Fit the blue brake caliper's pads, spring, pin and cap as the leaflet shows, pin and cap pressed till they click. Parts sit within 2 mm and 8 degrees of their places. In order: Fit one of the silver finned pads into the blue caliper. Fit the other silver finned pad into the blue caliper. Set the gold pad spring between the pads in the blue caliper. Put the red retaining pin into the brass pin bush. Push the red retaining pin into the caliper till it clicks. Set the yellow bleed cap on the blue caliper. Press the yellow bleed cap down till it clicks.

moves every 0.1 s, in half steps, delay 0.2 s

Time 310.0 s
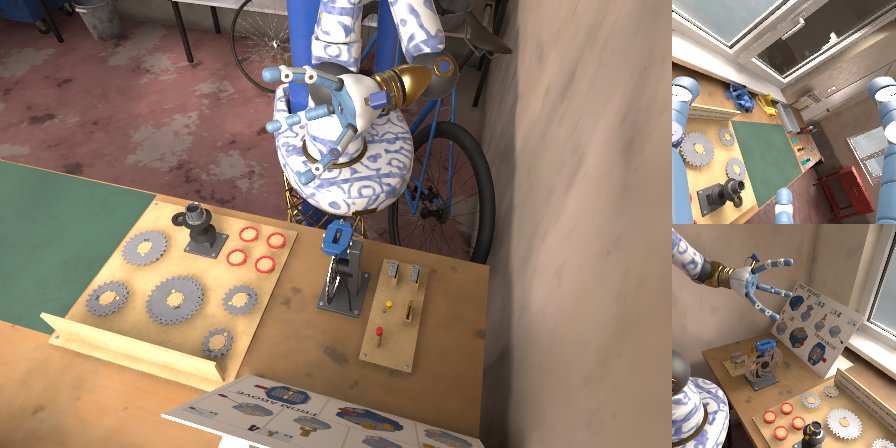C550 R481595375410507457459457580142t500418647i571541647m429541647e508546463

hold
B496500500
B485500500
B470500500
B456500500
B446500500
B440500500
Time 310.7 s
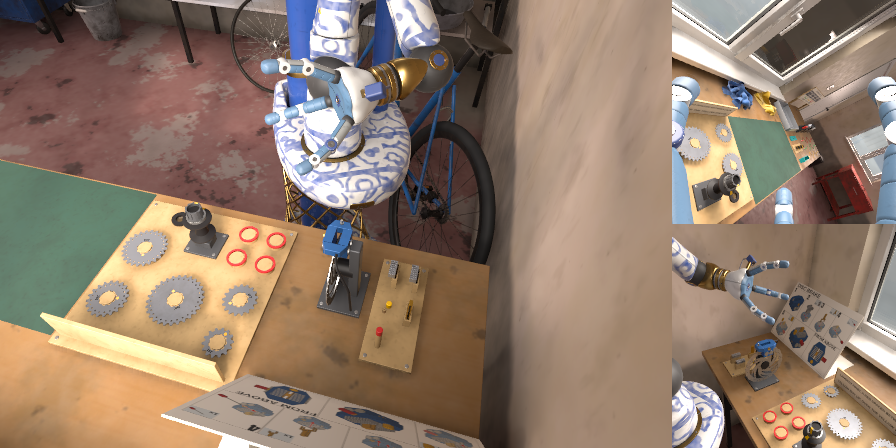C550 R479595383410507457459457580142t500418647i571541647m429541647e506546469

B438500500
B440500500
B447500500
B458500500
B472500500
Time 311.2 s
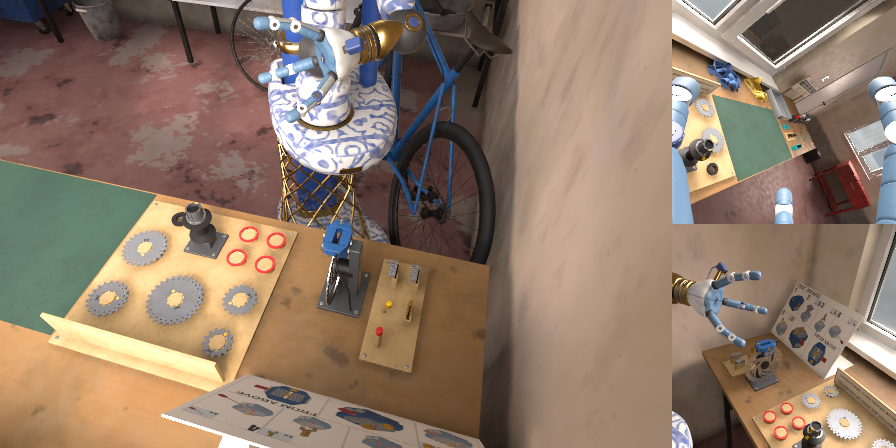C550 R473595413410507457459457580142t500418647i571541647m429541647e500546498

B487500500
hold
hold
hold
hold
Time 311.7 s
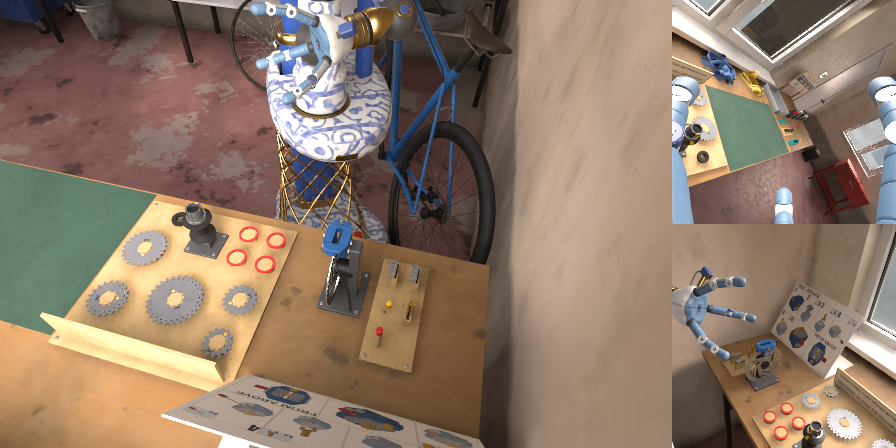C550 R471595423410507457459457580142t500418647i571541647m429541647e498546511

hold
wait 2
R502500491499496499500
R509502476495492493500
R516504458492484488500
R525504439489478482500
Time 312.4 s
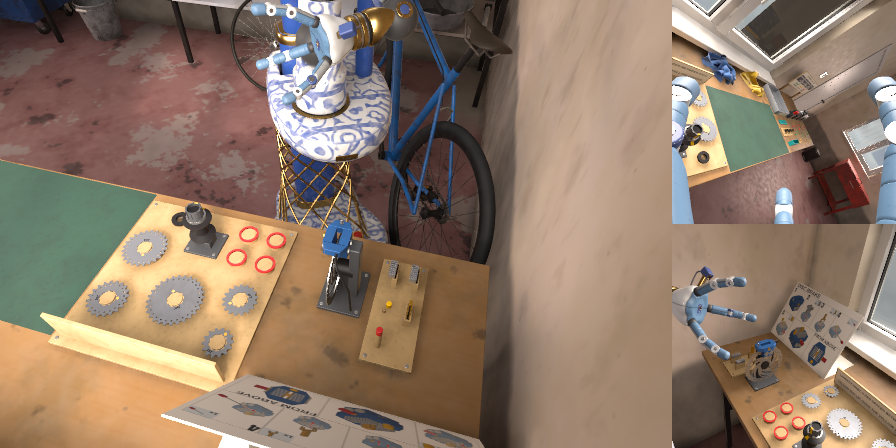C550 R471595422410507456458457580142t500418647i571541647m429541647e498546511

R537500423486470477500
R549498407486462471500
R562494397484456467500e487498491
R577488389483450463500e485498484
R591482385483446460500e486498482
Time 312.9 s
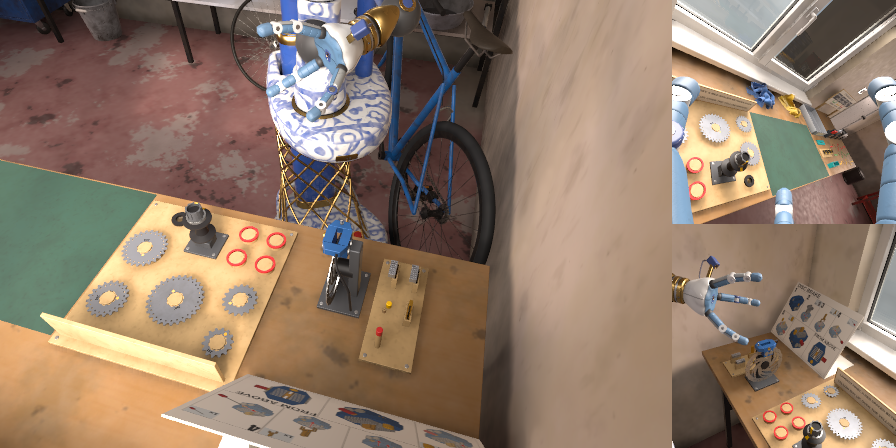C550 R478595408421515440439472574142t500418647i571541647m429541647e496546508

R604472389485442460500e489500482
R617464395488436459500e489500482
R625460408491432459500e489500479
R630460426497430462500
R628462446504430466500
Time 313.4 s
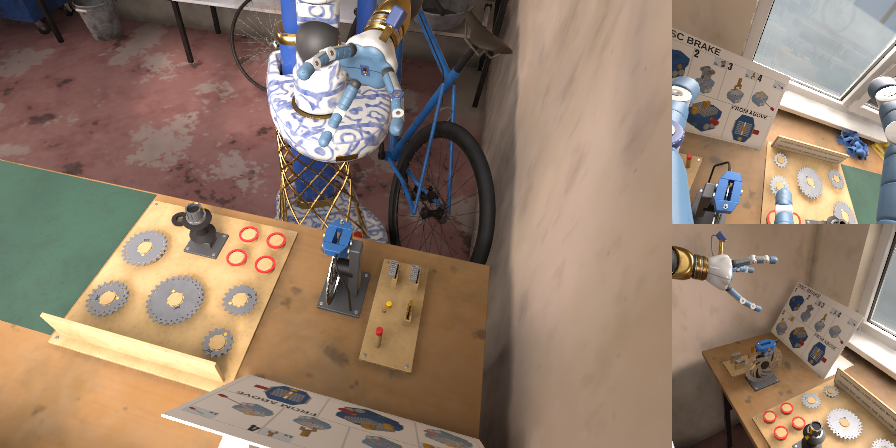C550 R501591378462525411409506541142t500418647i571541647m429541647e493546502

R620468466510432471500
R608476488517434475500
R595488508526436483500
R577496522534438493500e503506464
R552514526537444504500
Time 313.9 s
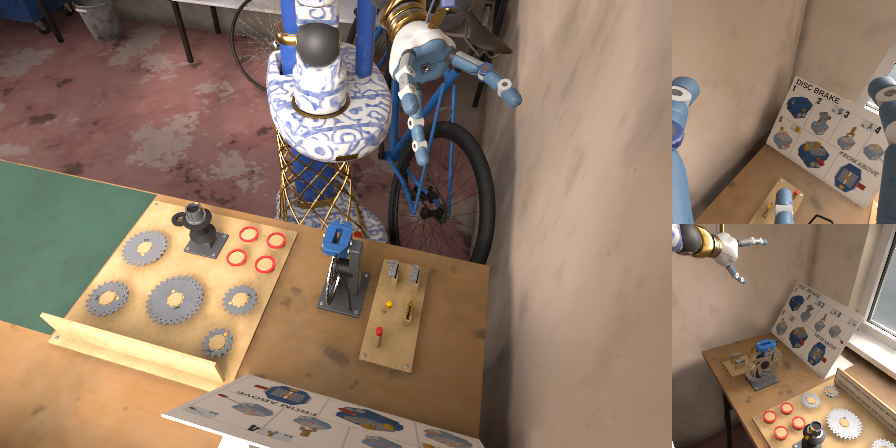C550 R538583363530531410409536482142t500418647i571541647m429541647e491546494

R529530518536448517500
R499544501531452531500e520520421
R478556491529454543500e533528411
R467564492528458550500e541534410
R453562498527464554500e544540416
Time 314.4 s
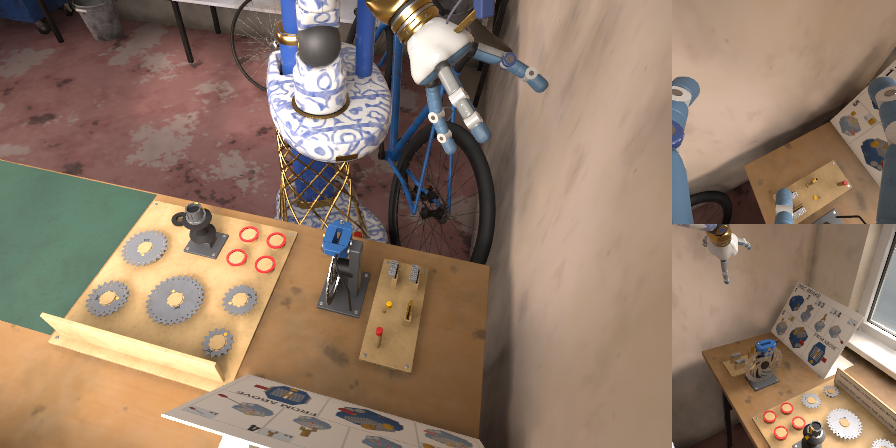C550 R549588368561558446421539453142t500418647i571541647m429541647e493549481

R449556505528468555500e546542426
R450546514527474554500e547542437
R453536516526482551500e544540448
R459524522522486547500e542538457
R466514520519490542500e537536466
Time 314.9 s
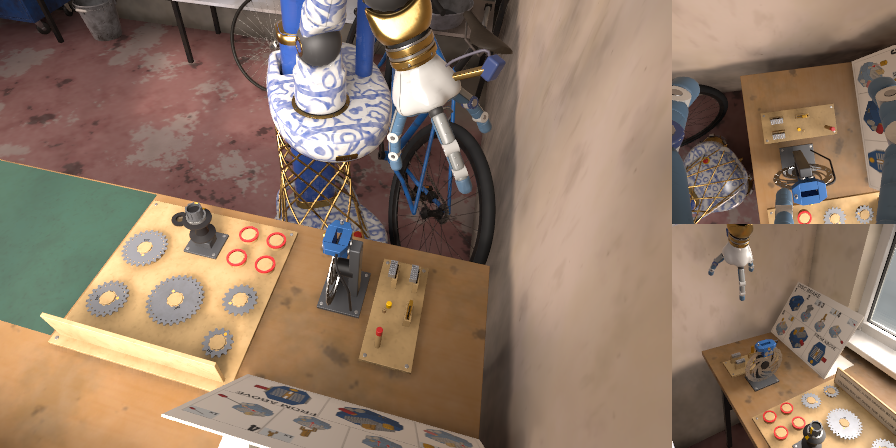C550 R538604370537591480425517435142t500418647i571541647m429541647e504558462

R474506520517492535500e531532472
R482502516513494528500e524524476
R486500512509496519500e516518485
R493500507506500511500e511512491
R497498503503500506500
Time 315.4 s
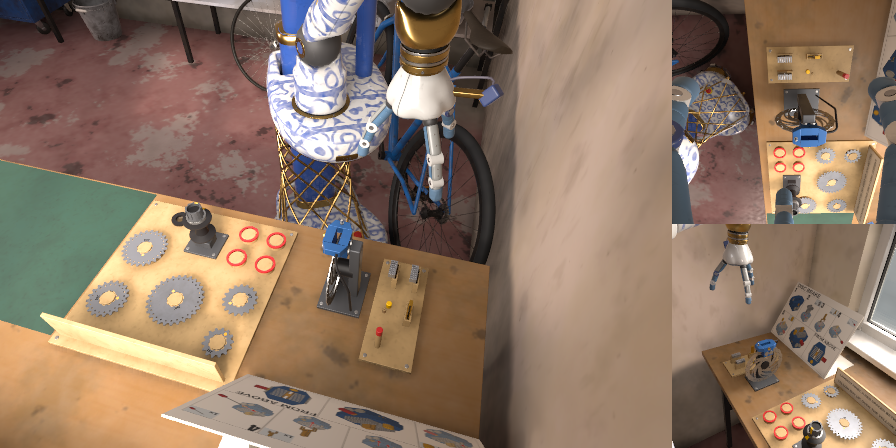C550 R529607375505600497428502430142t500418647i571541647m429541647e513566454

hold
R500500500
hold
R500504500t500503500i497498500m503498500
R500518500t500509500i492496500m508496500
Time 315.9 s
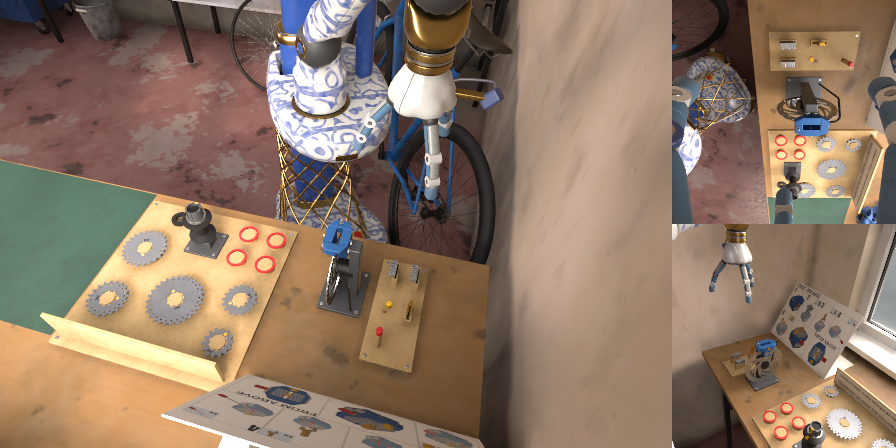C550 R528607376500600500429500430142t500418647i571541647m429541647e514568453

R500538500t500512500i490494500m510494500
R501564499t500510500i491495500m509495500
R500588497t500507500i491495500m509495500
R500602497t500506500i491495500m509495500
R501608499t500505500i491495500m509495500
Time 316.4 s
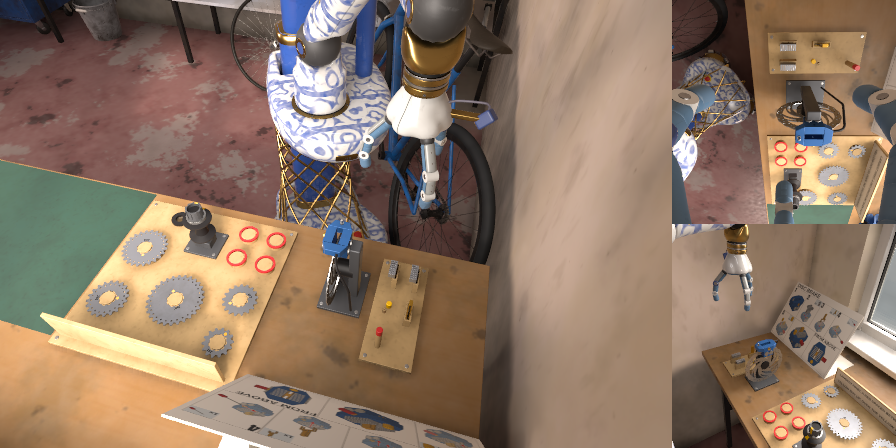C550 R529618376500600500429500430121t500431647i559534647m441534647e515567454

R501610499t500506500i491494500m509494500
R500612497t500507500i491494500m509494500
R500612497499498499500t500508500i490494500m509494500
R500610497t500508500i490495500m510495500
R499600499t500508500i490494500m510495500
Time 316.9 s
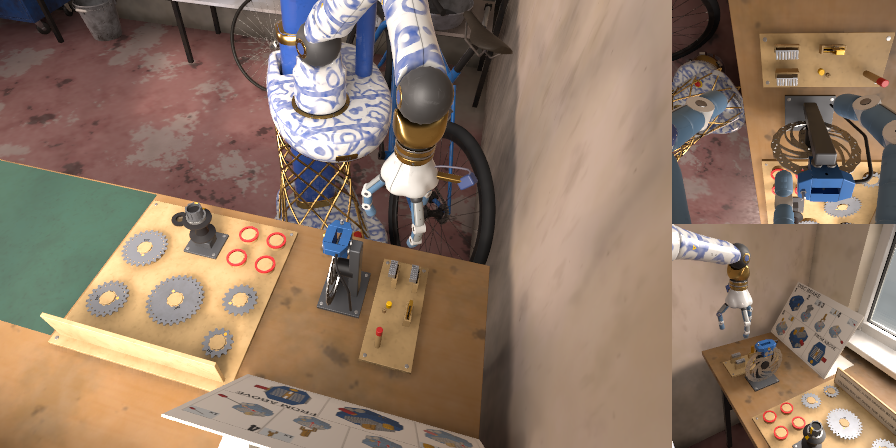C550 R529646375500600501429500430093t500441647i546526647m454526647e518569454

R499584499t500508500i490494500m510494500
R500560500t500508500i495497500m505497500
R500540500t500511500i496498500m504497500
R501522499m501499500
R500514500t500513497i482490494m518490494
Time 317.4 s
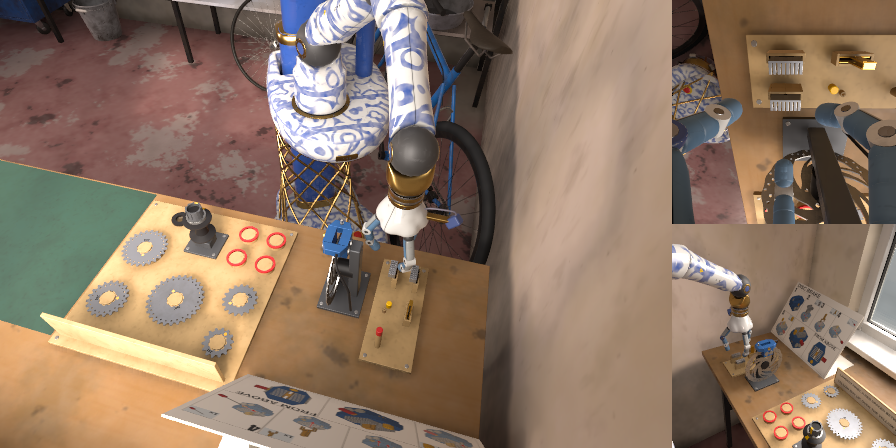C550 R529668374500600500429500429066t500454647i533519647m467519647e521575449

R500506500t500503500i499500500m501500500
R500502500t500507499i495497498m506497498
Rt500499501i508504502m493504502
R500500500m495503501
Ri505503501
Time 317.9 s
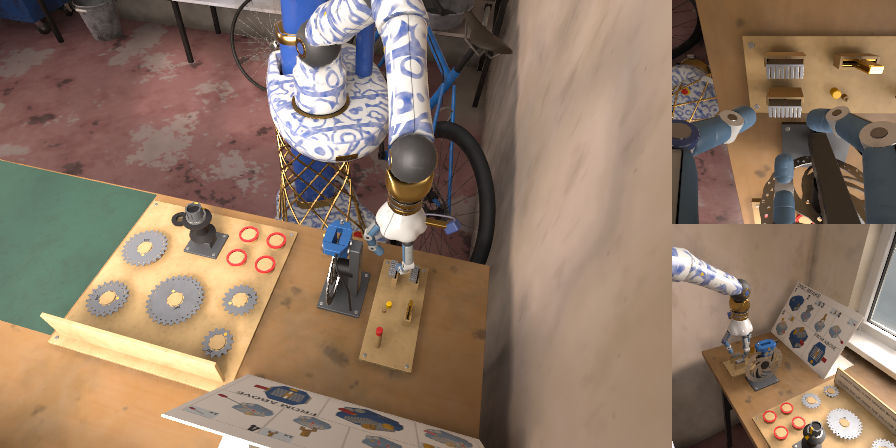C550 R529671374500600500429500429046t500466646i525515645m474515645e522576448

hold
R497502500
R490514502
R483528504500500497500
R483536504
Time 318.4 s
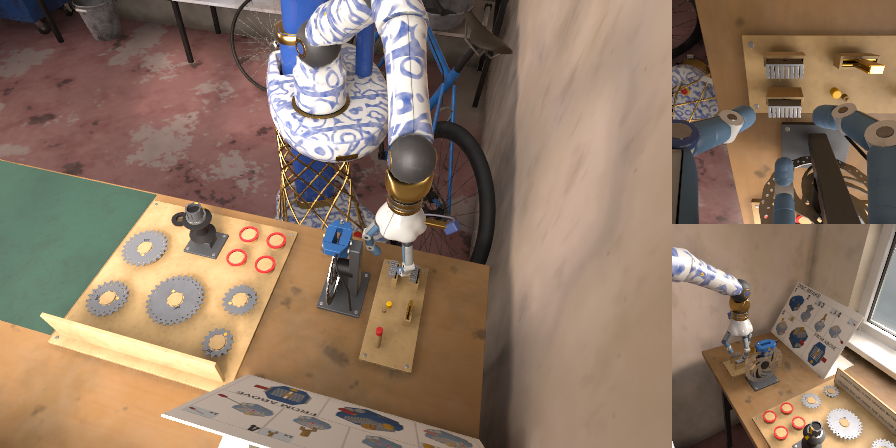C550 R529672374500600500429500429055t500465647i531518646m469518647e522576448

R486536503
R494534503499500499500
R499530501
R500518500
hold
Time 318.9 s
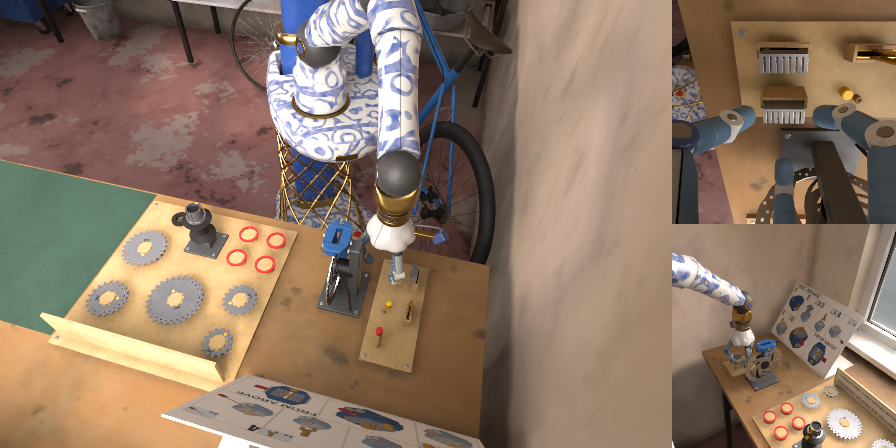C550 R526680375502600500429501429055t500464647i531518646m469518647e520578445

hold
hold
hold
Rt500507500i494496500
hold
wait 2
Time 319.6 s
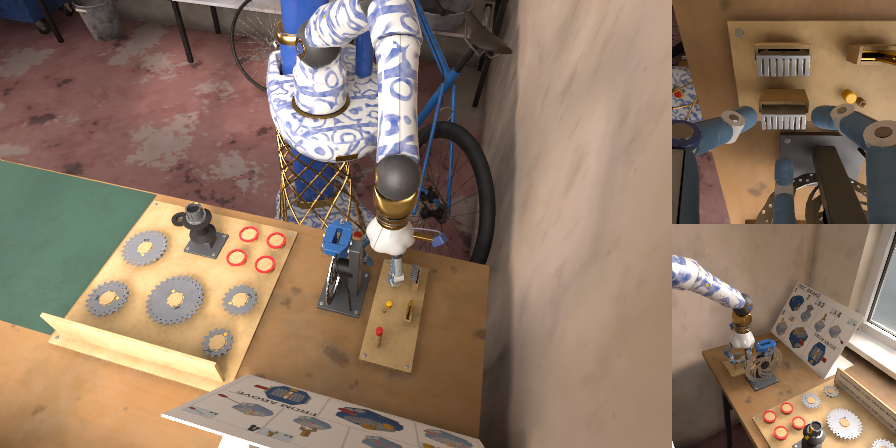C550 R526682375502600499429501429051t500468647i528516646m469518647e521579445

Rt500501500
Rt500502500i498499500
Ri497499500
Rt500503500i496499500
Ri495499500
Rt500503499i496498499
Ri497497499
Rt500502498i498496498
R499496501i499496498
R499480501e506494508
R500458500
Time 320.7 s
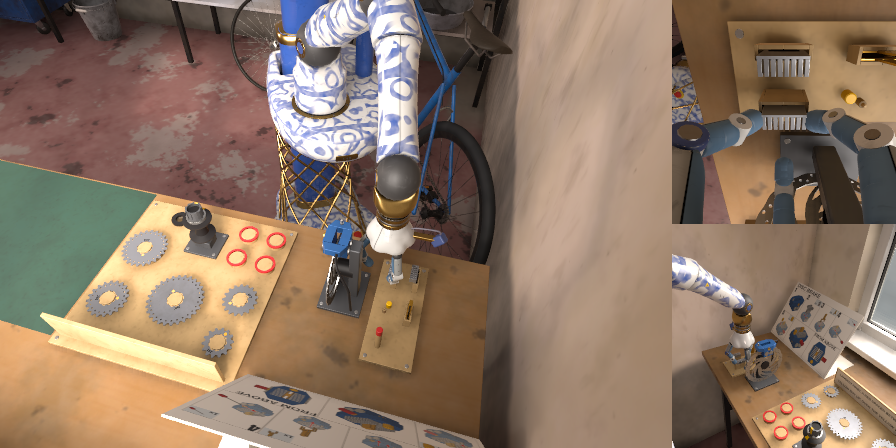C550 R526682375502600499429501429045t500472647i523515647m469518647e521579445

R501438499
R501426499
R513414495
R526404489501500501500
R538396485
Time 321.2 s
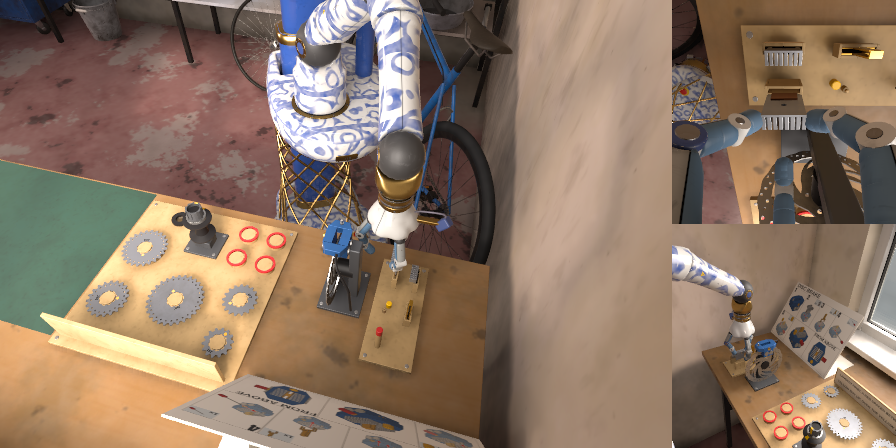C550 R526670375502600499429501429045t500472646i524514646m469518647e520574449

R542390484501502501500
R530394484501502501500
R511408485501500501500
R478430488
R449448491501500501500
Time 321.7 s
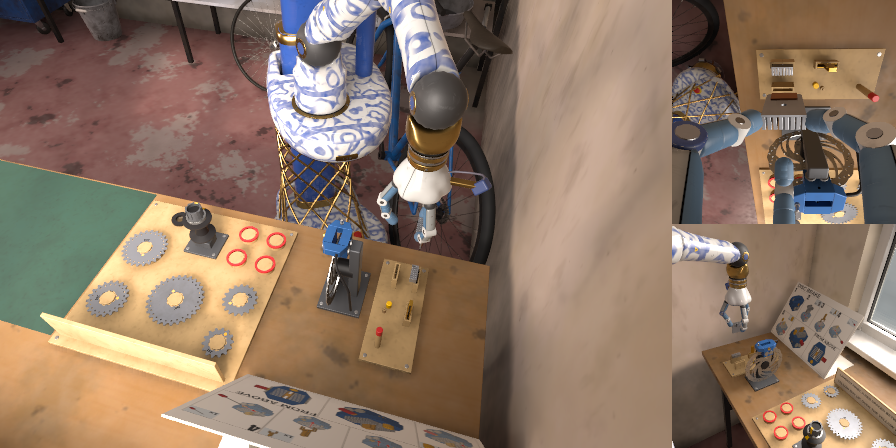C550 R534644372501600500429501430045t500472646i524514646m469518647e520572451

R418470495
R394488498
R380498501
R383502501
R404502502501500501500
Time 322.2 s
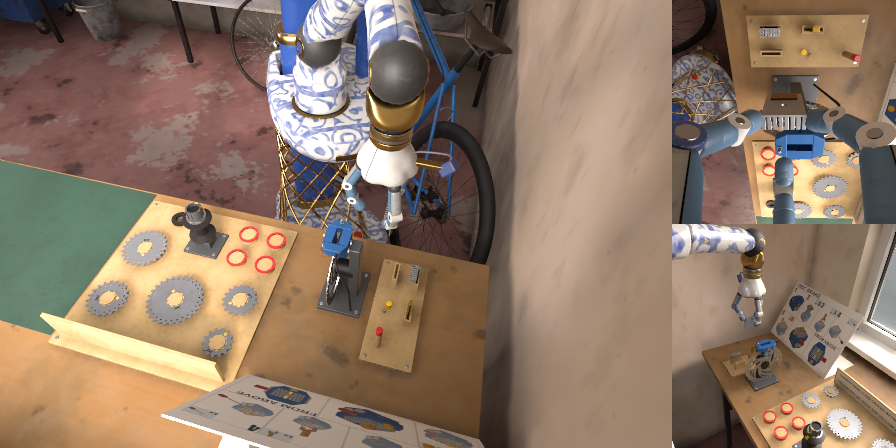C550 R515632370500600500429501430045t500472646i524514646m469518647e513569450

R431500502
R459500501
R476500500
R489500501
R494498500
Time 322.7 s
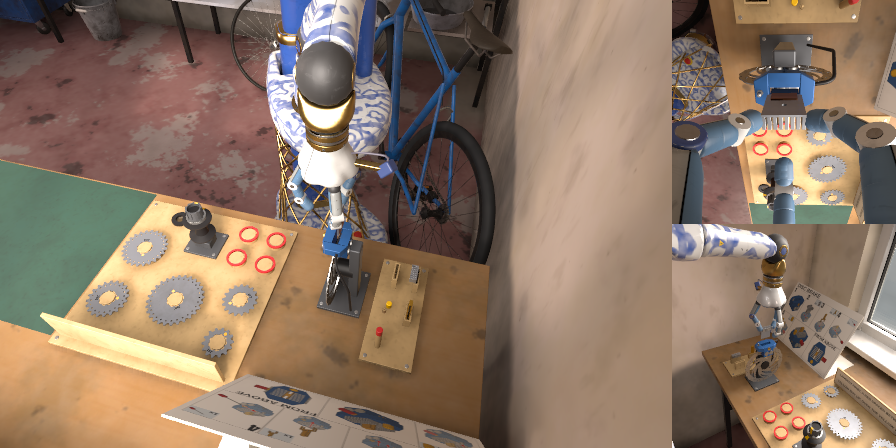C550 R496632370500600501429501430045t500472646i524514646m469518647e504567450

hold
hold
R500500500
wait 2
R500514503500502500500
R499526504
R499530504499502499500
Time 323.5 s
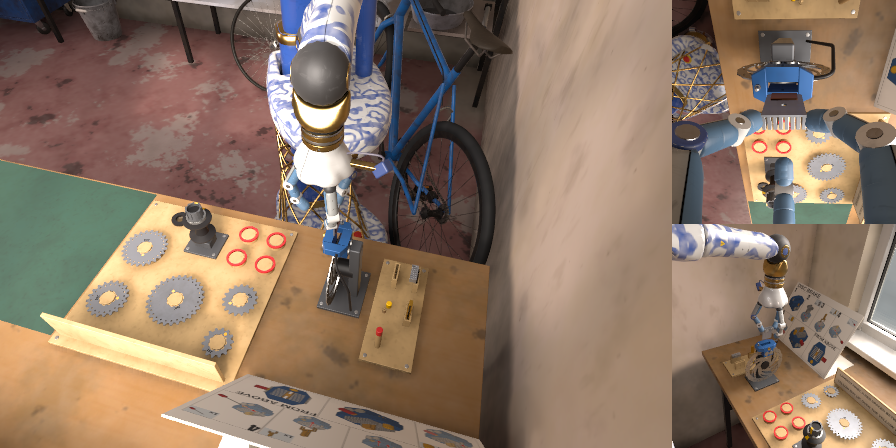C550 R495632370500600501429501430045t500472646i524514646m469518647e504566450

R500526503
R499522501e508504500
R496520502
R496522502
R497524500
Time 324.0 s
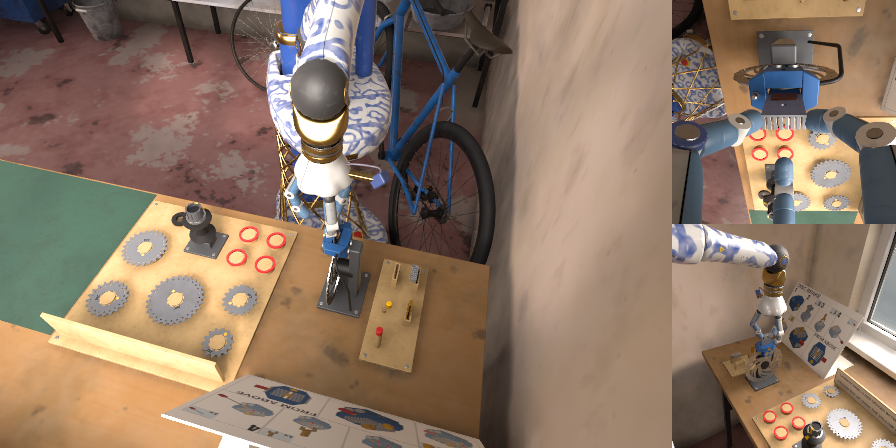C550 R495638371500600501428501431045t500472646i524514646m469518647e505567450

R500528500
R500526500
R500516500
hold
hold
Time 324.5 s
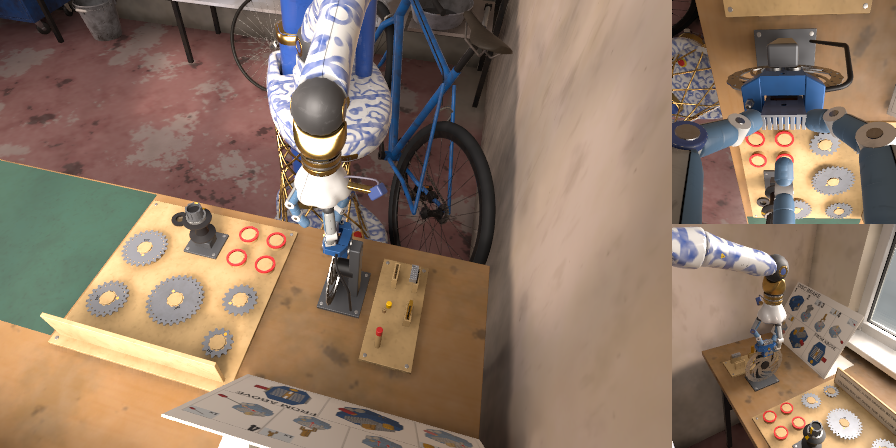C550 R494645371500600501428501431045t500472646i524514646m469518647e505568449

Rt500500501i500500501
Rt500500501i500500501
Rt500499500i500500499
Rt500498499i501500499m499501500
Rt500497499i502501499m498501500
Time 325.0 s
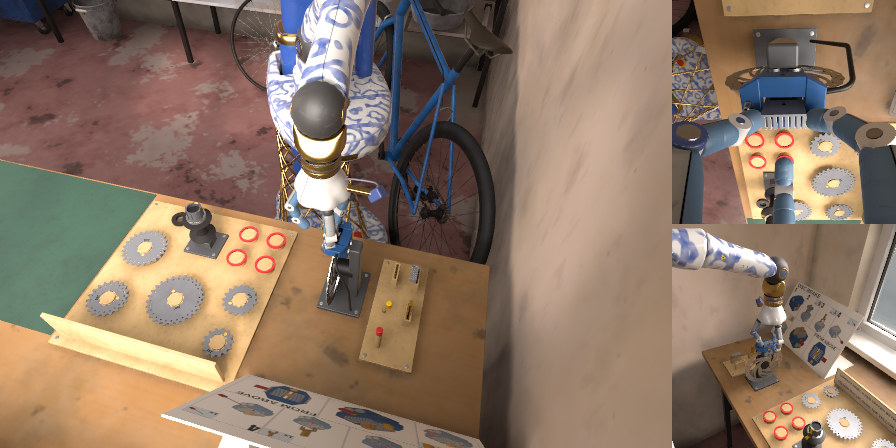C550 R494646371500600501428501431046t500472647i525515647m469518647e506568449

Rt500497500i502501500m497502500
Rt500495501i503501500
R500496500t500495501i502501500m499500500
R501482501t500494501m501499500
R506468503m503498500
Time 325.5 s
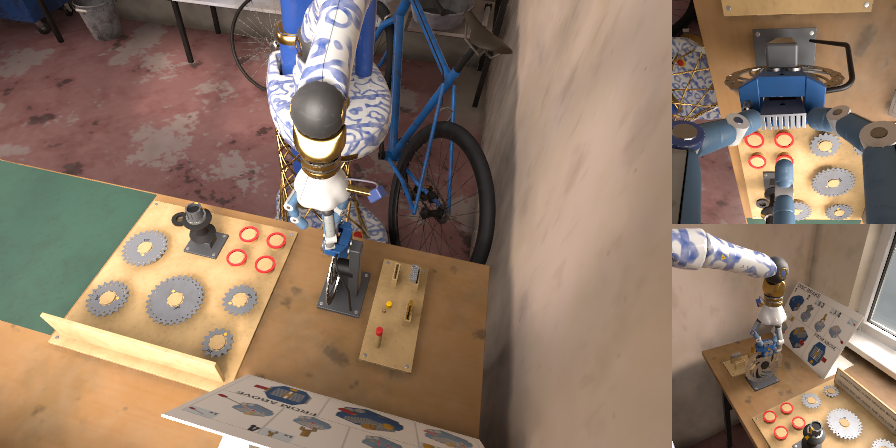C550 R494646371500600500428500431050t500471645i527515646m467519647e505568449

R513468509t500496500i501501500
R528480517t500499500i502502500
R555494534i502502500
R579506544500498500500
R588524540
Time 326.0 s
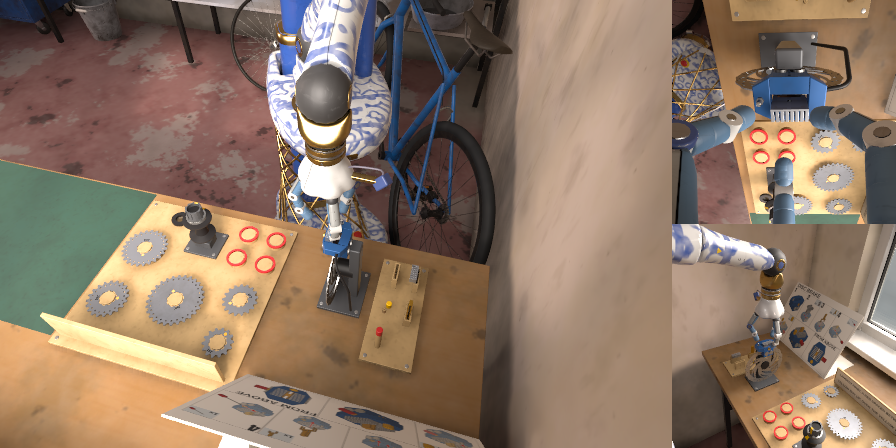C550 R497641372500600500428500431054t500464646i529517646m469518647e506566452

R590542525i501500500
R586566500501498501500
R580580481
R574590470
R566586469
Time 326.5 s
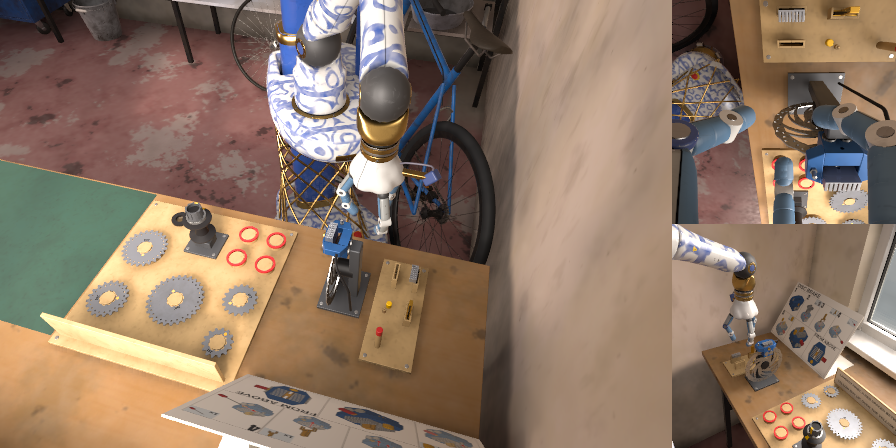C550 R518649380500600500429500430055t500465646i531518646m469518647e514564457

R553570475
R536550481
R522530490
R514516494
R507508495
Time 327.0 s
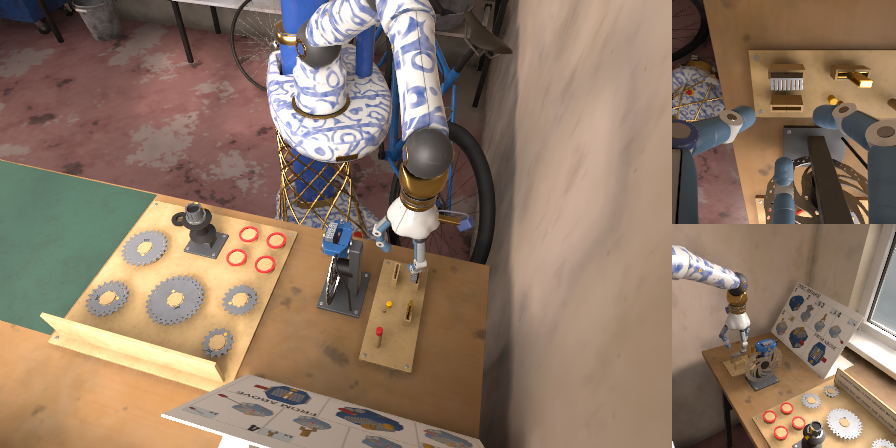C550 R534668373499600501429500429055t500465646i531518646m469518647e523577447

R503504497
hold
hold
hold
R499514499499500499500
R499530499497500497500
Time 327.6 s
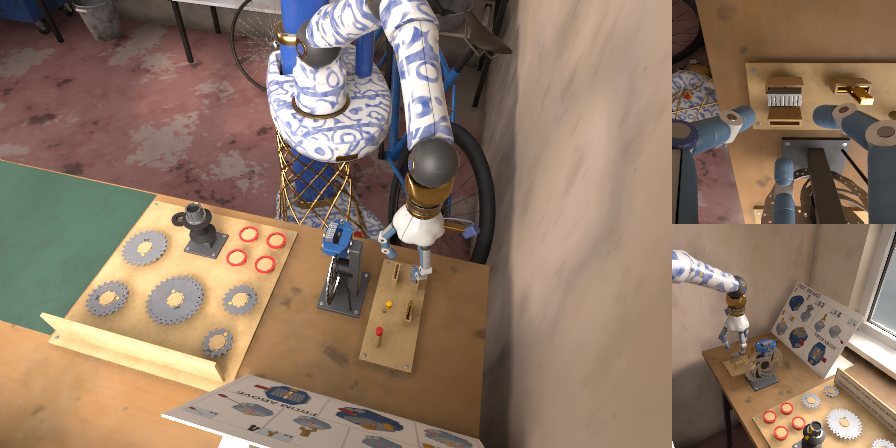C550 R536671372500600501429500429055t500465646i531518646m469518647e524579446

R499540501
R500540503500500497500
R500536500
R500530500
R500516500
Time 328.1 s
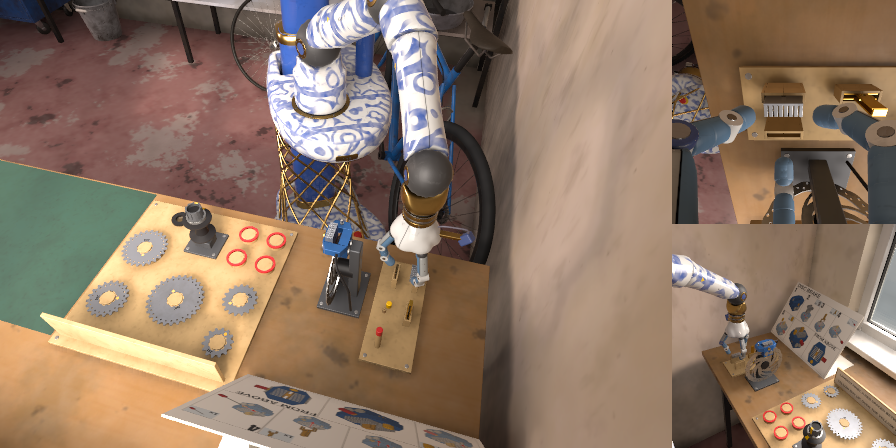C550 R536678372501600499429501429055t500465646i531518646m469518647e524581445

hold
hold
R500500500
hold
Rt500507500i493496500
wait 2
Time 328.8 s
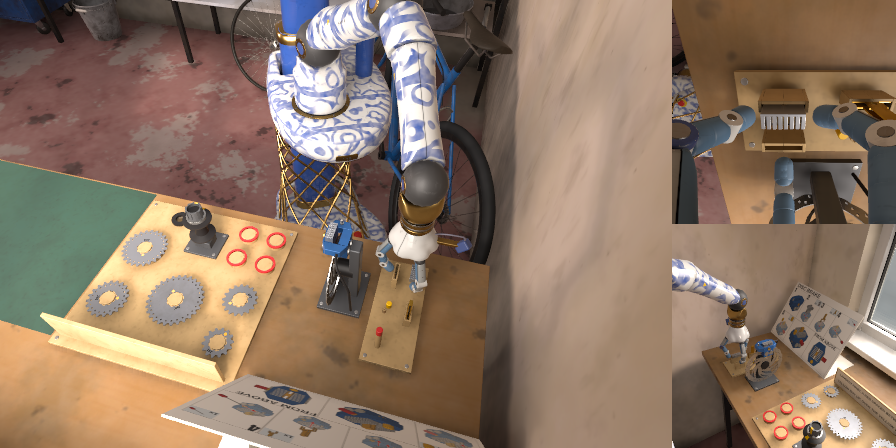C550 R536682372502600500429501429055t500465646i531518646m469518647e525583443

Ri498499500
hold
Rt500502501i499499500
Rt500503501i498499500
Rt500504501i497498501
hold
Rt500503499i497498500
Rt500502497
Rt500502496i497497497
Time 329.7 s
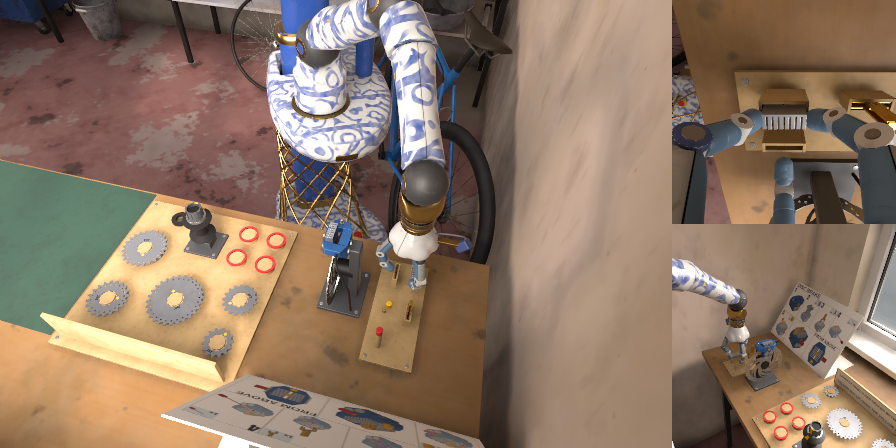C550 R536682372502600500429501429045t500472648i524515648m469518647e525583443

Rt500502495i498497496
R499488501t500501497i498497496
R499468501
R500446500e501480517
R500432500
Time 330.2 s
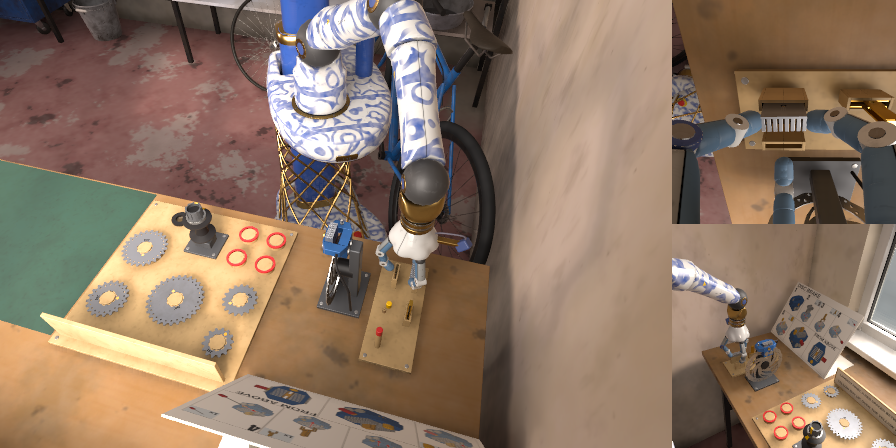C550 R536681372502600499429501429045t500471644i524514645m469518647e525583444

R496428499500482500500
R487434496499452501500
R478440494497424500500
R476446494499408499500
R471446496500402500500
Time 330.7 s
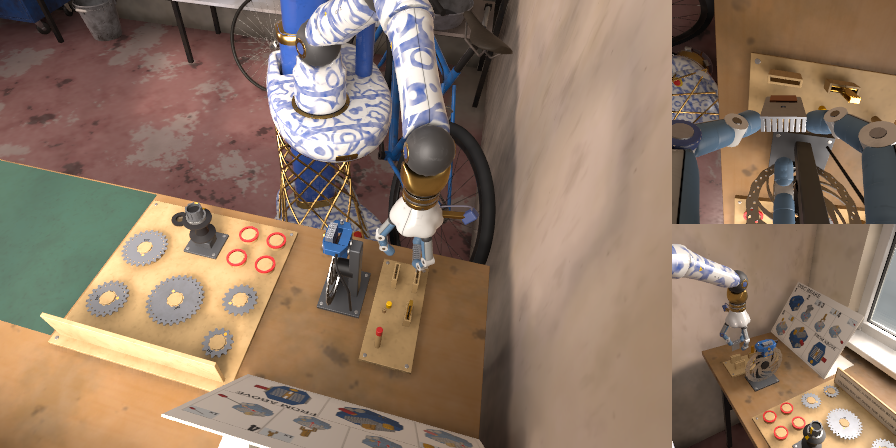C550 R534664371502600499446500416045t500471644i524514644m469518647e522576448

R471446493499400501500
R473446494497398500500
R473448494500398500500
R471446493500398500500
R471446493499398501500
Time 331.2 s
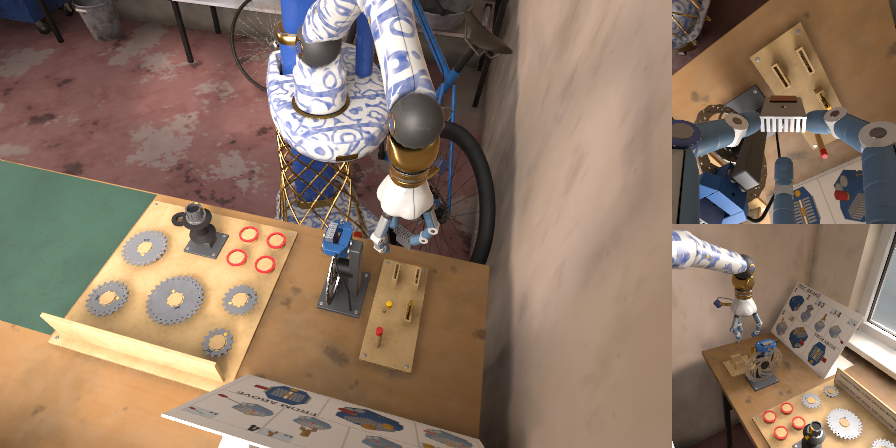C550 R527650370502600498532498405045t500471644i524514644m469518647e512570449

R470448494497398500500
R469454496499398501500
R466462496499398501500
R464468497499398501500e477494501
R460478499499398501500
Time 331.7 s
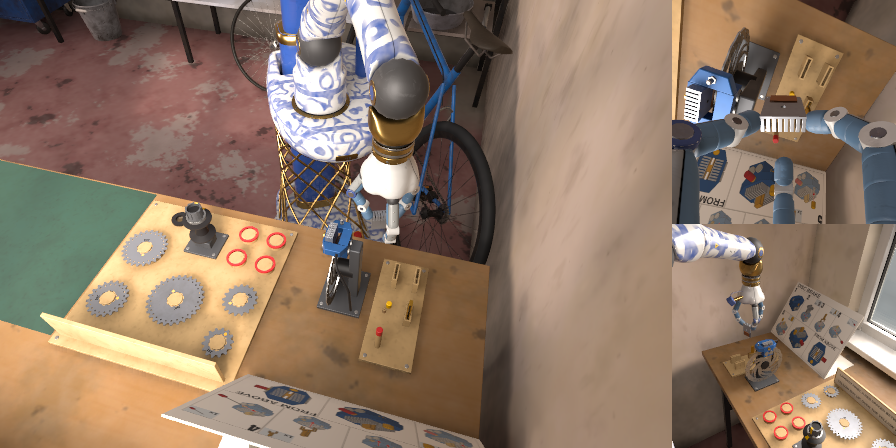C550 R520638369501600498591498458045t500471644i524514644m469518647e503567449

R459486498499398501500
R459490498499406501500
R465492500500424503500
R475494501500446503500
R484498499500466500500
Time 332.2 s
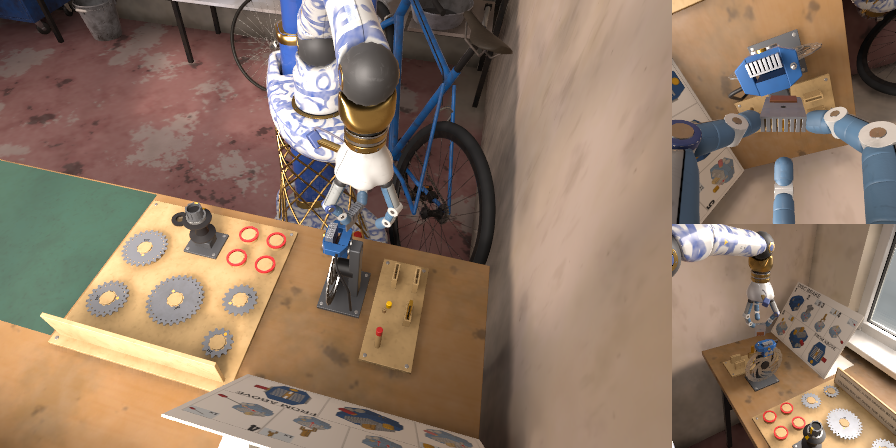C550 R509633368501600497586501551045t500471644i524514644m469518647e496565449

R492500500500480500500
R494500500500490500500
R499498501500496500500
R500498500500498500500
hold
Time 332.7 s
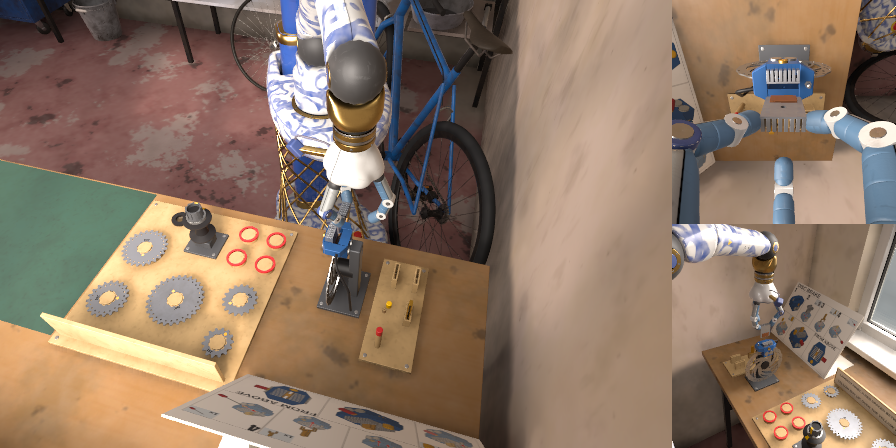C550 R506632368500600498571501570045t500471644i524514644m469518647e493565449

hold
hold
R497514500503500503500
R497530500503498506500
R497536500503498506500
R499530501
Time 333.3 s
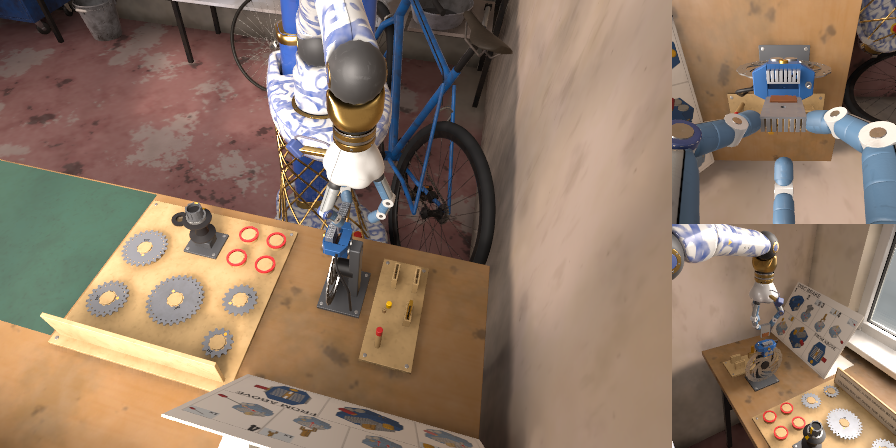C550 R506633368500600498571501571045t500471644i524514644m469518647e493566449

R499524499
R501522499
R503524500
R503524500
R501526499
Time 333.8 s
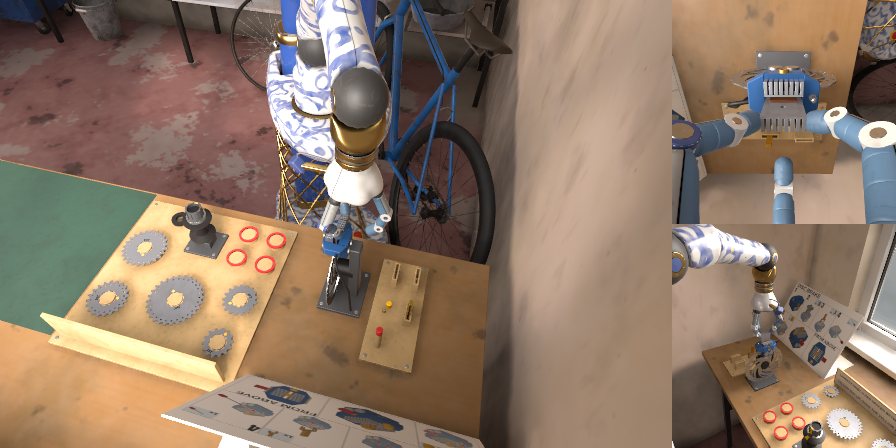C550 R505641368497600500570502571045t500471644i524514644m469518647e493567447

R500526500
R500516500
hold
hold
Rt500494503i504502502m502499500
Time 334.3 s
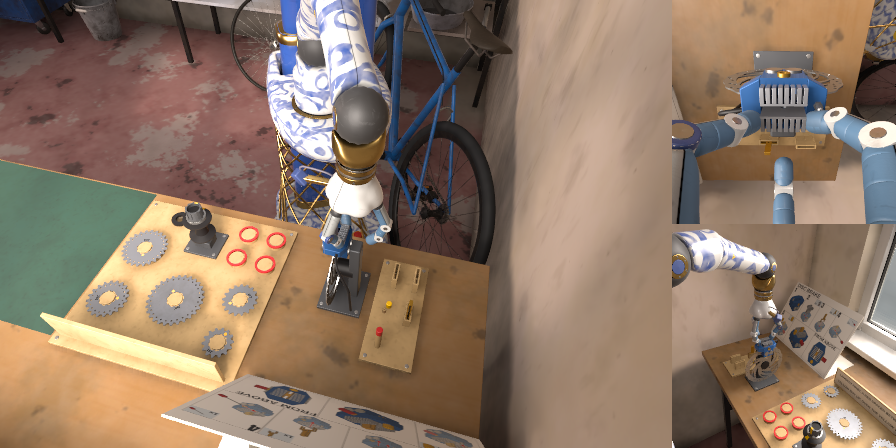C550 R506647368497600500570502571045t500471644i524514644m469518647e494568446

Rt500495503i506503503
R499500501t500495503i507504503
Rt500499501i508504502
hold
Ri507501501
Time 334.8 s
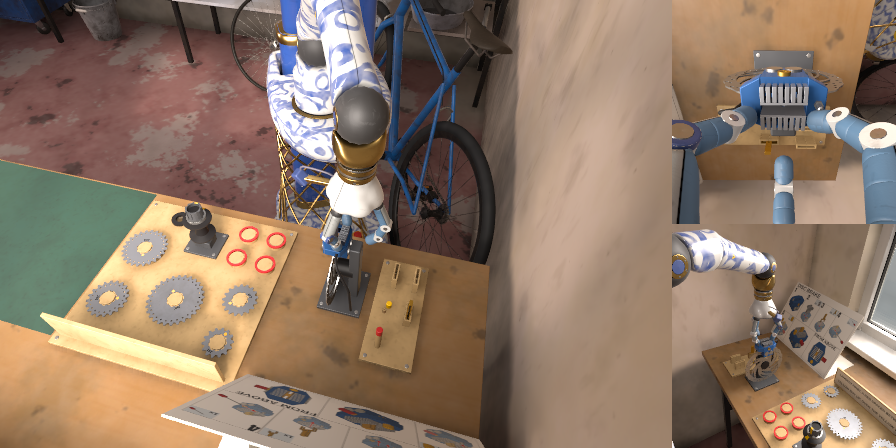C550 R506647368497600500570502571050t500466647i526517646m471517646e494568446

Rt500501499
Ri505499501
R499498501t500501500
R500484500i505498501
R501470499499502501500
R511470494496512502500i504497500
R527482492490524502500i500498500
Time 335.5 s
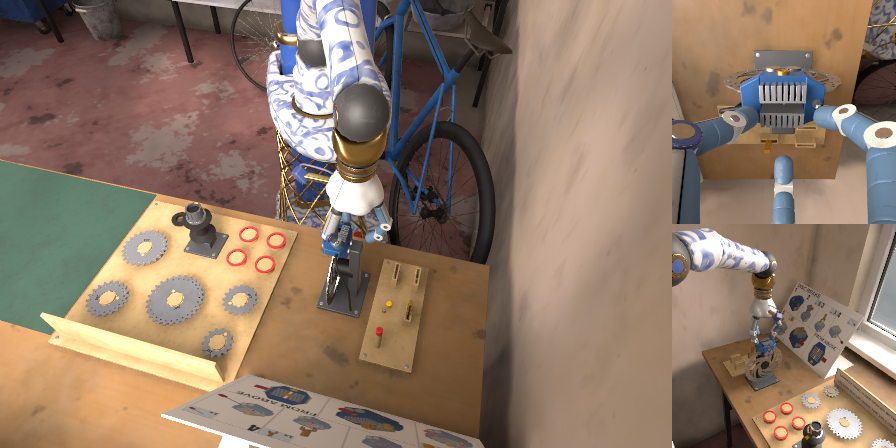C550 R506645368497600500570502571053t500467647i532519647m471517646e494568446

R550502483482546502500i496500499
R567518480473566500500
R571540478466578496500
R563558481463584493500
R556568483460586488500
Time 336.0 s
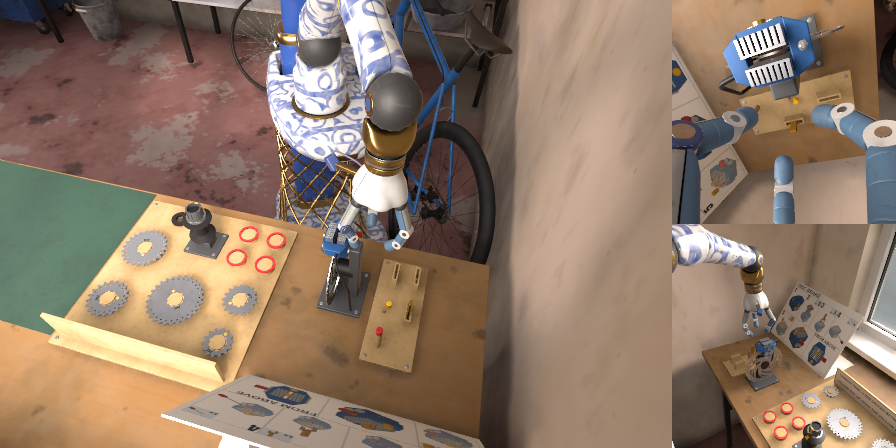C550 R517644364494599486592511539051t500467647i530517647m471517646e500567449

R550574483460586482500
R549576485456584477500e583518519
R546574485456580474500e594528521
R541558488462564476500e587532520
R529544492472548480500e569532517
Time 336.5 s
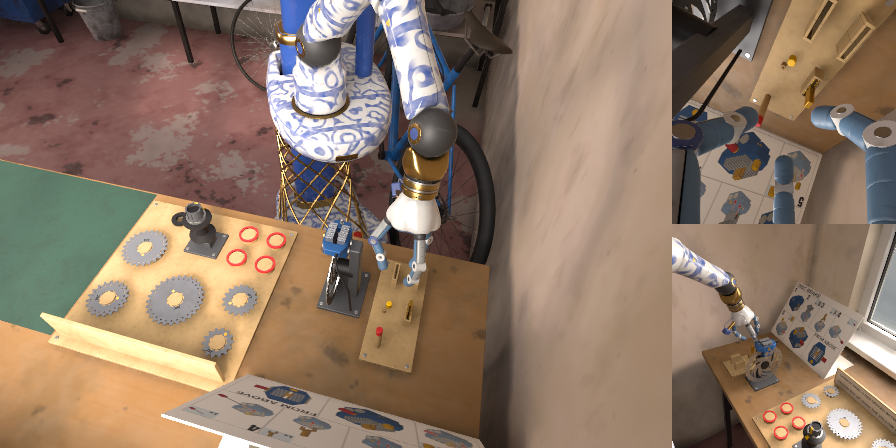C550 R531662358489590459593495463051t500467647i530517647m471517646e516568453

R517528494481530485500
R510518495488518492500
R506510500494508495500
R503506500497504497500
R500502500499502499500
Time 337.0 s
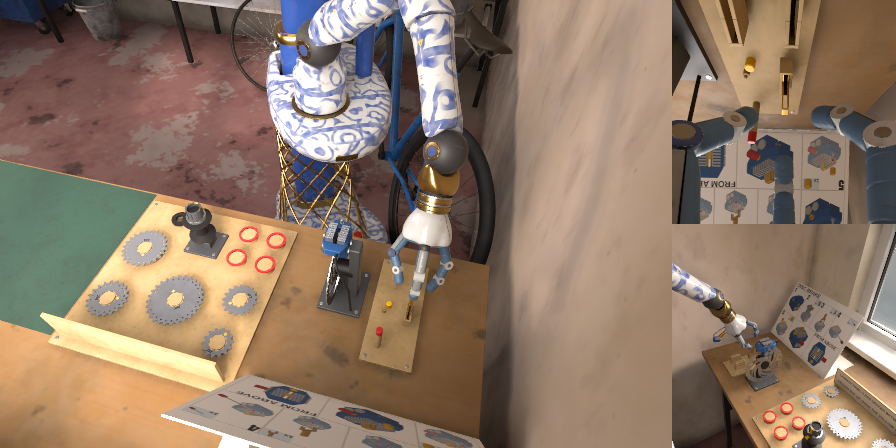C550 R537671356485583447574473438051t500467647i530517647m471517646e532575456

R500500500
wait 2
R497514492
R494528483497500500500
R492534479
R493530480497500500500
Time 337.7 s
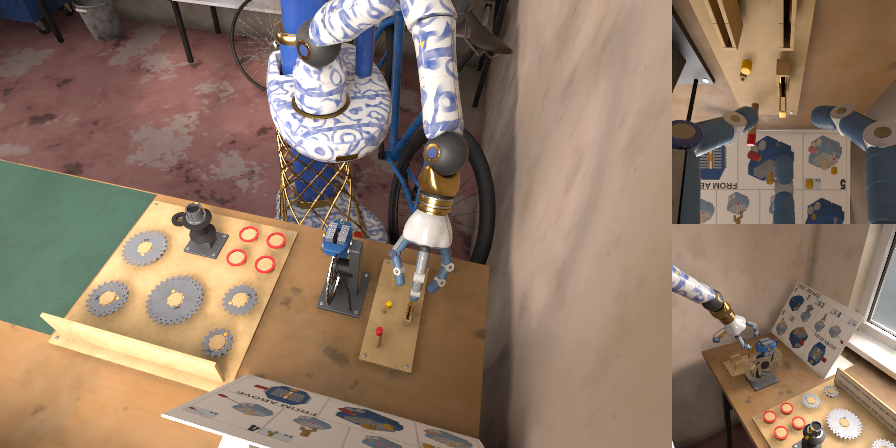C550 R537672355486583446573472438051t500467647i530517647m471517646e533576456

R495520487
hold
hold
hold
Rt500511500i492495500m509495500
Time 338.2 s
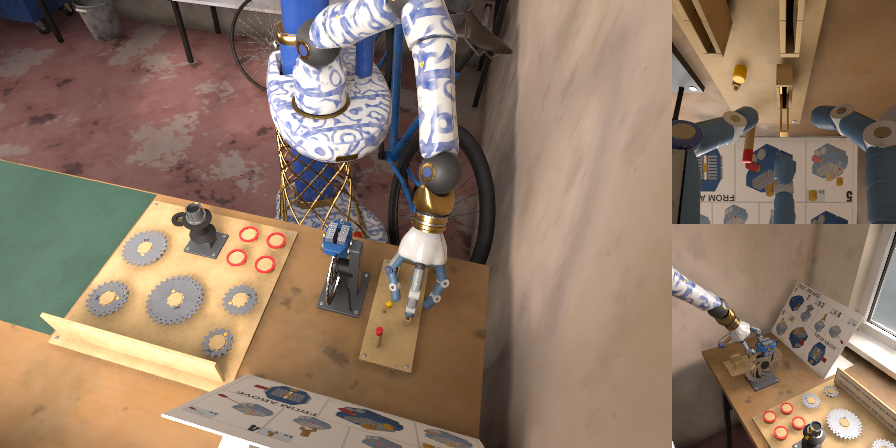C550 R536678351485582445573471438051t500467647i530517647m471517646e534581452

Rt500521500i486492502m511494500
Ri486492501
Ri486492499
Ri491495498
hold
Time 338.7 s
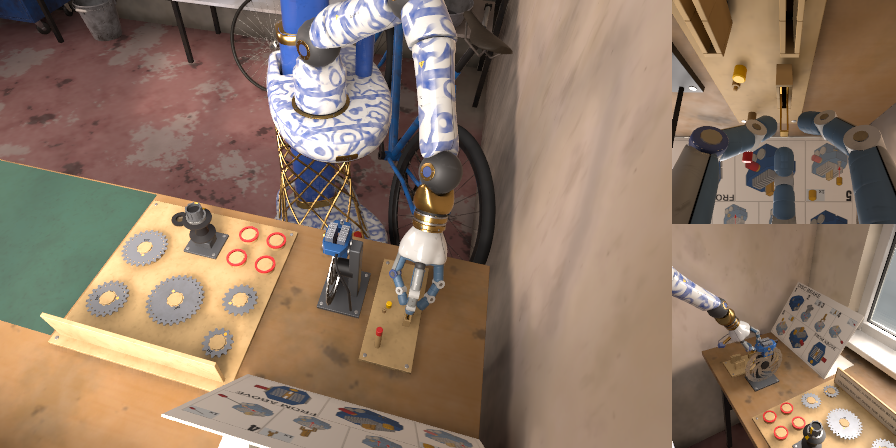C550 R536678351485582445573471438021t500486647i517510648m481511647e534581452

hold
Rt500501500i498499500
Ri498498499
Rt500502499i497498499
Ri497497499
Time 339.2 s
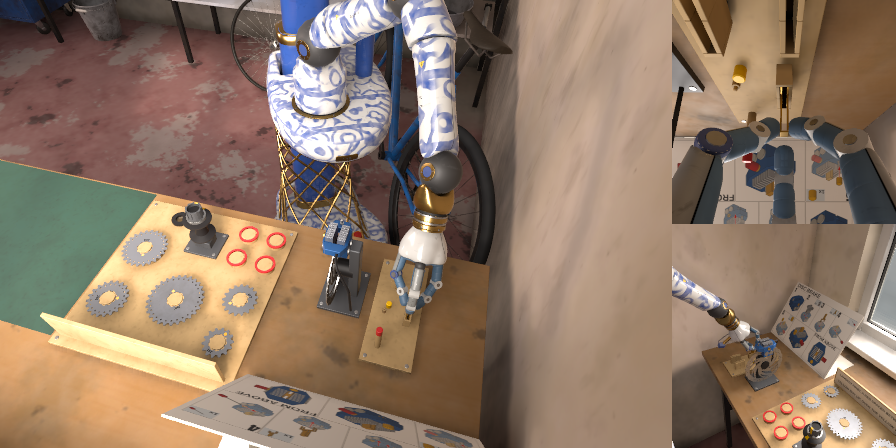C550 R536678351485582445573471438014t500488647i511507647m482511646e534581452

Rt500503498
R500496500i497497498
R500478500
R499456499t500502499i498497497
R494438503
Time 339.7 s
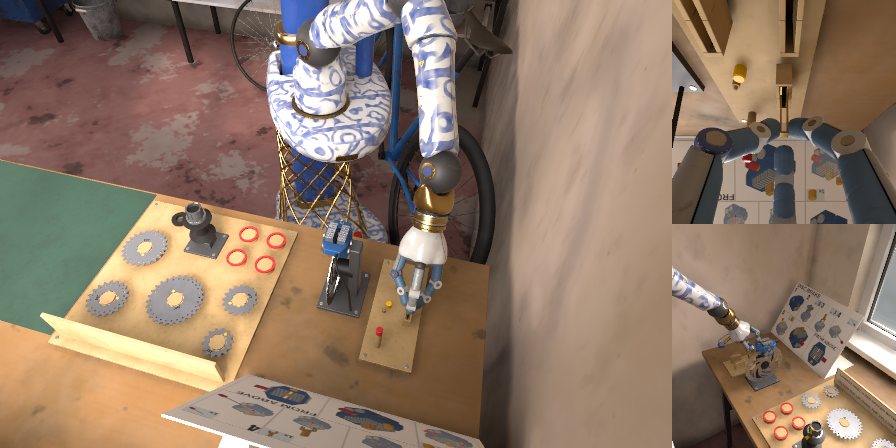C550 R536678351485582445573471438013t500488646i510506647m482511646e534581452

R488428508
R470418518
R449412529
R434404537
R431400540
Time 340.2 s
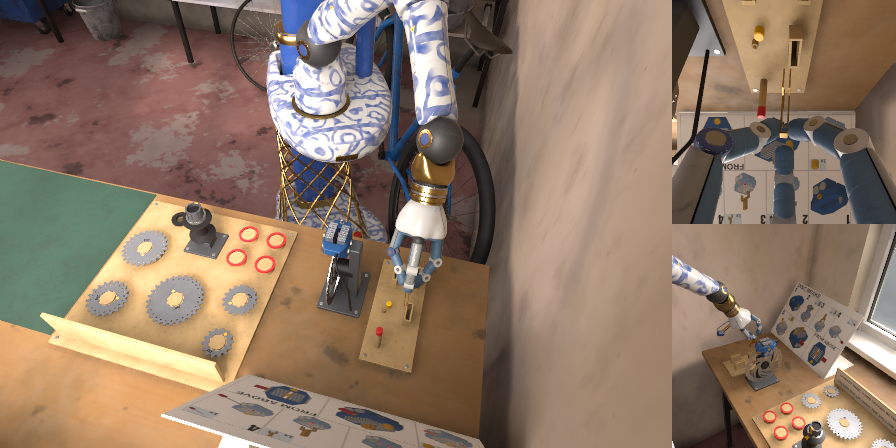C550 R531660354486582444573471438013t500489646i510506646m482511646e528572458

R430398542
R430400542503500500500
R434414537
R442434531
R450464528
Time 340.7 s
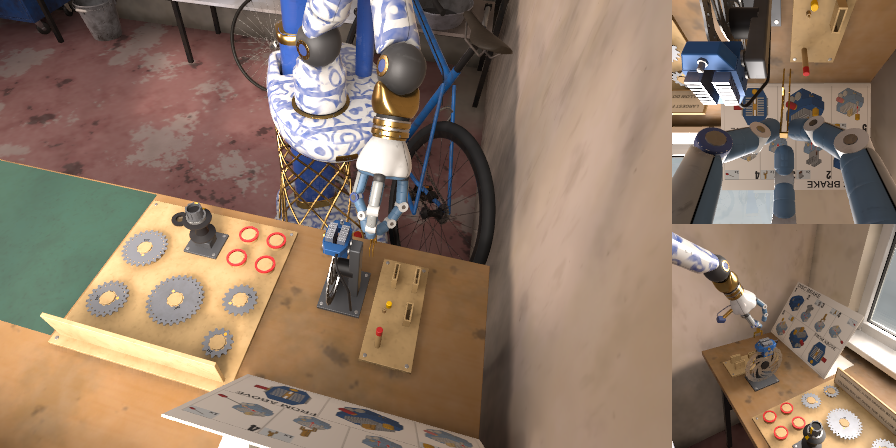C550 R513635365486582445573471438013t500489646i510506646m482511646e512555472

R456488525
R467502519
R479504511
R487504505
R492502503
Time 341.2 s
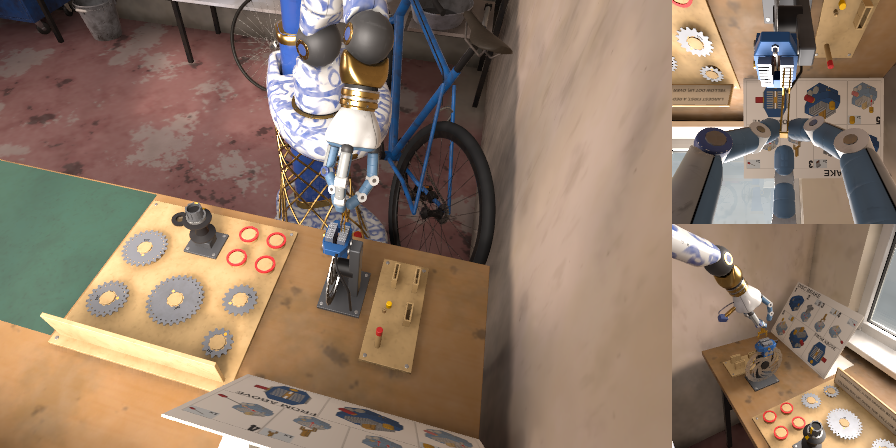C550 R502629371486583445573471438013t500489646i510506646m482511646e502550481

hold
hold
hold
R498504493503502506500
R497510486506504508500
R498512485505504507500
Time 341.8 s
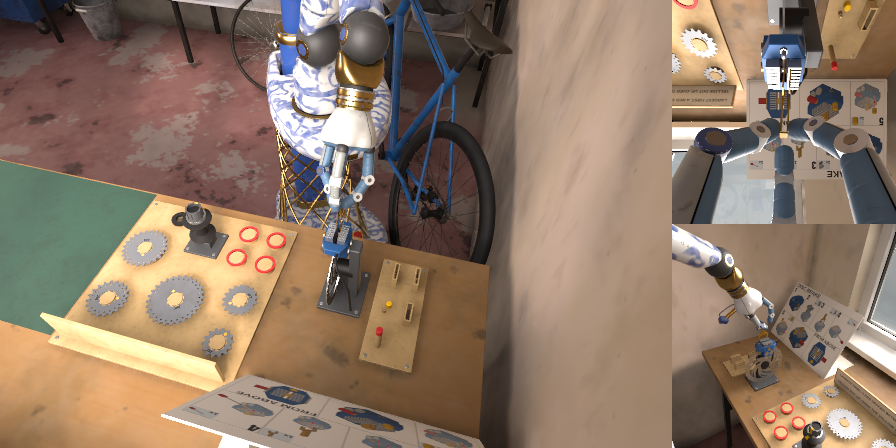C550 R501629372486583445573471438013t500489646i510506646m482511646e501550481

R498510490502502504500
R497510497
R500510500
R500506500
hold
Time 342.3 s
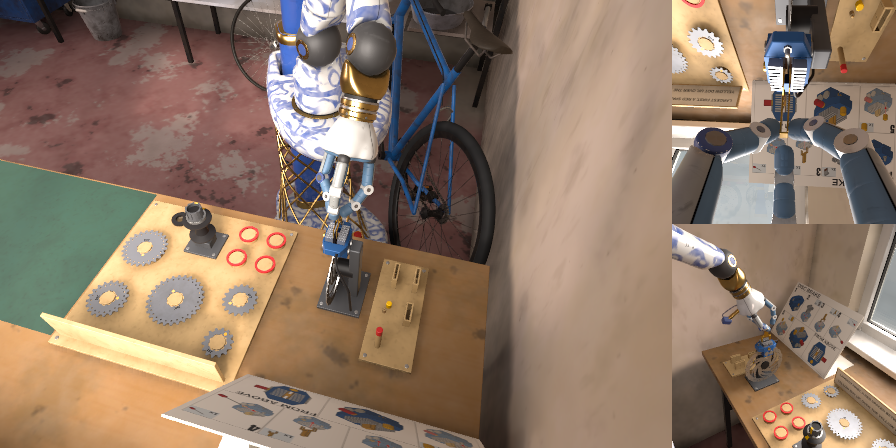C550 R500632369481583448573477435013t500489646i510506646m482511646e505552477

hold
R500502508483500506500
R504504517468500511500e523492546
R509506519472500507500
R506510511486500503500
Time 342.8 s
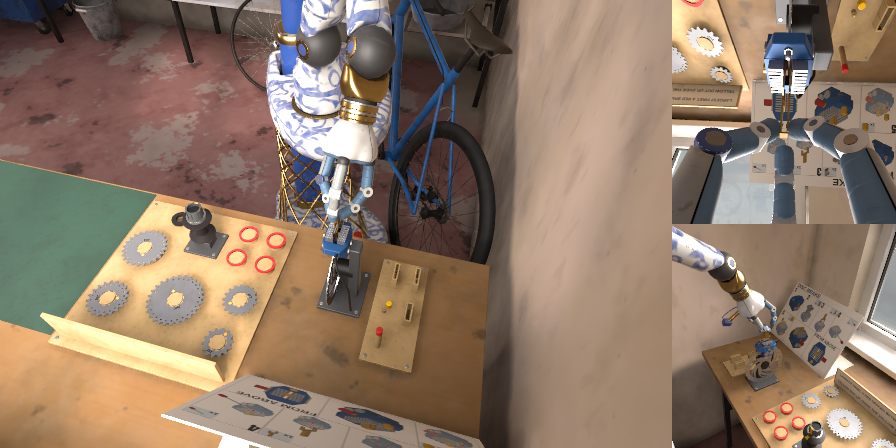C550 R499633369479581445573476436013t500489646i510506646m482511646e505551478

R500512506
R502510504501500501500
R500510500507500498500
R497512492513500495500
R495516487518500495500
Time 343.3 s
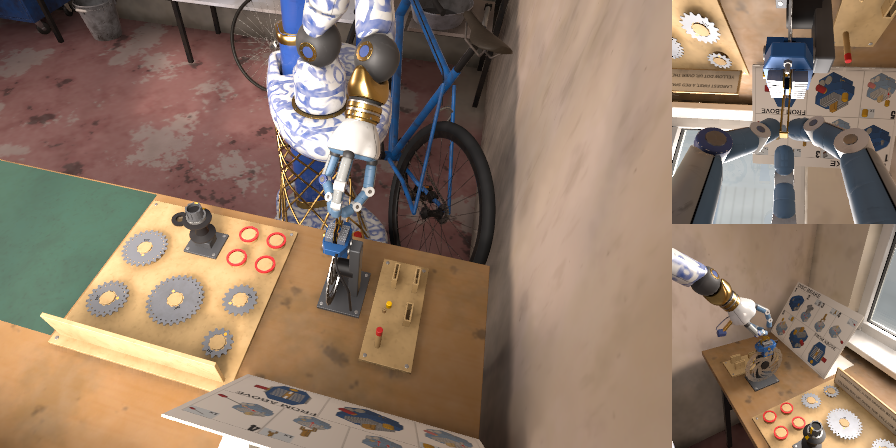C550 R501635372476572435574470440013t500489646i510506646m482511646e510551483

R497520486520500493500
R498528487517500494500
R498530490513500495500
R498520496
R500508500
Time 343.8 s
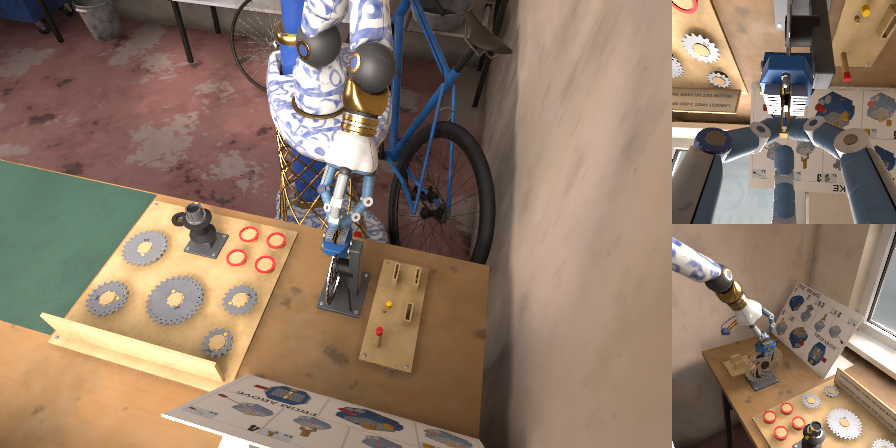C550 R500640369479582446573476436013t500489646i510506646m482511646e508553476

hold
hold
Rt500500501i500500501
Rt500500501
Rt500499500i500500499
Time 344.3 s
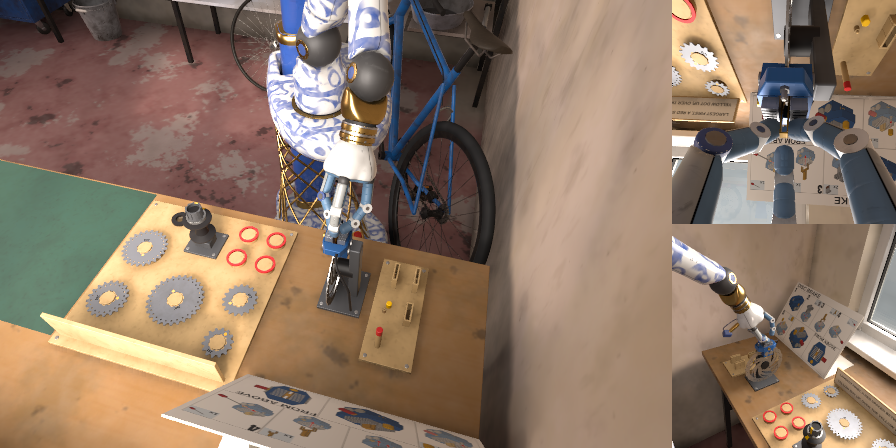C550 R500643369480583448573477435013t500489646i510506646m482511646e508554473

Ri501500499m499501500
Rt500498499i502501499m498501500
Rt500497500i502501500m497502500
Rt500493500i505503500m496502500
Rt500493500i505503500m498501500
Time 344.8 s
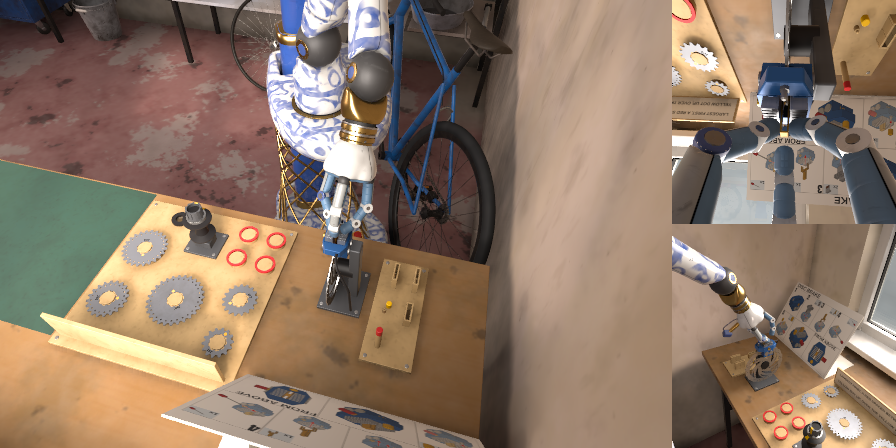C550 R500643369480583448573477435016t500487646i511507646m481511646e508554473

Rt500492501i505502501
Rt500494501m502499500
Rt500495501i504501501m503498500
Rt500495501i504501501
hold
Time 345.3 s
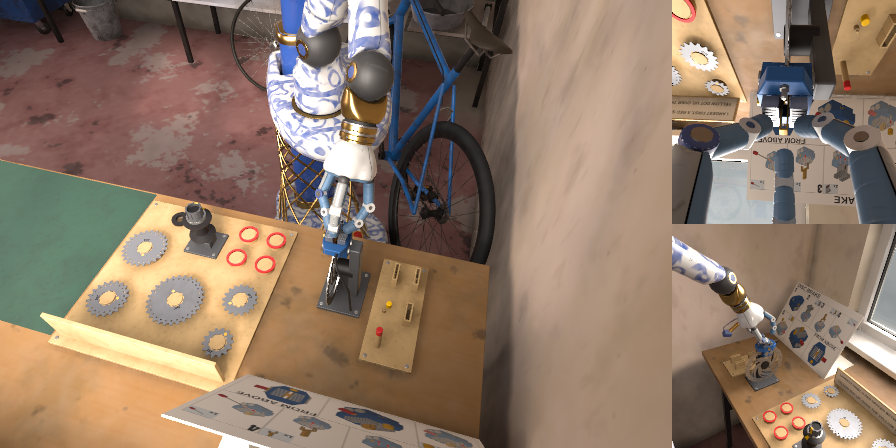C550 R500643369480583448573477435026t500480646i516510646m479513646e508554473

R500500500i504502502
R500498500i504502502
R500492500t500500501i505501502
R501486499t500503500
R507474495i501500500
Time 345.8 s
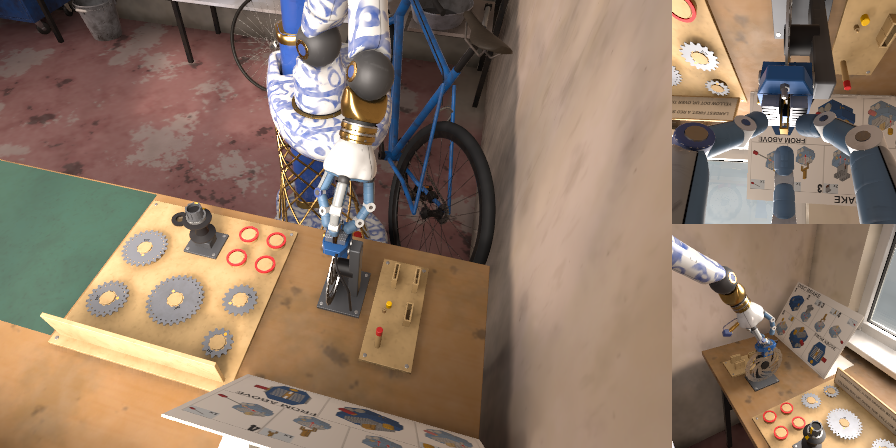C550 R500642369480583448573477435028t500476647i517510646m481511646e508554473

R519464491496504502500i498500499
R546460477490510502500
R568464464485514502500
R574476457483516504500i499499500
R567492456483516504500
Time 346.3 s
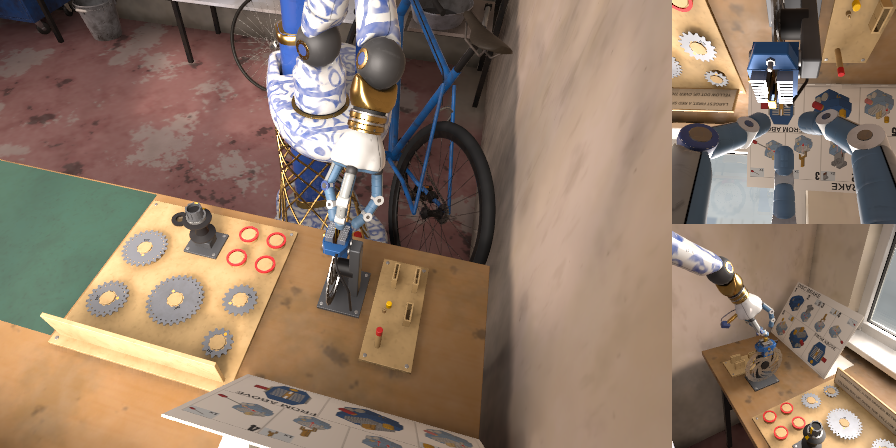C550 R504635367478582446571475434028t500478647i519511647m481511646e509553475

R553522454486512503500
R536554454489508501500
R519586452492504500500
R508604453494504500500
R503614452496502499500
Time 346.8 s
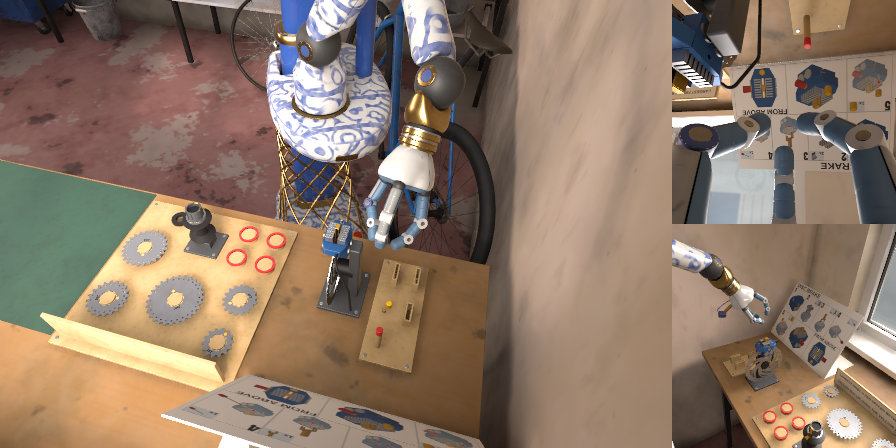C550 R520637355470574440563468429027t500478647i518510647m481511646e525563468

R501612455496502499500
R500590465496502499500
R500564476
R499540486497500500500
R498524490
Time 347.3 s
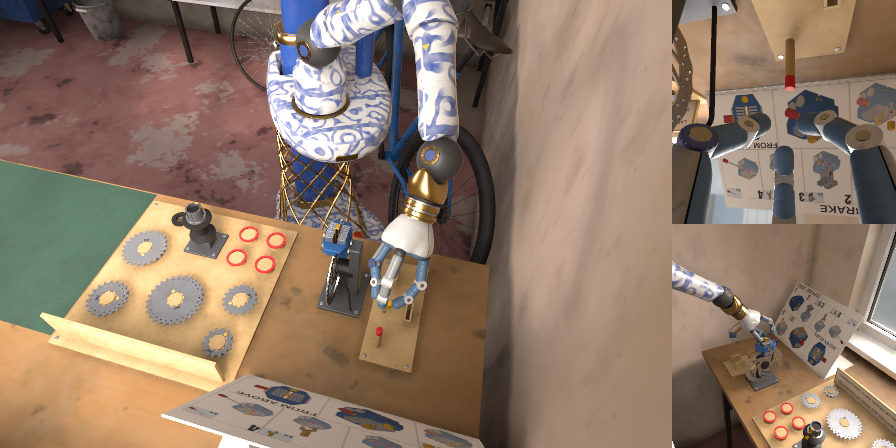C550 R522663343468572438561466428027t500478647i518510647m481511646e536581454

R500510494
R500504497
R500502500
hold
hold
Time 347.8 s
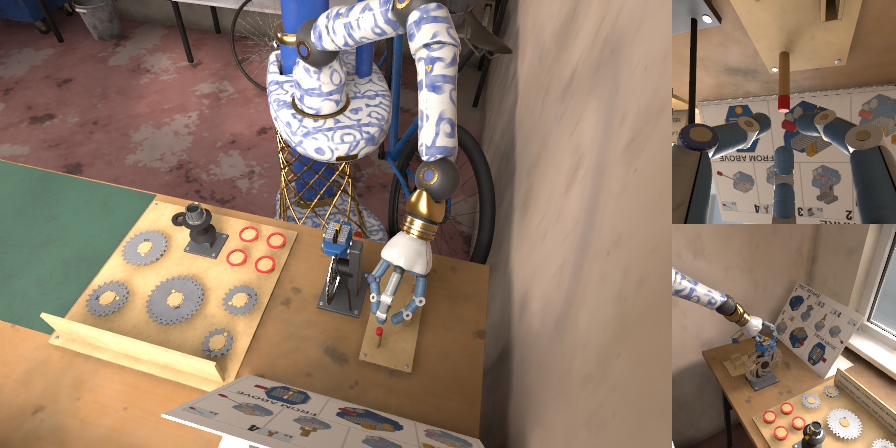C550 R522669341467571437561465429027t500478647i518510647m481511646e537586451

hold
R494512492
R491526483
R488534478
R488530481
R494518489
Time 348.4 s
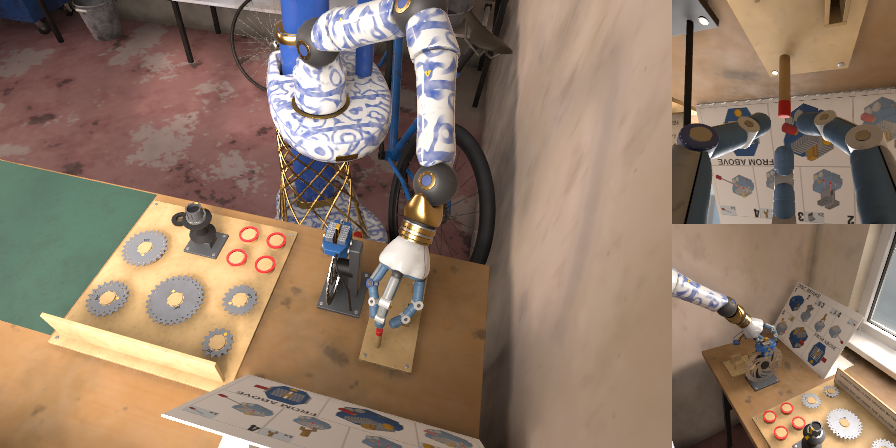C550 R521672339468571437561465429027t500478647i518510647m481511646e537588449

hold
R500500500
hold
Rt500508500i493496500m499501500
hold
hold
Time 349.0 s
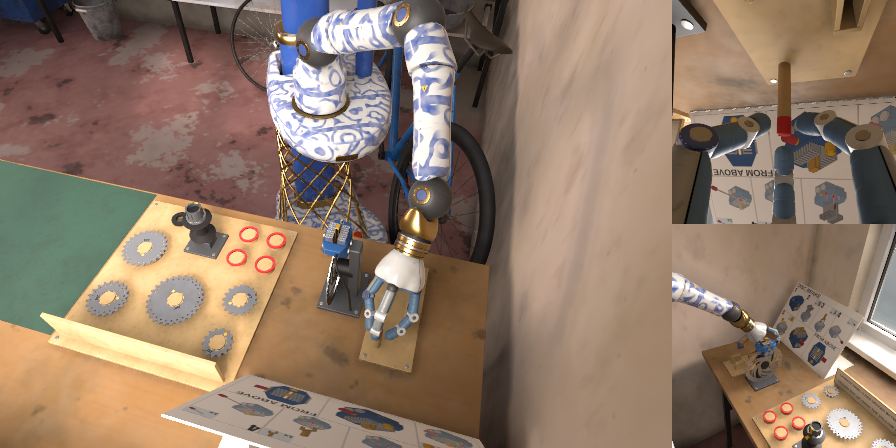C550 R520676336468571437561465429027t500478647i518510647m481511646e537592446

hold
Rt500503499i497498499
Ri496498498
Rt500504498i495497497
Rt500504498i495496497
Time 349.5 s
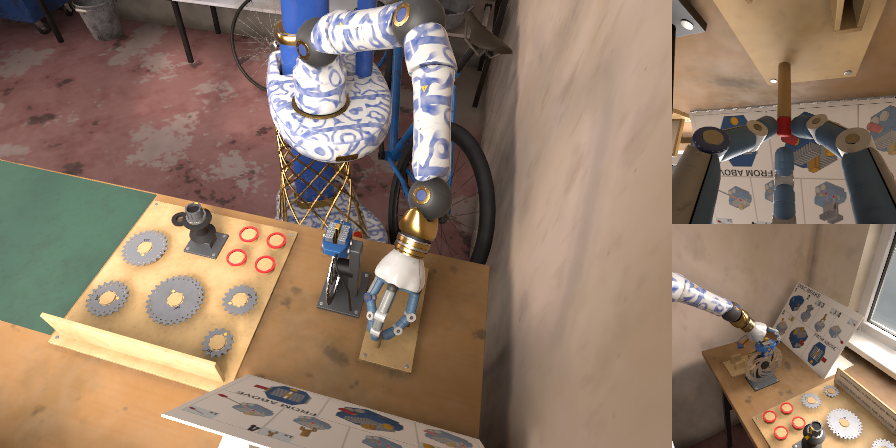C550 R520676336468571437561465429019t500486647i513508647m481512646e537592446

Ri495495496
Rt500504498i496494497
hold
hold
R500478500
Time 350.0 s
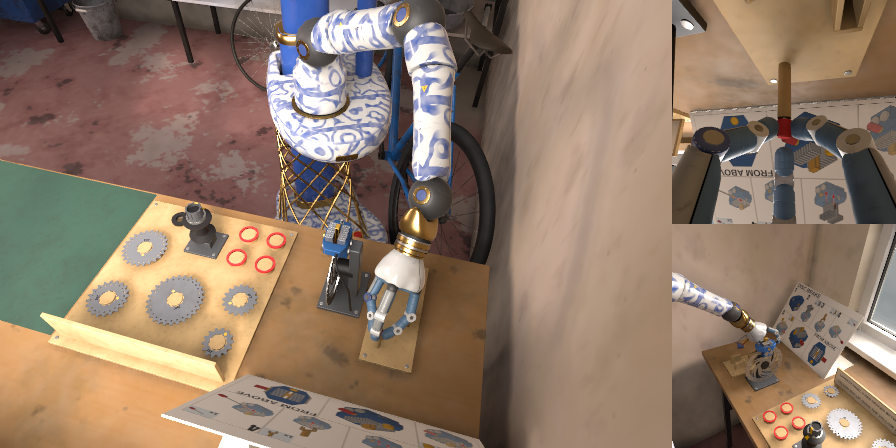C550 R520676336468571437561465429017t500487646i511508646m481512646e537592446

R500456500
R500434500
R497424500498502496500
R485418508497508476500
R470416518496514453500
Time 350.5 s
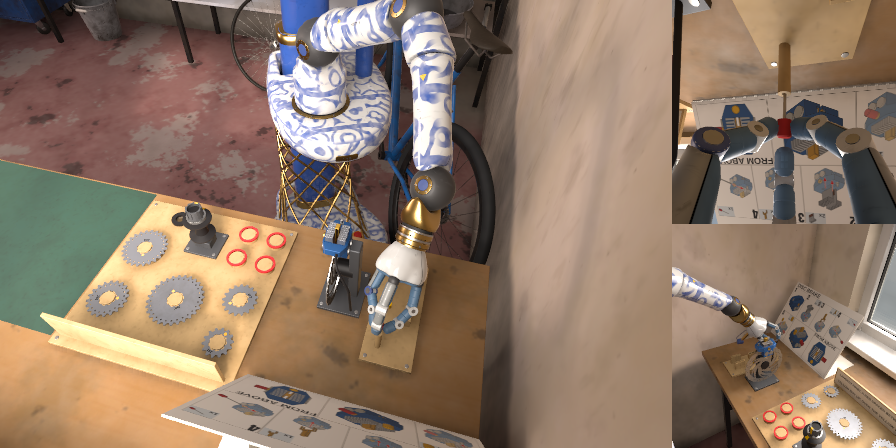C550 R520669336468571437561465429017t500487646i512507646m481512646e535587447

R449410529497524429500
R437404537499532412500
R426414546507536403500
R418436555514536402500
R410468564522536404500e359468536
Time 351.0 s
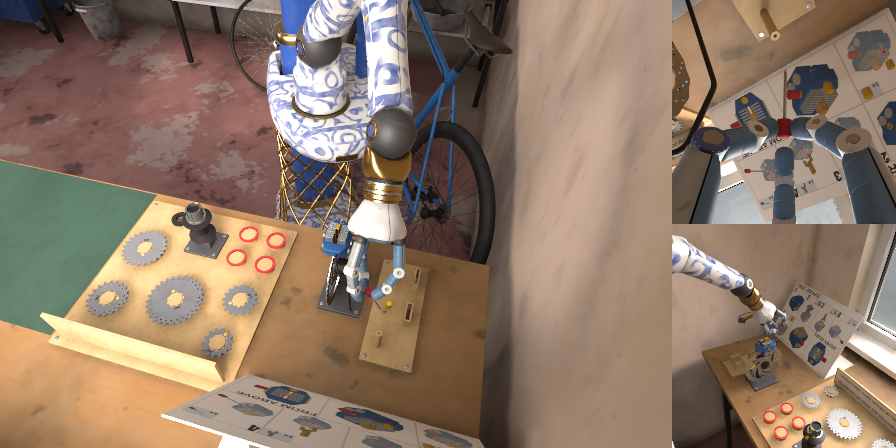C550 R511647342492579439526442423017t500487646i512507646m481512646e509565454

R403492574531536407500e384488527
R399508578540534409500e401506510
R399516578544532413500
R411526571542524427500
R429534563536516446500
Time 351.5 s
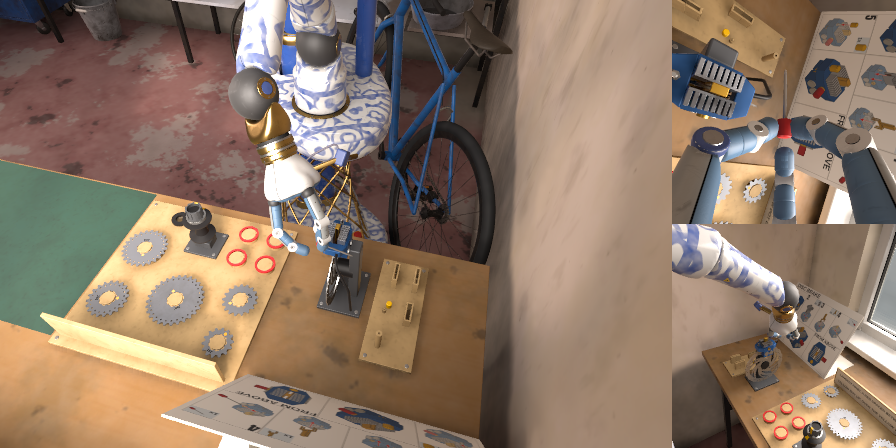C550 R488640360540578451458468415017t500487646i512507646m480512646e476557462

R454544550523510469500
R476546538512504487500
R493538526
R498524514
R499512507
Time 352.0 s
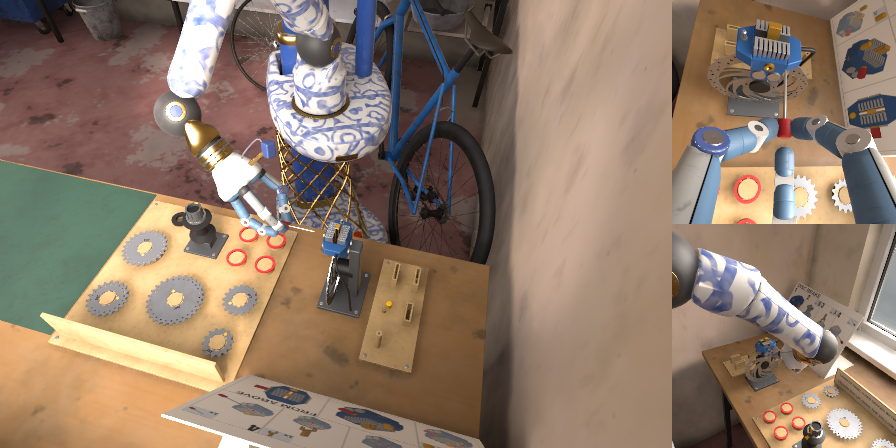C550 R473649374563567462441510420017t500487646i512507646m480512646e462562460

R499506504
hold
hold
hold
R508500497
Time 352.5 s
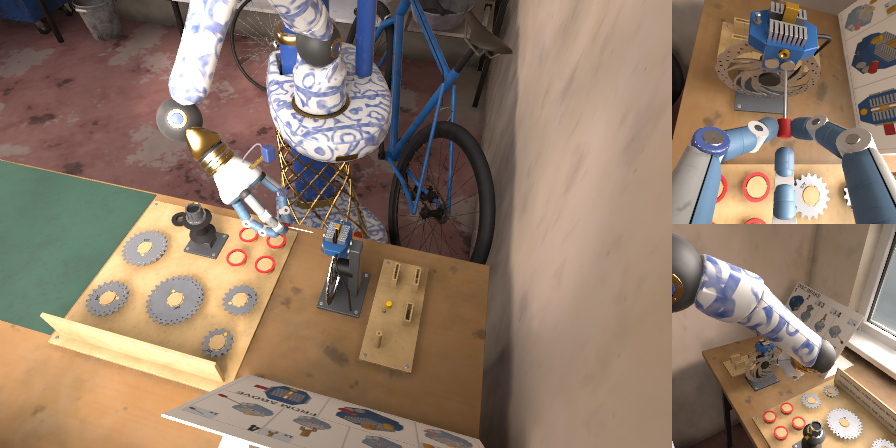C550 R473652377564568463442511419017t500487646i512507646m480512646e461563460

R520500493500498503500
R524500492502496504500
R522500493
R518500495
R520500496
R521500495
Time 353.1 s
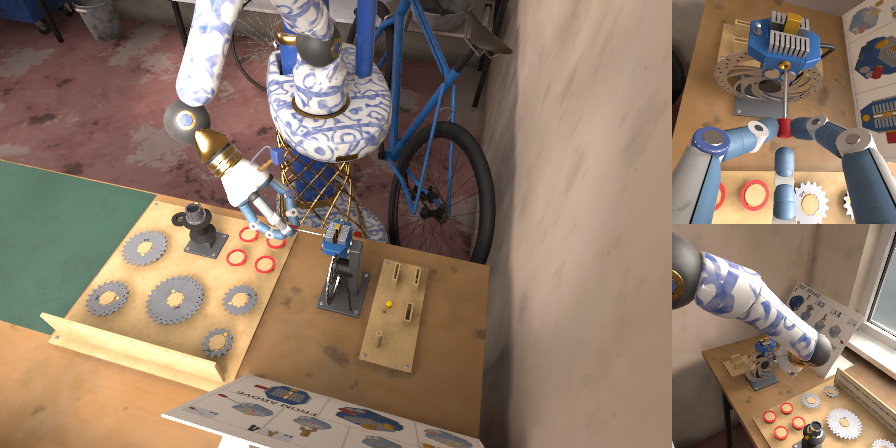C550 R477653375563569464443510419017t500487646i512507646m480512646e463563459

R521498495
R511498497
hold
R500500500
hold
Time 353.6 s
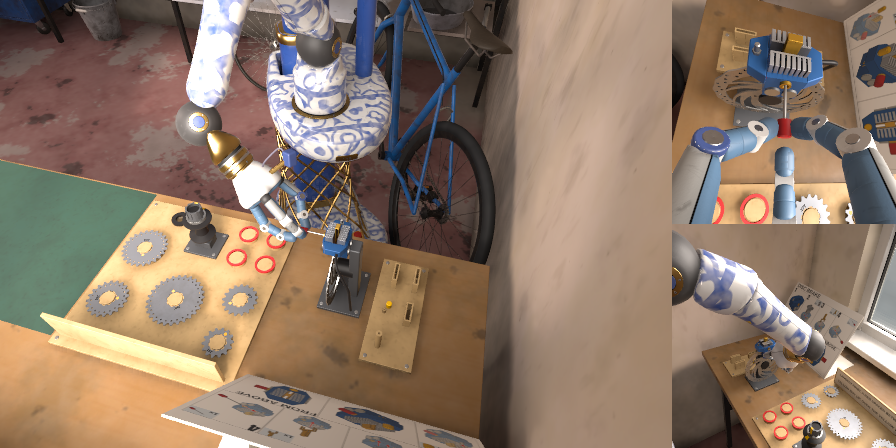C550 R482652374563569464443510419017t500487646i512507646m480512646e464562458

Rt500500501i500499500
Rt500500501i500499500
Rt500500499i501500500
Rt500499499i501500500m499501500
Rt500498499i501501499m498501500
Rt500497500i502501500m497502500
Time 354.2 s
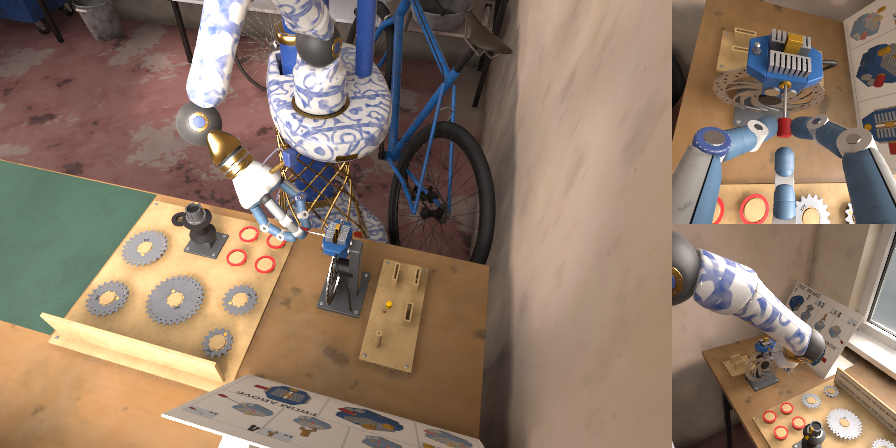C550 R481653374563569464443510419019t500486647i513508647m480512646e464562458

Rt500494500i506503500m495503500
Rt500494500i506503500m497501500
Rt500495500m499500500
Rm502498500
Rm503498500
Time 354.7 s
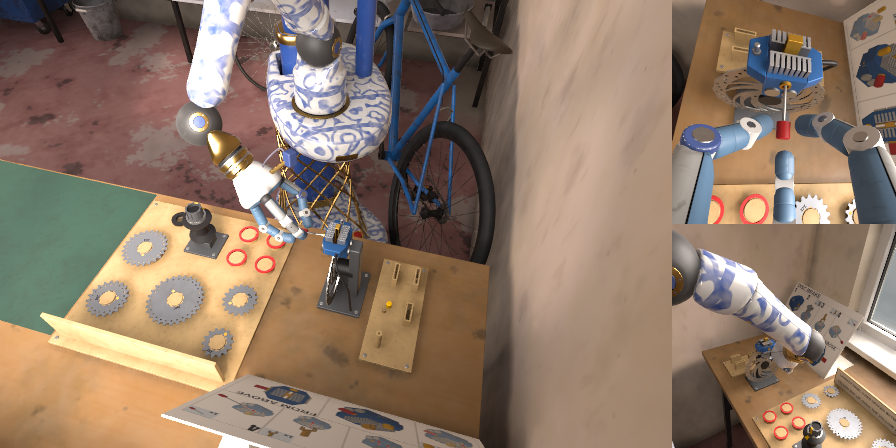C550 R482653374563569464443510419030t500479647i517511646m476514646e464562458

Rm504498500
hold
hold
hold
hold
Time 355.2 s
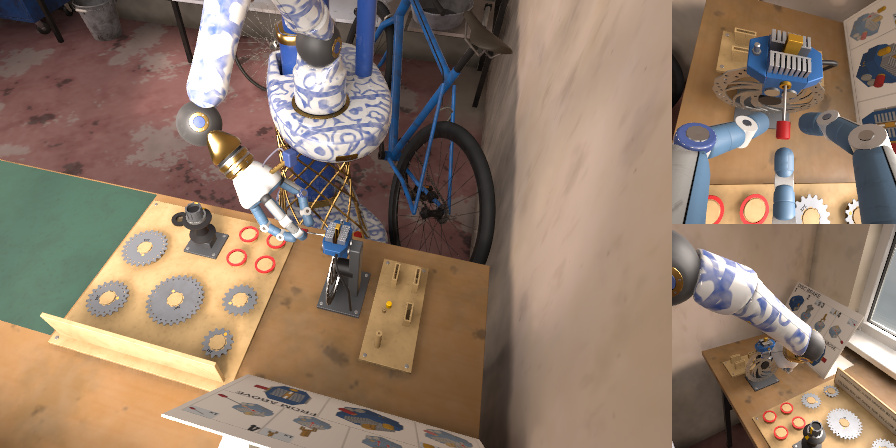C550 R482653374563569464443510419030t500477647i519512646m480512646e464562458

R499498501499500499500
R495492506491496483500
R491486510481490467500
R488482513477488457500
R488480513475488459500
R492486509485492472500
R496494502
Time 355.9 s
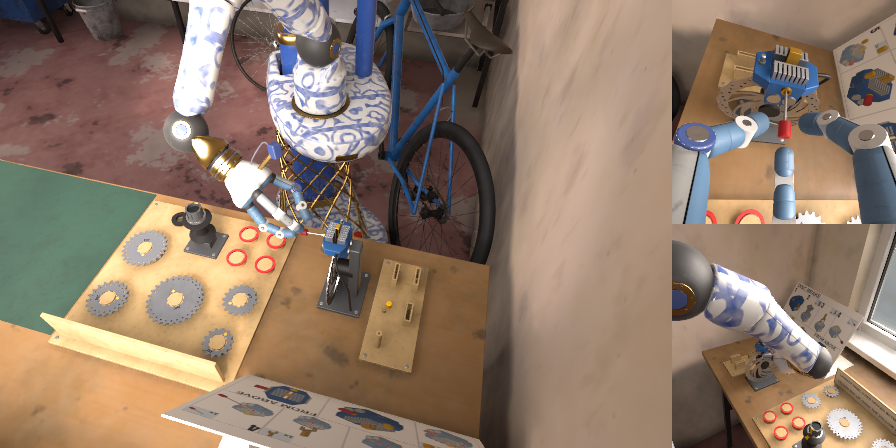C550 R480650376576552462449512414030t500477647i519512646m480512646e457566458

R500500500500500497500
hold
R501500501
R510500498
R517502496499500499500
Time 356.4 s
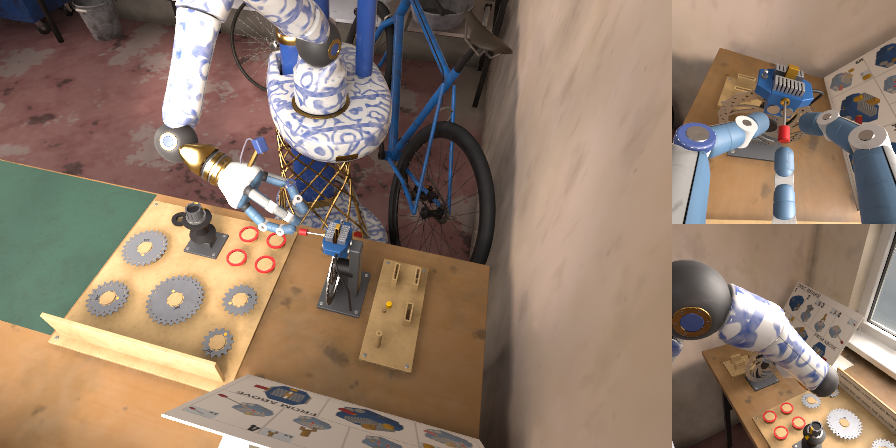C550 R479648377583540462454512412030t500477647i519512646m480512646e451569457

R515500495
R511496497
R510494498
R513492498m500499500
R515494498m501499500
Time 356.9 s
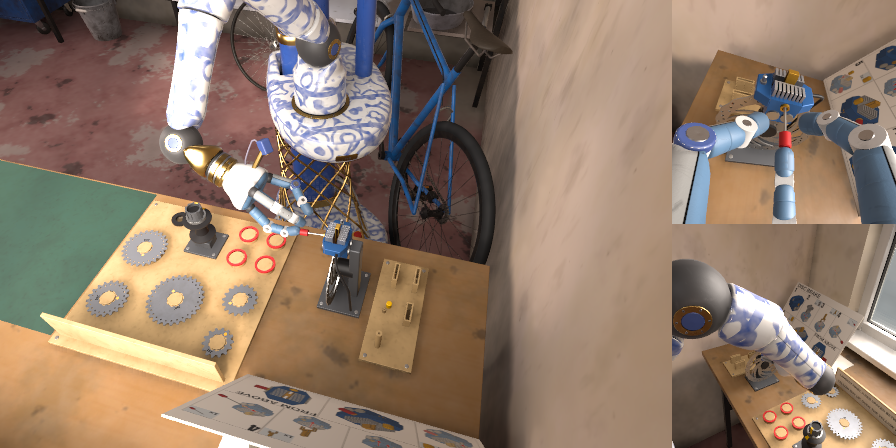C550 R482648376583539461454511412030t500477647i519512646m480512647e452569457

R520496496
R520496496500500500500
R522496496m502499500
R529498494m504498500
R535500491
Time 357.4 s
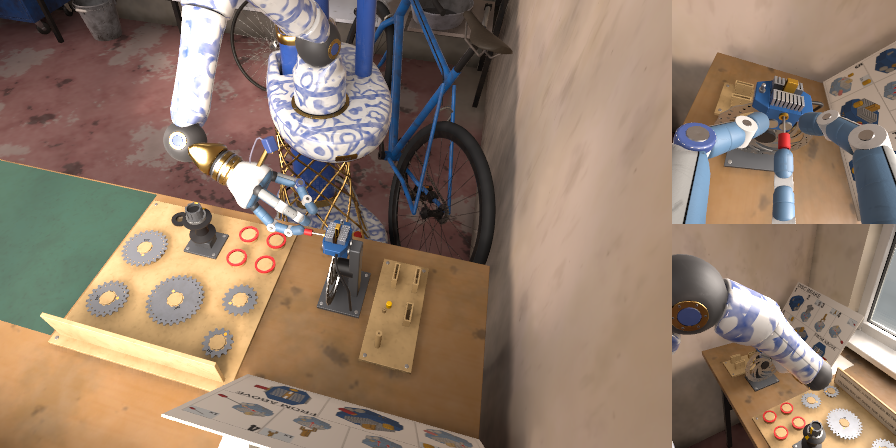C550 R484647376583540461453511412032t500477647i519512646m477512647e454568457

R532500491m505498500
R531500493m505498499
R532500491m505498499
R534498493m505498499
R534498493m506498500
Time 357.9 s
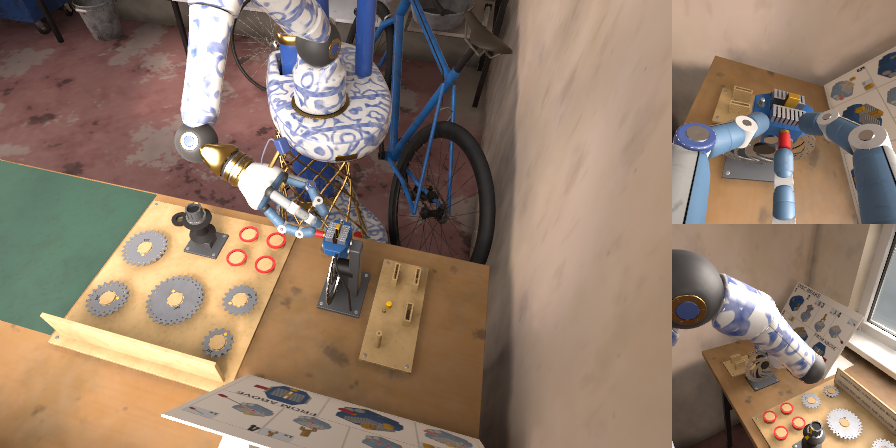C550 R489646375583540460453511413031t500477647i519512646m478512647e456567457

Rm508497500
hold
Rm510497500
Rm511497500
Rm512496500
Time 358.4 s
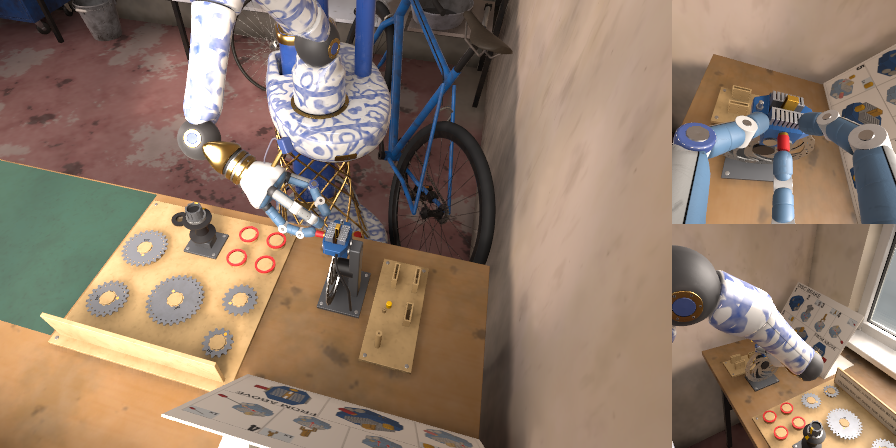C550 R490646374582542460452511413033t500477647i519512646m476513646e457566457

R527502495t500503500i498499500m506498501
R511502497t500504500i497498500
R493500502m505498500
R482496502503496497500
R479488502507498501500m506497499
R494468495520500513500t500503499i497498499m504498499
R522448485534500525500t500507497i491495496m508495496
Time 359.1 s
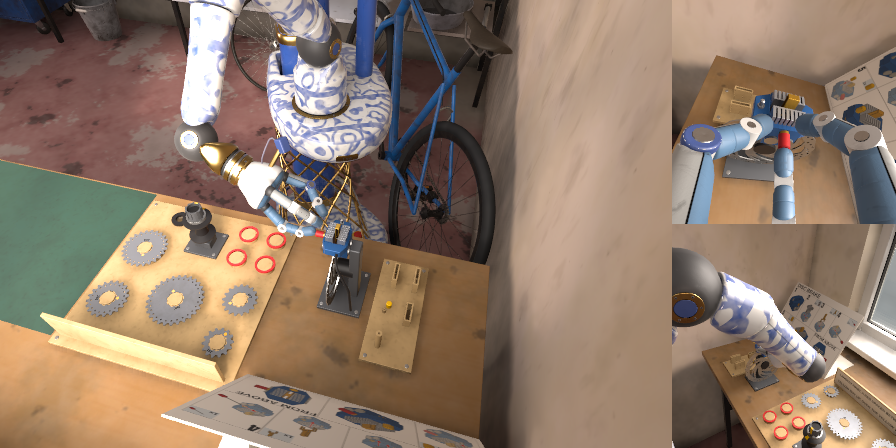C550 R489646375583541462454512412025t500481647i517510646m480512647e456567457

R550436472546502539500t500501500i499499500m501499500
R563438463552506547500t500497501i503501501
R577464460550510549500
R590500458545514546500m499501501
R601532454542514546500i501501501
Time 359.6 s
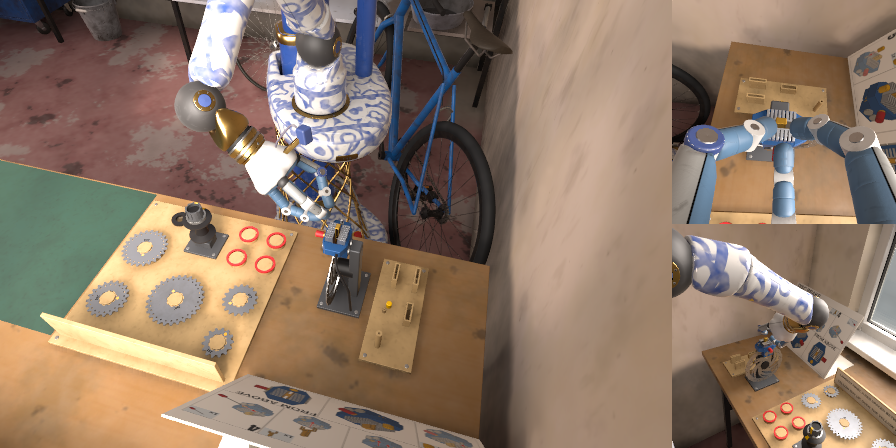C550 R495634370568570478447526419017t500483646i514508645m484509646e470561458

R608550455539514546500
R603568458535514542500
R589580462529514537500
R565594470520510529500
R543606480511506521500
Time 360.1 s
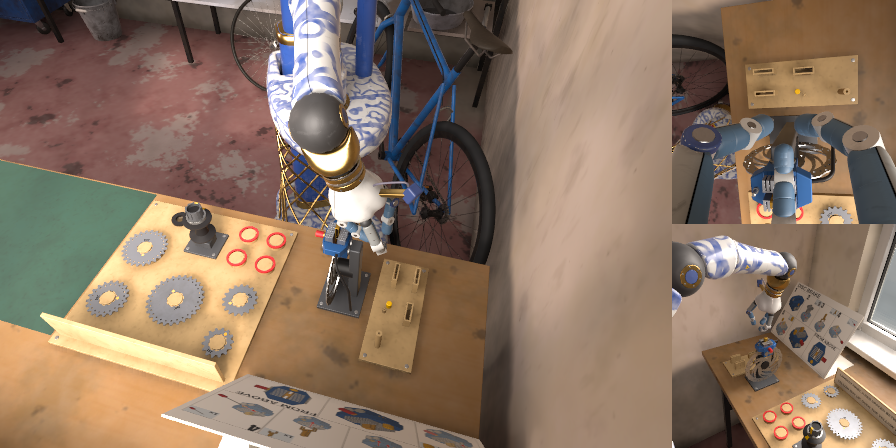C550 R519642360533594503427527437022t500481646i516509647m483509647e493575439

R519616488506504511500
R502620491
R496602496
R496574499
R497546500
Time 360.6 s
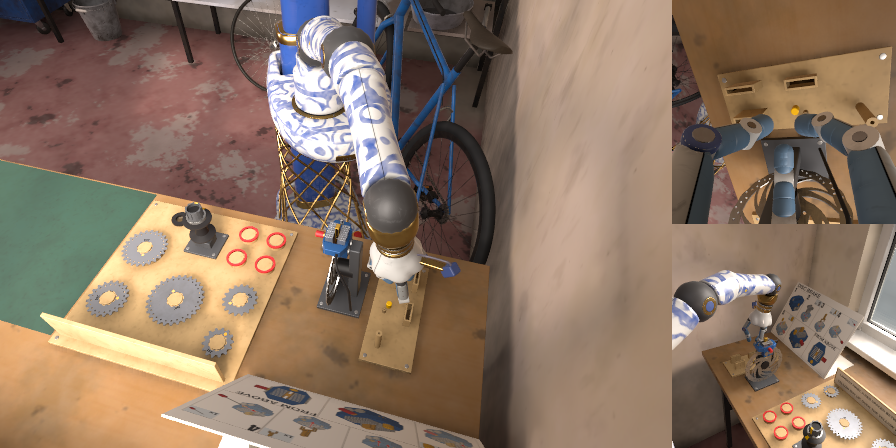C550 R529670355517598513420521444022t500481646i516510647m483509647e504598427

R497528500
R499514499
R500506500
hold
hold
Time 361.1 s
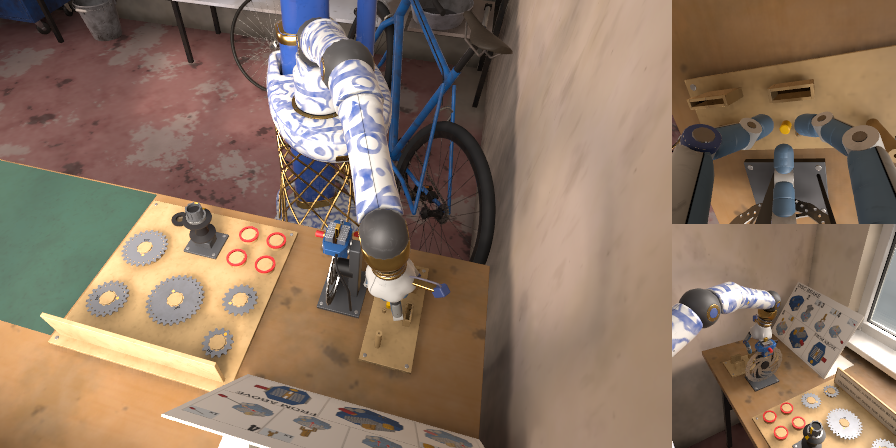C550 R528683355518598512420521444022t500481646i516510647m483509647e504602425

hold
hold
R498508511
R498518523
R500524521
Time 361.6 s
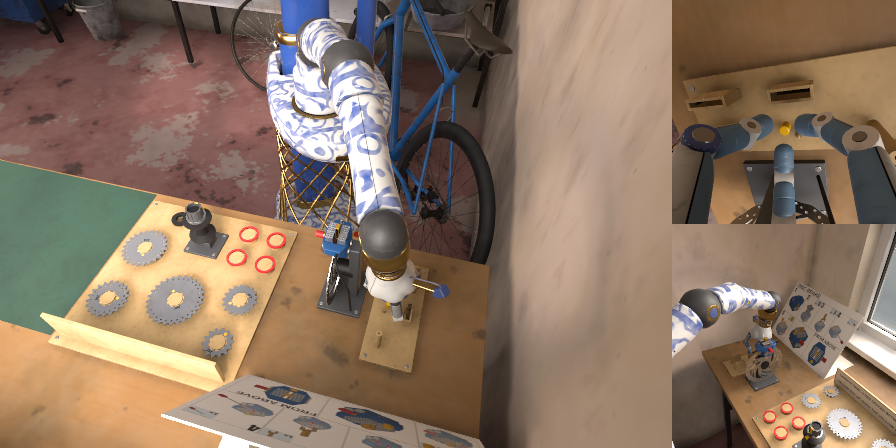C550 R528683355518598512420521444022t500481646i516510647m483509647e504602425

R501524511
R500522503
R500516500
R500508500
R500504500
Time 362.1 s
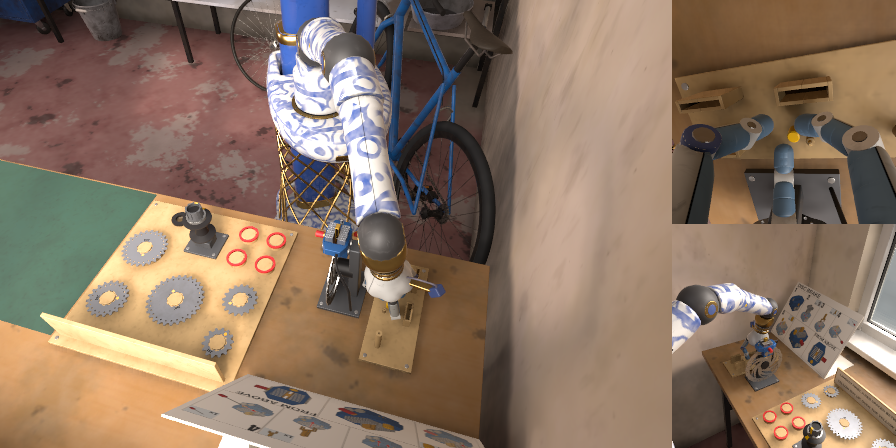C550 R528689359518598512420521444022t500481646i516509647m483509647e504599426

hold
hold
hold
Rt500498500i495497500m505497500
hold
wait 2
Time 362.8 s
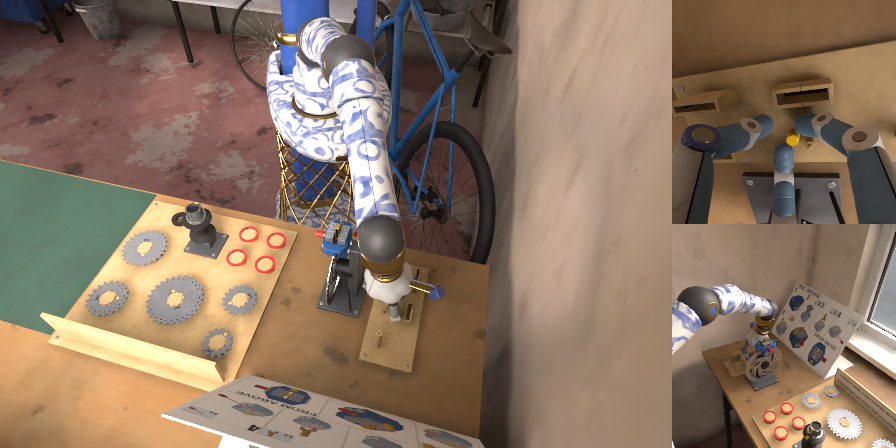C550 R528690358518598512420521444021t500481646i516509647m484509647e504600426

Ri498499499m502499499
Ri497499498m503499499
Rm504499499
Ri496500498m505499499
Rm506500498
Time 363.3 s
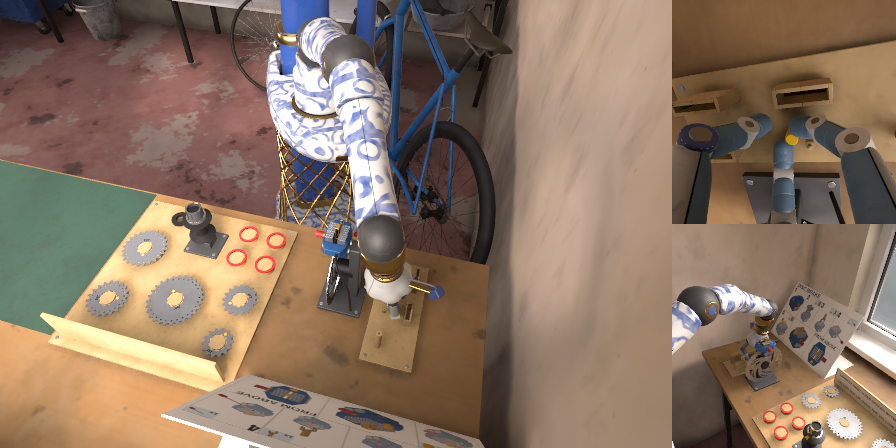C550 R528690358518598512420521444017t500479646i513507647m487507647e504600426

Ri496501499
hold
hold
R500480500
R500458500500498500500
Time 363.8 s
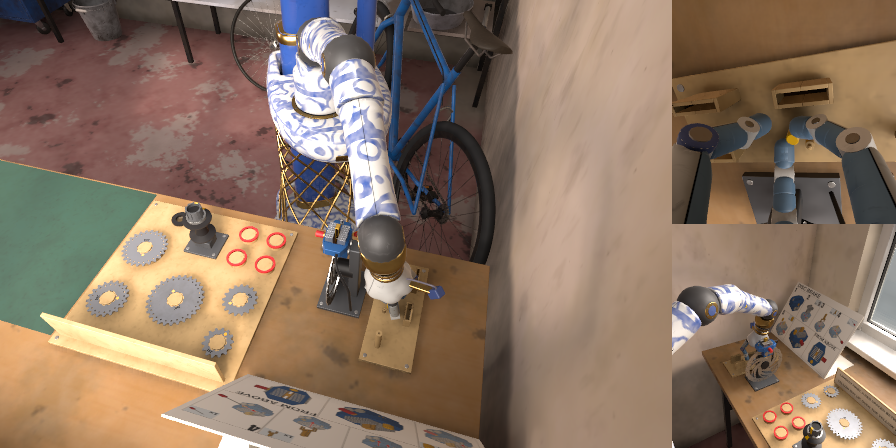C550 R528690358518598512420521444016t500479646i512507647m489507647e504600426

R503436506499490501500
R509422514499480501500
R518404525499466501500
R524390533499452501500
R524386536500448503500
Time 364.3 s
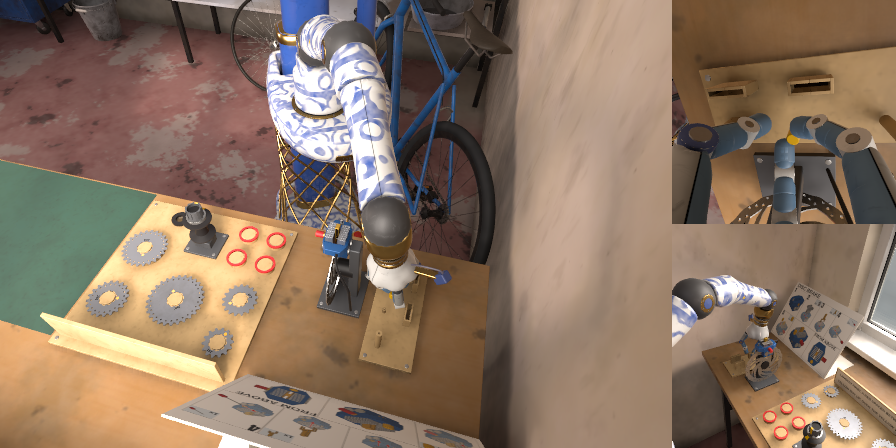C550 R529678360516598512424520438016t500479646i512507647m489507647e504594429

R517390537501448501500
R499404534501454501500
R478420534503462500500
R448442531503470500500
R422460529503478500500
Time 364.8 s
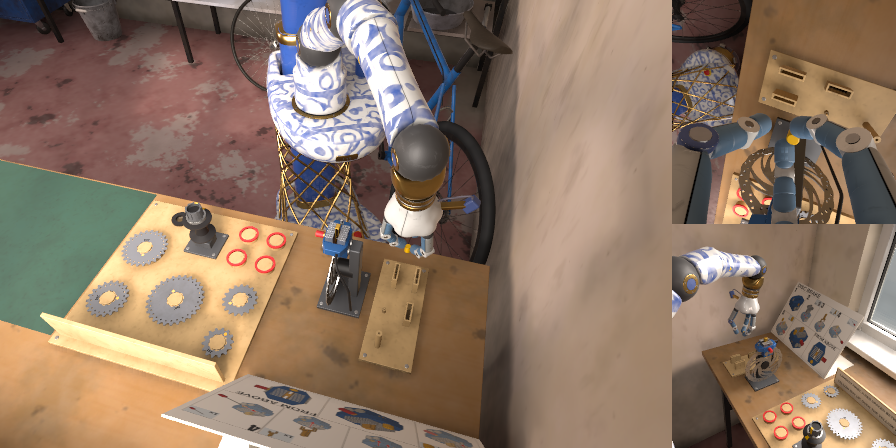C550 R532651369508598516456518412016t500479646i512507647m489507647e506581437

R404476526501486501500
R399488522500492500500
R414494517501496499500
R438496511503498500500
R465498506501498501500
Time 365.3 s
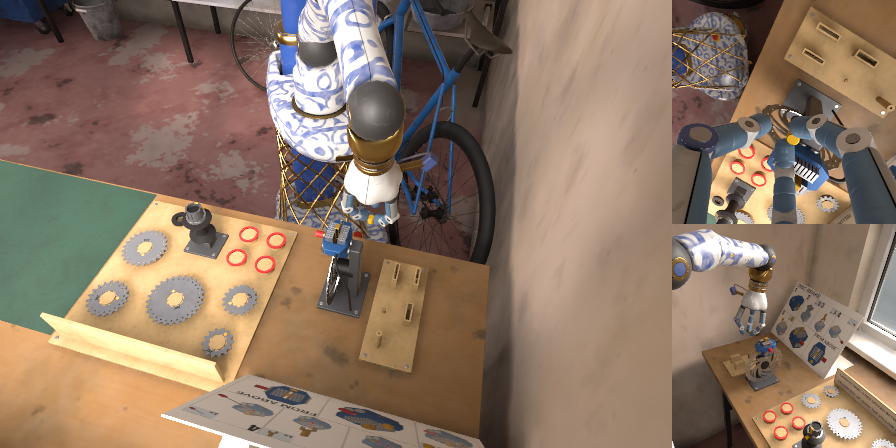C550 R513641376505598518472519406016t500479646i512507647m489507647e497570444

R480498504
R490498502
R494500500
R497500500
R499500501
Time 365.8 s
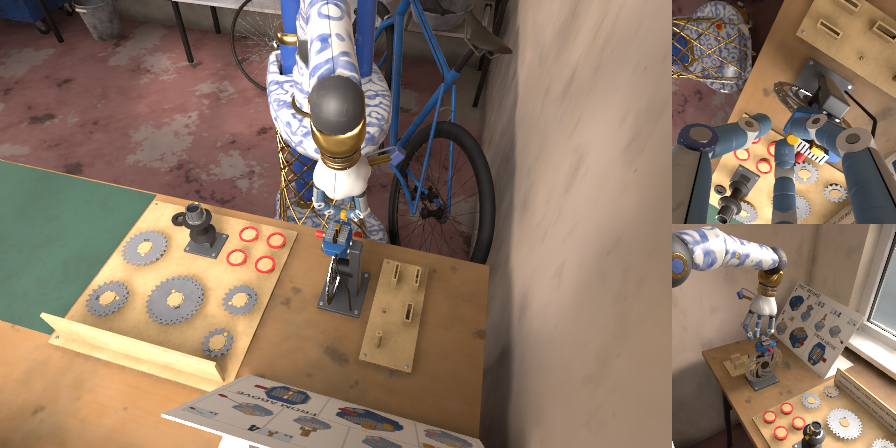C550 R503640378505598519474519405016t500479646i512507647m489507647e493568446

hold
hold
R500506500
R500512503503500500500
R500514503
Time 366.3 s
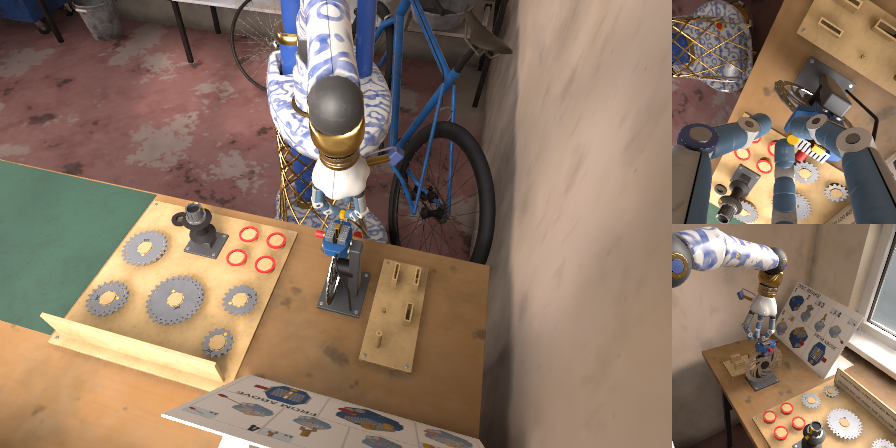C550 R502641378505598519474519405016t500479646i512507647m489507647e493568446

R499510501
R500508500
R500508500
hold
hold
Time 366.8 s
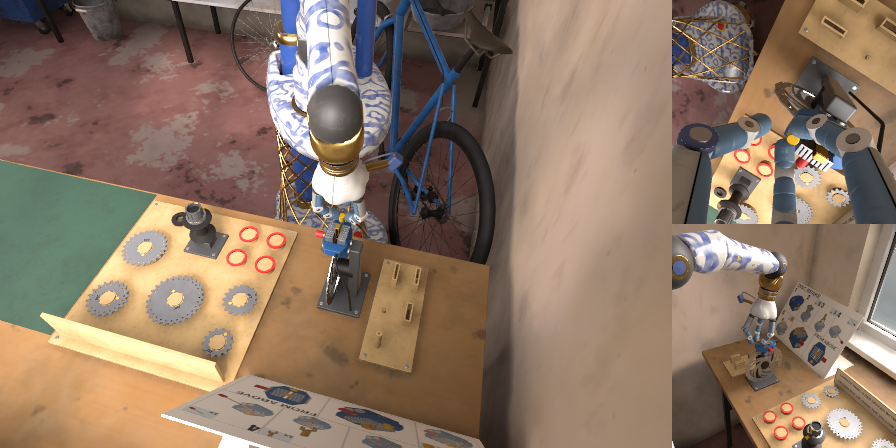C550 R502644378505598520474521406016t500479646i512507647m489507647e493569445

hold
Rt500498501i510506500m488507500
Rt500498500i513508499m488507498
Ri513507498m488507497
Ri505502500m495502500
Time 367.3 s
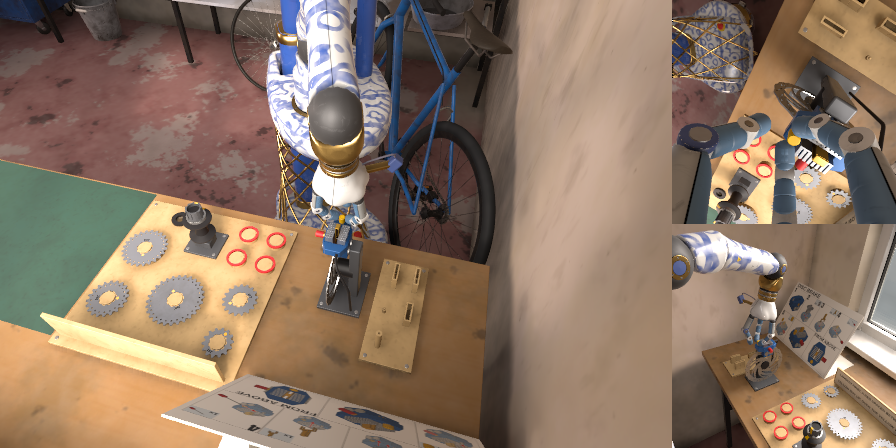C550 R502644378505598520474521406023t500478647i516510647m485510646e493569445

Ri498498501m500499502
Ri496497501m503498502
Ri496498500
hold
Ri499499500m501499500
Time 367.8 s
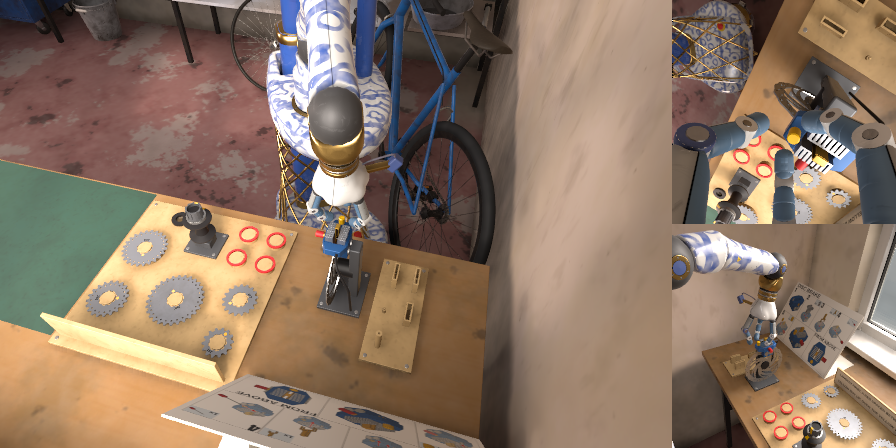C550 R502644378505598520474521406032t500477646i521512647m479512647e493569445

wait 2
R500488500
R501480501497498503500
R507484501489498515500
R514496502482498529500
R524504503470496548500
R529510504462494560500
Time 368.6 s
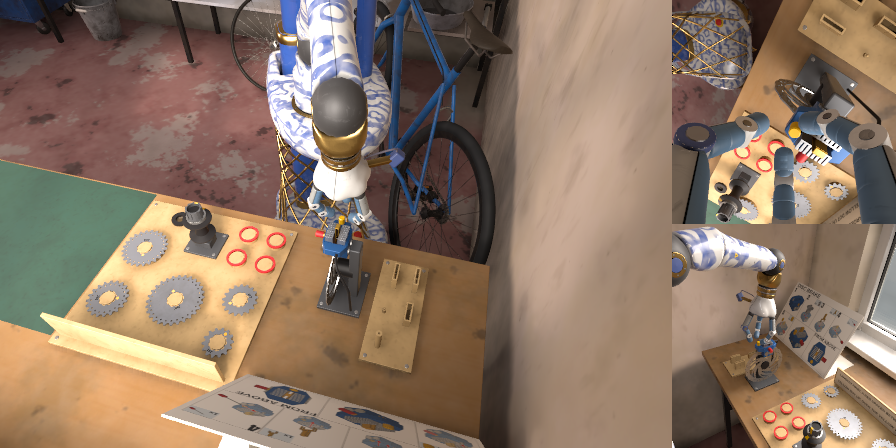C550 R503641378501599517474517405030t500477646i520511646m480511646e494567447

R527508503464494554500
R520506502474496541500
R508502500484498523500
hold
hold
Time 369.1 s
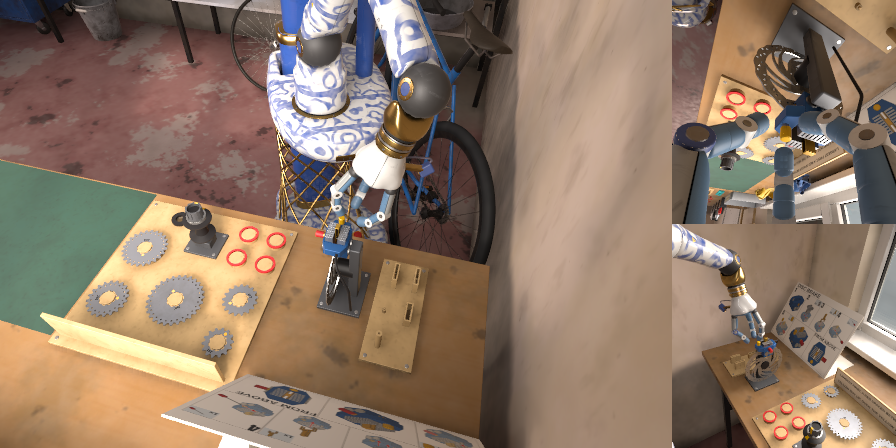C550 R507643378461591490477480405030t500477646i520511646m480511646e509562458

hold
R501508501
R501516501
R500520500
R499516501
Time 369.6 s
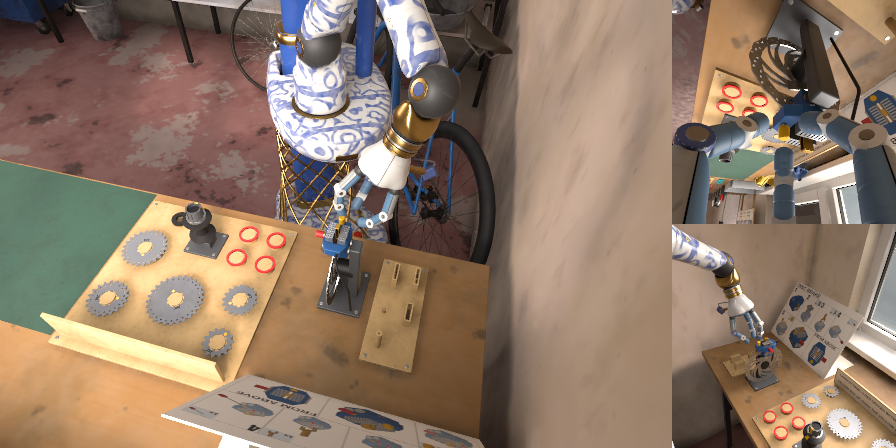C550 R508643378457589487479476405030t500477646i520511646m480511646e510562459

R500516503
R500522500m502499501
R500526500m503497501
R500528500m506496501
R499530499m509493501
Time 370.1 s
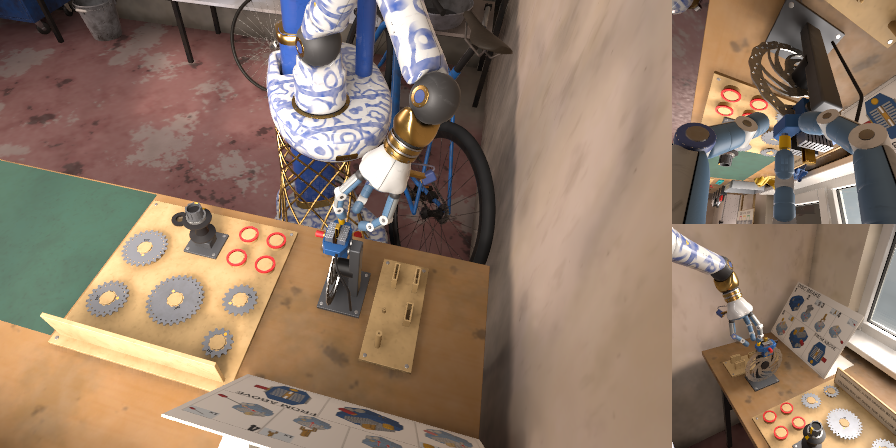C550 R508646378456589487479475405032t500477646i520511646m478513646e511562458

Rm513491501
R496528499m512491501
Rm513491500
R494528497t500497500i503502500m504498498
R494516497t500491500i507505500m496502497
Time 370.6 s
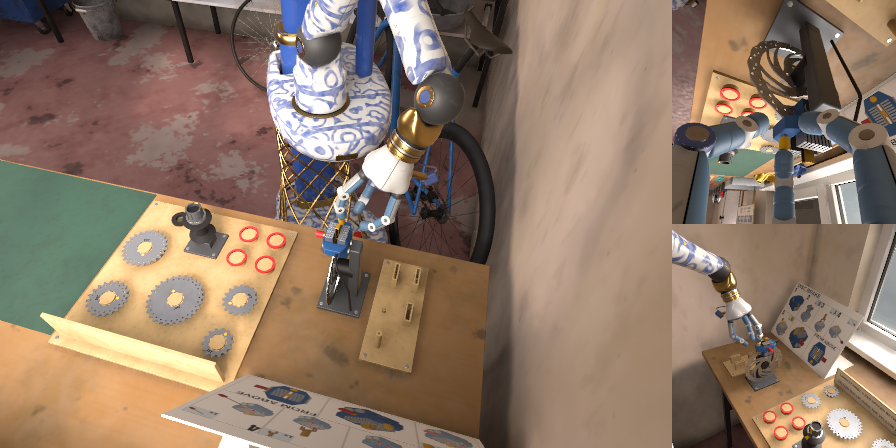C550 R509646378455588485479474406033t500477646i520511646m476514648e512563458

R494500497t500486500i512507500m490506497
R500478500i510506500m488507498
R510458504m491505500
R532446510m498501501
R547444513t500499500
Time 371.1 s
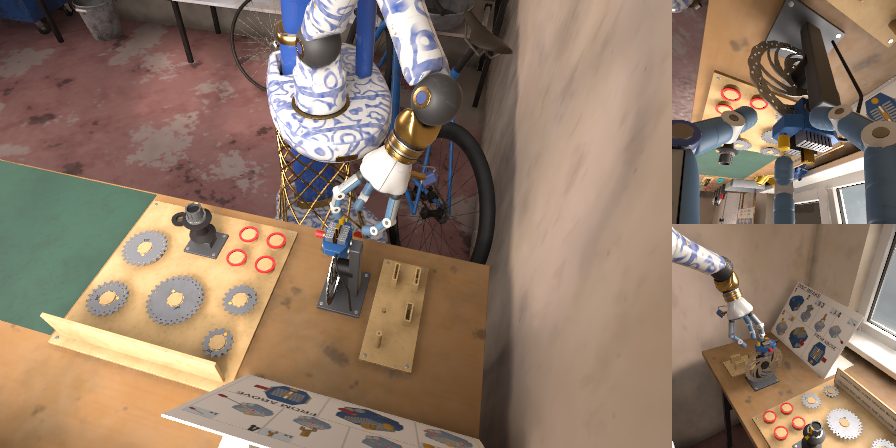C550 R508645378456589487479476405055t500464646i530517646m469518645e511563458

R547452513
R536464511
R520480505
hold
hold
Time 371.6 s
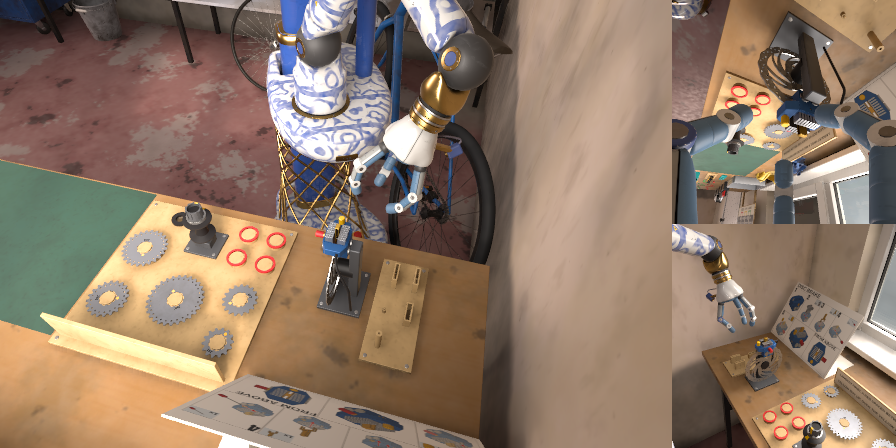C550 R518633381457590487479476405060t500462646i533519646m467519646e513561462

hold
hold
hold
hold
hold
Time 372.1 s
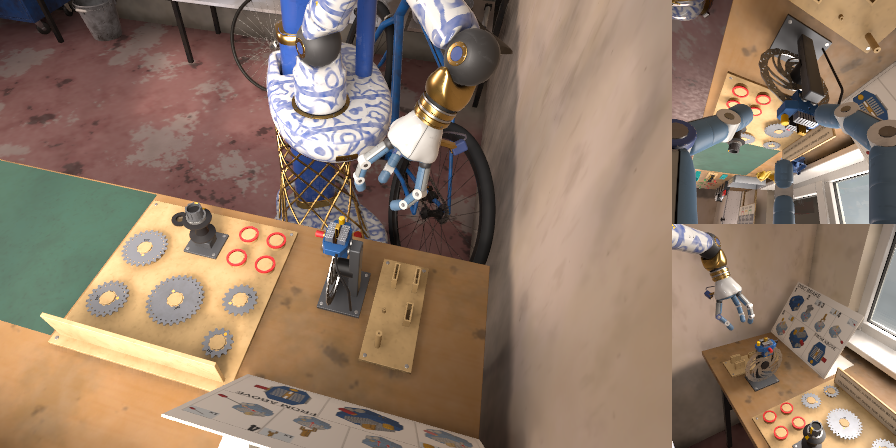C550 R519632381457590487479476405060t500462646i533519646m467519646e513561462

hold
hold
hold
hold
hold
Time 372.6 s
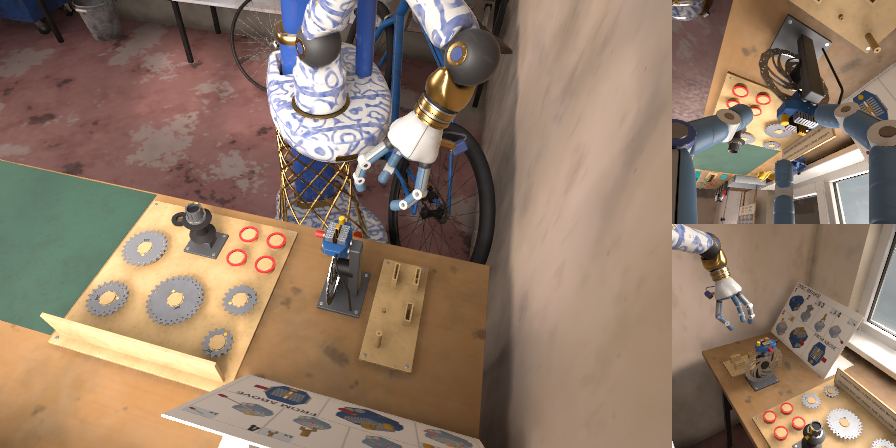C550 R519632381457590487479476405060t500462646i533519646m467519646e513561462

done
